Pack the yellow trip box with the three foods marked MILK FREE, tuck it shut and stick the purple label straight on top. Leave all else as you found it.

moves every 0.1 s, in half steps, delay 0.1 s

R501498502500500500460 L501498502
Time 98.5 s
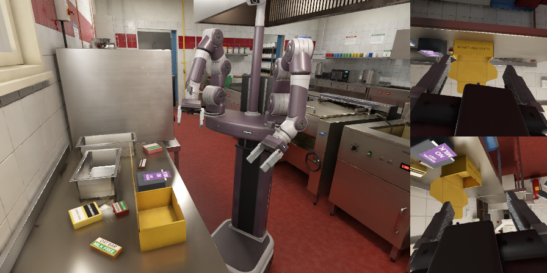C519 R486575511500568426599510509094e511476577 L551598454431565470532490406094e592493490

R495502498498490505460
R485508494499474514460
R475514493499460523460
R469518490499448531460 L497500499
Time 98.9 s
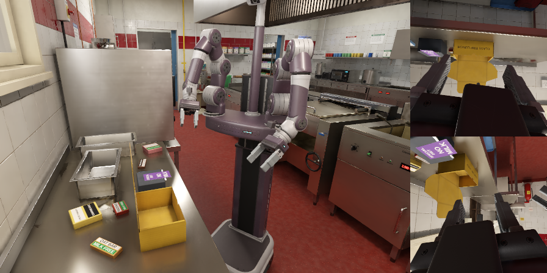C519 R483577510506567426594520526025e505478573 L551598455431565470532490406094e592493490

R466520489498442533476
R466520489499440535500
R467520491499440535500
R468520493499440535500
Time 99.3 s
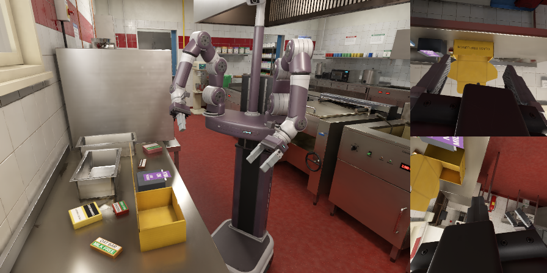C519 R476582507521570432566542563000e492482566 L551598454431565470532490406094e592493490

R467520491499440535500
R466520492497442536500
R466520492497442536500
R466520492499440535500
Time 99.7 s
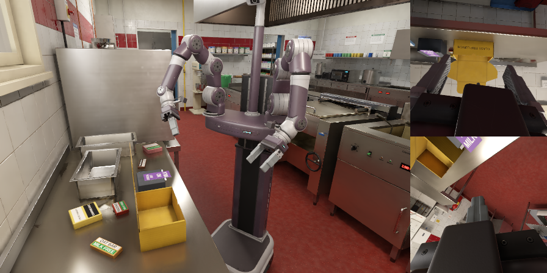C519 R468586505531576443518554582000e483486561 L551598454431565470532490406094e592493490

R466520492499440535500
R464520493499440535500
R462522494499442535500
R462522494499442535500
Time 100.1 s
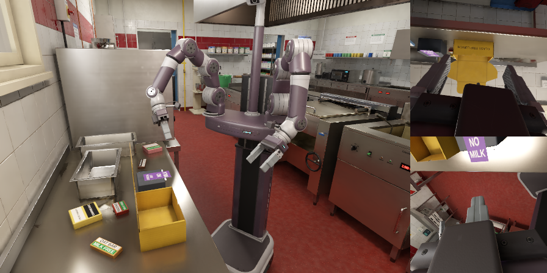C519 R458592503533585459460552576000e477491555 L551598454431565470532490406094e592493490

R463520491497440536500
R463520491497440536500
R461520492499440535500
R459520493499442535500
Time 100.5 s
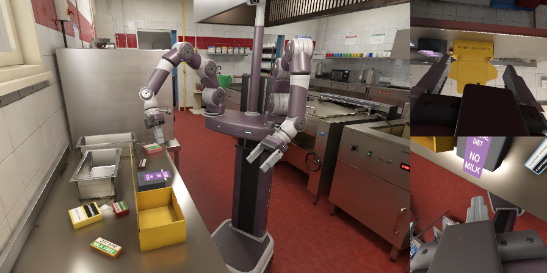C519 R451596501528591470423540551000e474496549 L551598454431565470532490406094e592493490

R459520493497442536500
R460518490498442533500
R466516492499450531500
R472512495498462524500
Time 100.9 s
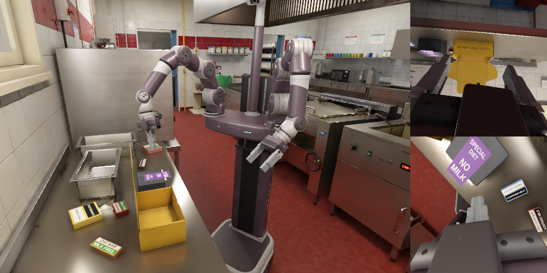C519 R442601499516596478402519512000e472499545 L551598454431565470532490406094e592493490

R485506497499476514500
R495502498499490507500
hold
R502498503
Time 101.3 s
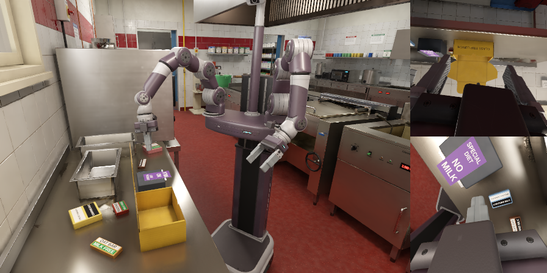C519 R440602498512597479401512501000e472500544 L551598454431565470532490406094e592493490

hold
B500500497
B501499489
B502498478
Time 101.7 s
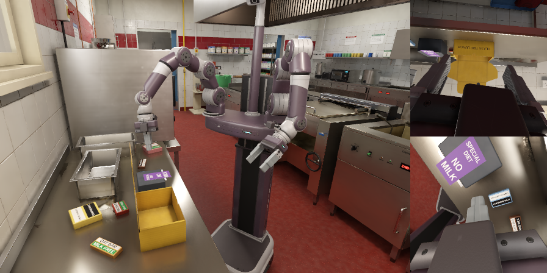C519 R438602501511597479401512503000e472500546 L548598454430565471530490405094e590493489

B503496467
B503495456
B503495448
B504494440
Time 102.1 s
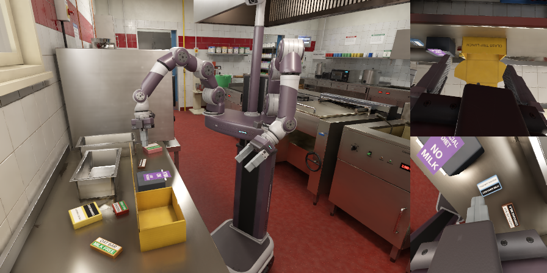C519 R427602519508597477402512517000e467500557 L530598457427566481516490402094e578493486

B505493433
B505493427
B505492424
B506492421
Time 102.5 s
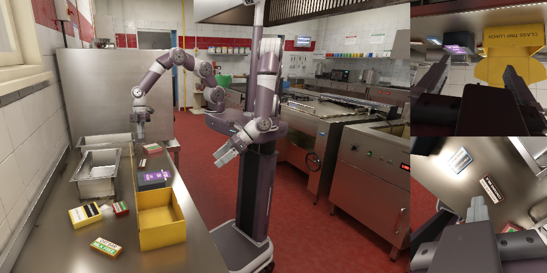C519 R416602550503597476408512538000e464500578 L503598467424566498494490401094e557493485

B506492420
B505492422
B505492426
B505493430
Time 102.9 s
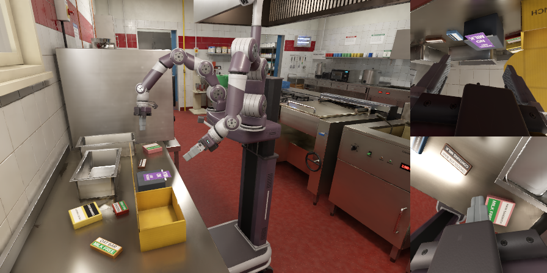C519 R412602580498597476418512556000e465500601 L480598482426566513474490404094e534493488

B505493436
B504494442
B503495451
B503496461
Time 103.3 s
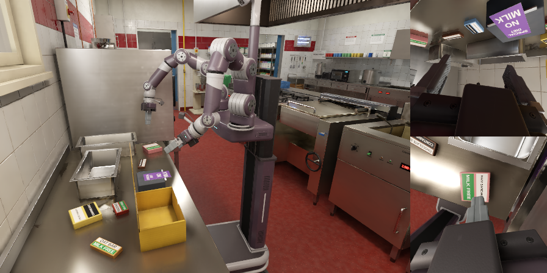C519 R414602607494597477430512570000e470500617 L463598498429566526457490410094e517493495

B503497471
B501499482
B500500492
hold
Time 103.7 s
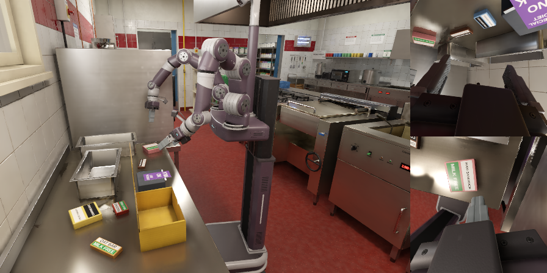C519 R416602616492597477434512574000e472500623 L458598504431566531452490413094e512493497

hold
hold
hold
hold
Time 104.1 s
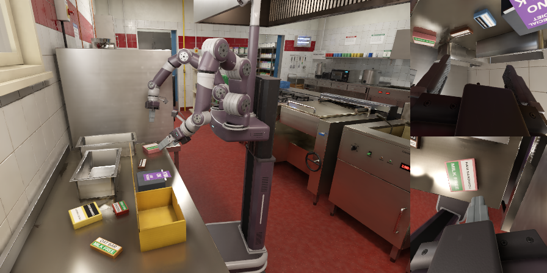C519 R416602615492597477434512574000e472500623 L458598504431566531452490413094e512493497

hold
hold
R485530497 L494504531501518497460
R467566494500502500500 L486512565502538492460
R461590492 L479518588500554488460
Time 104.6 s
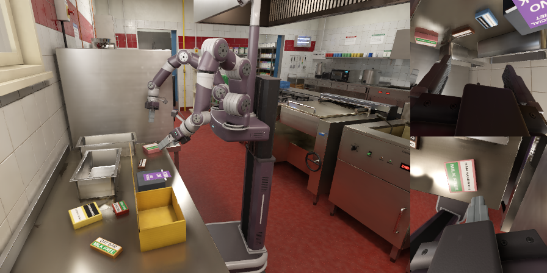C519 R413609615493597477434512574000e467506623 L457599510438567540440492420054e508494498

R467598491 L476518596495564487460
R482588492 L482518593489568488463
R497570495499502503500 L488518588484568488500
R505540497 L489516582479566491500
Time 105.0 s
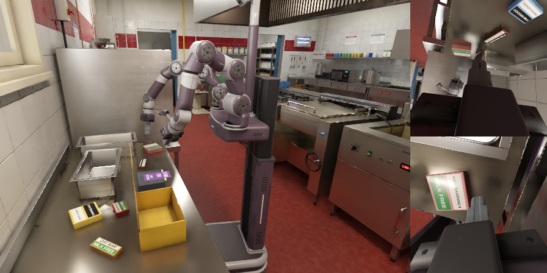C519 R407626613493597477435513575000e459520622 L452603528465574557412495452000e495496505

L486516577474564494500
L482518574467564498500
R500498500 L480518571464560502500
L478516570463558507500
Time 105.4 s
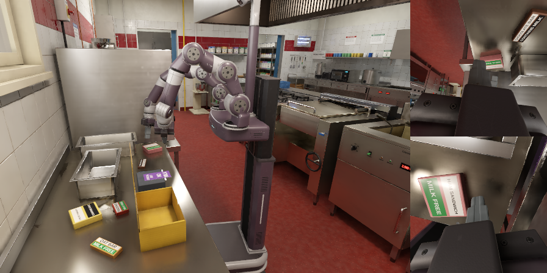C519 R408629613492597477435512575000e458521622 L448608546497589546400494506000e486497520

L476516571460556511500
L473518575460554518500
L467518581461552524500
L462518591462550531500
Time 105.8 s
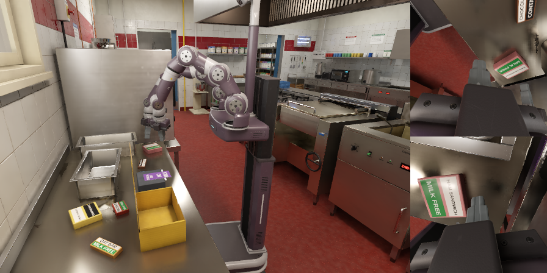C519 R408629613492597477435512575000e458521622 L441613563500599517413491548000e483501540

L457524595466548533500
L459538590472542532500
L464554575479534528500
L477560548488522519500
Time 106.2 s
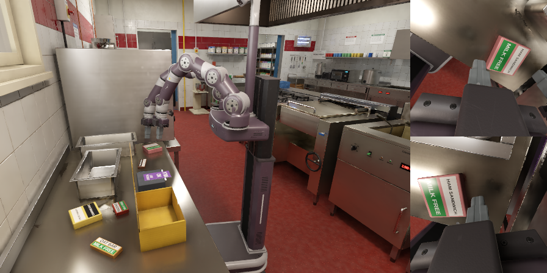C519 R408629613492597477435512575000e458521622 L433619580482598499433489573000e483512559

L489558522495510507500
L498536504
L502512495
R503498498 L502500495501500502500
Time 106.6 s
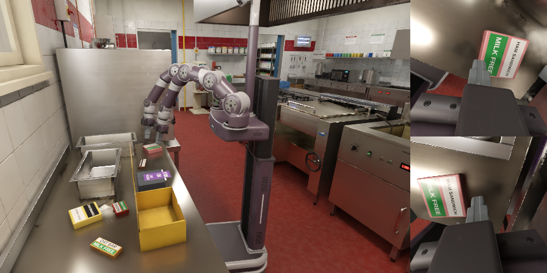C519 R408629613492597477435512575000e458521622 L430629585477597496439488578000e481519563

L502498496
hold
hold
hold
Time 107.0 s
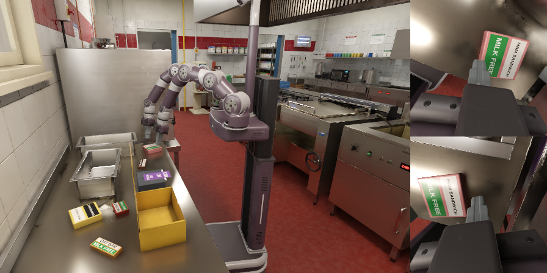C519 R408629613492597477435512575000e458521622 L430629585476597496439488578000e481519563

R503496498 L502498496
L504496495
R502496496
hold
hold
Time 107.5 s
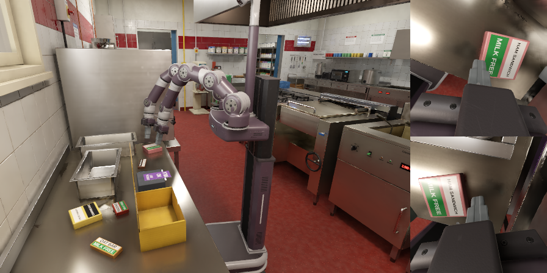C519 R408629613492597477435512575000e458521622 L431629585476597496439488578000e481519562

hold
R507514489500506500500 L501512481500506500500
R513532479502510499500 L499528466500510500500
R511542480502508499500 L499540473500508500500
R506540487 L497542490
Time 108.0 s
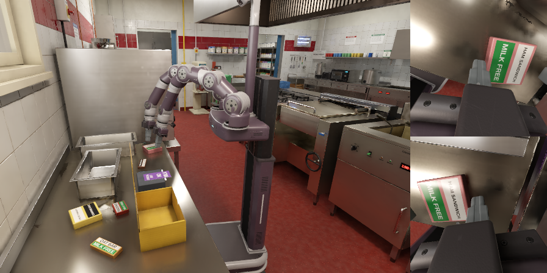C519 R409635610491597478439512578000e457524620 L430635580476597498443488581000e479522560

R507526492 L496532505
R512512489 L494516513
R514500485 L493504516
R513496483 L494498513
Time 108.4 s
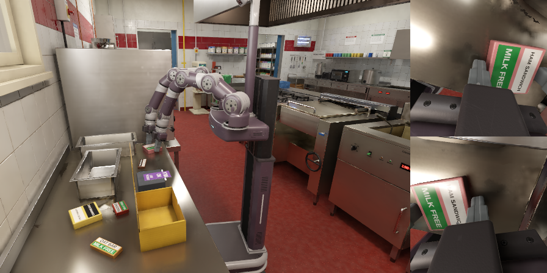C519 R411639607491597478439512578000e457527619 L428640583477597497443489581000e477527562

L495496507
R506500494
hold
hold
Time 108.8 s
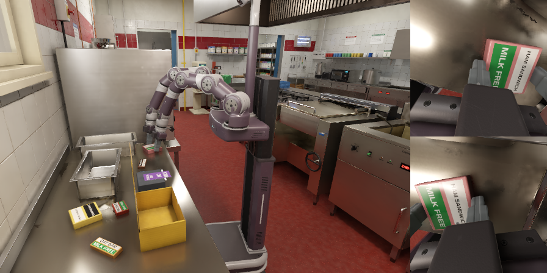C519 R412639606491597478439512578000e457526618 L428639583477597497443489581000e477528563

R506500494 L498498504
R507498492
L498498504
hold
R506500494
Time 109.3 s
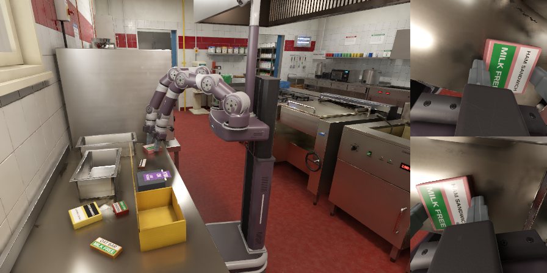C519 R412639606490597479439511579000e457526618 L428639583477597497443489581000e477528563

hold
R506496494 L498494504
R506474494 L498472504
R507452492 L498448501
R515440482 L507438492
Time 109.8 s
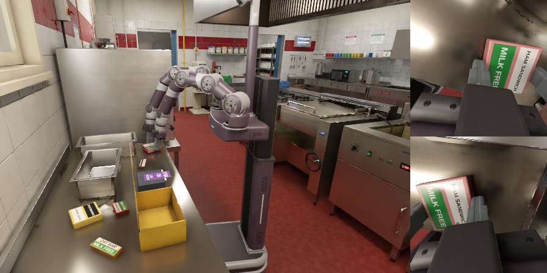C519 R412633606490597479439511579000e459522617 L428633583477597497443489581000e478524562

R523442468 L515438478503502501500
R536448445498502497500 L524444454503504501500
R545456426500504496500 L533454433504504500500
R551460416500504496500 L538458425503504498500
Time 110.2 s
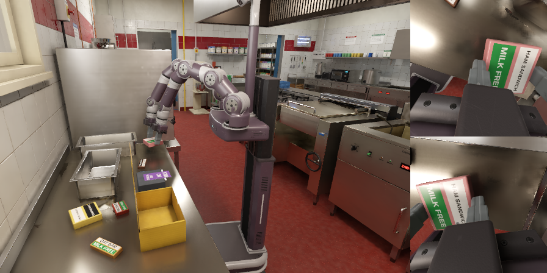C519 R417623596490597480441511580000e465511611 L433624574477597498444489582000e482511555

R553462415500502496500 L540458424503504498500
R554462417500502496500 L540458424503504498500
R552462418499504494500 L540460424503504498500
R550464414 L539462423502504499500
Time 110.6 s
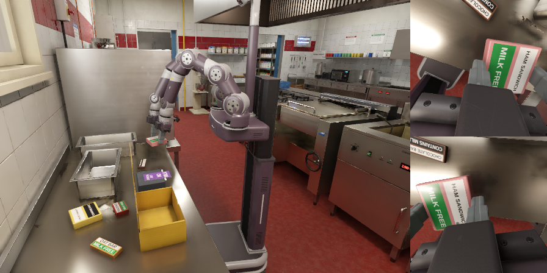C519 R427615580491598482443510582000e472503601 L442616556480598500446489584000e487499543

R546466412497504495500 L534464419502506499500
R539472407500504496500 L525470415
R530478403500504496500 L518476410503504498500
R521486399 L509484406503504498500
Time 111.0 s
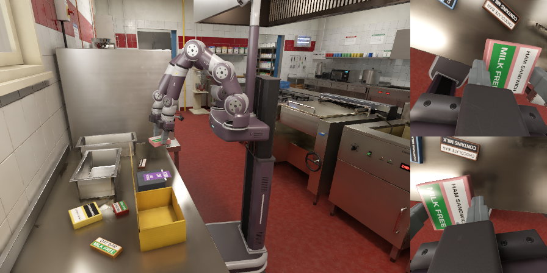C519 R435610561493598483446510584000e478499591 L449610538482598502449489585000e491491531

R513490396497504495500 L501490405502506499500
R507494399497504495500 L495494406502506499500
R505496399498504497500 L492496405502504499500
R505498399498504497500 L494496404502504499500
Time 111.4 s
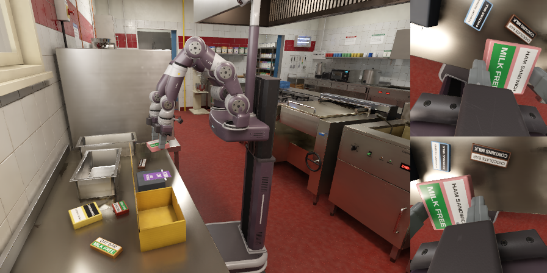C519 R435609538495599485450510586000e479504580 L448609514484599504452488587000e491491518

R506498400498504497500 L495496406502504499500
R504496413 L494498421502504499500
R503496432496502498500 L496498440
R505496460 L497496470
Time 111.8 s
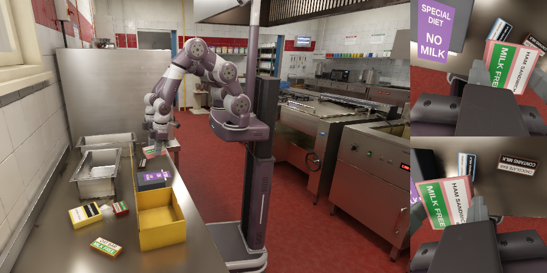C519 R435609522496599486453510587000e478511570 L448609497485599506455488588000e492493507

R506498485 L499496494500500500500
hold
L499496507
hold
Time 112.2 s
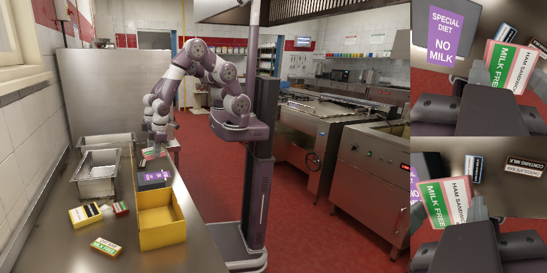C519 R435609522496599486453511587000e478512569 L448609497485599505455489588000e491493506

hold
R503496498 L499498507
R502496503 L498496513 B500501501
R502496512497500499500 L497496523503502501500 B501504504
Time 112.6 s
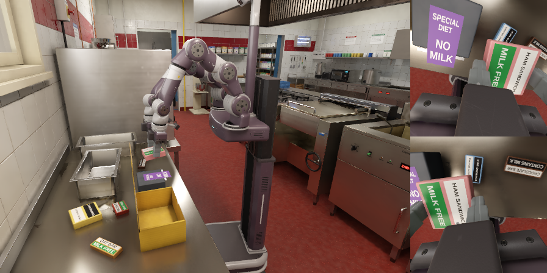C519 R435609522496599485452511587000e478512569 L448609497485599505455489588000e491493506

R503496521497502499500 L494496531503504501500 B502506507
R500496528497504499500 L492498534501504502500 B503508510
R499498535498504501500 L490498543501504502500 B503510513
R500498544498506501500 L490496552503506501500 B504512514
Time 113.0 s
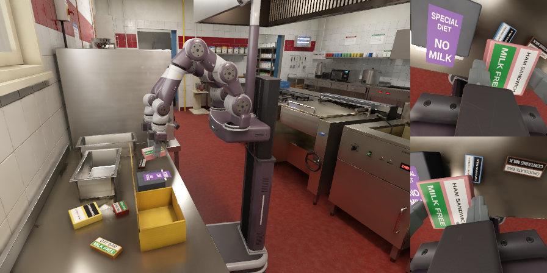C519 R435609522496599485452512587000e478509568 L447609497486599505454489588000e492493505

R500496548499506498500 L491496558503506501500 B504514516
R497496552499506498500 L488496560503506501500 B504515517
R497498552499506498500 L488496560501508502500 B504514517
R499498551499506498500 L490496559502508503500 B505514516
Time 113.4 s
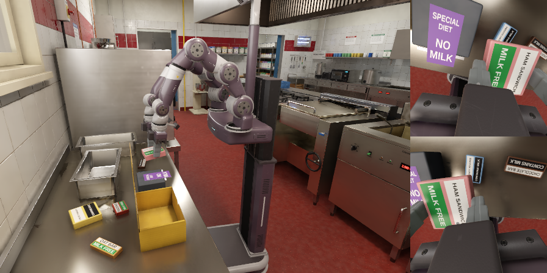C519 R435609521496599485452512587000e476505564 L448609497486599505454489588000e492493502

R499496551499506498500 L488496560502506503500 B505513516
R499498547500506500500 L488496555503506501500 B504512515
R500498541500506500500 L490496547503506501500 B503511513
R500496532497504499500 L493496541 B503509511
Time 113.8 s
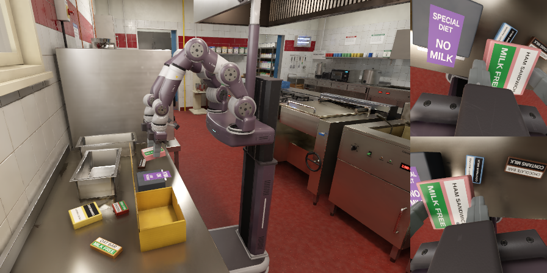C519 R435609521496599485452511587000e475501560 L448609496486599505454489588000e493493499

R502498524 L495496532502504503500 B502507508
R500498516499502498500 L493496525 B501504505
R502498508 L495496516
R504496502 L497496511 B500501501
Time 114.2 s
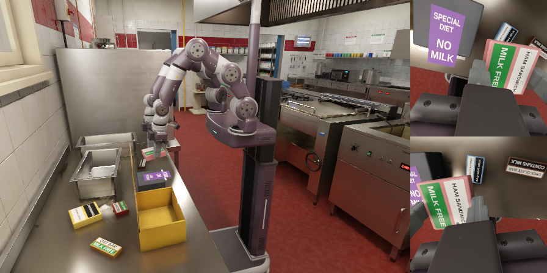C519 R436609521496599485452511587000e474501559 L448609497486599505454489588000e494493498

R504496502 L497496511
R504498502 L497496511 B501501502
R502498503 L496496514 B501502503
R499498507497502499500 L495496516501502502500 B501503503
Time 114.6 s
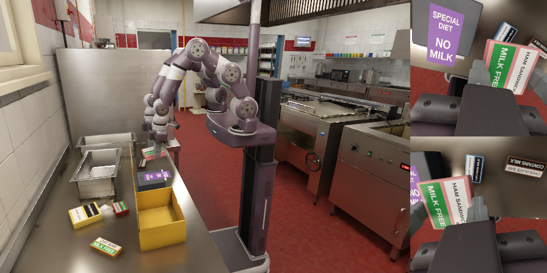C519 R436609521496599485452511587000e474500559 L448609497486599505454489588000e494493498

R501498511 L495496519 B501504504
R502496512 L496496521 B501504505
R503496514499502498500 L495498524503502501500 B502505505
R503498517 L494498526503504501500 B502505506
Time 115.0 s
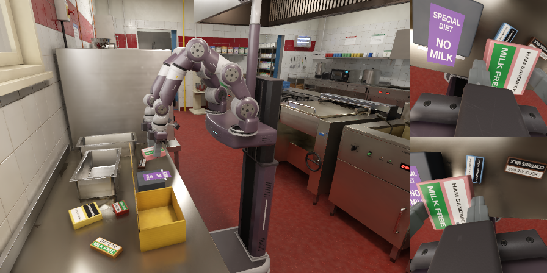C519 R436608521496599485452512587000e474499558 L448609497486599505454489588000e494494497

R499498519499502498500 L492496527502504503500 B502506507
R500498521498504501500 L492496527502504503500 B502506508
R502498524 L494496531 B502507508
R500498525499504498500 L494496533503504501500 B502507508
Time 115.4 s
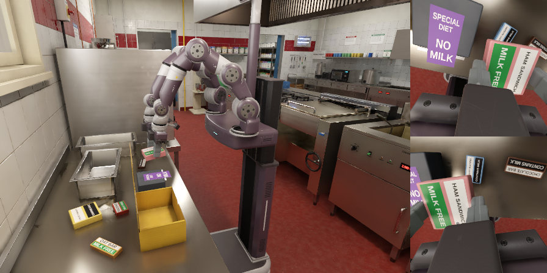C519 R436609521496599485452511587000e474498556 L448609497486599505454489588000e494494496

R501498527499504498500 L492496534 B502508509
R500496528 L491496537501504502500 B503508510
R501498530497504499500 L491496537502504503500 B503508510
R500498532499504498500 L490496540502504503500 B503509510
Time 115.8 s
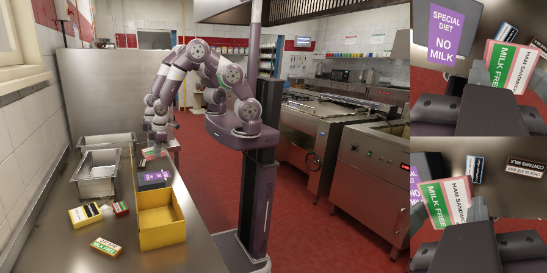C519 R436609521496599485452512587000e473497554 L448609497486599505454489588000e495494494

R499498535499504498500 L491496542502506503500 B503509511
R501498534499504498500 L491496542 B503509512
R501498534500504500500 L490496543503504501500 B503510512
R500498537500504500500 L491496544501506502500 B503510512
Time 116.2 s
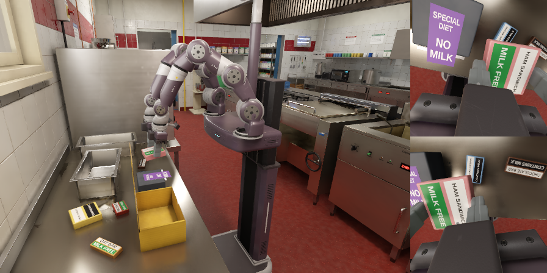C519 R435609521496599485452511587000e473496552 L448609497486599505454489588000e496495492

R499498535499504498500 L490496543502506503500 B503510512
R500496537499506498500 L489496545504506502500 B503510512
R501498538499506498500 L489496545 B503511512
R500498537499504498500 L491496544502504503500 B503511512
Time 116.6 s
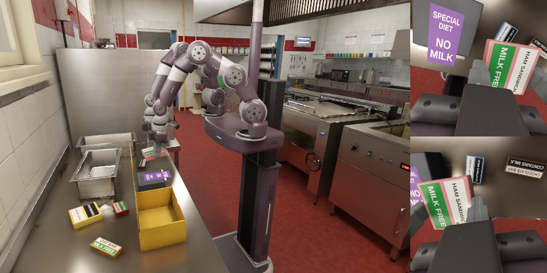C519 R436609521496599485452512587000e472494549 L448609496487599505453489588000e497496490

R500498537499504498500 L492496546502506503500 B503510512
R501498538499504498500 L491496544502506503500 B504510513
R499498539499504498500 L489496545502506503500 B504510513
R498498538499506498500 L489496545504506502500 B503510512
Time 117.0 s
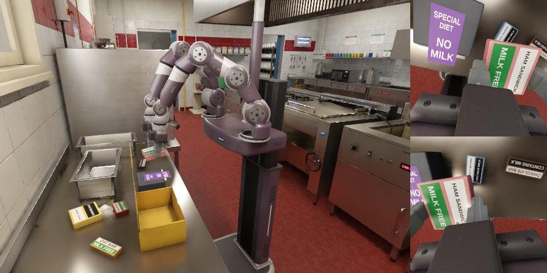C519 R435608521496599484451512586000e472493546 L448609496486599504454490588000e499497489

R500498537499506498500 L491496544 B503510512
R502498536500504500500 L492496543502504503500 B503510512
R502498536500504500500 L491496542502506503500 B503510511
R501498534499504498500 L491496542502506503500 B503510511
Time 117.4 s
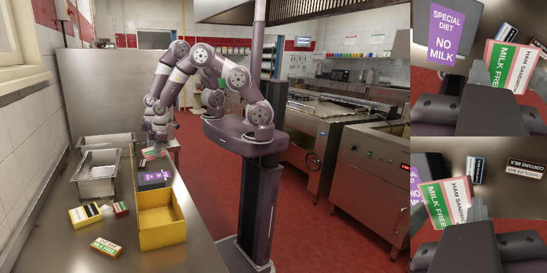C519 R436609521496599485451511587000e472492544 L448609496486599505454489588000e500498487

R500498532499504498500 L490496540 B503509511
R502500531499504498500 L491496537504504502500 B503509511
R502500531499504498500 L492496539504506502500 B503509510
R502498529499504498500 L493494536 B502508510
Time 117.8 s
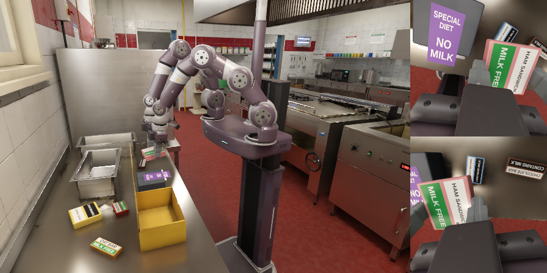C519 R435609521496599484451512586000e472492541 L448609496486599505454489588000e501500485

R503496526499504498500 L494494533502504503500 B502507509
R503496526499504498500 L493496532502504503500 B502507508
R502498524 L493496532502504503500 B502507508
R502500520501502497500 L493496529 B502507508
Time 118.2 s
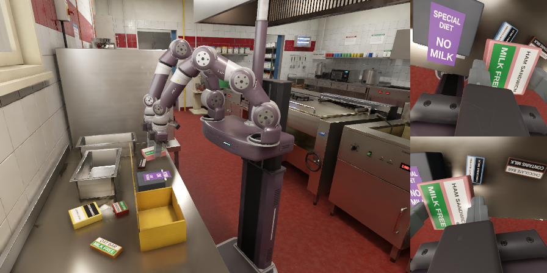C519 R436608521496599484451512586000e472492540 L448609496486599505453489588000e503501484

R504500519501504497500 L494496526502504503500 B502506507
R504498516 L493496525 B502505506
R503498514499502498500 L494494522 B502504505
R503498514 L496494521502502503500 B501504505
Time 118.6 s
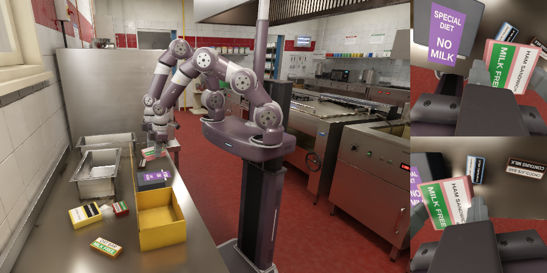C519 R435608520496599485451512587000e472492538 L448609496486599505453489588000e503502483

R506498510499502498500 L496496518 B501504504
R507498508 L497496515503502501500 B501503503
R505498504 L498496513 B501502503
L497496511502502503500
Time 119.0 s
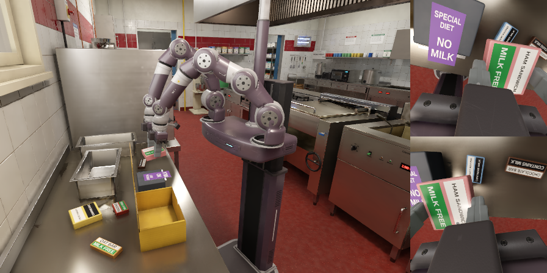C519 R435608520497599485451511587000e472491537 L448609496486599505453489588000e504503482

R504498500 L498496508
B500501500
hold
hold
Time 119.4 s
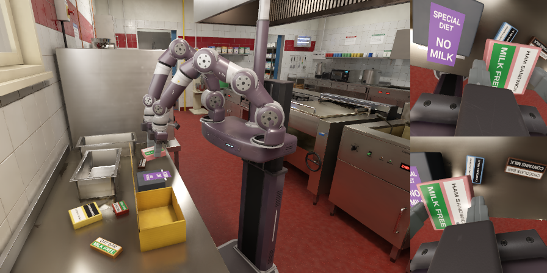C519 R436608520496599485451511587000e472491537 L448609496486599505453489588000e504503482

hold
hold
R512488468497502499500 L504486475501502502500
R522478437 L511474443501504502500
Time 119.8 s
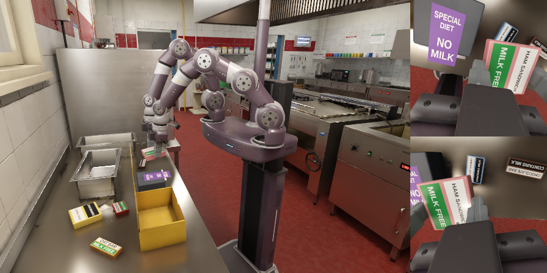C519 R436608518496599485452512587000e473491536 L449608494486599505454489588000e505502480

R529472413499504498500 L519470420
R530474403499504498500 L522474409503504501500
R531480400497504499500 L520480406501506502500
R530488398497504499500 L520488406
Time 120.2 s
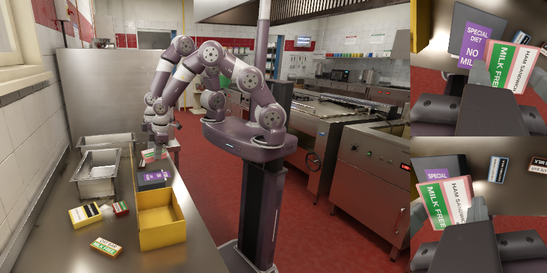C519 R441603499495599486455511588000e478488527 L453604475486599506457488590000e509496469

R530496398496504498500 L520496406501504502500
R530502398496504498500 L520502406500504500500
R530508398496504500500 L521508403500504500500
R531510397496504500500 L523510402500504500500
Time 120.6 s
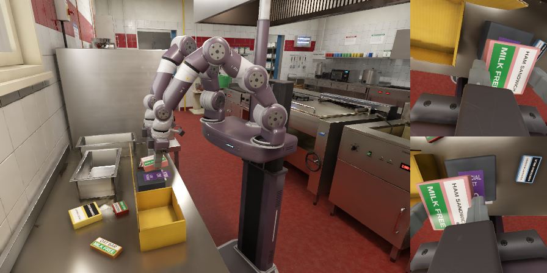C519 R447604479495599486458511590000e479491515 L457604454486599507460488591000e511495458

R530508398 L522512405500504500500
R530508398497504499500 L523512407500504500500
R530510398 L522512405500504500500
R530510398495504498500 L522510405500504500500
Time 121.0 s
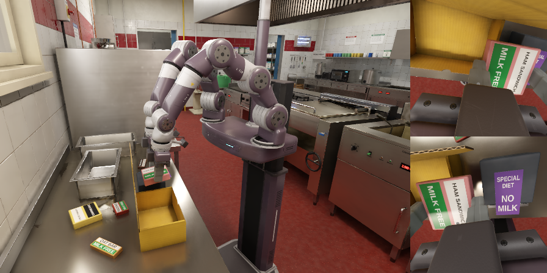C519 R453607456495599487461510592000e481497502 L462608430486599507464488592000e512498446

R528512399495504498500 L523512407500504500500
R527514402496504500500 L520514410499504503500
R523522423 L516526431
R517530449 L512532456500502500500
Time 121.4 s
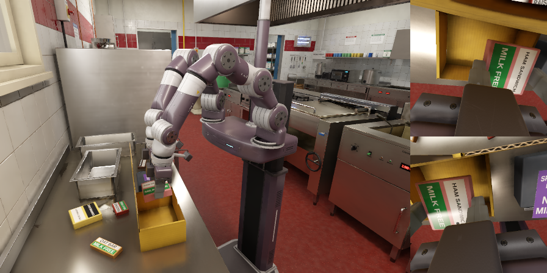C519 R458612438494599487464510593000e483505491 L466613412486599508466488593000e513502434

R509520474 L506522483
hold
hold
R503496498497500499500
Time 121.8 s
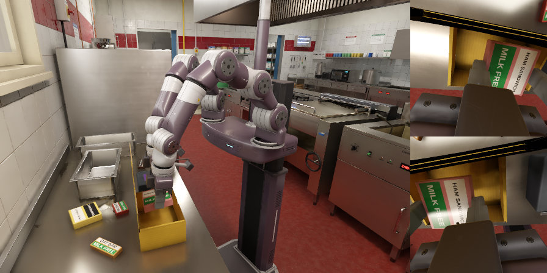C519 R458614436494599486464511593000e483508489 L467614410486599507466488593000e513505432

hold
hold
hold
hold
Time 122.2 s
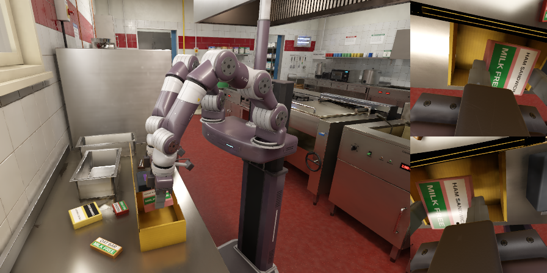C519 R458614436495599486464511593000e483508489 L467615410486599507466488593000e513505432

R501520497 L499522507
R500544496 L499548507
R500558496 L498562505
R500560496 L497562506
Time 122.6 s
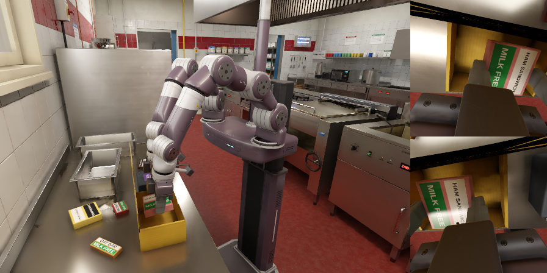C519 R458623436495599486464511593000e482514486 L467623410486599507466488593000e509511430

R500558496 L498558505
R501552497496502500500 L499554507501502502500
R502540496 L499540507
R502528496 L499528507
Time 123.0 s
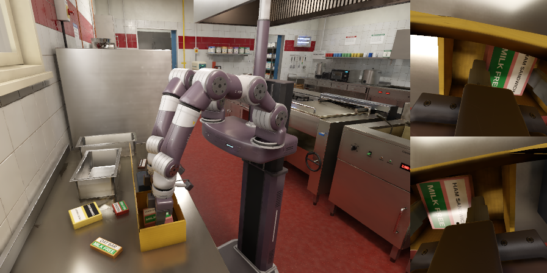C519 R458635436495599486465511593000e480523483 L466635410486599508467488594000e506519428

R502520496 L502522508
R502516496 L502520508
hold
R500504496 L499504507
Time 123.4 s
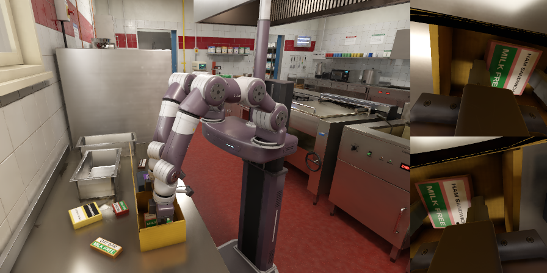C519 R458638436494599486465512593000e480525482 L467639410486599507467489594000e505522427

hold
hold
L499498507502500499500
R501498497 L501496506
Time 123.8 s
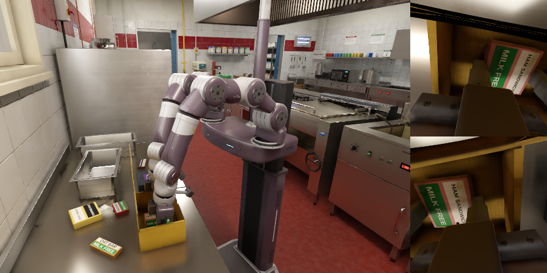C519 R458639436495599485465512593000e480526482 L467639410486599507467489594000e505523427

R501496506499500498500 L507494501503500498500
R503490514500500496500 L515490494504500495500
R516480521501498490500 L526480497504500491500
R532472523504498486500 L539472508504498486500
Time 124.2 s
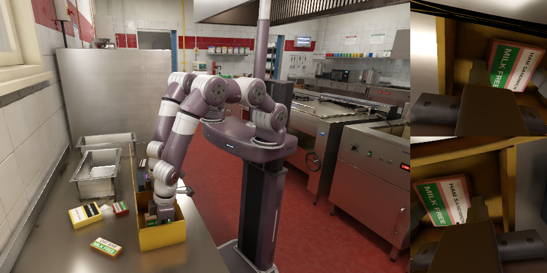C519 R459637438498599486465513593000e479523483 L469637409490599509467488594000e506521426

R542478522504500491500 L548478516503500489500
R548488519 L549488518
R541494516 L544496517
R533498514 L535498513
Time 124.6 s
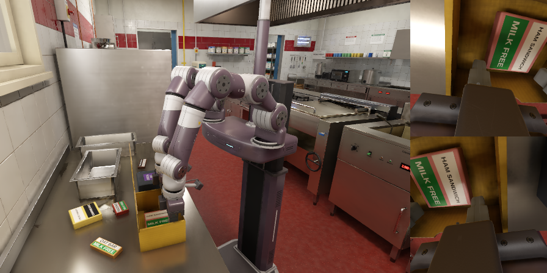C519 R469634443502599488465512593000e483518484 L480634413494599511466488593000e510516426

R527498510 L527498510
R525500511 L525498511
R525498511 L525498511
R525498511 L525498511
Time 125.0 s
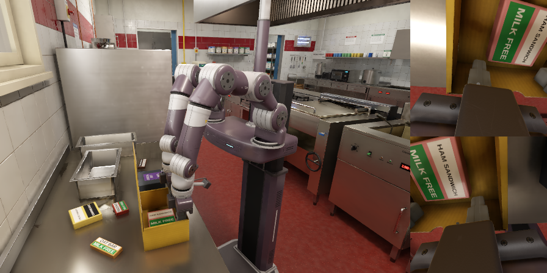C519 R474634444502599488465512593000e486517484 L485634414494599511466488593000e512514427

R525498511 L525498511
R522498511 L525498511
R513498506
L505498504
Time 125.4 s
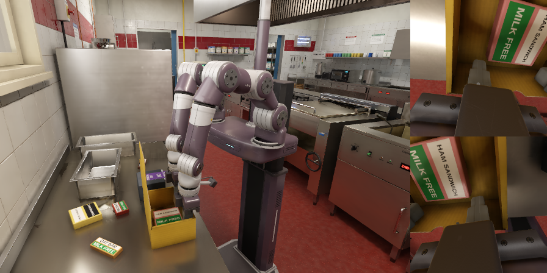C519 R478634446502599488466512593000e489515484 L489634416494599511466488593000e514512427

hold
hold
R502498503
hold
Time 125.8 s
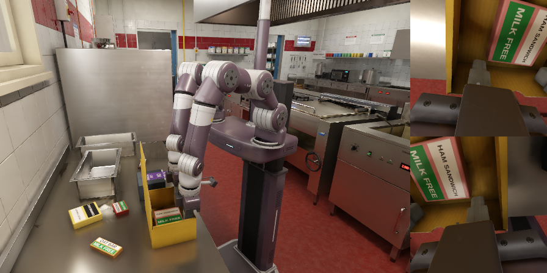C519 R478634446502599488465512593000e489515484 L489634416494599511466488593000e514512427

L498498505
hold
hold
hold
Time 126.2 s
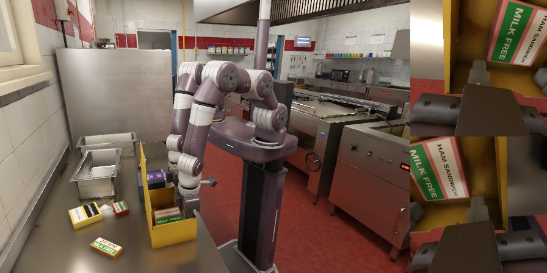C519 R478634446502599488465512593000e489515484 L489634416494599511466488593000e513512427

R493474499 L494476501
R487446498 L486450499498500501500
R490420499 L490430499490504503500
R498408501 L499420498481508504500
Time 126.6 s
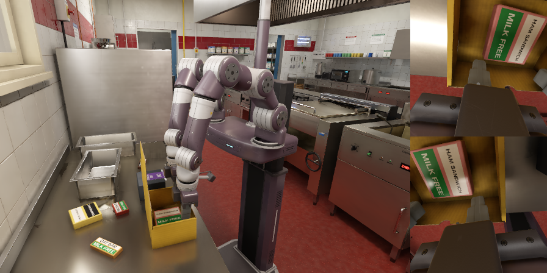C519 R476621445502599487465513593000e489508488 L487623415493600506468492595000e516505430

R502416503 L506424490470514512500
R501434502 L512432481459516521500
R501462502502500499500 L513438479460516534500
R500486500 L508438482468514548500
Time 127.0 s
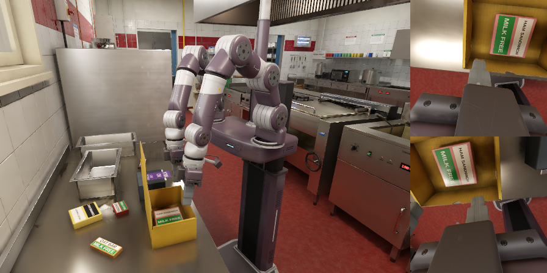C519 R477610445502599488465512593000e492499494 L489610412477596483477512597000e526492439

R500496500 L511440482482506554500
L512442489502500556500
L510450494511498549500
L510460497514496536500
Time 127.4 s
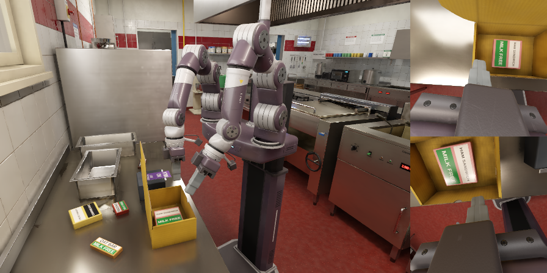C519 R476609445503599488465512593000e491499494 L491598409442579480475506597000e538486437

L506476499509496520500
hold
L500498500
hold
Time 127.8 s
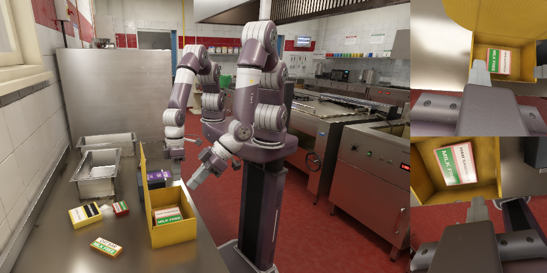C519 R476609445503599488465512593000e491499494 L491595409435574482473500596000e541486435

hold
hold
R500498504
R498498505
hold
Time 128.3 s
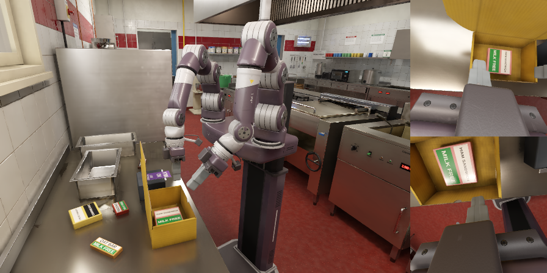C519 R476609445502599488465512593000e491499494 L492595408435574482473500596000e541486435

R500500504
hold
hold
B500500502
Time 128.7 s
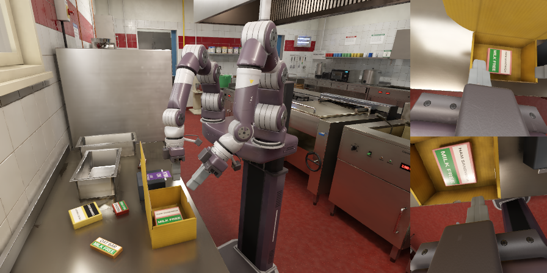C519 R476610445503599488465512593000e491499494 L492595408436574482473500596000e541486435

B498499512
B496498528
B493496544
B491495555
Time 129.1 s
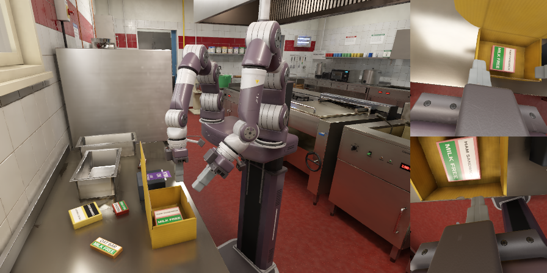C519 R484610440504599488456512589000e494499491 L503595405438574476463500593000e548486436

B490494563
B490494568
B490494568
B491494565
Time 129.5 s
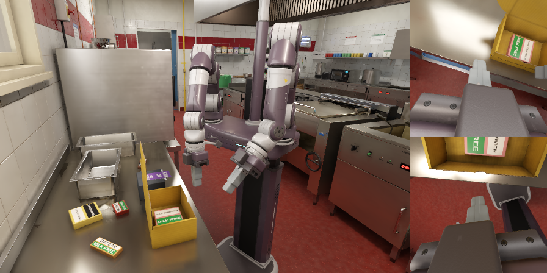C519 R503610434506599489439512579000e502499485 L529595403444574464445500584000e566486442

B492495556
B493496544
B495497529
B498499514
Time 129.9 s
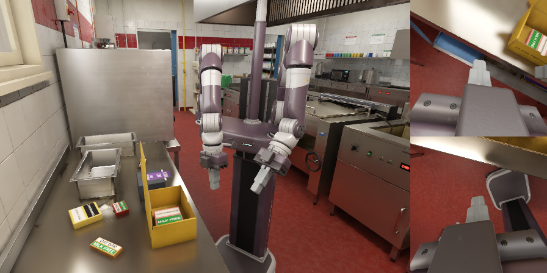C519 R514609431507599490431512571000e508499482 L543595404448574457436500577000e577486448

B499499510
B499498519
B498495535
B497493549
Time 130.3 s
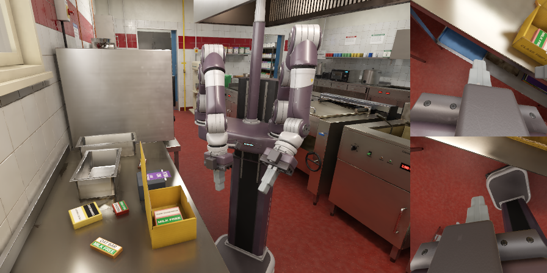C519 R519610430508599491427512567000e510499480 L549595404451574454432500573000e581486450

B496492560
B496491567
B496491570
B496491569
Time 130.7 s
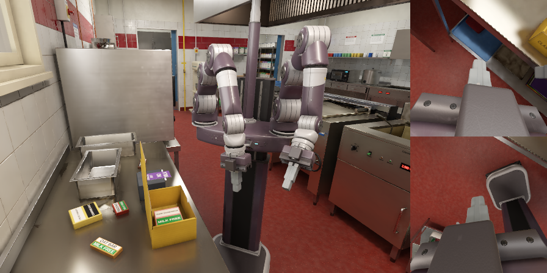C519 R535609429509599492415512551000e517499476 L571595409461574446419500558000e592486460

B497491565
B497492557
B497494545
B498496530
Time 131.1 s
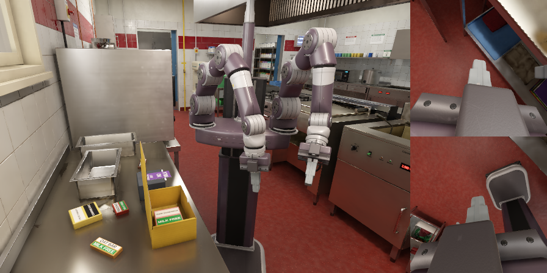C519 R550610430510599494407512536000e524499473 L588595417471574440410500543000e601486471

B499498515
B499498509
B499496517
B498492533
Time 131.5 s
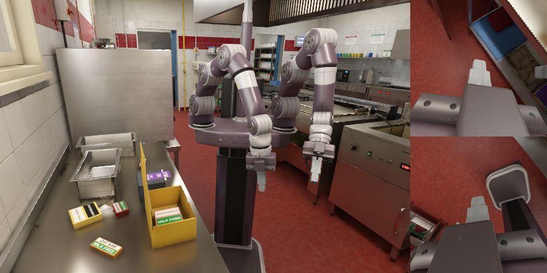C519 R554610430511599495406512531000e525499473 L593595419474574438408500539000e602486474

B497488548
B496485559
B496484566
L497498502 B496483569
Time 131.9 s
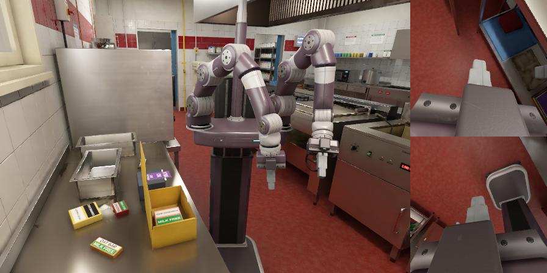C519 R565609435512599496402512515000e530499472 L605595431485574435403500523000e605486487

B496483568
B496484563
B497487555
B498490543
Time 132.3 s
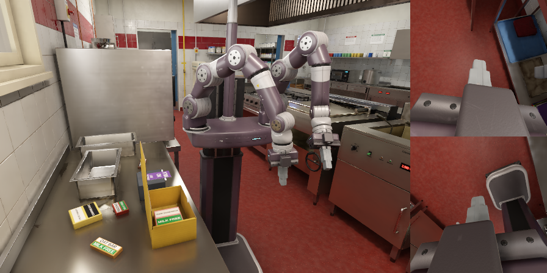C519 R577609443512599499401512494000e535499472 L617595447498574433400500502000e606486500

B498493529
B499497513
hold
hold
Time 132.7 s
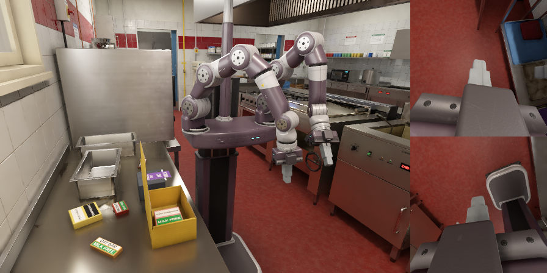C519 R579609445512599499401512491000e536499472 L619595450501574433400500498000e606486504

hold
hold
hold
R461494513503506505540
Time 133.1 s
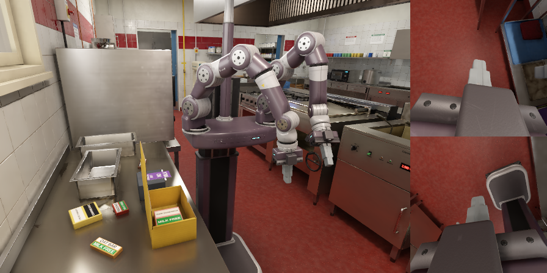C519 R579609445512599499401512491000e536499472 L619595450501574433400500499000e606486504

R423490526508514509540
R391486534509520511540
R371484541512526514537
R364482545513530515500
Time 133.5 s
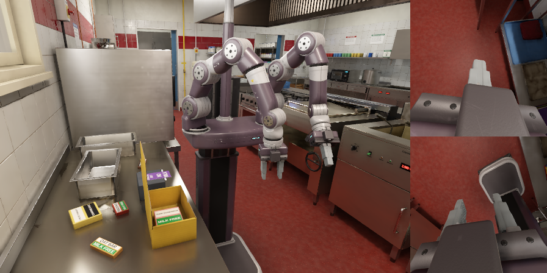C519 R558607451505600505400505506076e526492474 L619595450501574433400500499000e606486504

R364484547513534515500
R363484546513540515500
R363482546513548515500
R365482546513556515500
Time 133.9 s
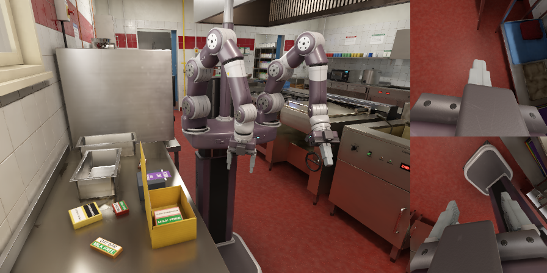C519 R530603460498599514406493535076e512485478 L619595450501574433400500499000e606486504

R367482545512562514500
R377484542510568513500
R391486539509572511500
R499498503500500500500
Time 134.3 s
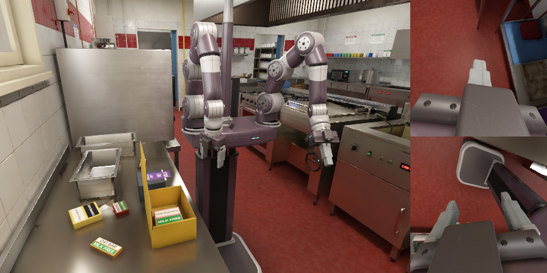C519 R503600469501598522436484575076e497480483 L619595450501574433400500499000e606486504

R545504486
hold
hold
hold
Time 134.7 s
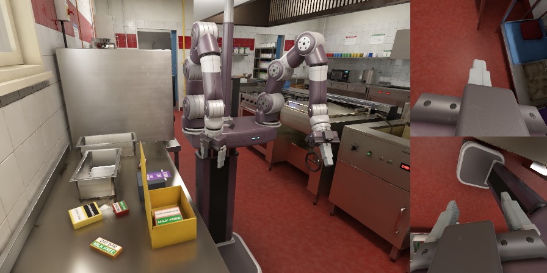C519 R510601467499598521425485565076e500481482 L619595450501574433400500499000e606486504

R494500497
R485498465493504499500
R474494430487508501500
R462490397482512501500
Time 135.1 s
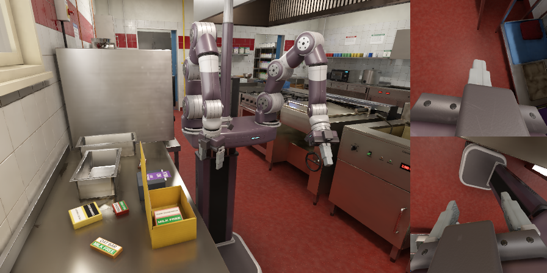C519 R506600457500599515428490569076e499481480 L619595450501574433400500499000e606486504

R446486381479516500500
R422472406480528502500
R399456447481540504500
R389446508486546503500
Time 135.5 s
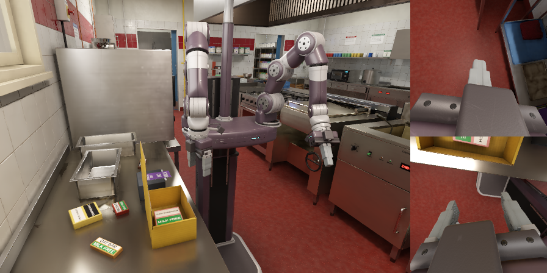C519 R491595440501600503443498582076e491480479 L619595449501574433400500499000e606486504

R392440557493546504500
R398442580498546504500e490472593
R400444584501546502500e502476581
R394452581504550502500e506482556 Le501500497
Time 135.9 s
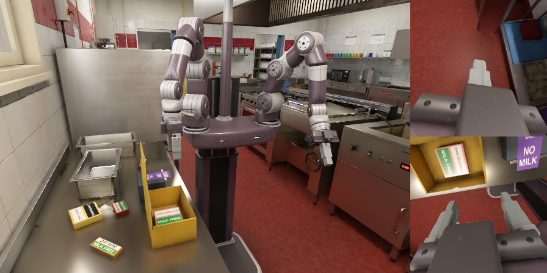C519 R469582454502600499474502597076e488474498 L619595450501574433400500499000e607485504

R386466571502556503500
R378492548502564503500
R371518525504570502500
R373546499504572502500
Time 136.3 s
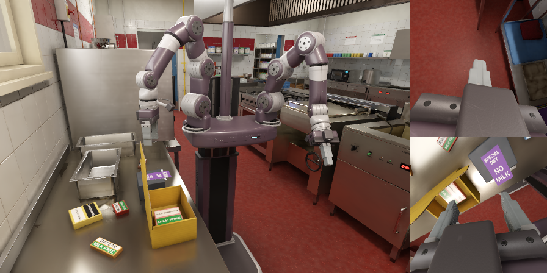C519 R444580464501600499520501598076e481475497 L619595450501574433400500499000e607486504

R376564480502574503500
R380572471501574502500
R393576469501570502500
R425588457500560504500
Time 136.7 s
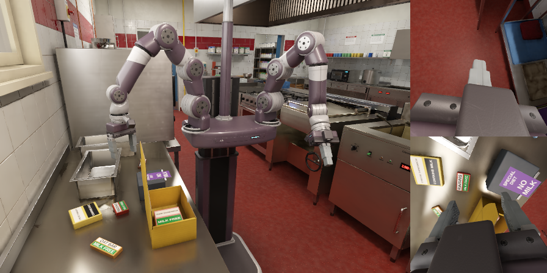C519 R419595459502600500568499574076e457486483 L619595450501574433400500499000e607486504

R468598447500550504500
R517598444498530504500
R549592452
R545582470
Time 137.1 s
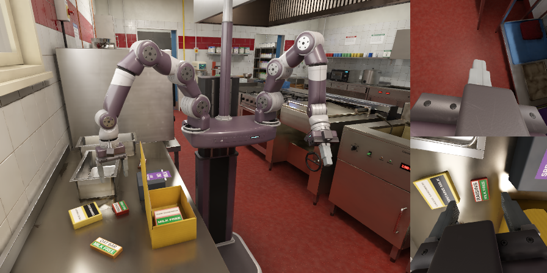C519 R419616448501600500583499556076e448500471 L618595450501574433400500499000e607485504

R524566486
R510540497
hold
R501500502500500500500
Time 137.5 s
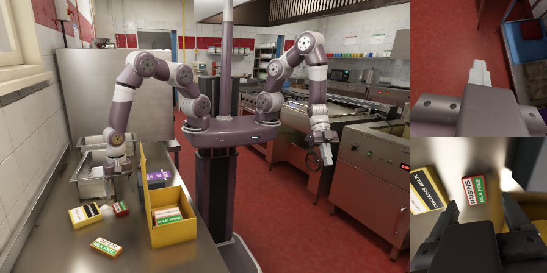C519 R422626446500600500583500556076e446506466 L619595450501574433400500499000e607485504

hold
hold
hold
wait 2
R504496502
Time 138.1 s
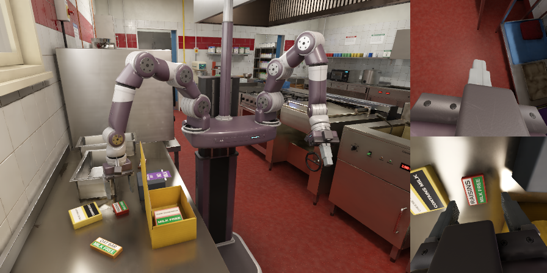C519 R422626446500600500583500556076e446506466 L619595450501574433400500499000e607485504

hold
hold
hold
R496524498
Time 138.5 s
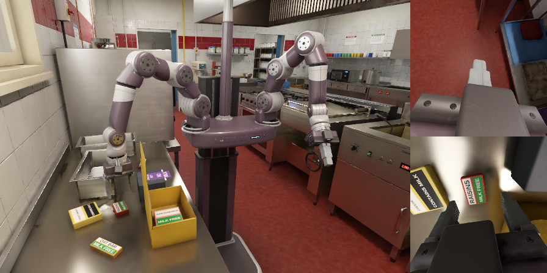C519 R423626446500600500583500556076e446506466 L619595450501574433400500499000e607485504

R490550494
R491556496
R495548498
R500544500
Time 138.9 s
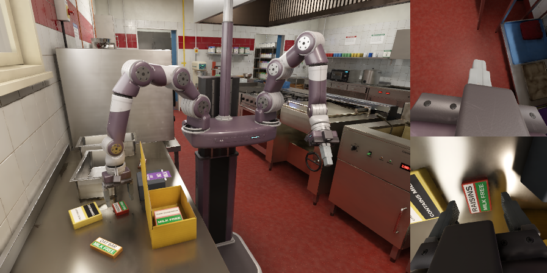C519 R421638444500600500583500556076e442515463 L619595450501574433400500499000e607485504

R501538502
R501522502
hold
hold
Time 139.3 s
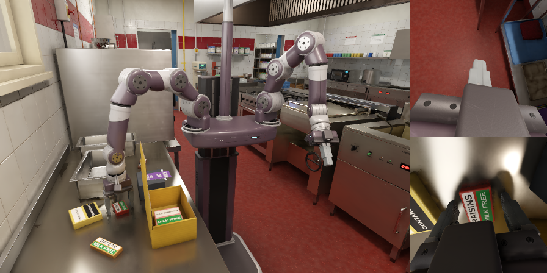C519 R421642444500600500583500556076e440520461 L619595450501574433400500499000e607485504

hold
R502498503500500500468
hold
hold
hold
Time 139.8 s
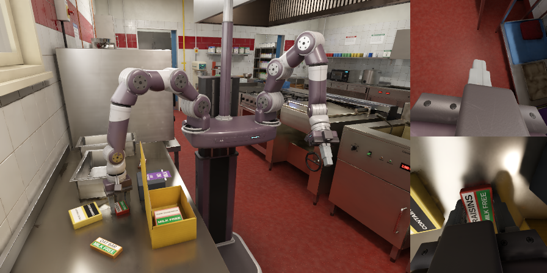C519 R421642445500600500583500556047e440520461 L619595450501574433400500499000e607485504

R501480502
R501448502
R500422504499498503500
R499408510500494500500
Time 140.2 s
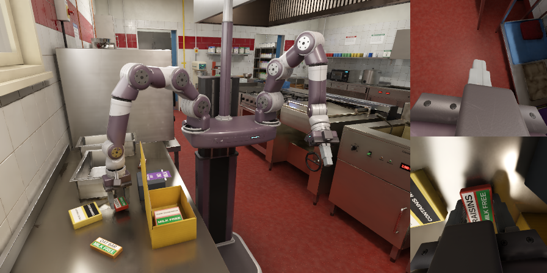C519 R421633445499600500583501556047e443512464 L619595450501574433400500499000e607485504

R496396521500486500500
R488382532500476500500
R487372542502468499500
R489368545502464499500
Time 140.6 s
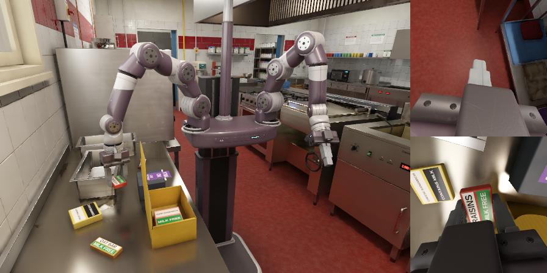C519 R418609450499600499572501569047e451494475 L619595450501574433400500499000e607486504

R510374547502458499500
R544386546502446499500
R579404542502438499500
R609426537502432499500
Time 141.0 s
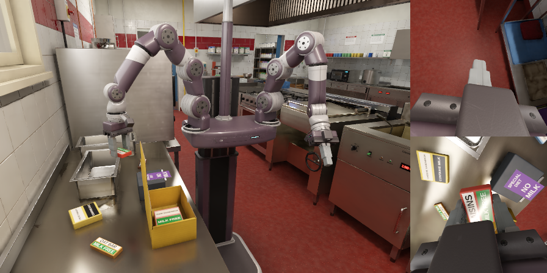C519 R426584460499600499542502591047e468479489 L619595450501574433400500499000e607485504

R627454525502430499500
R632478506502428499500
R623510481502432496500e542482513 Le498500501
R607546453502440496500e499494466 Le497500502
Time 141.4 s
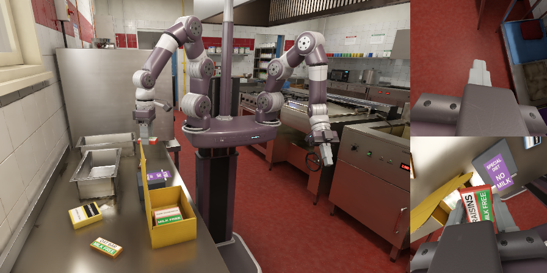C519 R453579461498600499491500600047e486473499 L619595450501574433400500498000e606486504

R589572429501452497500e479514427
R574582416500464496500e479532397
R560580406498478497500e484544383
R550578398e493554378
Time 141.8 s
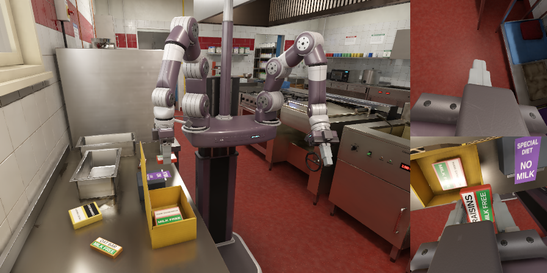C519 R469596444499600501465499593047e482479478 L619595450501574433400500499000e606486504

R542578396e500564383
R534576398496504498500e503572392
R519574416496506498500e501570412 Le504498495
R499568445497504499500e493562435
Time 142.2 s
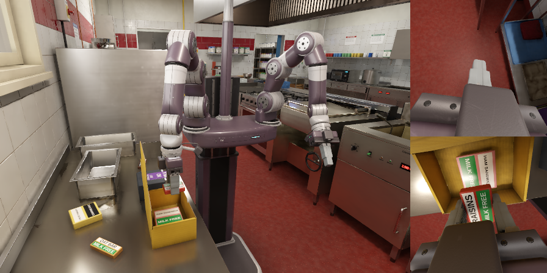C519 R476612423500600501466499594047e482493455 L619595450501574433400500499000e606486504

R491548473e491544459
R495522491e495520482
Re498506497
hold
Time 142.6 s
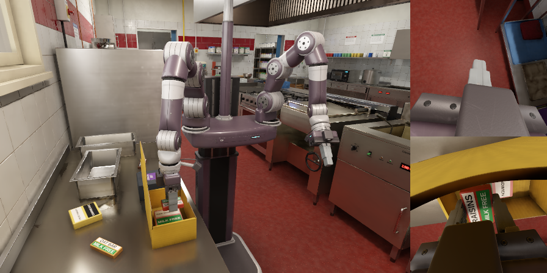C519 R475619419500600500467500594047e481499450 L619595450501574433400500499000e606486504

hold
R500526500
R498554501
R497560499
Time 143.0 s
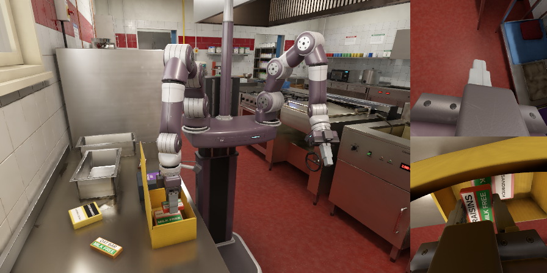C519 R475625419500600500466500594047e480504447 L619595450501574433400500499000e606486504

R497554502
R499540503
R499526503
R499512503
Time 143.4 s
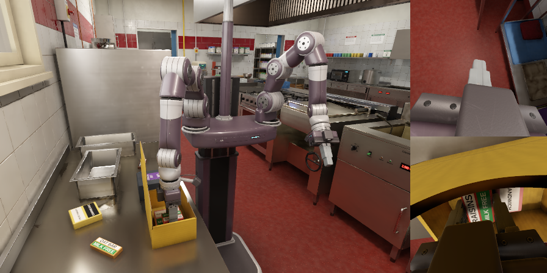C519 R475634419500600500466500594047e479511442 L619595450501574433400500499000e606486504

hold
R501498502
hold
R501498502500500500514
hold
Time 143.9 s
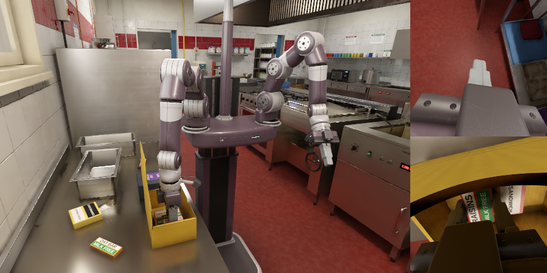C519 R475635419500600500467500594060e479512442 L619595450501574433400500499000e606486504

hold
hold
R501492502
R504462502
R508428507
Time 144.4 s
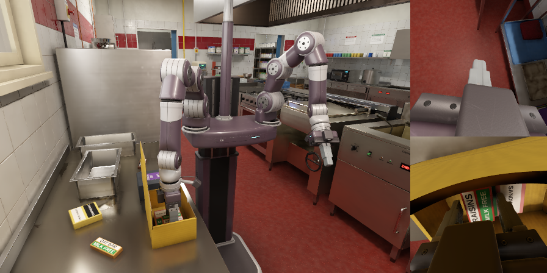C519 R475634419500600500467500594061e479509443 L619595450501574433400500499000e606486504

R508406518
R504398532
R493400561502496499500
R481406591502494499500
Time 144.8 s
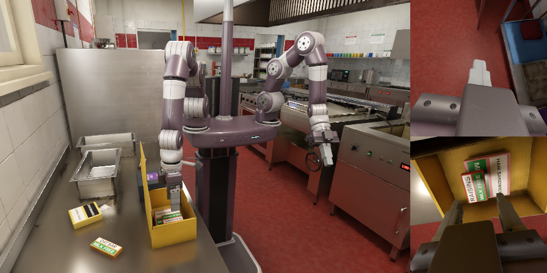C519 R476614424500600499466501594061e482492458 L619595450501574433400500499000e606486504

R471414606
R463416609502502499500
R451416604503510501500
R439416595503518501500
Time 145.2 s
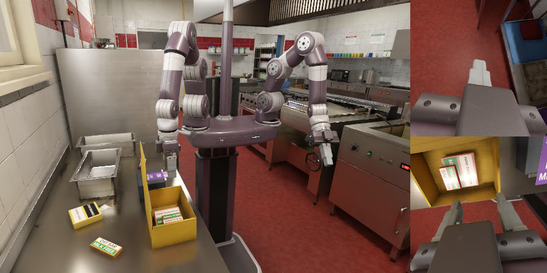C519 R469595446501600498466502594061e482477484 L619595450501574433400500499000e606486504

R422420586503522501500
R409428575503522501500
R390448553504510502500
R372470529504492502500
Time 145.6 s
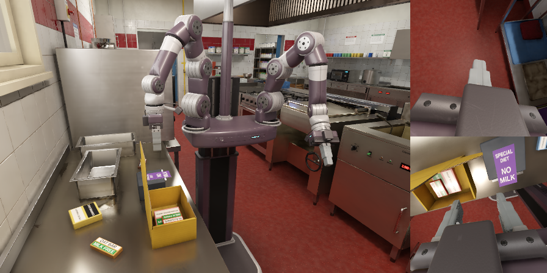C519 R451579462501600498480502598061e484473498 L619595450501574433400500499000e606486504

R362494500502476508500
R361512478498464517500
R375516458493454532500
R398510445489446545500
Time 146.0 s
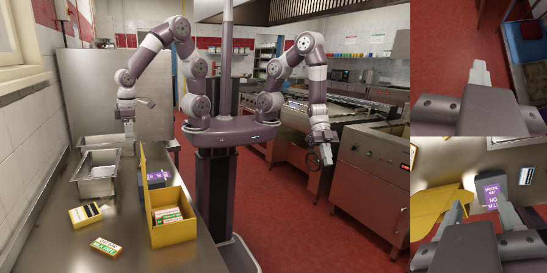C519 R423579461494600496460501592061e470477491 L619595450501574433400500499000e606486504

R431504443488442548500
R461502447490440547500
R476510445493438545500
R482522439495436544500e481510474 Le498500501
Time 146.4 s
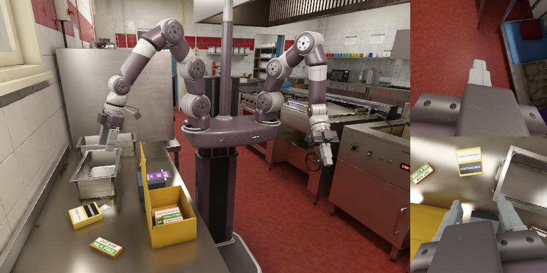C519 R410581448467592480426489567061e468479488 L619595450501574433400500499000e606486504

R486534430495436540500
R491542423492436534500
R499548418483436523500
R511550418474438510500
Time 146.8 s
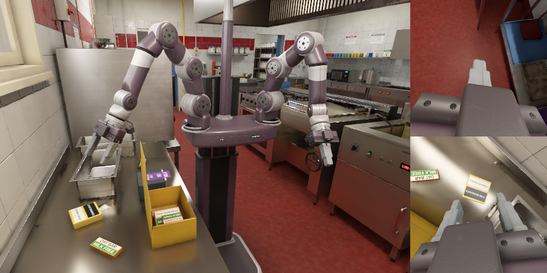C519 R407589433459581458409468528061e458485480 L619595450501574433400500499000e606486504

R518548423467436494500
R521542431467434482500
R524542441475432475500
R525540447483430478500
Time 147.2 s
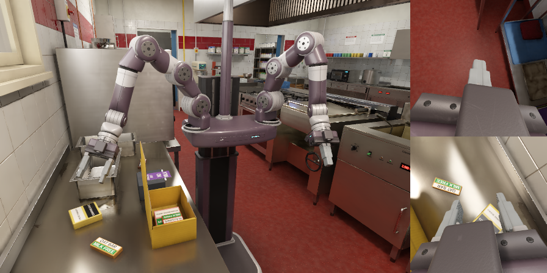C519 R410599416491569428403477489061e440499474 L619595450501574433400500499000e606486504

R526542453495428482500
R525546456506428490500
R524552461517430497500
R523556464525432507500
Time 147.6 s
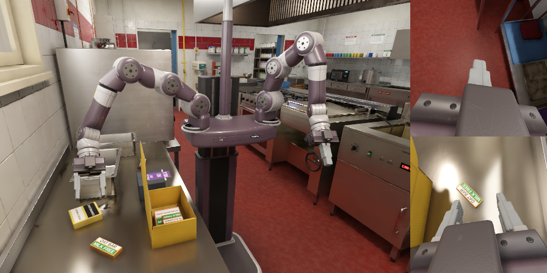C519 R416610405541569441424489435061e430519465 L619595450501574433400500499000e606486504

R524556473530440513500
R521554481533450518500
R523550484522466515500
R528548484509480508500
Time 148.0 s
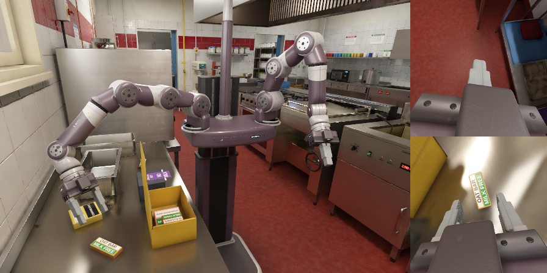C519 R420622399550583475455500411061e433535453 L619595450501574433400500499000e606486504

R520532491
R506512499
hold
hold
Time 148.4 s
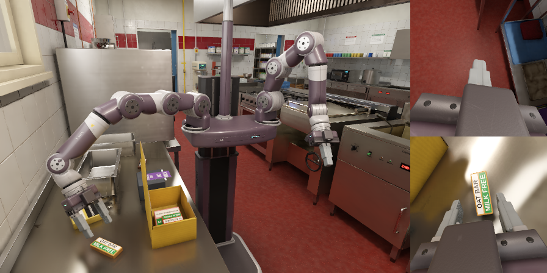C519 R422627398550584477458501409061e434539451 L619595450501574433400500499000e606486504

R513518495500500500505
R523540487
R526544485
R523538487
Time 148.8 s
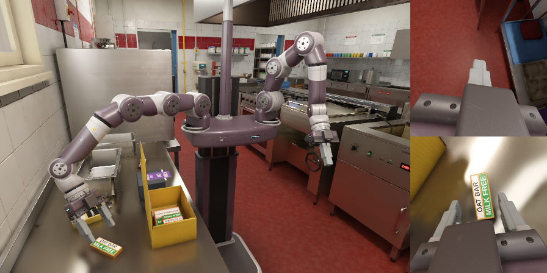C519 R425633396550584478458501409066e436544448 L619595450501574433400500499000e606486504

R523534492
R519530494
R512516498
hold
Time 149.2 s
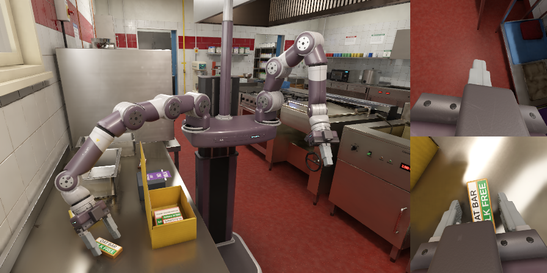C519 R430640394550584478458501409066e437549447 L619595450501574433400500499000e606486504

R501498502
hold
R501498502500500500468
hold
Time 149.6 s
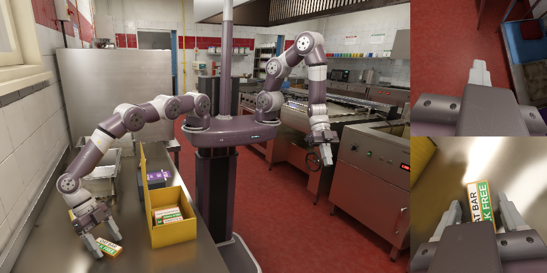C519 R430641394550584478458501409049e437549447 L619595450501574433400500499000e606486504

hold
hold
R501492502
R501464502
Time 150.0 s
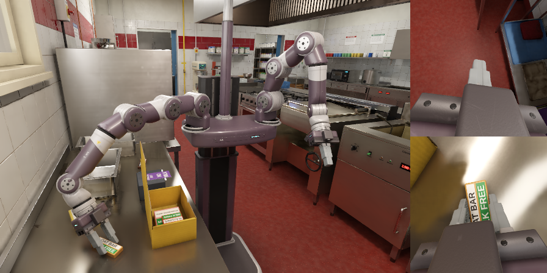C519 R430640393550584478458501409037e437549447 L619595450501574433400500499000e606486504

R501432502
R498412504500510500500
R493400504500526500500
R484394504500546500500
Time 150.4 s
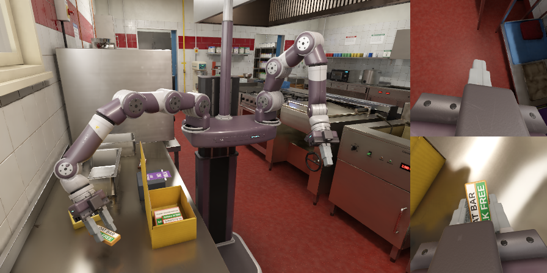C519 R429623393547584473450500414037e438531449 L619595450501574433400500499000e606486504

R477390504500562500500
R473388506499570498500
R475396505499568498500
R480414505502558499500
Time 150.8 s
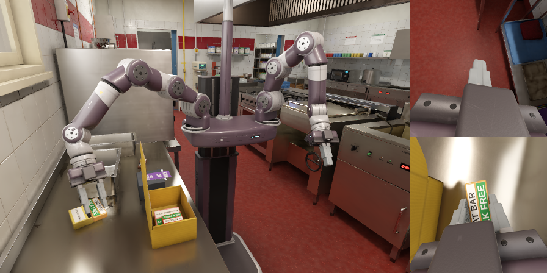C519 R424601394528584453414500448037e444507458 L619595450501574433400500499000e606486504

R484436504502542499500
R492464502500522500500
hold
hold
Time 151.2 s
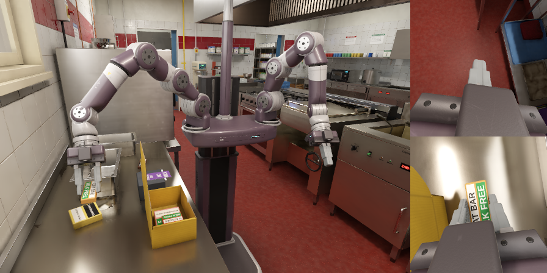C519 R421592394518584449406500467037e448499462 L619595450501574433400500499000e606486504

hold
hold
R502496503 B501502497
B502505491
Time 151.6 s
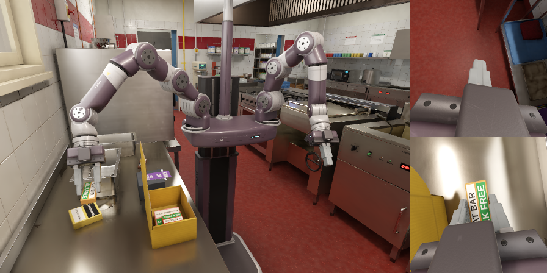C519 R421592394518584449406500466037e448499462 L618595450501574433400500499000e606486504

B503508483
B504511477
B505514471
B506517464
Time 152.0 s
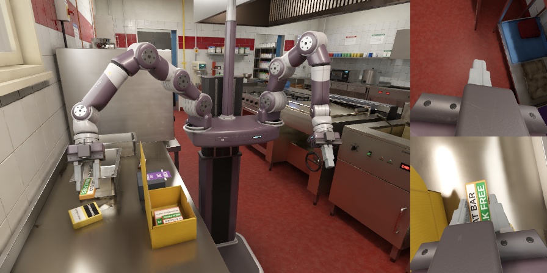C519 R416592404514584448403500474037e448499467 L617595443495574433400500507000e609486499

B508520458
B509523453
B510525447
B511527442
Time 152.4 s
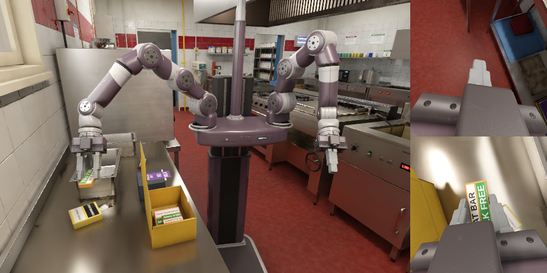C519 R410592419508584446401500486037e450499479 L614595432487574434402500520000e614486488

B513530436
B514532433
B514534429
B515535425
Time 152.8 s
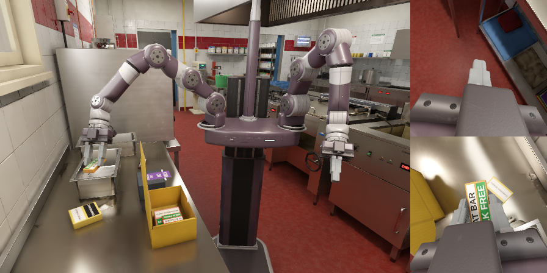C519 R404592444497584446400500507037e455499495 L607595415474574438408500539000e617486470

B516537422
B516538421
B516538419
B517539417
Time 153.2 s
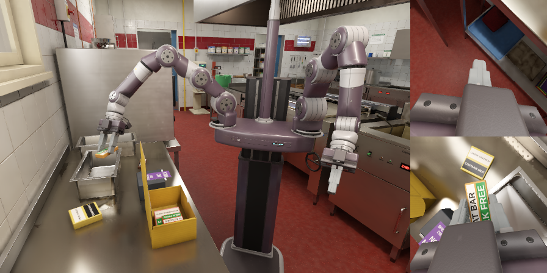C519 R403592475484584448405500530037e465499512 L594595399460574446420500560000e617486449

B518540415
B518540415
B517539416
B517539416
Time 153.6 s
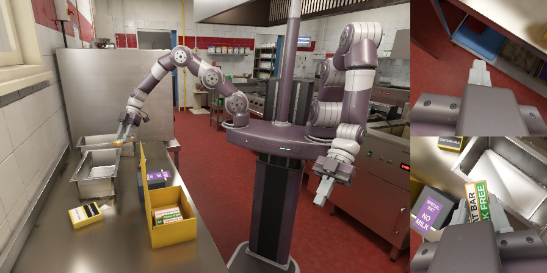C519 R413592511469584455418500557037e480499527 L573595383446574460440500580000e611486428

B517539418
B516538420
B516536422
B516535425
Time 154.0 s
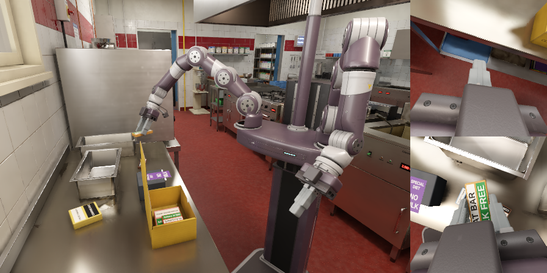C519 R426592535461584463431500573037e498499538 L556595376439574472459500591000e600486409

B514534429
B513532433
B512530437
B512527442
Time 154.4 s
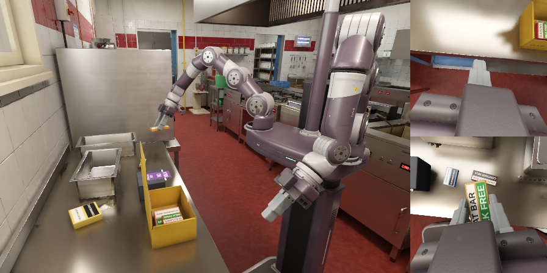C519 R445592556453584473450500586037e514499542 L536595372434574487481500598000e588486396

B511525446
B509523452
B507520459
B506517465
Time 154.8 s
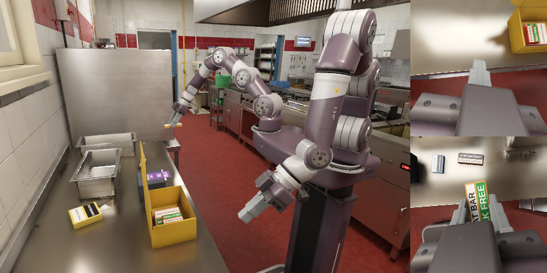C519 R458592566450584479461500592037e527499544 L524595372433574495493500600000e578486388

B506514470
B504511476
B503508484
B502505491
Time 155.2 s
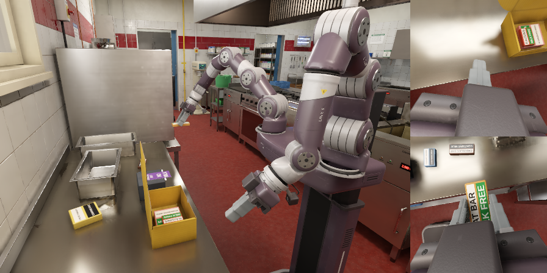C519 R466592571449584482468500595037e533499544 L518595373433574500501500600000e573486385

hold
hold
R504502466494500501500
R503506425486502503500
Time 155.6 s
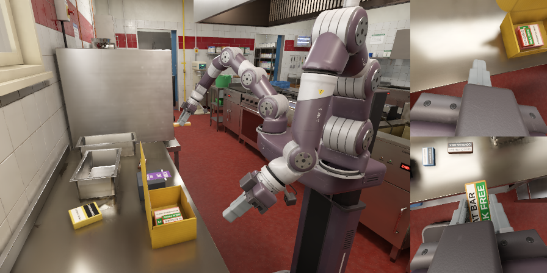C519 R466593567448583480469503595037e533499543 L517595374433574501501500600000e572486384

R501508392482504505500
R501508373481506506500
R504512365483508507500
R503514367487510505500
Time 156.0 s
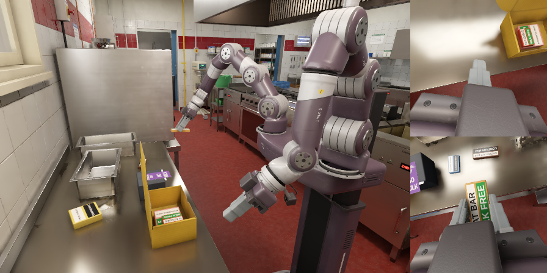C519 R466595544444578474473512595037e532494534 L517595373433574501501500600000e572486384

R503514367492510502500
R504514369496506500500
R506514368502502499500
R506516368507500496500
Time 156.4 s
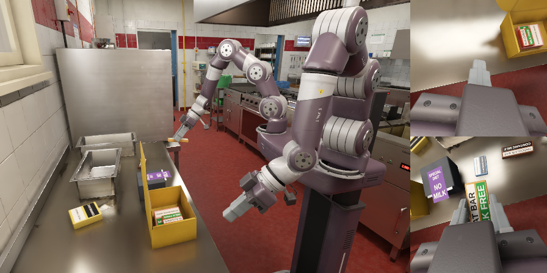C519 R467599515442577475478515596037e529492518 L517595373433574501501500600000e572486384

R506516368511496496500
R506516368514494497500
R507516367514492497500
R507514370512490498500
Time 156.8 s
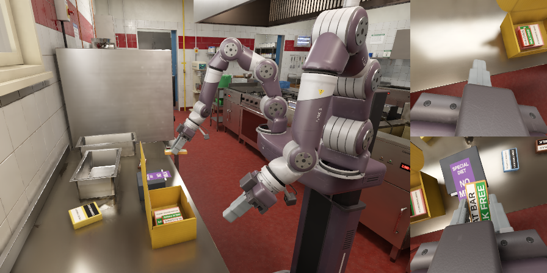C519 R467603487445582482475505597037e528493498 L517595373433574501501500600000e572486384

R506514368511490499500
R506514368508490498500
R505516366503492498500
R503516367502492499500
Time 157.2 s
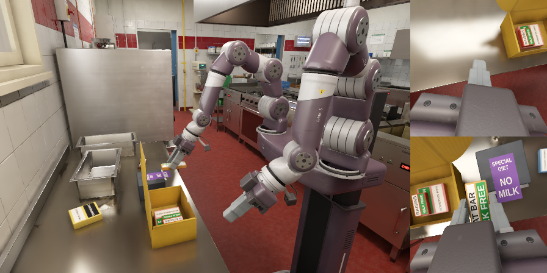C519 R469608455448584484469498595037e529497480 L517595373433574501501500600000e572486384

R499520372498494501500
R494528384496496500500
R486538418
R482542455497498499500
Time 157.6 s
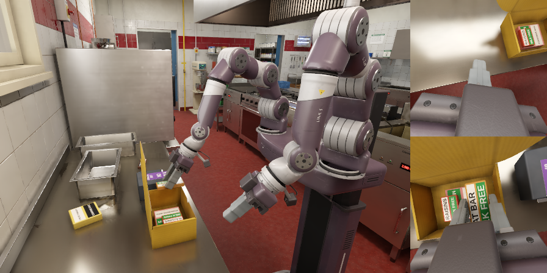C519 R468614435449584483467499594037e525505465 L517595373433574501501500600000e572486384

R486526483
hold
hold
hold
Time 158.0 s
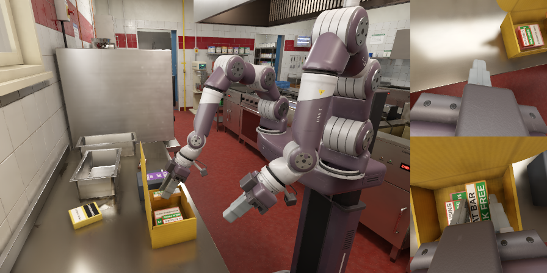C519 R466618433449584482466500594037e524508463 L517595373433574501501500600000e572486384

hold
hold
R498498504
R497498506
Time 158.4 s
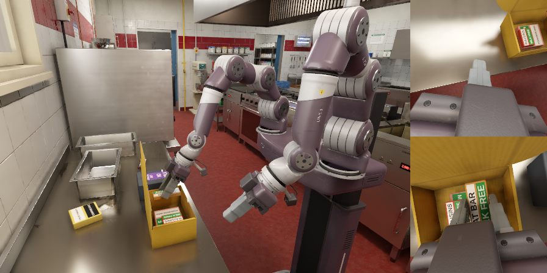C519 R465617433449584482466500594037e523508463 L517595373433574501501500600000e572486384

hold
R501498502
hold
hold
R501526502
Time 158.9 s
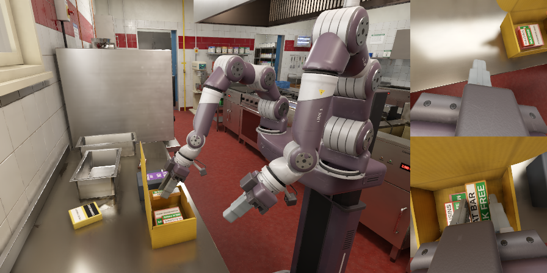C519 R465618433449584482466500594037e523509463 L517595373433574501501500600000e572486384

R501552502
R501562502
R501556502
R503542501
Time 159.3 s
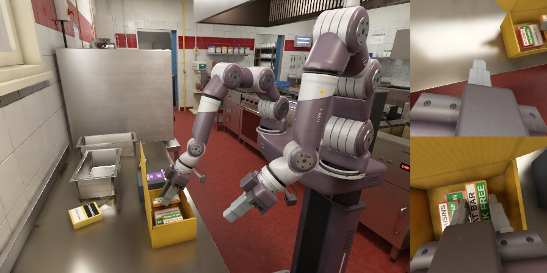C519 R465628433449584482466500594037e520519461 L517595373433574501501500600000e572486384

R503526501
R504512502
hold
R501498502
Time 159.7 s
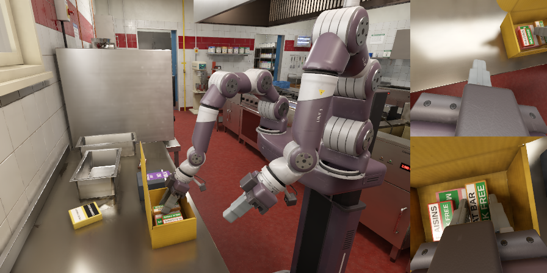C519 R465634433449584481466500594037e519522460 L517595373433574501501500600000e572486384

hold
R501498502500498500515 L501498502500500500540
L501498502500500500540
L501498502500500500540
L501498502500500500540
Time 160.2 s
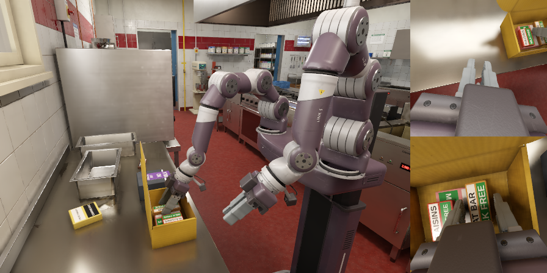C519 R465634433449584481465500594052e519522461 L517595373433574501501500600040e572486384

hold
hold
R501494502 L499498503500502500500
R505464504 L479496503501516502500
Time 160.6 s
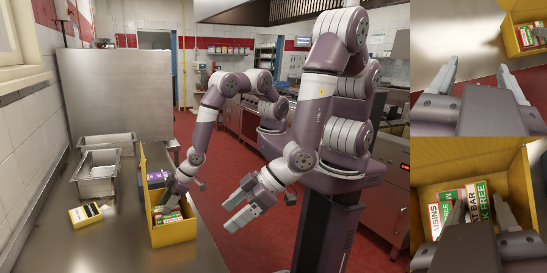C519 R465633433449584481465500594052e519522461 L517595373433574501502500600071e572486384

R508432507499500503500 L453494502499534503500
R508412509499492510500 L429492501499550503500
R499406519499484519500 L418490501502560503500
R478416547494478526500 L418490501502562503500
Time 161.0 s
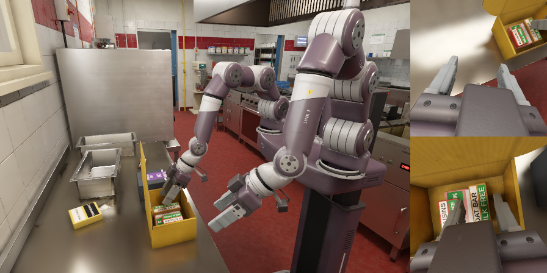C519 R466619435446581478461499592052e525508466 L505594373435573520530500596071e564490378

R463432572488472532500 L425492501502558503500
R461444582477470529500 L426496507500554504500
R464448578464466522500e457496603 L426502512499552503500e467536486
R467448576460462518500 L430508514501546502500
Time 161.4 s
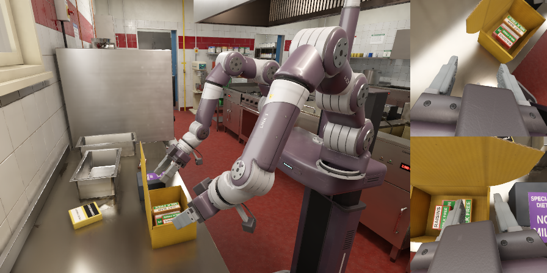C519 R457603451437561452441502581052e521505486 L486593374451572549570500571071e553500372

R466446581460452515500 L442520519502534503500
R467446583467442512500 L461528524502520503500
R473458575486434508500 L481516520
R479470560505430509500
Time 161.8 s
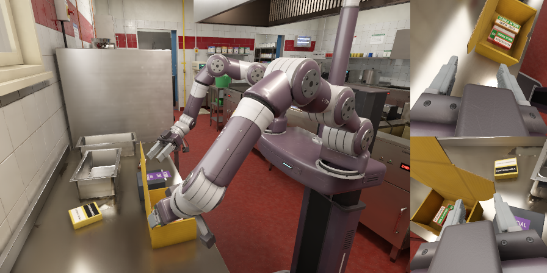C519 R450593465455544422417512554052e512510509 L477598377460571558582499557071e544511371

R483484539523434508500
R484498521535440505500
R480510502541446504500 L502498496500500500500
R480522489541456504500
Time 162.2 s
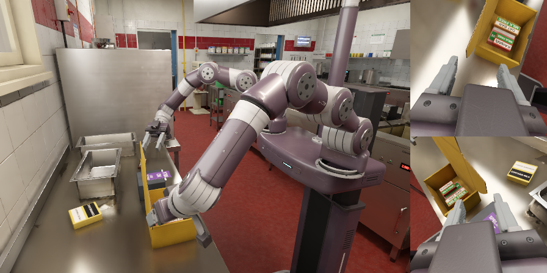C519 R446591473493558419401502510052e504519510 L477598378459570558582500558071e544511371

R487532473527472503500
R495534466513486502500 L503498501
R502520478504494502500
hold
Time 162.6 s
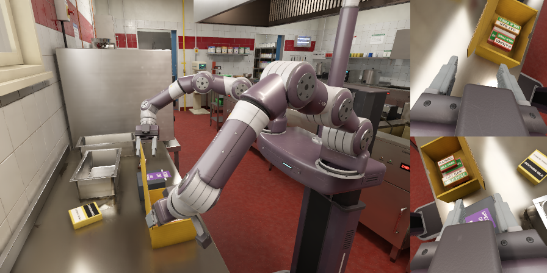C519 R443598468507571430400501491052e500526504 L476598377459571558582500558071e544511371

R504498500
hold
R502498499
hold
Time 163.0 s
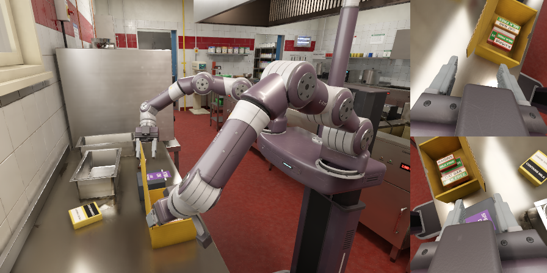C519 R443598467507571430400500491052e501526504 L477598378459571558582500558071e544511371

R503498498 L502498499
L502498499
R504496500 L502498499
hold
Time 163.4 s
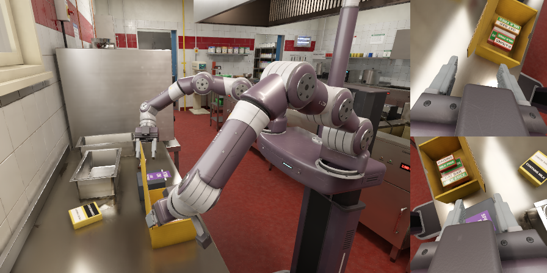C519 R443598467507571430400500491052e501525504 L476598377459571558582500558071e544511371

hold
R502502496500500500519 L499502503
R506520478 L489520518
R510538460 L480538534
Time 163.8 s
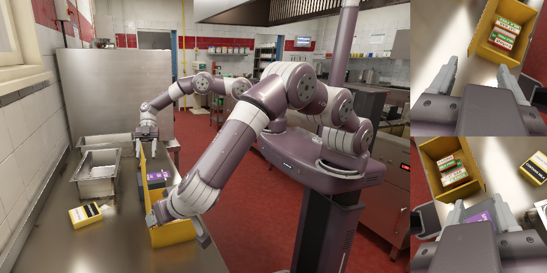C519 R443599466506571430400500491071e500526503 L476599378459571558582500558071e543513371

R512548452 L474546540
R512544456500502500500 L476542534
R509524474 L487524521
R505504493 L499506510
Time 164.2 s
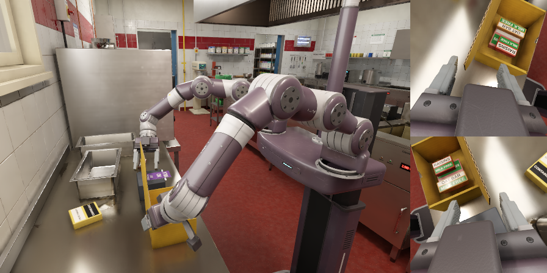C519 R445609457507571430400500491071e500530498 L470608385460571558582499558071e538519374

hold
hold
hold
hold
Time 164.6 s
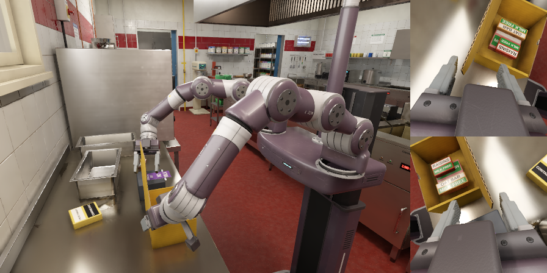C519 R445609456506571430400500491071e500530498 L470609386459571558582500558071e538519375

R506498499500512500460 L505498502500490500460
R513498499500524500460 L508496507500478500460
R518496499500530500460 L513496511500470500460
R518496499500532500468 L514496513498468501468
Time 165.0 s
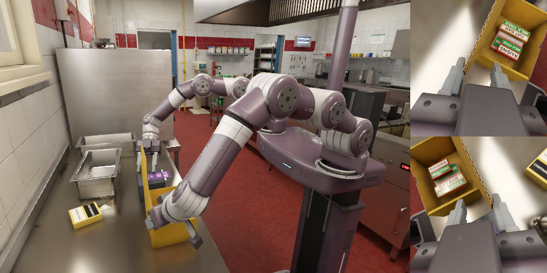C519 R446609456498571429400500503023e503523498 L471609387453571553575500566031e540514377

R520496498500536500500 L512496514498464501500
R520498498500542500500 L512498514501458502500
R520498495500546500500 L513498518501454502500
R523498492500548500500 L512496521500450500500
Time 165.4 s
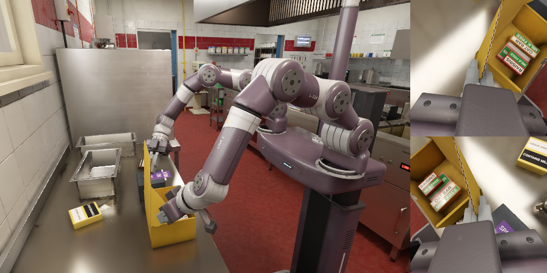C519 R450609455477571433405500532005e509513496 L473609390439570537553500585005e543508384

R524498489500550500500 L510496522502448499500
R523498487499552498500 L508498523503448501500
R521498484497552499500 L505498525501448502500e498490561
R518498483498552501500 L503498526501448502500
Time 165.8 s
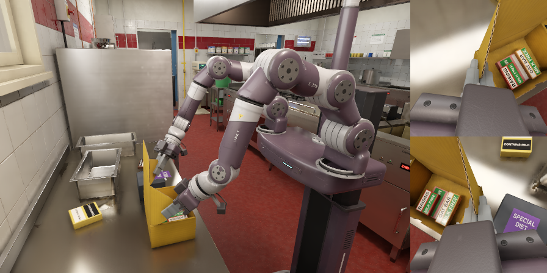C519 R455609453454571447424500565005e519508489 L475608394430571511516501599005e544504396

R517498481498550501500 L500498525503448501500
R516496479497550499500 L498498524502450503500
R514498480495544503500 L498498524501456506500
R513502483493536508500 L497500520499464510500
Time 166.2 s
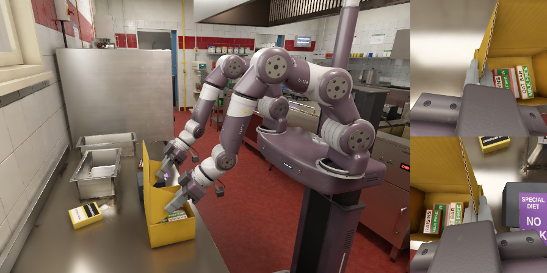C519 R458609449437570468454500589005e529509480 L476609399431571484478501598005e543504410

R512508489493528516500 L500506516496472518500
R513512495491520526500 L505512513492482527500
R513514502490510531500 L509514508488492532500
R512516505489502534500 L512514505486498533500
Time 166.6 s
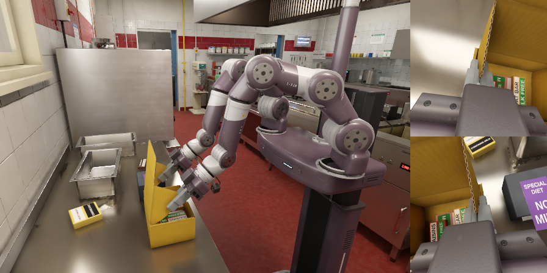C519 R461611448423559477471500596005e531515474 L477611402426559468461501592005e540512419

R510518506489496534500 L514516504486504533500
R508518507489492534500 L514520501486508533500
R507518508489490534500 L512518498488510532500
R507516508491488528500 L510514497491510528500
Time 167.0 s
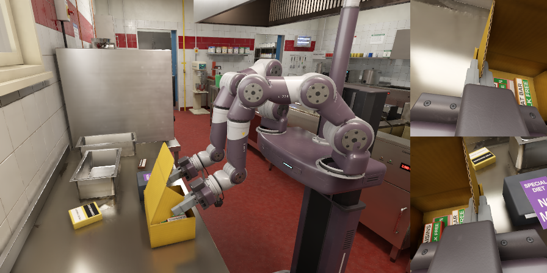C519 R463616449412537470468500595005e528529474 L479615403413536467464501593005e536528421

R505508504494492517500 L508508498495506516500
L504502500498502505500
hold
hold
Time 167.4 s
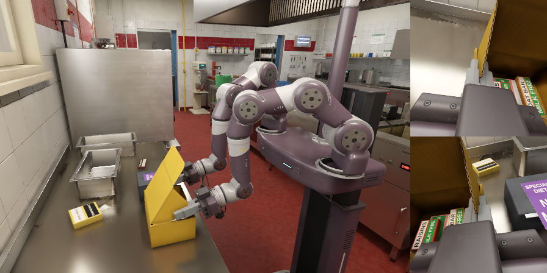C519 R464617450410527465463499593005e527534475 L480617402408526469468500595005e535533421

R502498499498500501540
R502498499498500501540
R502498499498500501540
R500496500498500501520
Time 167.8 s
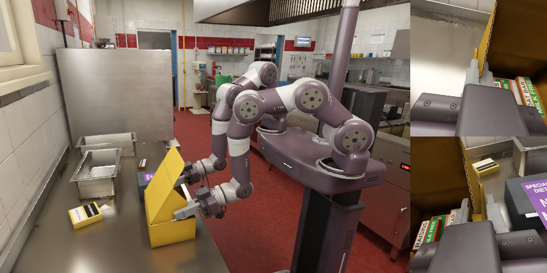C519 R464617450410526465464500593053e527534475 L480617402409527469468500595005e535533420

hold
R503498501
R508496502
R532490512
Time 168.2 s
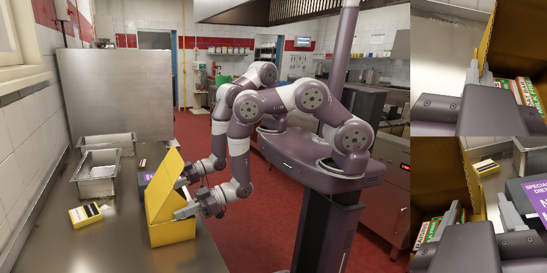C519 R464617450410526465464501593064e527534475 L480617402409527469468500595005e535533421

R556478521503498501500
R550450523508486498500
R528422521512472493500
R504398519516456491500
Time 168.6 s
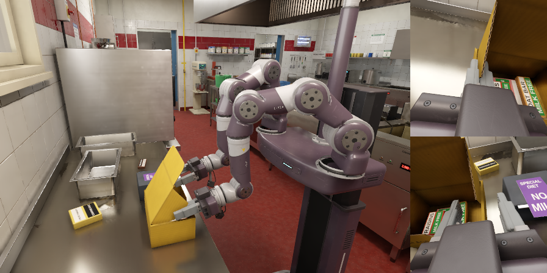C519 R473610454413529459457498590064e531521482 L480617402409527469468500595005e535533421

R490380515521446488500
R486372515524442486500
R485372513527438487500
R479382500529436486500
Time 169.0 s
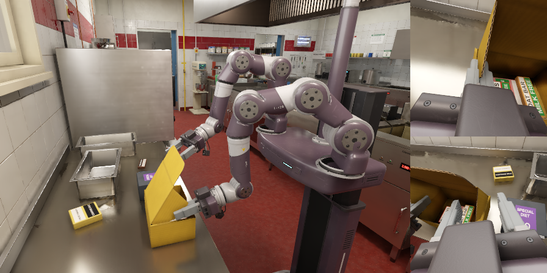C519 R471584456438544435425491566064e539495497 L480617403409527469468500595005e535533420

R471400482531434485500
R462438446531434485500
R460476410529436486500
R473510387527438487500 L502498499
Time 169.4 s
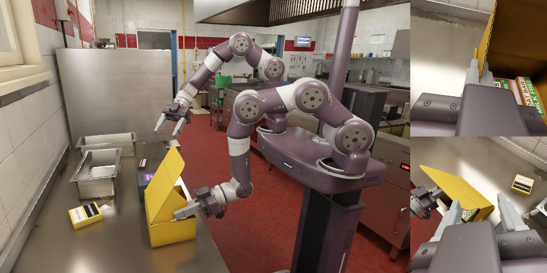C519 R464567449479564426402491520064e529490494 L480617403409527469468500595005e535533420

R493528378527438487500
R517542384524442486500
R535550404519450489500
R551552448510470494500
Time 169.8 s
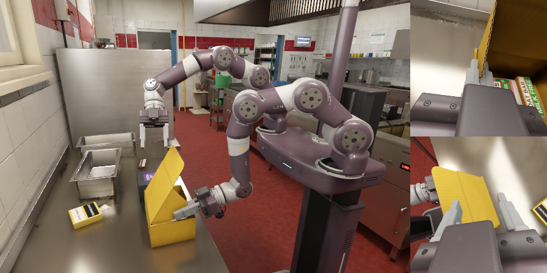C519 R464576422521579442404504471064e514507477 L480617403409527469468500595005e535533421

R557552491504488500500
R552554510498496508500
R536558512494500517500
R515558506490502527500
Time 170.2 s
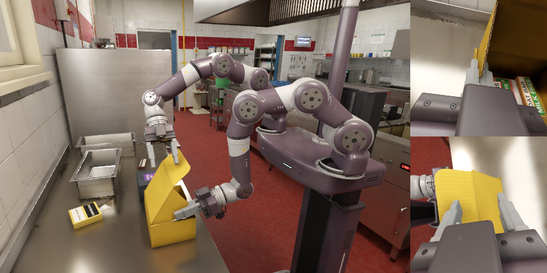C519 R473587422521580444406501466064e517505476 L480617403408526469468500595005e535533421

R496548498487500535500
R485534494486500540500
R480520493486500540500
R475508493487502537500
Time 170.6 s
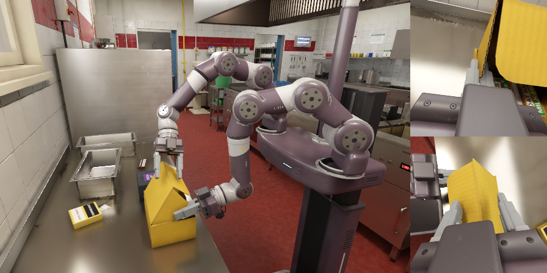C519 R472596421501577436409474467064e520505477 L480617402409527469468500595005e535533421

R475502493489502534500
R484500495494500522500
hold
hold
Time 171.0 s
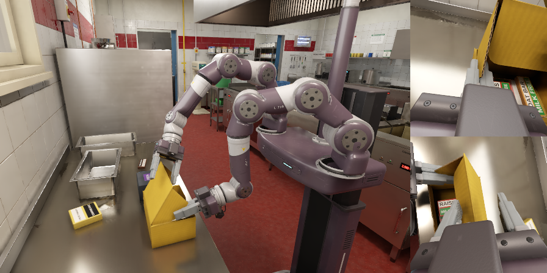C519 R468597420487571431416455469064e521507478 L480617402409527469468500595005e535533421

hold
R503498501500500500474
hold
hold
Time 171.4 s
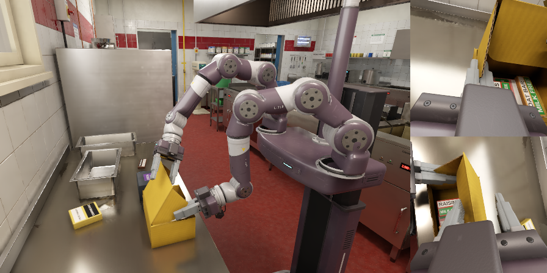C519 R468598420487571431416455469038e521507478 L480617402409527469468500595005e535533421

hold
R502496499500500500500
R507502501503500489500
R513508502508500477500
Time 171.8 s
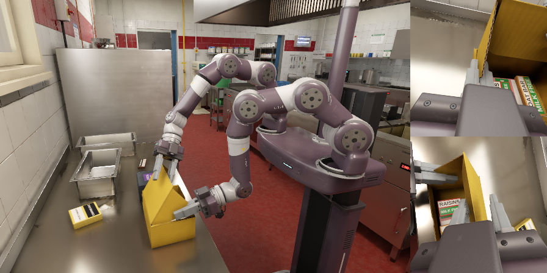C519 R469598420490572432415458469038e520507478 L480617402409527469468500595005e535533421

R516512505512500473500
R517512506511500475500
R512508505506500485500
hold
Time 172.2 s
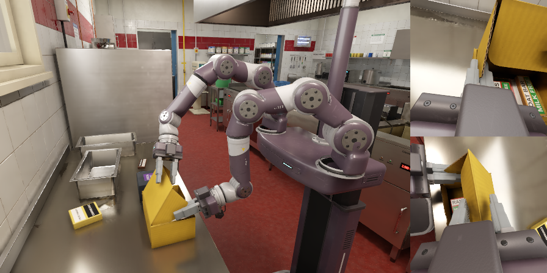C519 R471600421502578437409476467038e517508476 L480617402409527469468500595005e535533421

hold
R503498498500500500500
hold
R502498499
L503498501499502503513
hold
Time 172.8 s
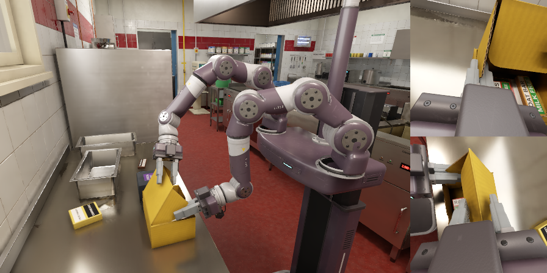C519 R471600421503578437409476467038e517508476 L480617402409527469468500595008e535533421

hold
L502498499500500500500
L507498501
L527492508
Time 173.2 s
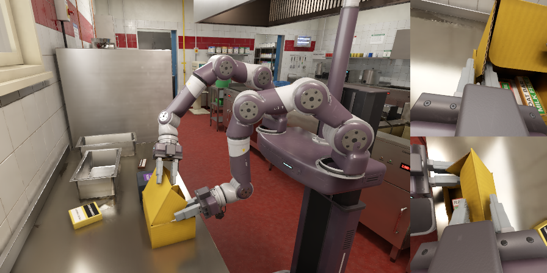C519 R471600421503578437409476467038e517508476 L480617403408526469468500595018e535533421

L551484517
L568478523
R505500502 L574478520502500499500
R516508505 L555474492503504494500
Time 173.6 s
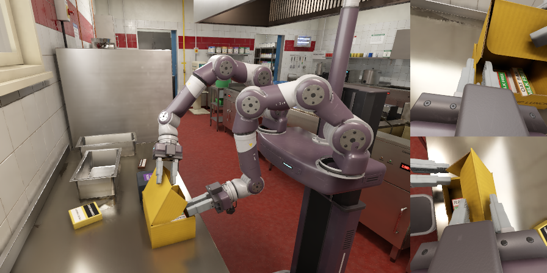C519 R472600421503578437409476467038e517508476 L495613407409528470469500595018e539529427

R527518508 L533472461502508487500
R532528507496502509500 L527466434504510479500
R532536507492500518500 L529462421505512476500
R532538507493500520500 L528466431504510479500
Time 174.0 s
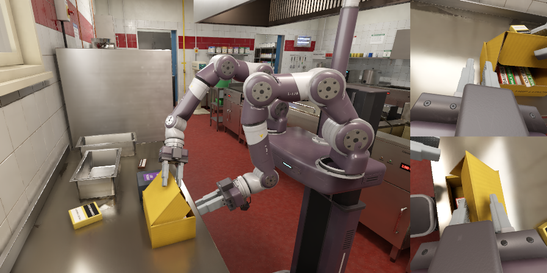C519 R477606423497575434411469468038e520509477 L500606395411540478476501597018e543515408

R530538508495500516500e519524505 L523472450503508485500e519462452
R525534511501500502500 L513484474502504492500e516468459
R520524511506500487500 Le512486481
R513512506506500487500
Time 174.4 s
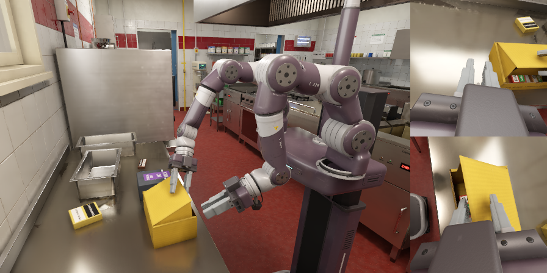C519 R482613425496576435411468468039e521512477 L503603388414547482479500598018e547507398

R506504503502500495500
hold
hold
hold
hold
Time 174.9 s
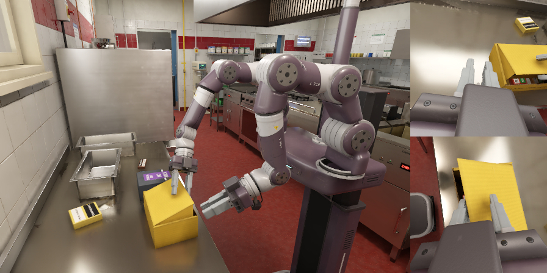C519 R483614425497576435411469468039e521512477 L503603388414547481479500598018e547507398

R516506505506500485523
R528512509509500472500
R523514508511500466500
R514516504512500468500
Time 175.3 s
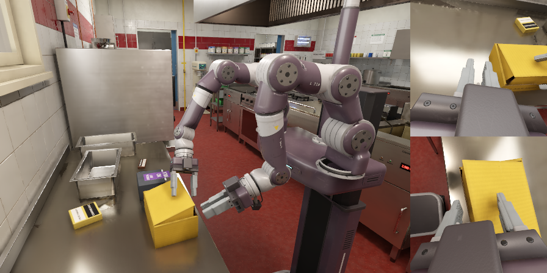C519 R486616426510579439407485466062e517513476 L503603388414547481479500598018e547507398

R506516503510500473500
R504514502508500477500
R503512501506500483500
R502512499505500488500
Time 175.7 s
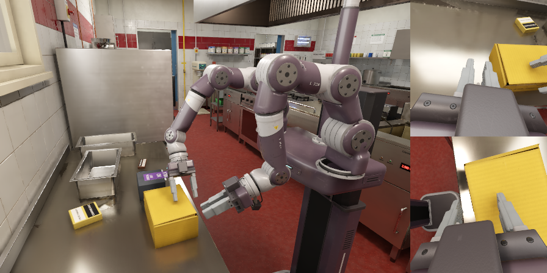C519 R487619427524580445406504466062e513518474 L503603388414547481479500598018e547507398

R502508499
hold
R503502501
hold
R503496501500500500468
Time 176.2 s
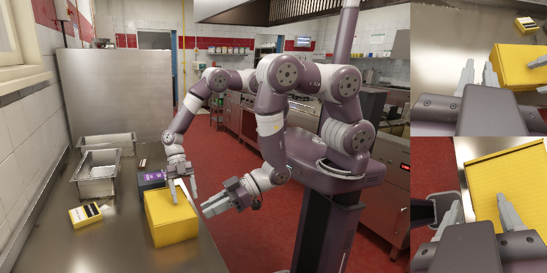C519 R487620427525580445406507466062e512519474 L503603388414547481479500598018e547507398

R503466501499504498500
R501434506495510496500
R499430523488530486500
R498448540481548474500
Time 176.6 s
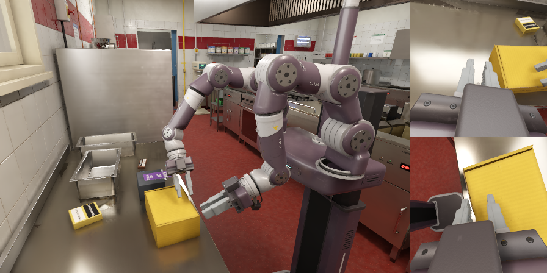C519 R487611428524578442404508472030e515512478 L503603388414547481479500598018e547507398

R493468548476558470500
R491482549474560471500
R491488549476560470500
R491488549476560470500
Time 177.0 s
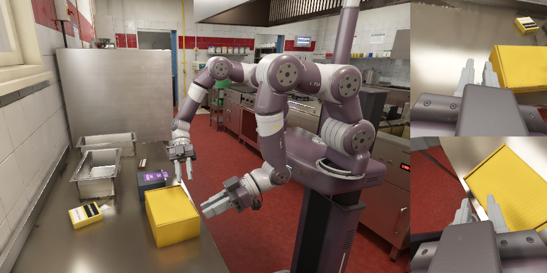C519 R485605438509562422405528512030e515510490 L503603389414547481479500598018e547507398

R492488551477560472500
R491488553477560472500
R491490553476560470500
R489490554474560471500
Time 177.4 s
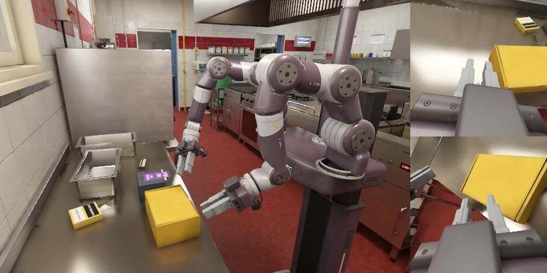C519 R483603449483548414427553544030e516510500 L503603389414547482479500598018e547507398

R490490556475560473500
R490492556477560472500 L502498499
R491492558477560472500
R491492558477558472500
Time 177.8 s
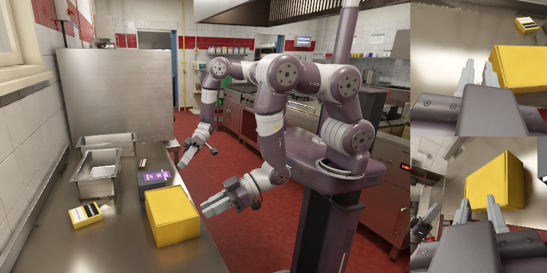C519 R480601461454540421466574557030e519510507 L503603389414547481479500598018e547507398

R490494559477560472500
R492496560477560472500
R492498560475560473500
R490502559474560474500
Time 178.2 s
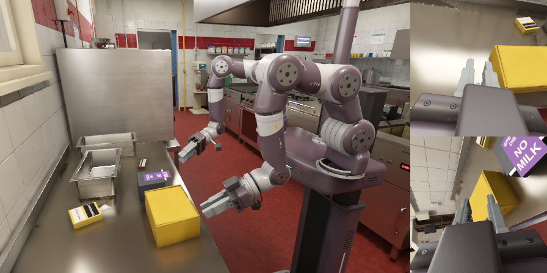C519 R478600475431541440509587549030e522508509 L503603389414547481479500598018e547507398

R486516556473560476500
R480528550472556484500
R478542531477538497500
R479548512485520506500
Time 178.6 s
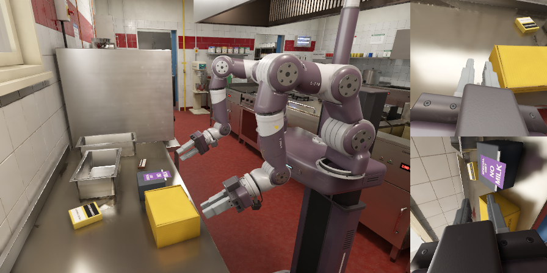C519 R473606487416541465537591518030e518514508 L503603388414547481479500598018e547507398

R487532501492508507500
R496510498
hold
hold
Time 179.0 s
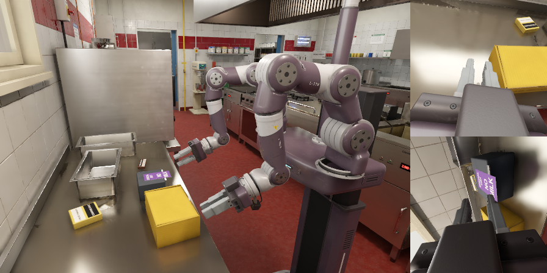C519 R471611487413538467535593513030e516520508 L502603389414547481479500598018e547507398

hold
hold
hold
R501500497
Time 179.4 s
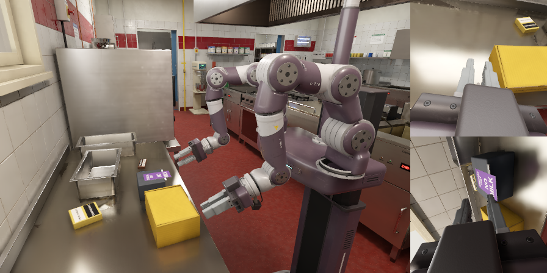C519 R471611487414538467535593513030e516520507 L503603389414547481479500598018e547507398

hold
R502498499
hold
hold
R496524498497500511490
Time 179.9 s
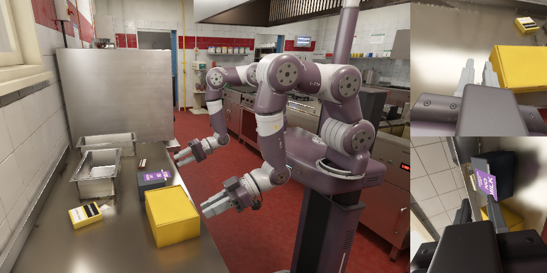C519 R471611487413537467534593513029e515520507 L503603389414547481479500598018e547507398

R489550493493500520500
R485556490492502523500
R483548491493502520500
R478528489495500512500
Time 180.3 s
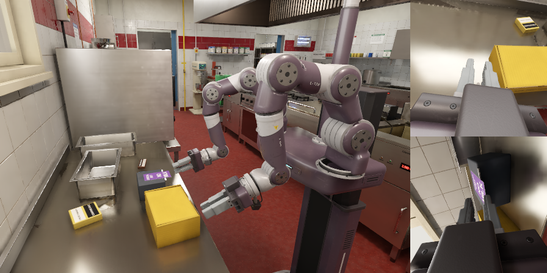C519 R467622485409523466522597508020e511541506 L502603389414547481479500598018e547507398

R473510485
R471502485
R470500487
R482500492
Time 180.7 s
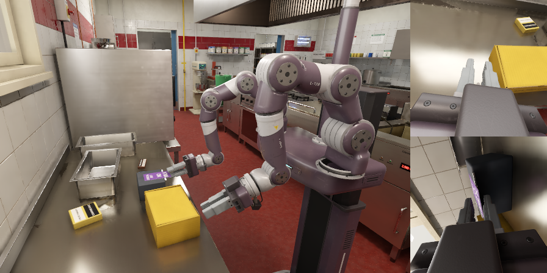C519 R460624482409521465520598507020e509543503 L503603389414547481479500598018e547507398

hold
hold
hold
hold
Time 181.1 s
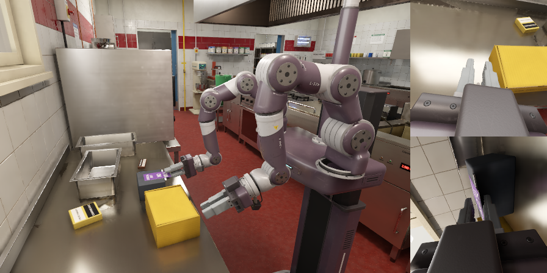C519 R460624482409521465520598507020e509543503 L503603389414547481479500598018e547507398

R503498501
hold
R505498502
hold
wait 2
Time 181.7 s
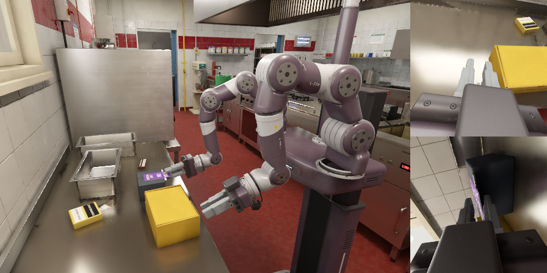C519 R460624482409521465520598507020e509543503 L503603389414547481479500598018e547507398

R500498500500500500492 L502498499500500500492
hold
R502498499500500500496 L503498501500500500496
hold
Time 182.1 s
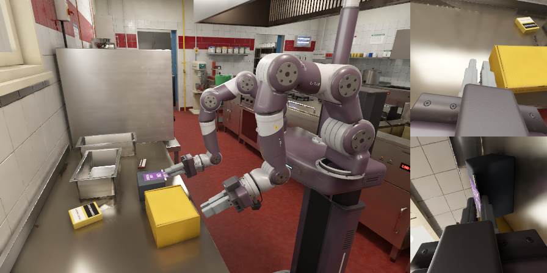C519 R460624482409521465520598507005e509543503 L503603389414547481479500598002e547507398

R503498501500500500497 L503498501500500500497
hold
R504492500 L502500499
R507472501
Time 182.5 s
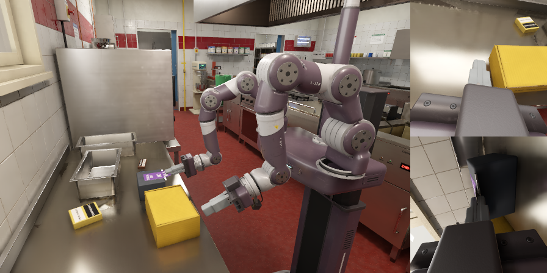C519 R460623482409521465520598507000e509542503 L503603389414547481479500598000e547507398

R511452503501500497500
R515438506503500494500
R517430502506500487500 L492496507508504502500
R521420497507500480500 L472494520523512503500
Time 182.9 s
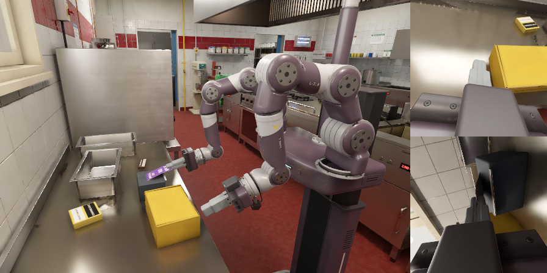C519 R462613483410526466524597509000e513526503 L503603389414547482479500598000e547507398

R531428469506500483500 L452492534535524505500
R539454423504498491500 L440490543545536502500
R544480388501496497500 L437488547541548495500
R545492373499496503500 L440490548528558489500
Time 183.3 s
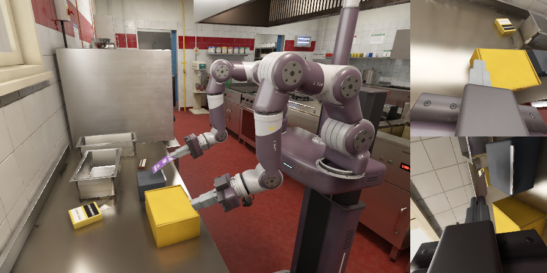C519 R469601472413536467534593513000e521511489 L491602397412546512499473596000e547506390

R546496370498496505500 L446492547507562484500
R548498369497496506500 L451494544487562482500
R543506381495496507500 L452496541470558483500
R535518400494496513500 L449500540458552487500
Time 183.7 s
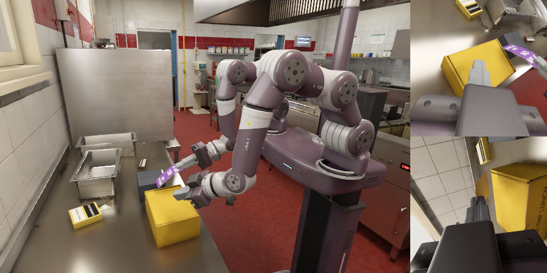C519 R480601442412532464529595512000e531514463 L477601408436558549541472587000e544505389

R520530426493496516500 L448506539452544493500
R503540457492498518500 L450514538451536495500
R496534481493498516500 L460520539460526498500
R500518496 L471526542477518499500
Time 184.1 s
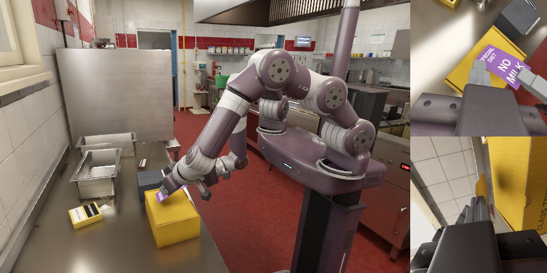C519 R481608430410520462518598508000e533529452 L467603415451575544562495578000e538506398

R504502502499500503500 L484522532491510500500
R504498502 L497510515496502500500
hold
hold
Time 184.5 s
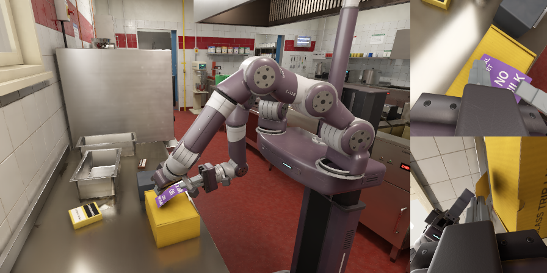C519 R481609430409518461516598507000e533530451 L464607420454579540567501574000e536509401

hold
hold
hold
R499498503
hold
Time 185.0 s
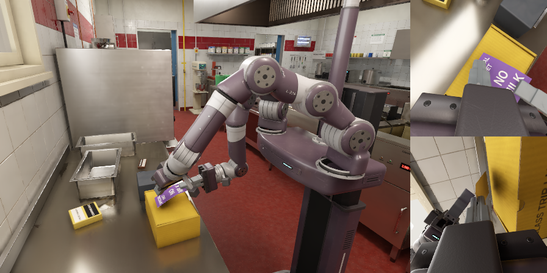C519 R481609430409518461516598507000e533530452 L464607420454579540567500575000e536509401

hold
hold
R503510501 L499510510
R502522503500498500500 L495522519
R502528503 L494528522
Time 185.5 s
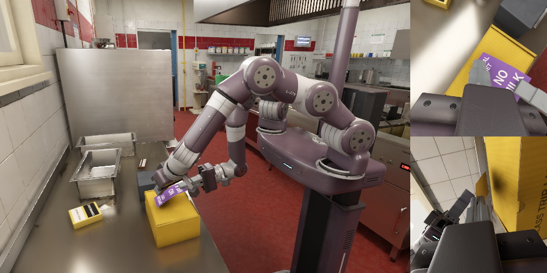C519 R481612431410518461516598507000e532533451 L463610422454579541567500575000e535511402

R502526503 L494526522503498501500
R505522504 L497524515
R506516503 L501520506
R508514502 L501518502
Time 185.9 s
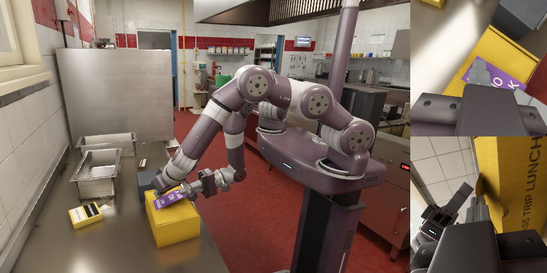C519 R481616431410518461516598507000e531538451 L462615425454579541566500575000e533515404

R508512502 L503518501
R505508502 L503512501
hold
hold
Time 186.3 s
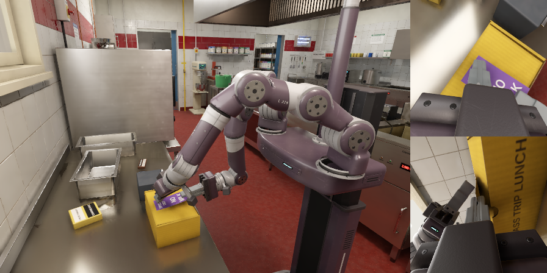C519 R482619431410518461516598507000e532540450 L462618425454579541566500575000e532518404

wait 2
R501498502
hold
L502496503
hold
L503498501
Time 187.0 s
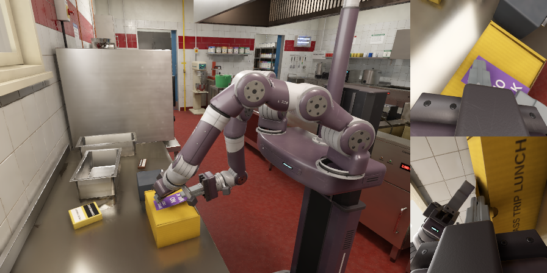C519 R482619432410518461516598507000e531540451 L462618425454579541566500575000e532518404

hold
hold
L503500501
L503504501
L501504502
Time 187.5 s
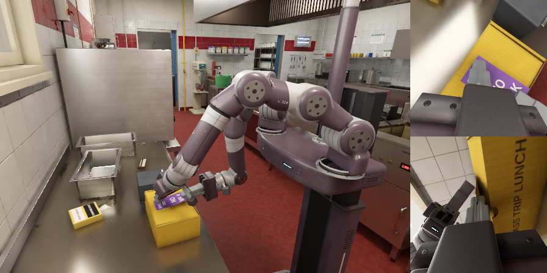C519 R482619432410518461516598507000e531540451 L462619425454579541566500575000e532518404

L501504502
L503506501
L503506501
L503504501
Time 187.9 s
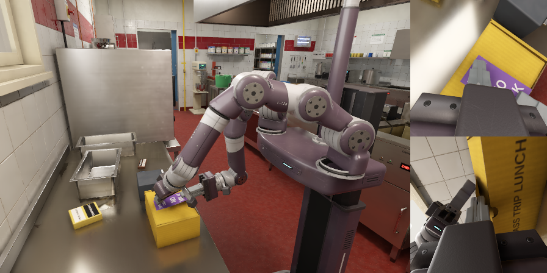C519 R482619432410518461516598507000e531540451 L462620425454578541566500575000e531519404

L503504501
hold
hold
R503500501500498500512 L503504501499500498500
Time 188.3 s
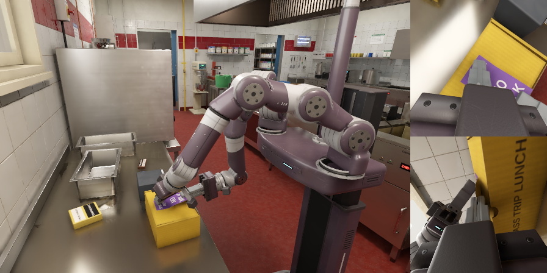C519 R482619432410518461516598507000e531540451 L462620425454578541566500575000e531519404

R503498501 L503506501497500499500
R503494501
R505494502
R521494509
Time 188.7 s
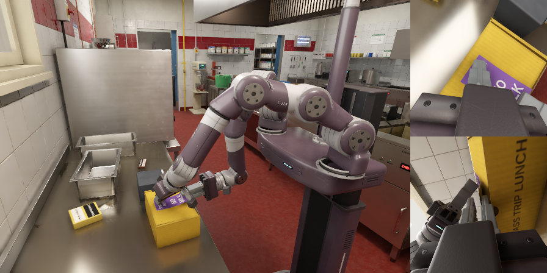C519 R483618432410518460516598507012e531540451 L462620425453579540566501575000e531519404

R537492520
R528486542502500492500
R504476564507502484500
R480464590511502475500
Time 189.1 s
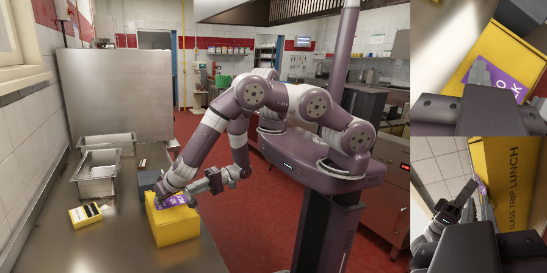C519 R487614443412527461525596511012e531534455 L462620425453579541566501575000e531519404

R468456606514500467500
R473460598513500470500 L506498503
R481468575511500478500 L515488506
R489480541506500487500 L532486512
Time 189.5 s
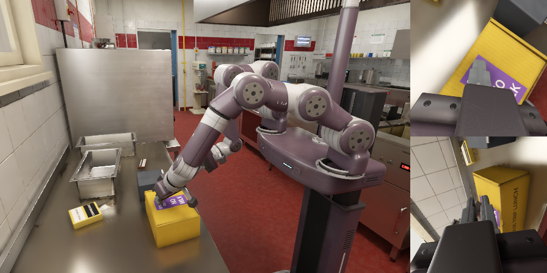C519 R481607461419546464543589519012e524513478 L464619426454579540566500575000e532518404

R498490513502500496500 L548492519
L541504516
L523514508
L511514503
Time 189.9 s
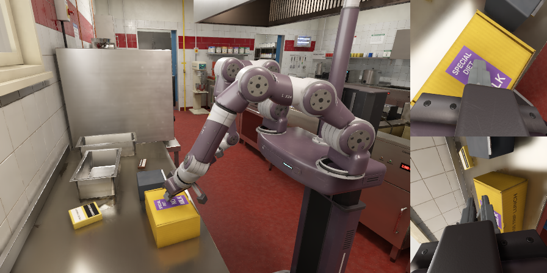C519 R482606461419547464543588519012e524511481 L471620429454579540566501575000e534515406

L503508501
L503506501
L504504500
L508496502
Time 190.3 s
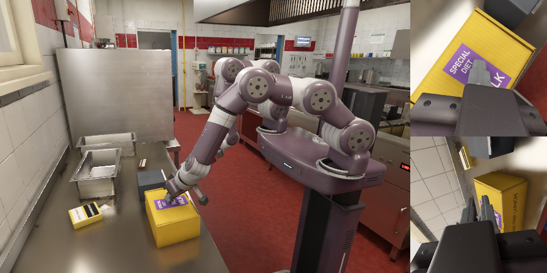C519 R481606461419547464543588519012e524511480 L471620429453579540566501575000e534516406

L515488506
R503498501 L531486515
L548492519
L541504516
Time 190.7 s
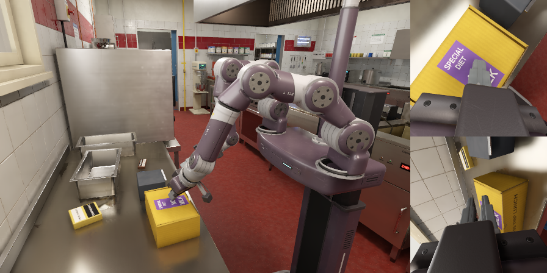C519 R481607461419547464543588519012e524511481 L477619431454579540566501575000e537512408

L524514510
L509514504
L503508501
hold
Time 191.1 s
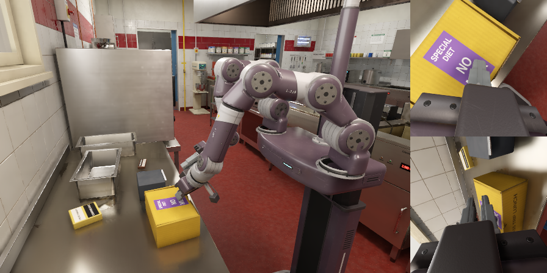C519 R481607461419547464543588519012e524511481 L480621433453579540566501575000e537513409

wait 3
R502498499
hold
R502498499
hold
hold
R504494507514488504538 L503476498499500498540
R503488514530474508500 L508446491500496500540
R507484521542462513500 L525434463501486502540
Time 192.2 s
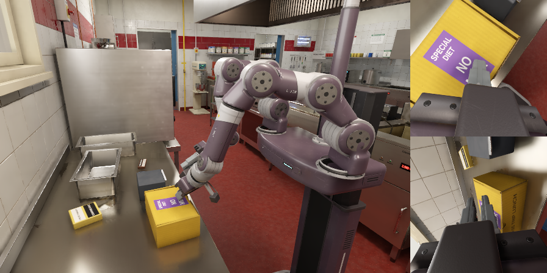C519 R481606462421548463540587528039e524509484 L480617432454579540566500575021e540508409

R509482525550454515500 L547442429501476502513
R509482527555450515500 L561454408502470503500
R508482526555450515500 L565468399502466503500
R506482527553452516500 L564476395501464502500
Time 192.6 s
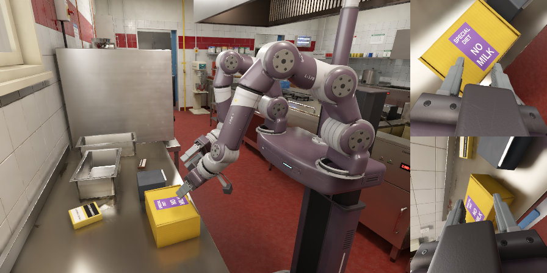C519 R483602468429555456513572568050e527501495 L490606417445578532551501586050e552497401

R507484528553452516500 L564476395501464502500
R508484530555452515500 L567476395501464502500
R508482530555452515500 L567476395499466503500
R507482528553452516500 L566476398499466503500
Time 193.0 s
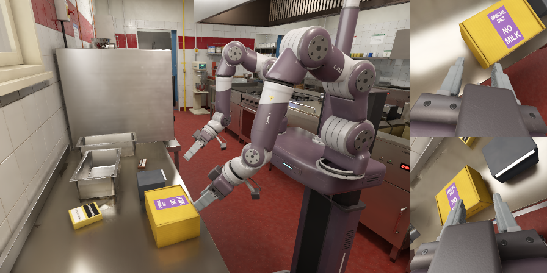C519 R484599474438565455477539589050e534493500 L504601395438576517527500596050e564491392

R505484529550454515500 L564476402501466502500
R503486526544464512500 L553482419501472502500
R504490519532474507500 L540486441499480503500
R503494510516486505500 L521492468498488501500
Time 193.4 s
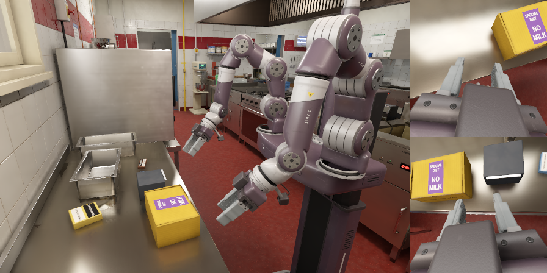C519 R485596480444573461446504584050e539488501 L516597376434575504505500600050e574488386

L507496489
R500498500500500500500
R500498500 L500498500
hold
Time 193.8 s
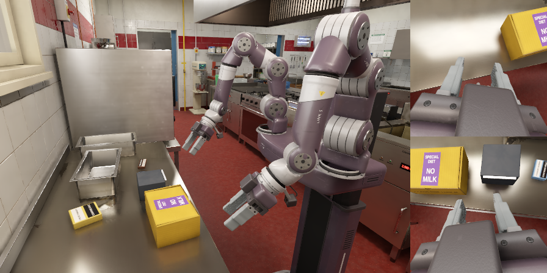C519 R485596480445574462443500582050e540487501 L518596374433575501502500600050e574488386

hold
hold
L502498499
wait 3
L475500521500508500460
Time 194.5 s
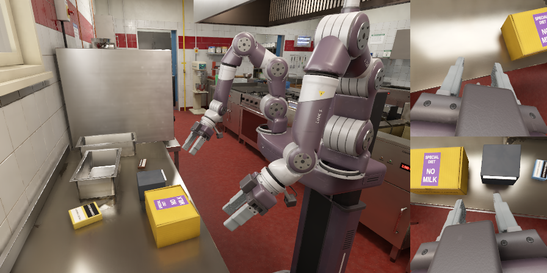C519 R485596480445574462443500582050e540488501 L517596373434575501502500600050e574488386

L447500544499518498460
L424500564500526496468
L407500576501530497500
L400504584499532498500
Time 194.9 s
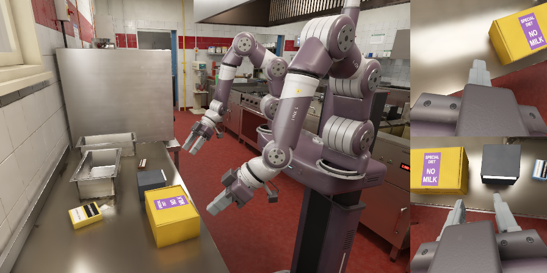C519 R485596480445574462443500582050e540488501 L502597385436576512519500598000e565489390

L404510586499534498500
L407516587499534498500
L410524585499534498500
L413532586499534498500
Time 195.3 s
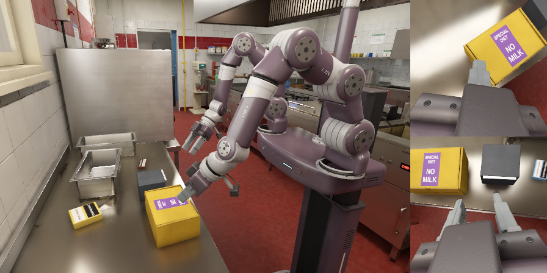C519 R485596480445574462443500582050e540487501 L481601404443578526543501590000e549497396

L418538586499534498500
L423544583499532498500
L431548573499528498500
L456550548500518500500
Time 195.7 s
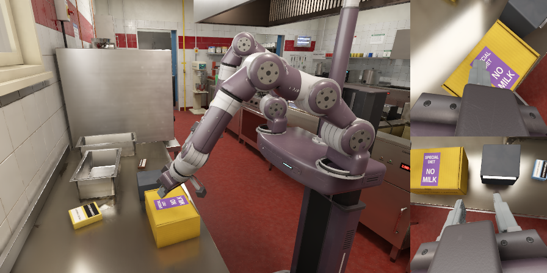C519 R485596480445574462443500582050e540487501 L463611421453580538562500578000e535511403

L479550523501510502500
L495542507
L501530502
L502514499
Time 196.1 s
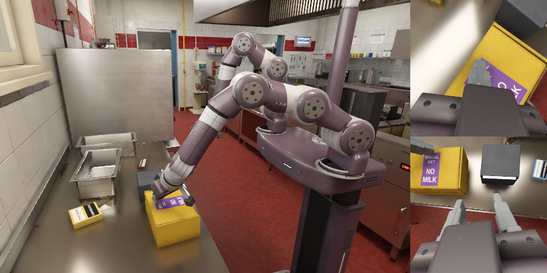C519 R485596480445574462443500582050e540487501 L460620424454579540566500575000e530520404

hold
L503504498
hold
hold
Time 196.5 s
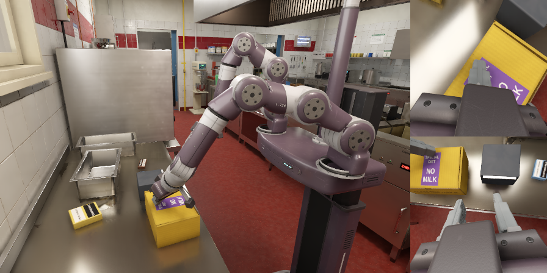C519 R485596480445574462443500582050e540487501 L460620424453579540566500575000e530520404

hold
L503506498
hold
L503508498
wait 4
L503506498
hold
hold
L507474496499498498540
L514442488499496498540
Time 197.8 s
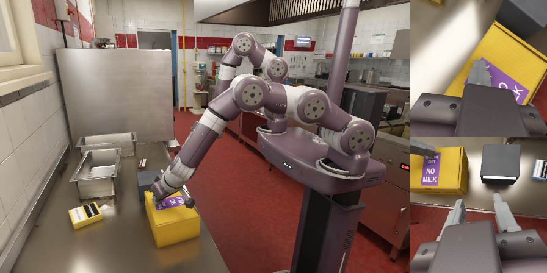C519 R485596480445574462443500582050e540488501 L461620424454579540566500575000e531518404

L541432463501486502540
L574444435502476503513
L593462420501470502500
L599472412501466502500
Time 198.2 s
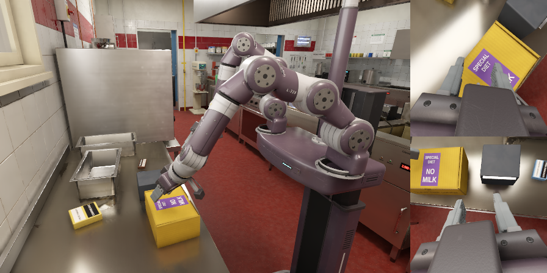C519 R485596480445574462443500582050e540487501 L471607415447578534555501583050e542503399

L599478412501466502500
R500500500 L599480412501466502500
L599480412501466502500
L599480412501466502500
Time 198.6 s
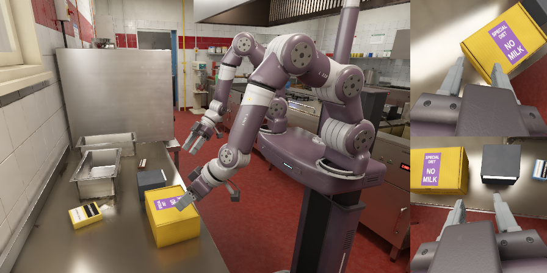C519 R485596480445574462443500582050e540488501 L492602396439576521532501595050e557494392

L600478413501466502500
L596480418501468502500
L579484432501472502500
L558488449500480500500
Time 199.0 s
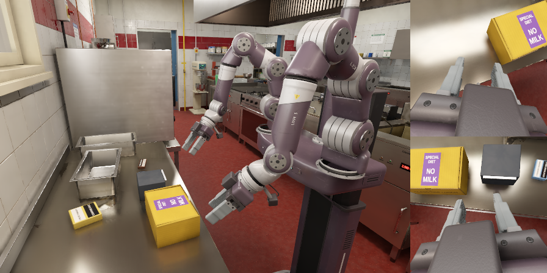C519 R485596480445574462443500582050e540488501 L514598377433574505507500600050e570489386

L533492472499488498500
hold
hold
L502500499
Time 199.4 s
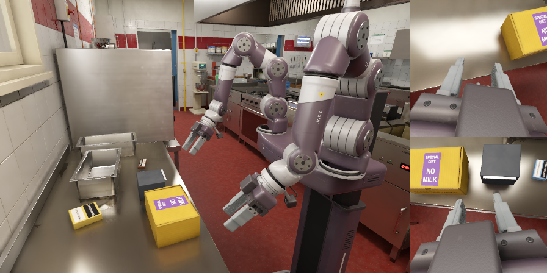C519 R485596480445574462443500582050e540488501 L518597373434575501502500600050e573488385

R500500496500498500460
R489506469502486499460
R477512439502472499461
R463520411502458499500
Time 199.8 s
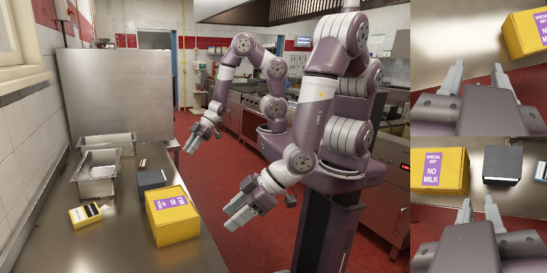C519 R482597474450575457435500576000e536489499 L518597373434575501502500600050e573488385

R455526392503448498500
R454528386503446498500
R453526384502444499500
R456526385502444499500
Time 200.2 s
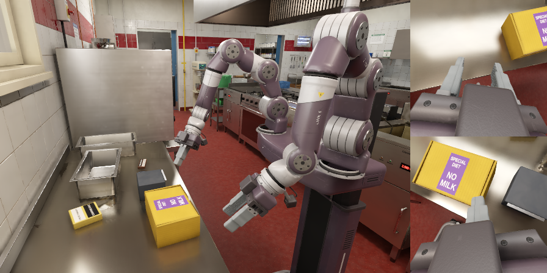C519 R473603453468577445413499549000e521498489 L518597373434575501502500600050e573488385

R458526388503446501500
R460528396503448501500
R463534411502454499500
R476542442502470499500
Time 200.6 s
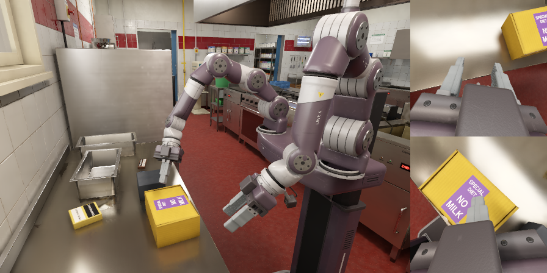C519 R462610427495579439400500508000e509513478 L518597373434575501502500600050e573488385

R490548474500488500500
R499540494498496501500
R503528501
hold
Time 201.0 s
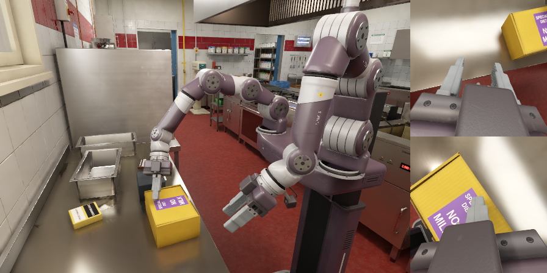C519 R461619424500579439400501501000e505523475 L518597373434575501502500600050e573488385

hold
R500500500
hold
hold
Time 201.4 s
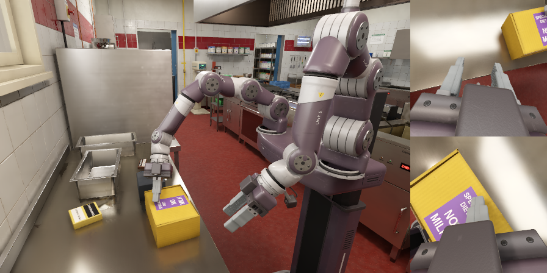C519 R461620424499579438400500502000e505523475 L518597373434575501502500600050e573488385

R503502501 L501498502
hold
R503504501
hold
R503506501
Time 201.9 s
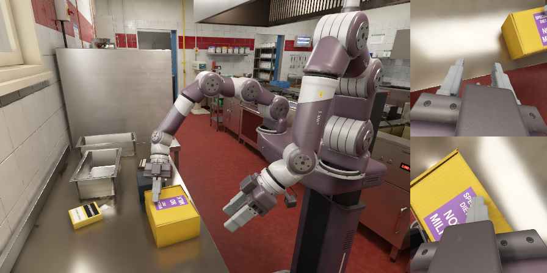C519 R461620424499579438400500502000e505523475 L518597373434575501502500600050e573488385

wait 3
R503504501
hold
hold
R505472504500502500540
R508440514500508500540
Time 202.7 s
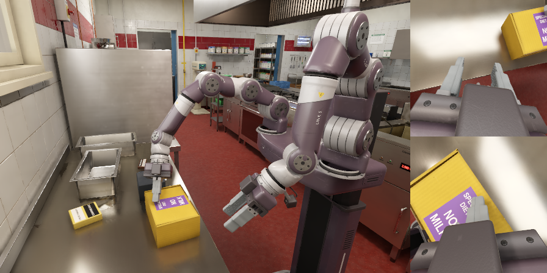C519 R461616424498579438400500503027e506521475 L517597373434575501502500600050e573488385

R520430548498524501538
R539442586498540501500
R549456608497550502500
R552468616497554502500
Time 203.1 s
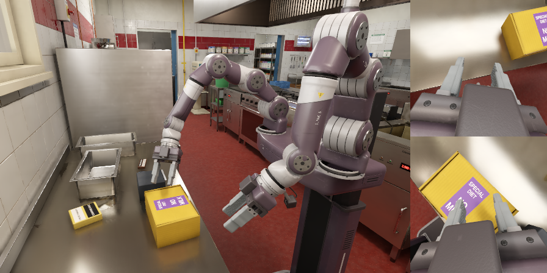C519 R469605443478577440406499534050e516503484 L518597373434575501502500600050e573488385

R552474620497556499500
R552474620497556499500
R551474618498556501500
R551476614498554501500
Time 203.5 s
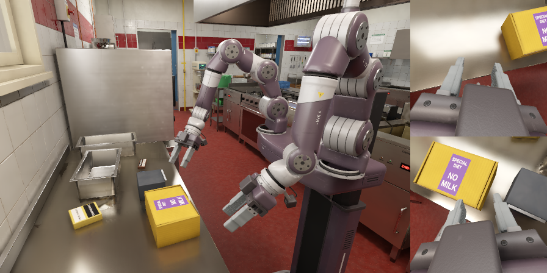C519 R478600465457575450424499565050e530492496 L518597373434575501502500600050e573488385

R544480594498544501500
R530486570498532501500
R516492537500518500500
R505496513
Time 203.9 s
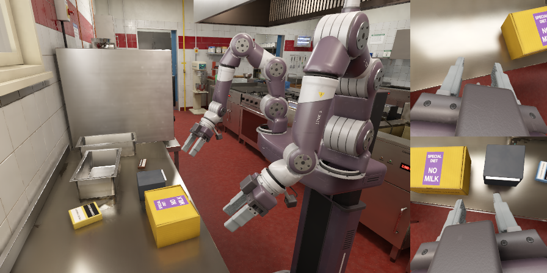C519 R485597480445574461442500582050e538488501 L518597373434575501502500600050e573488385

hold
hold
hold
hold
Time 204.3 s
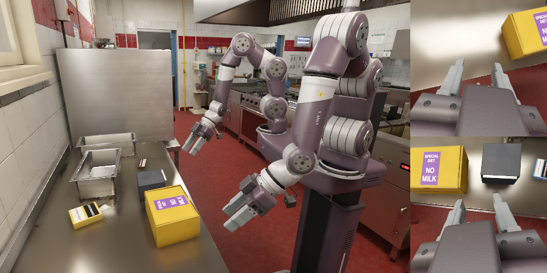C519 R485597480445575462443500582050e539488501 L518597373434575501502500600050e573488385

hold
hold
hold
hold
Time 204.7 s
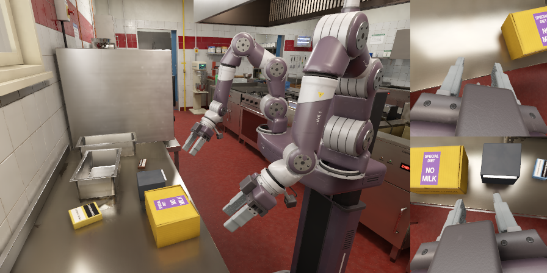C519 R485597480445575462443500582050e539488501 L518597373434575501502500600050e573488385

hold
hold
hold
hold
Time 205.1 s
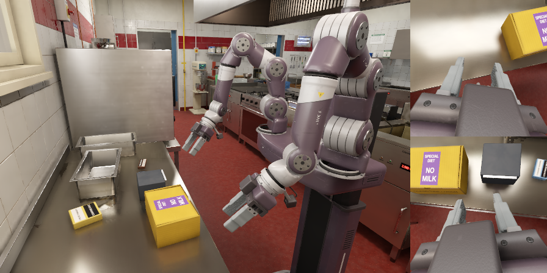C519 R485597480445575462443500582050e539488501 L518597373434575501502500600050e573488385

done
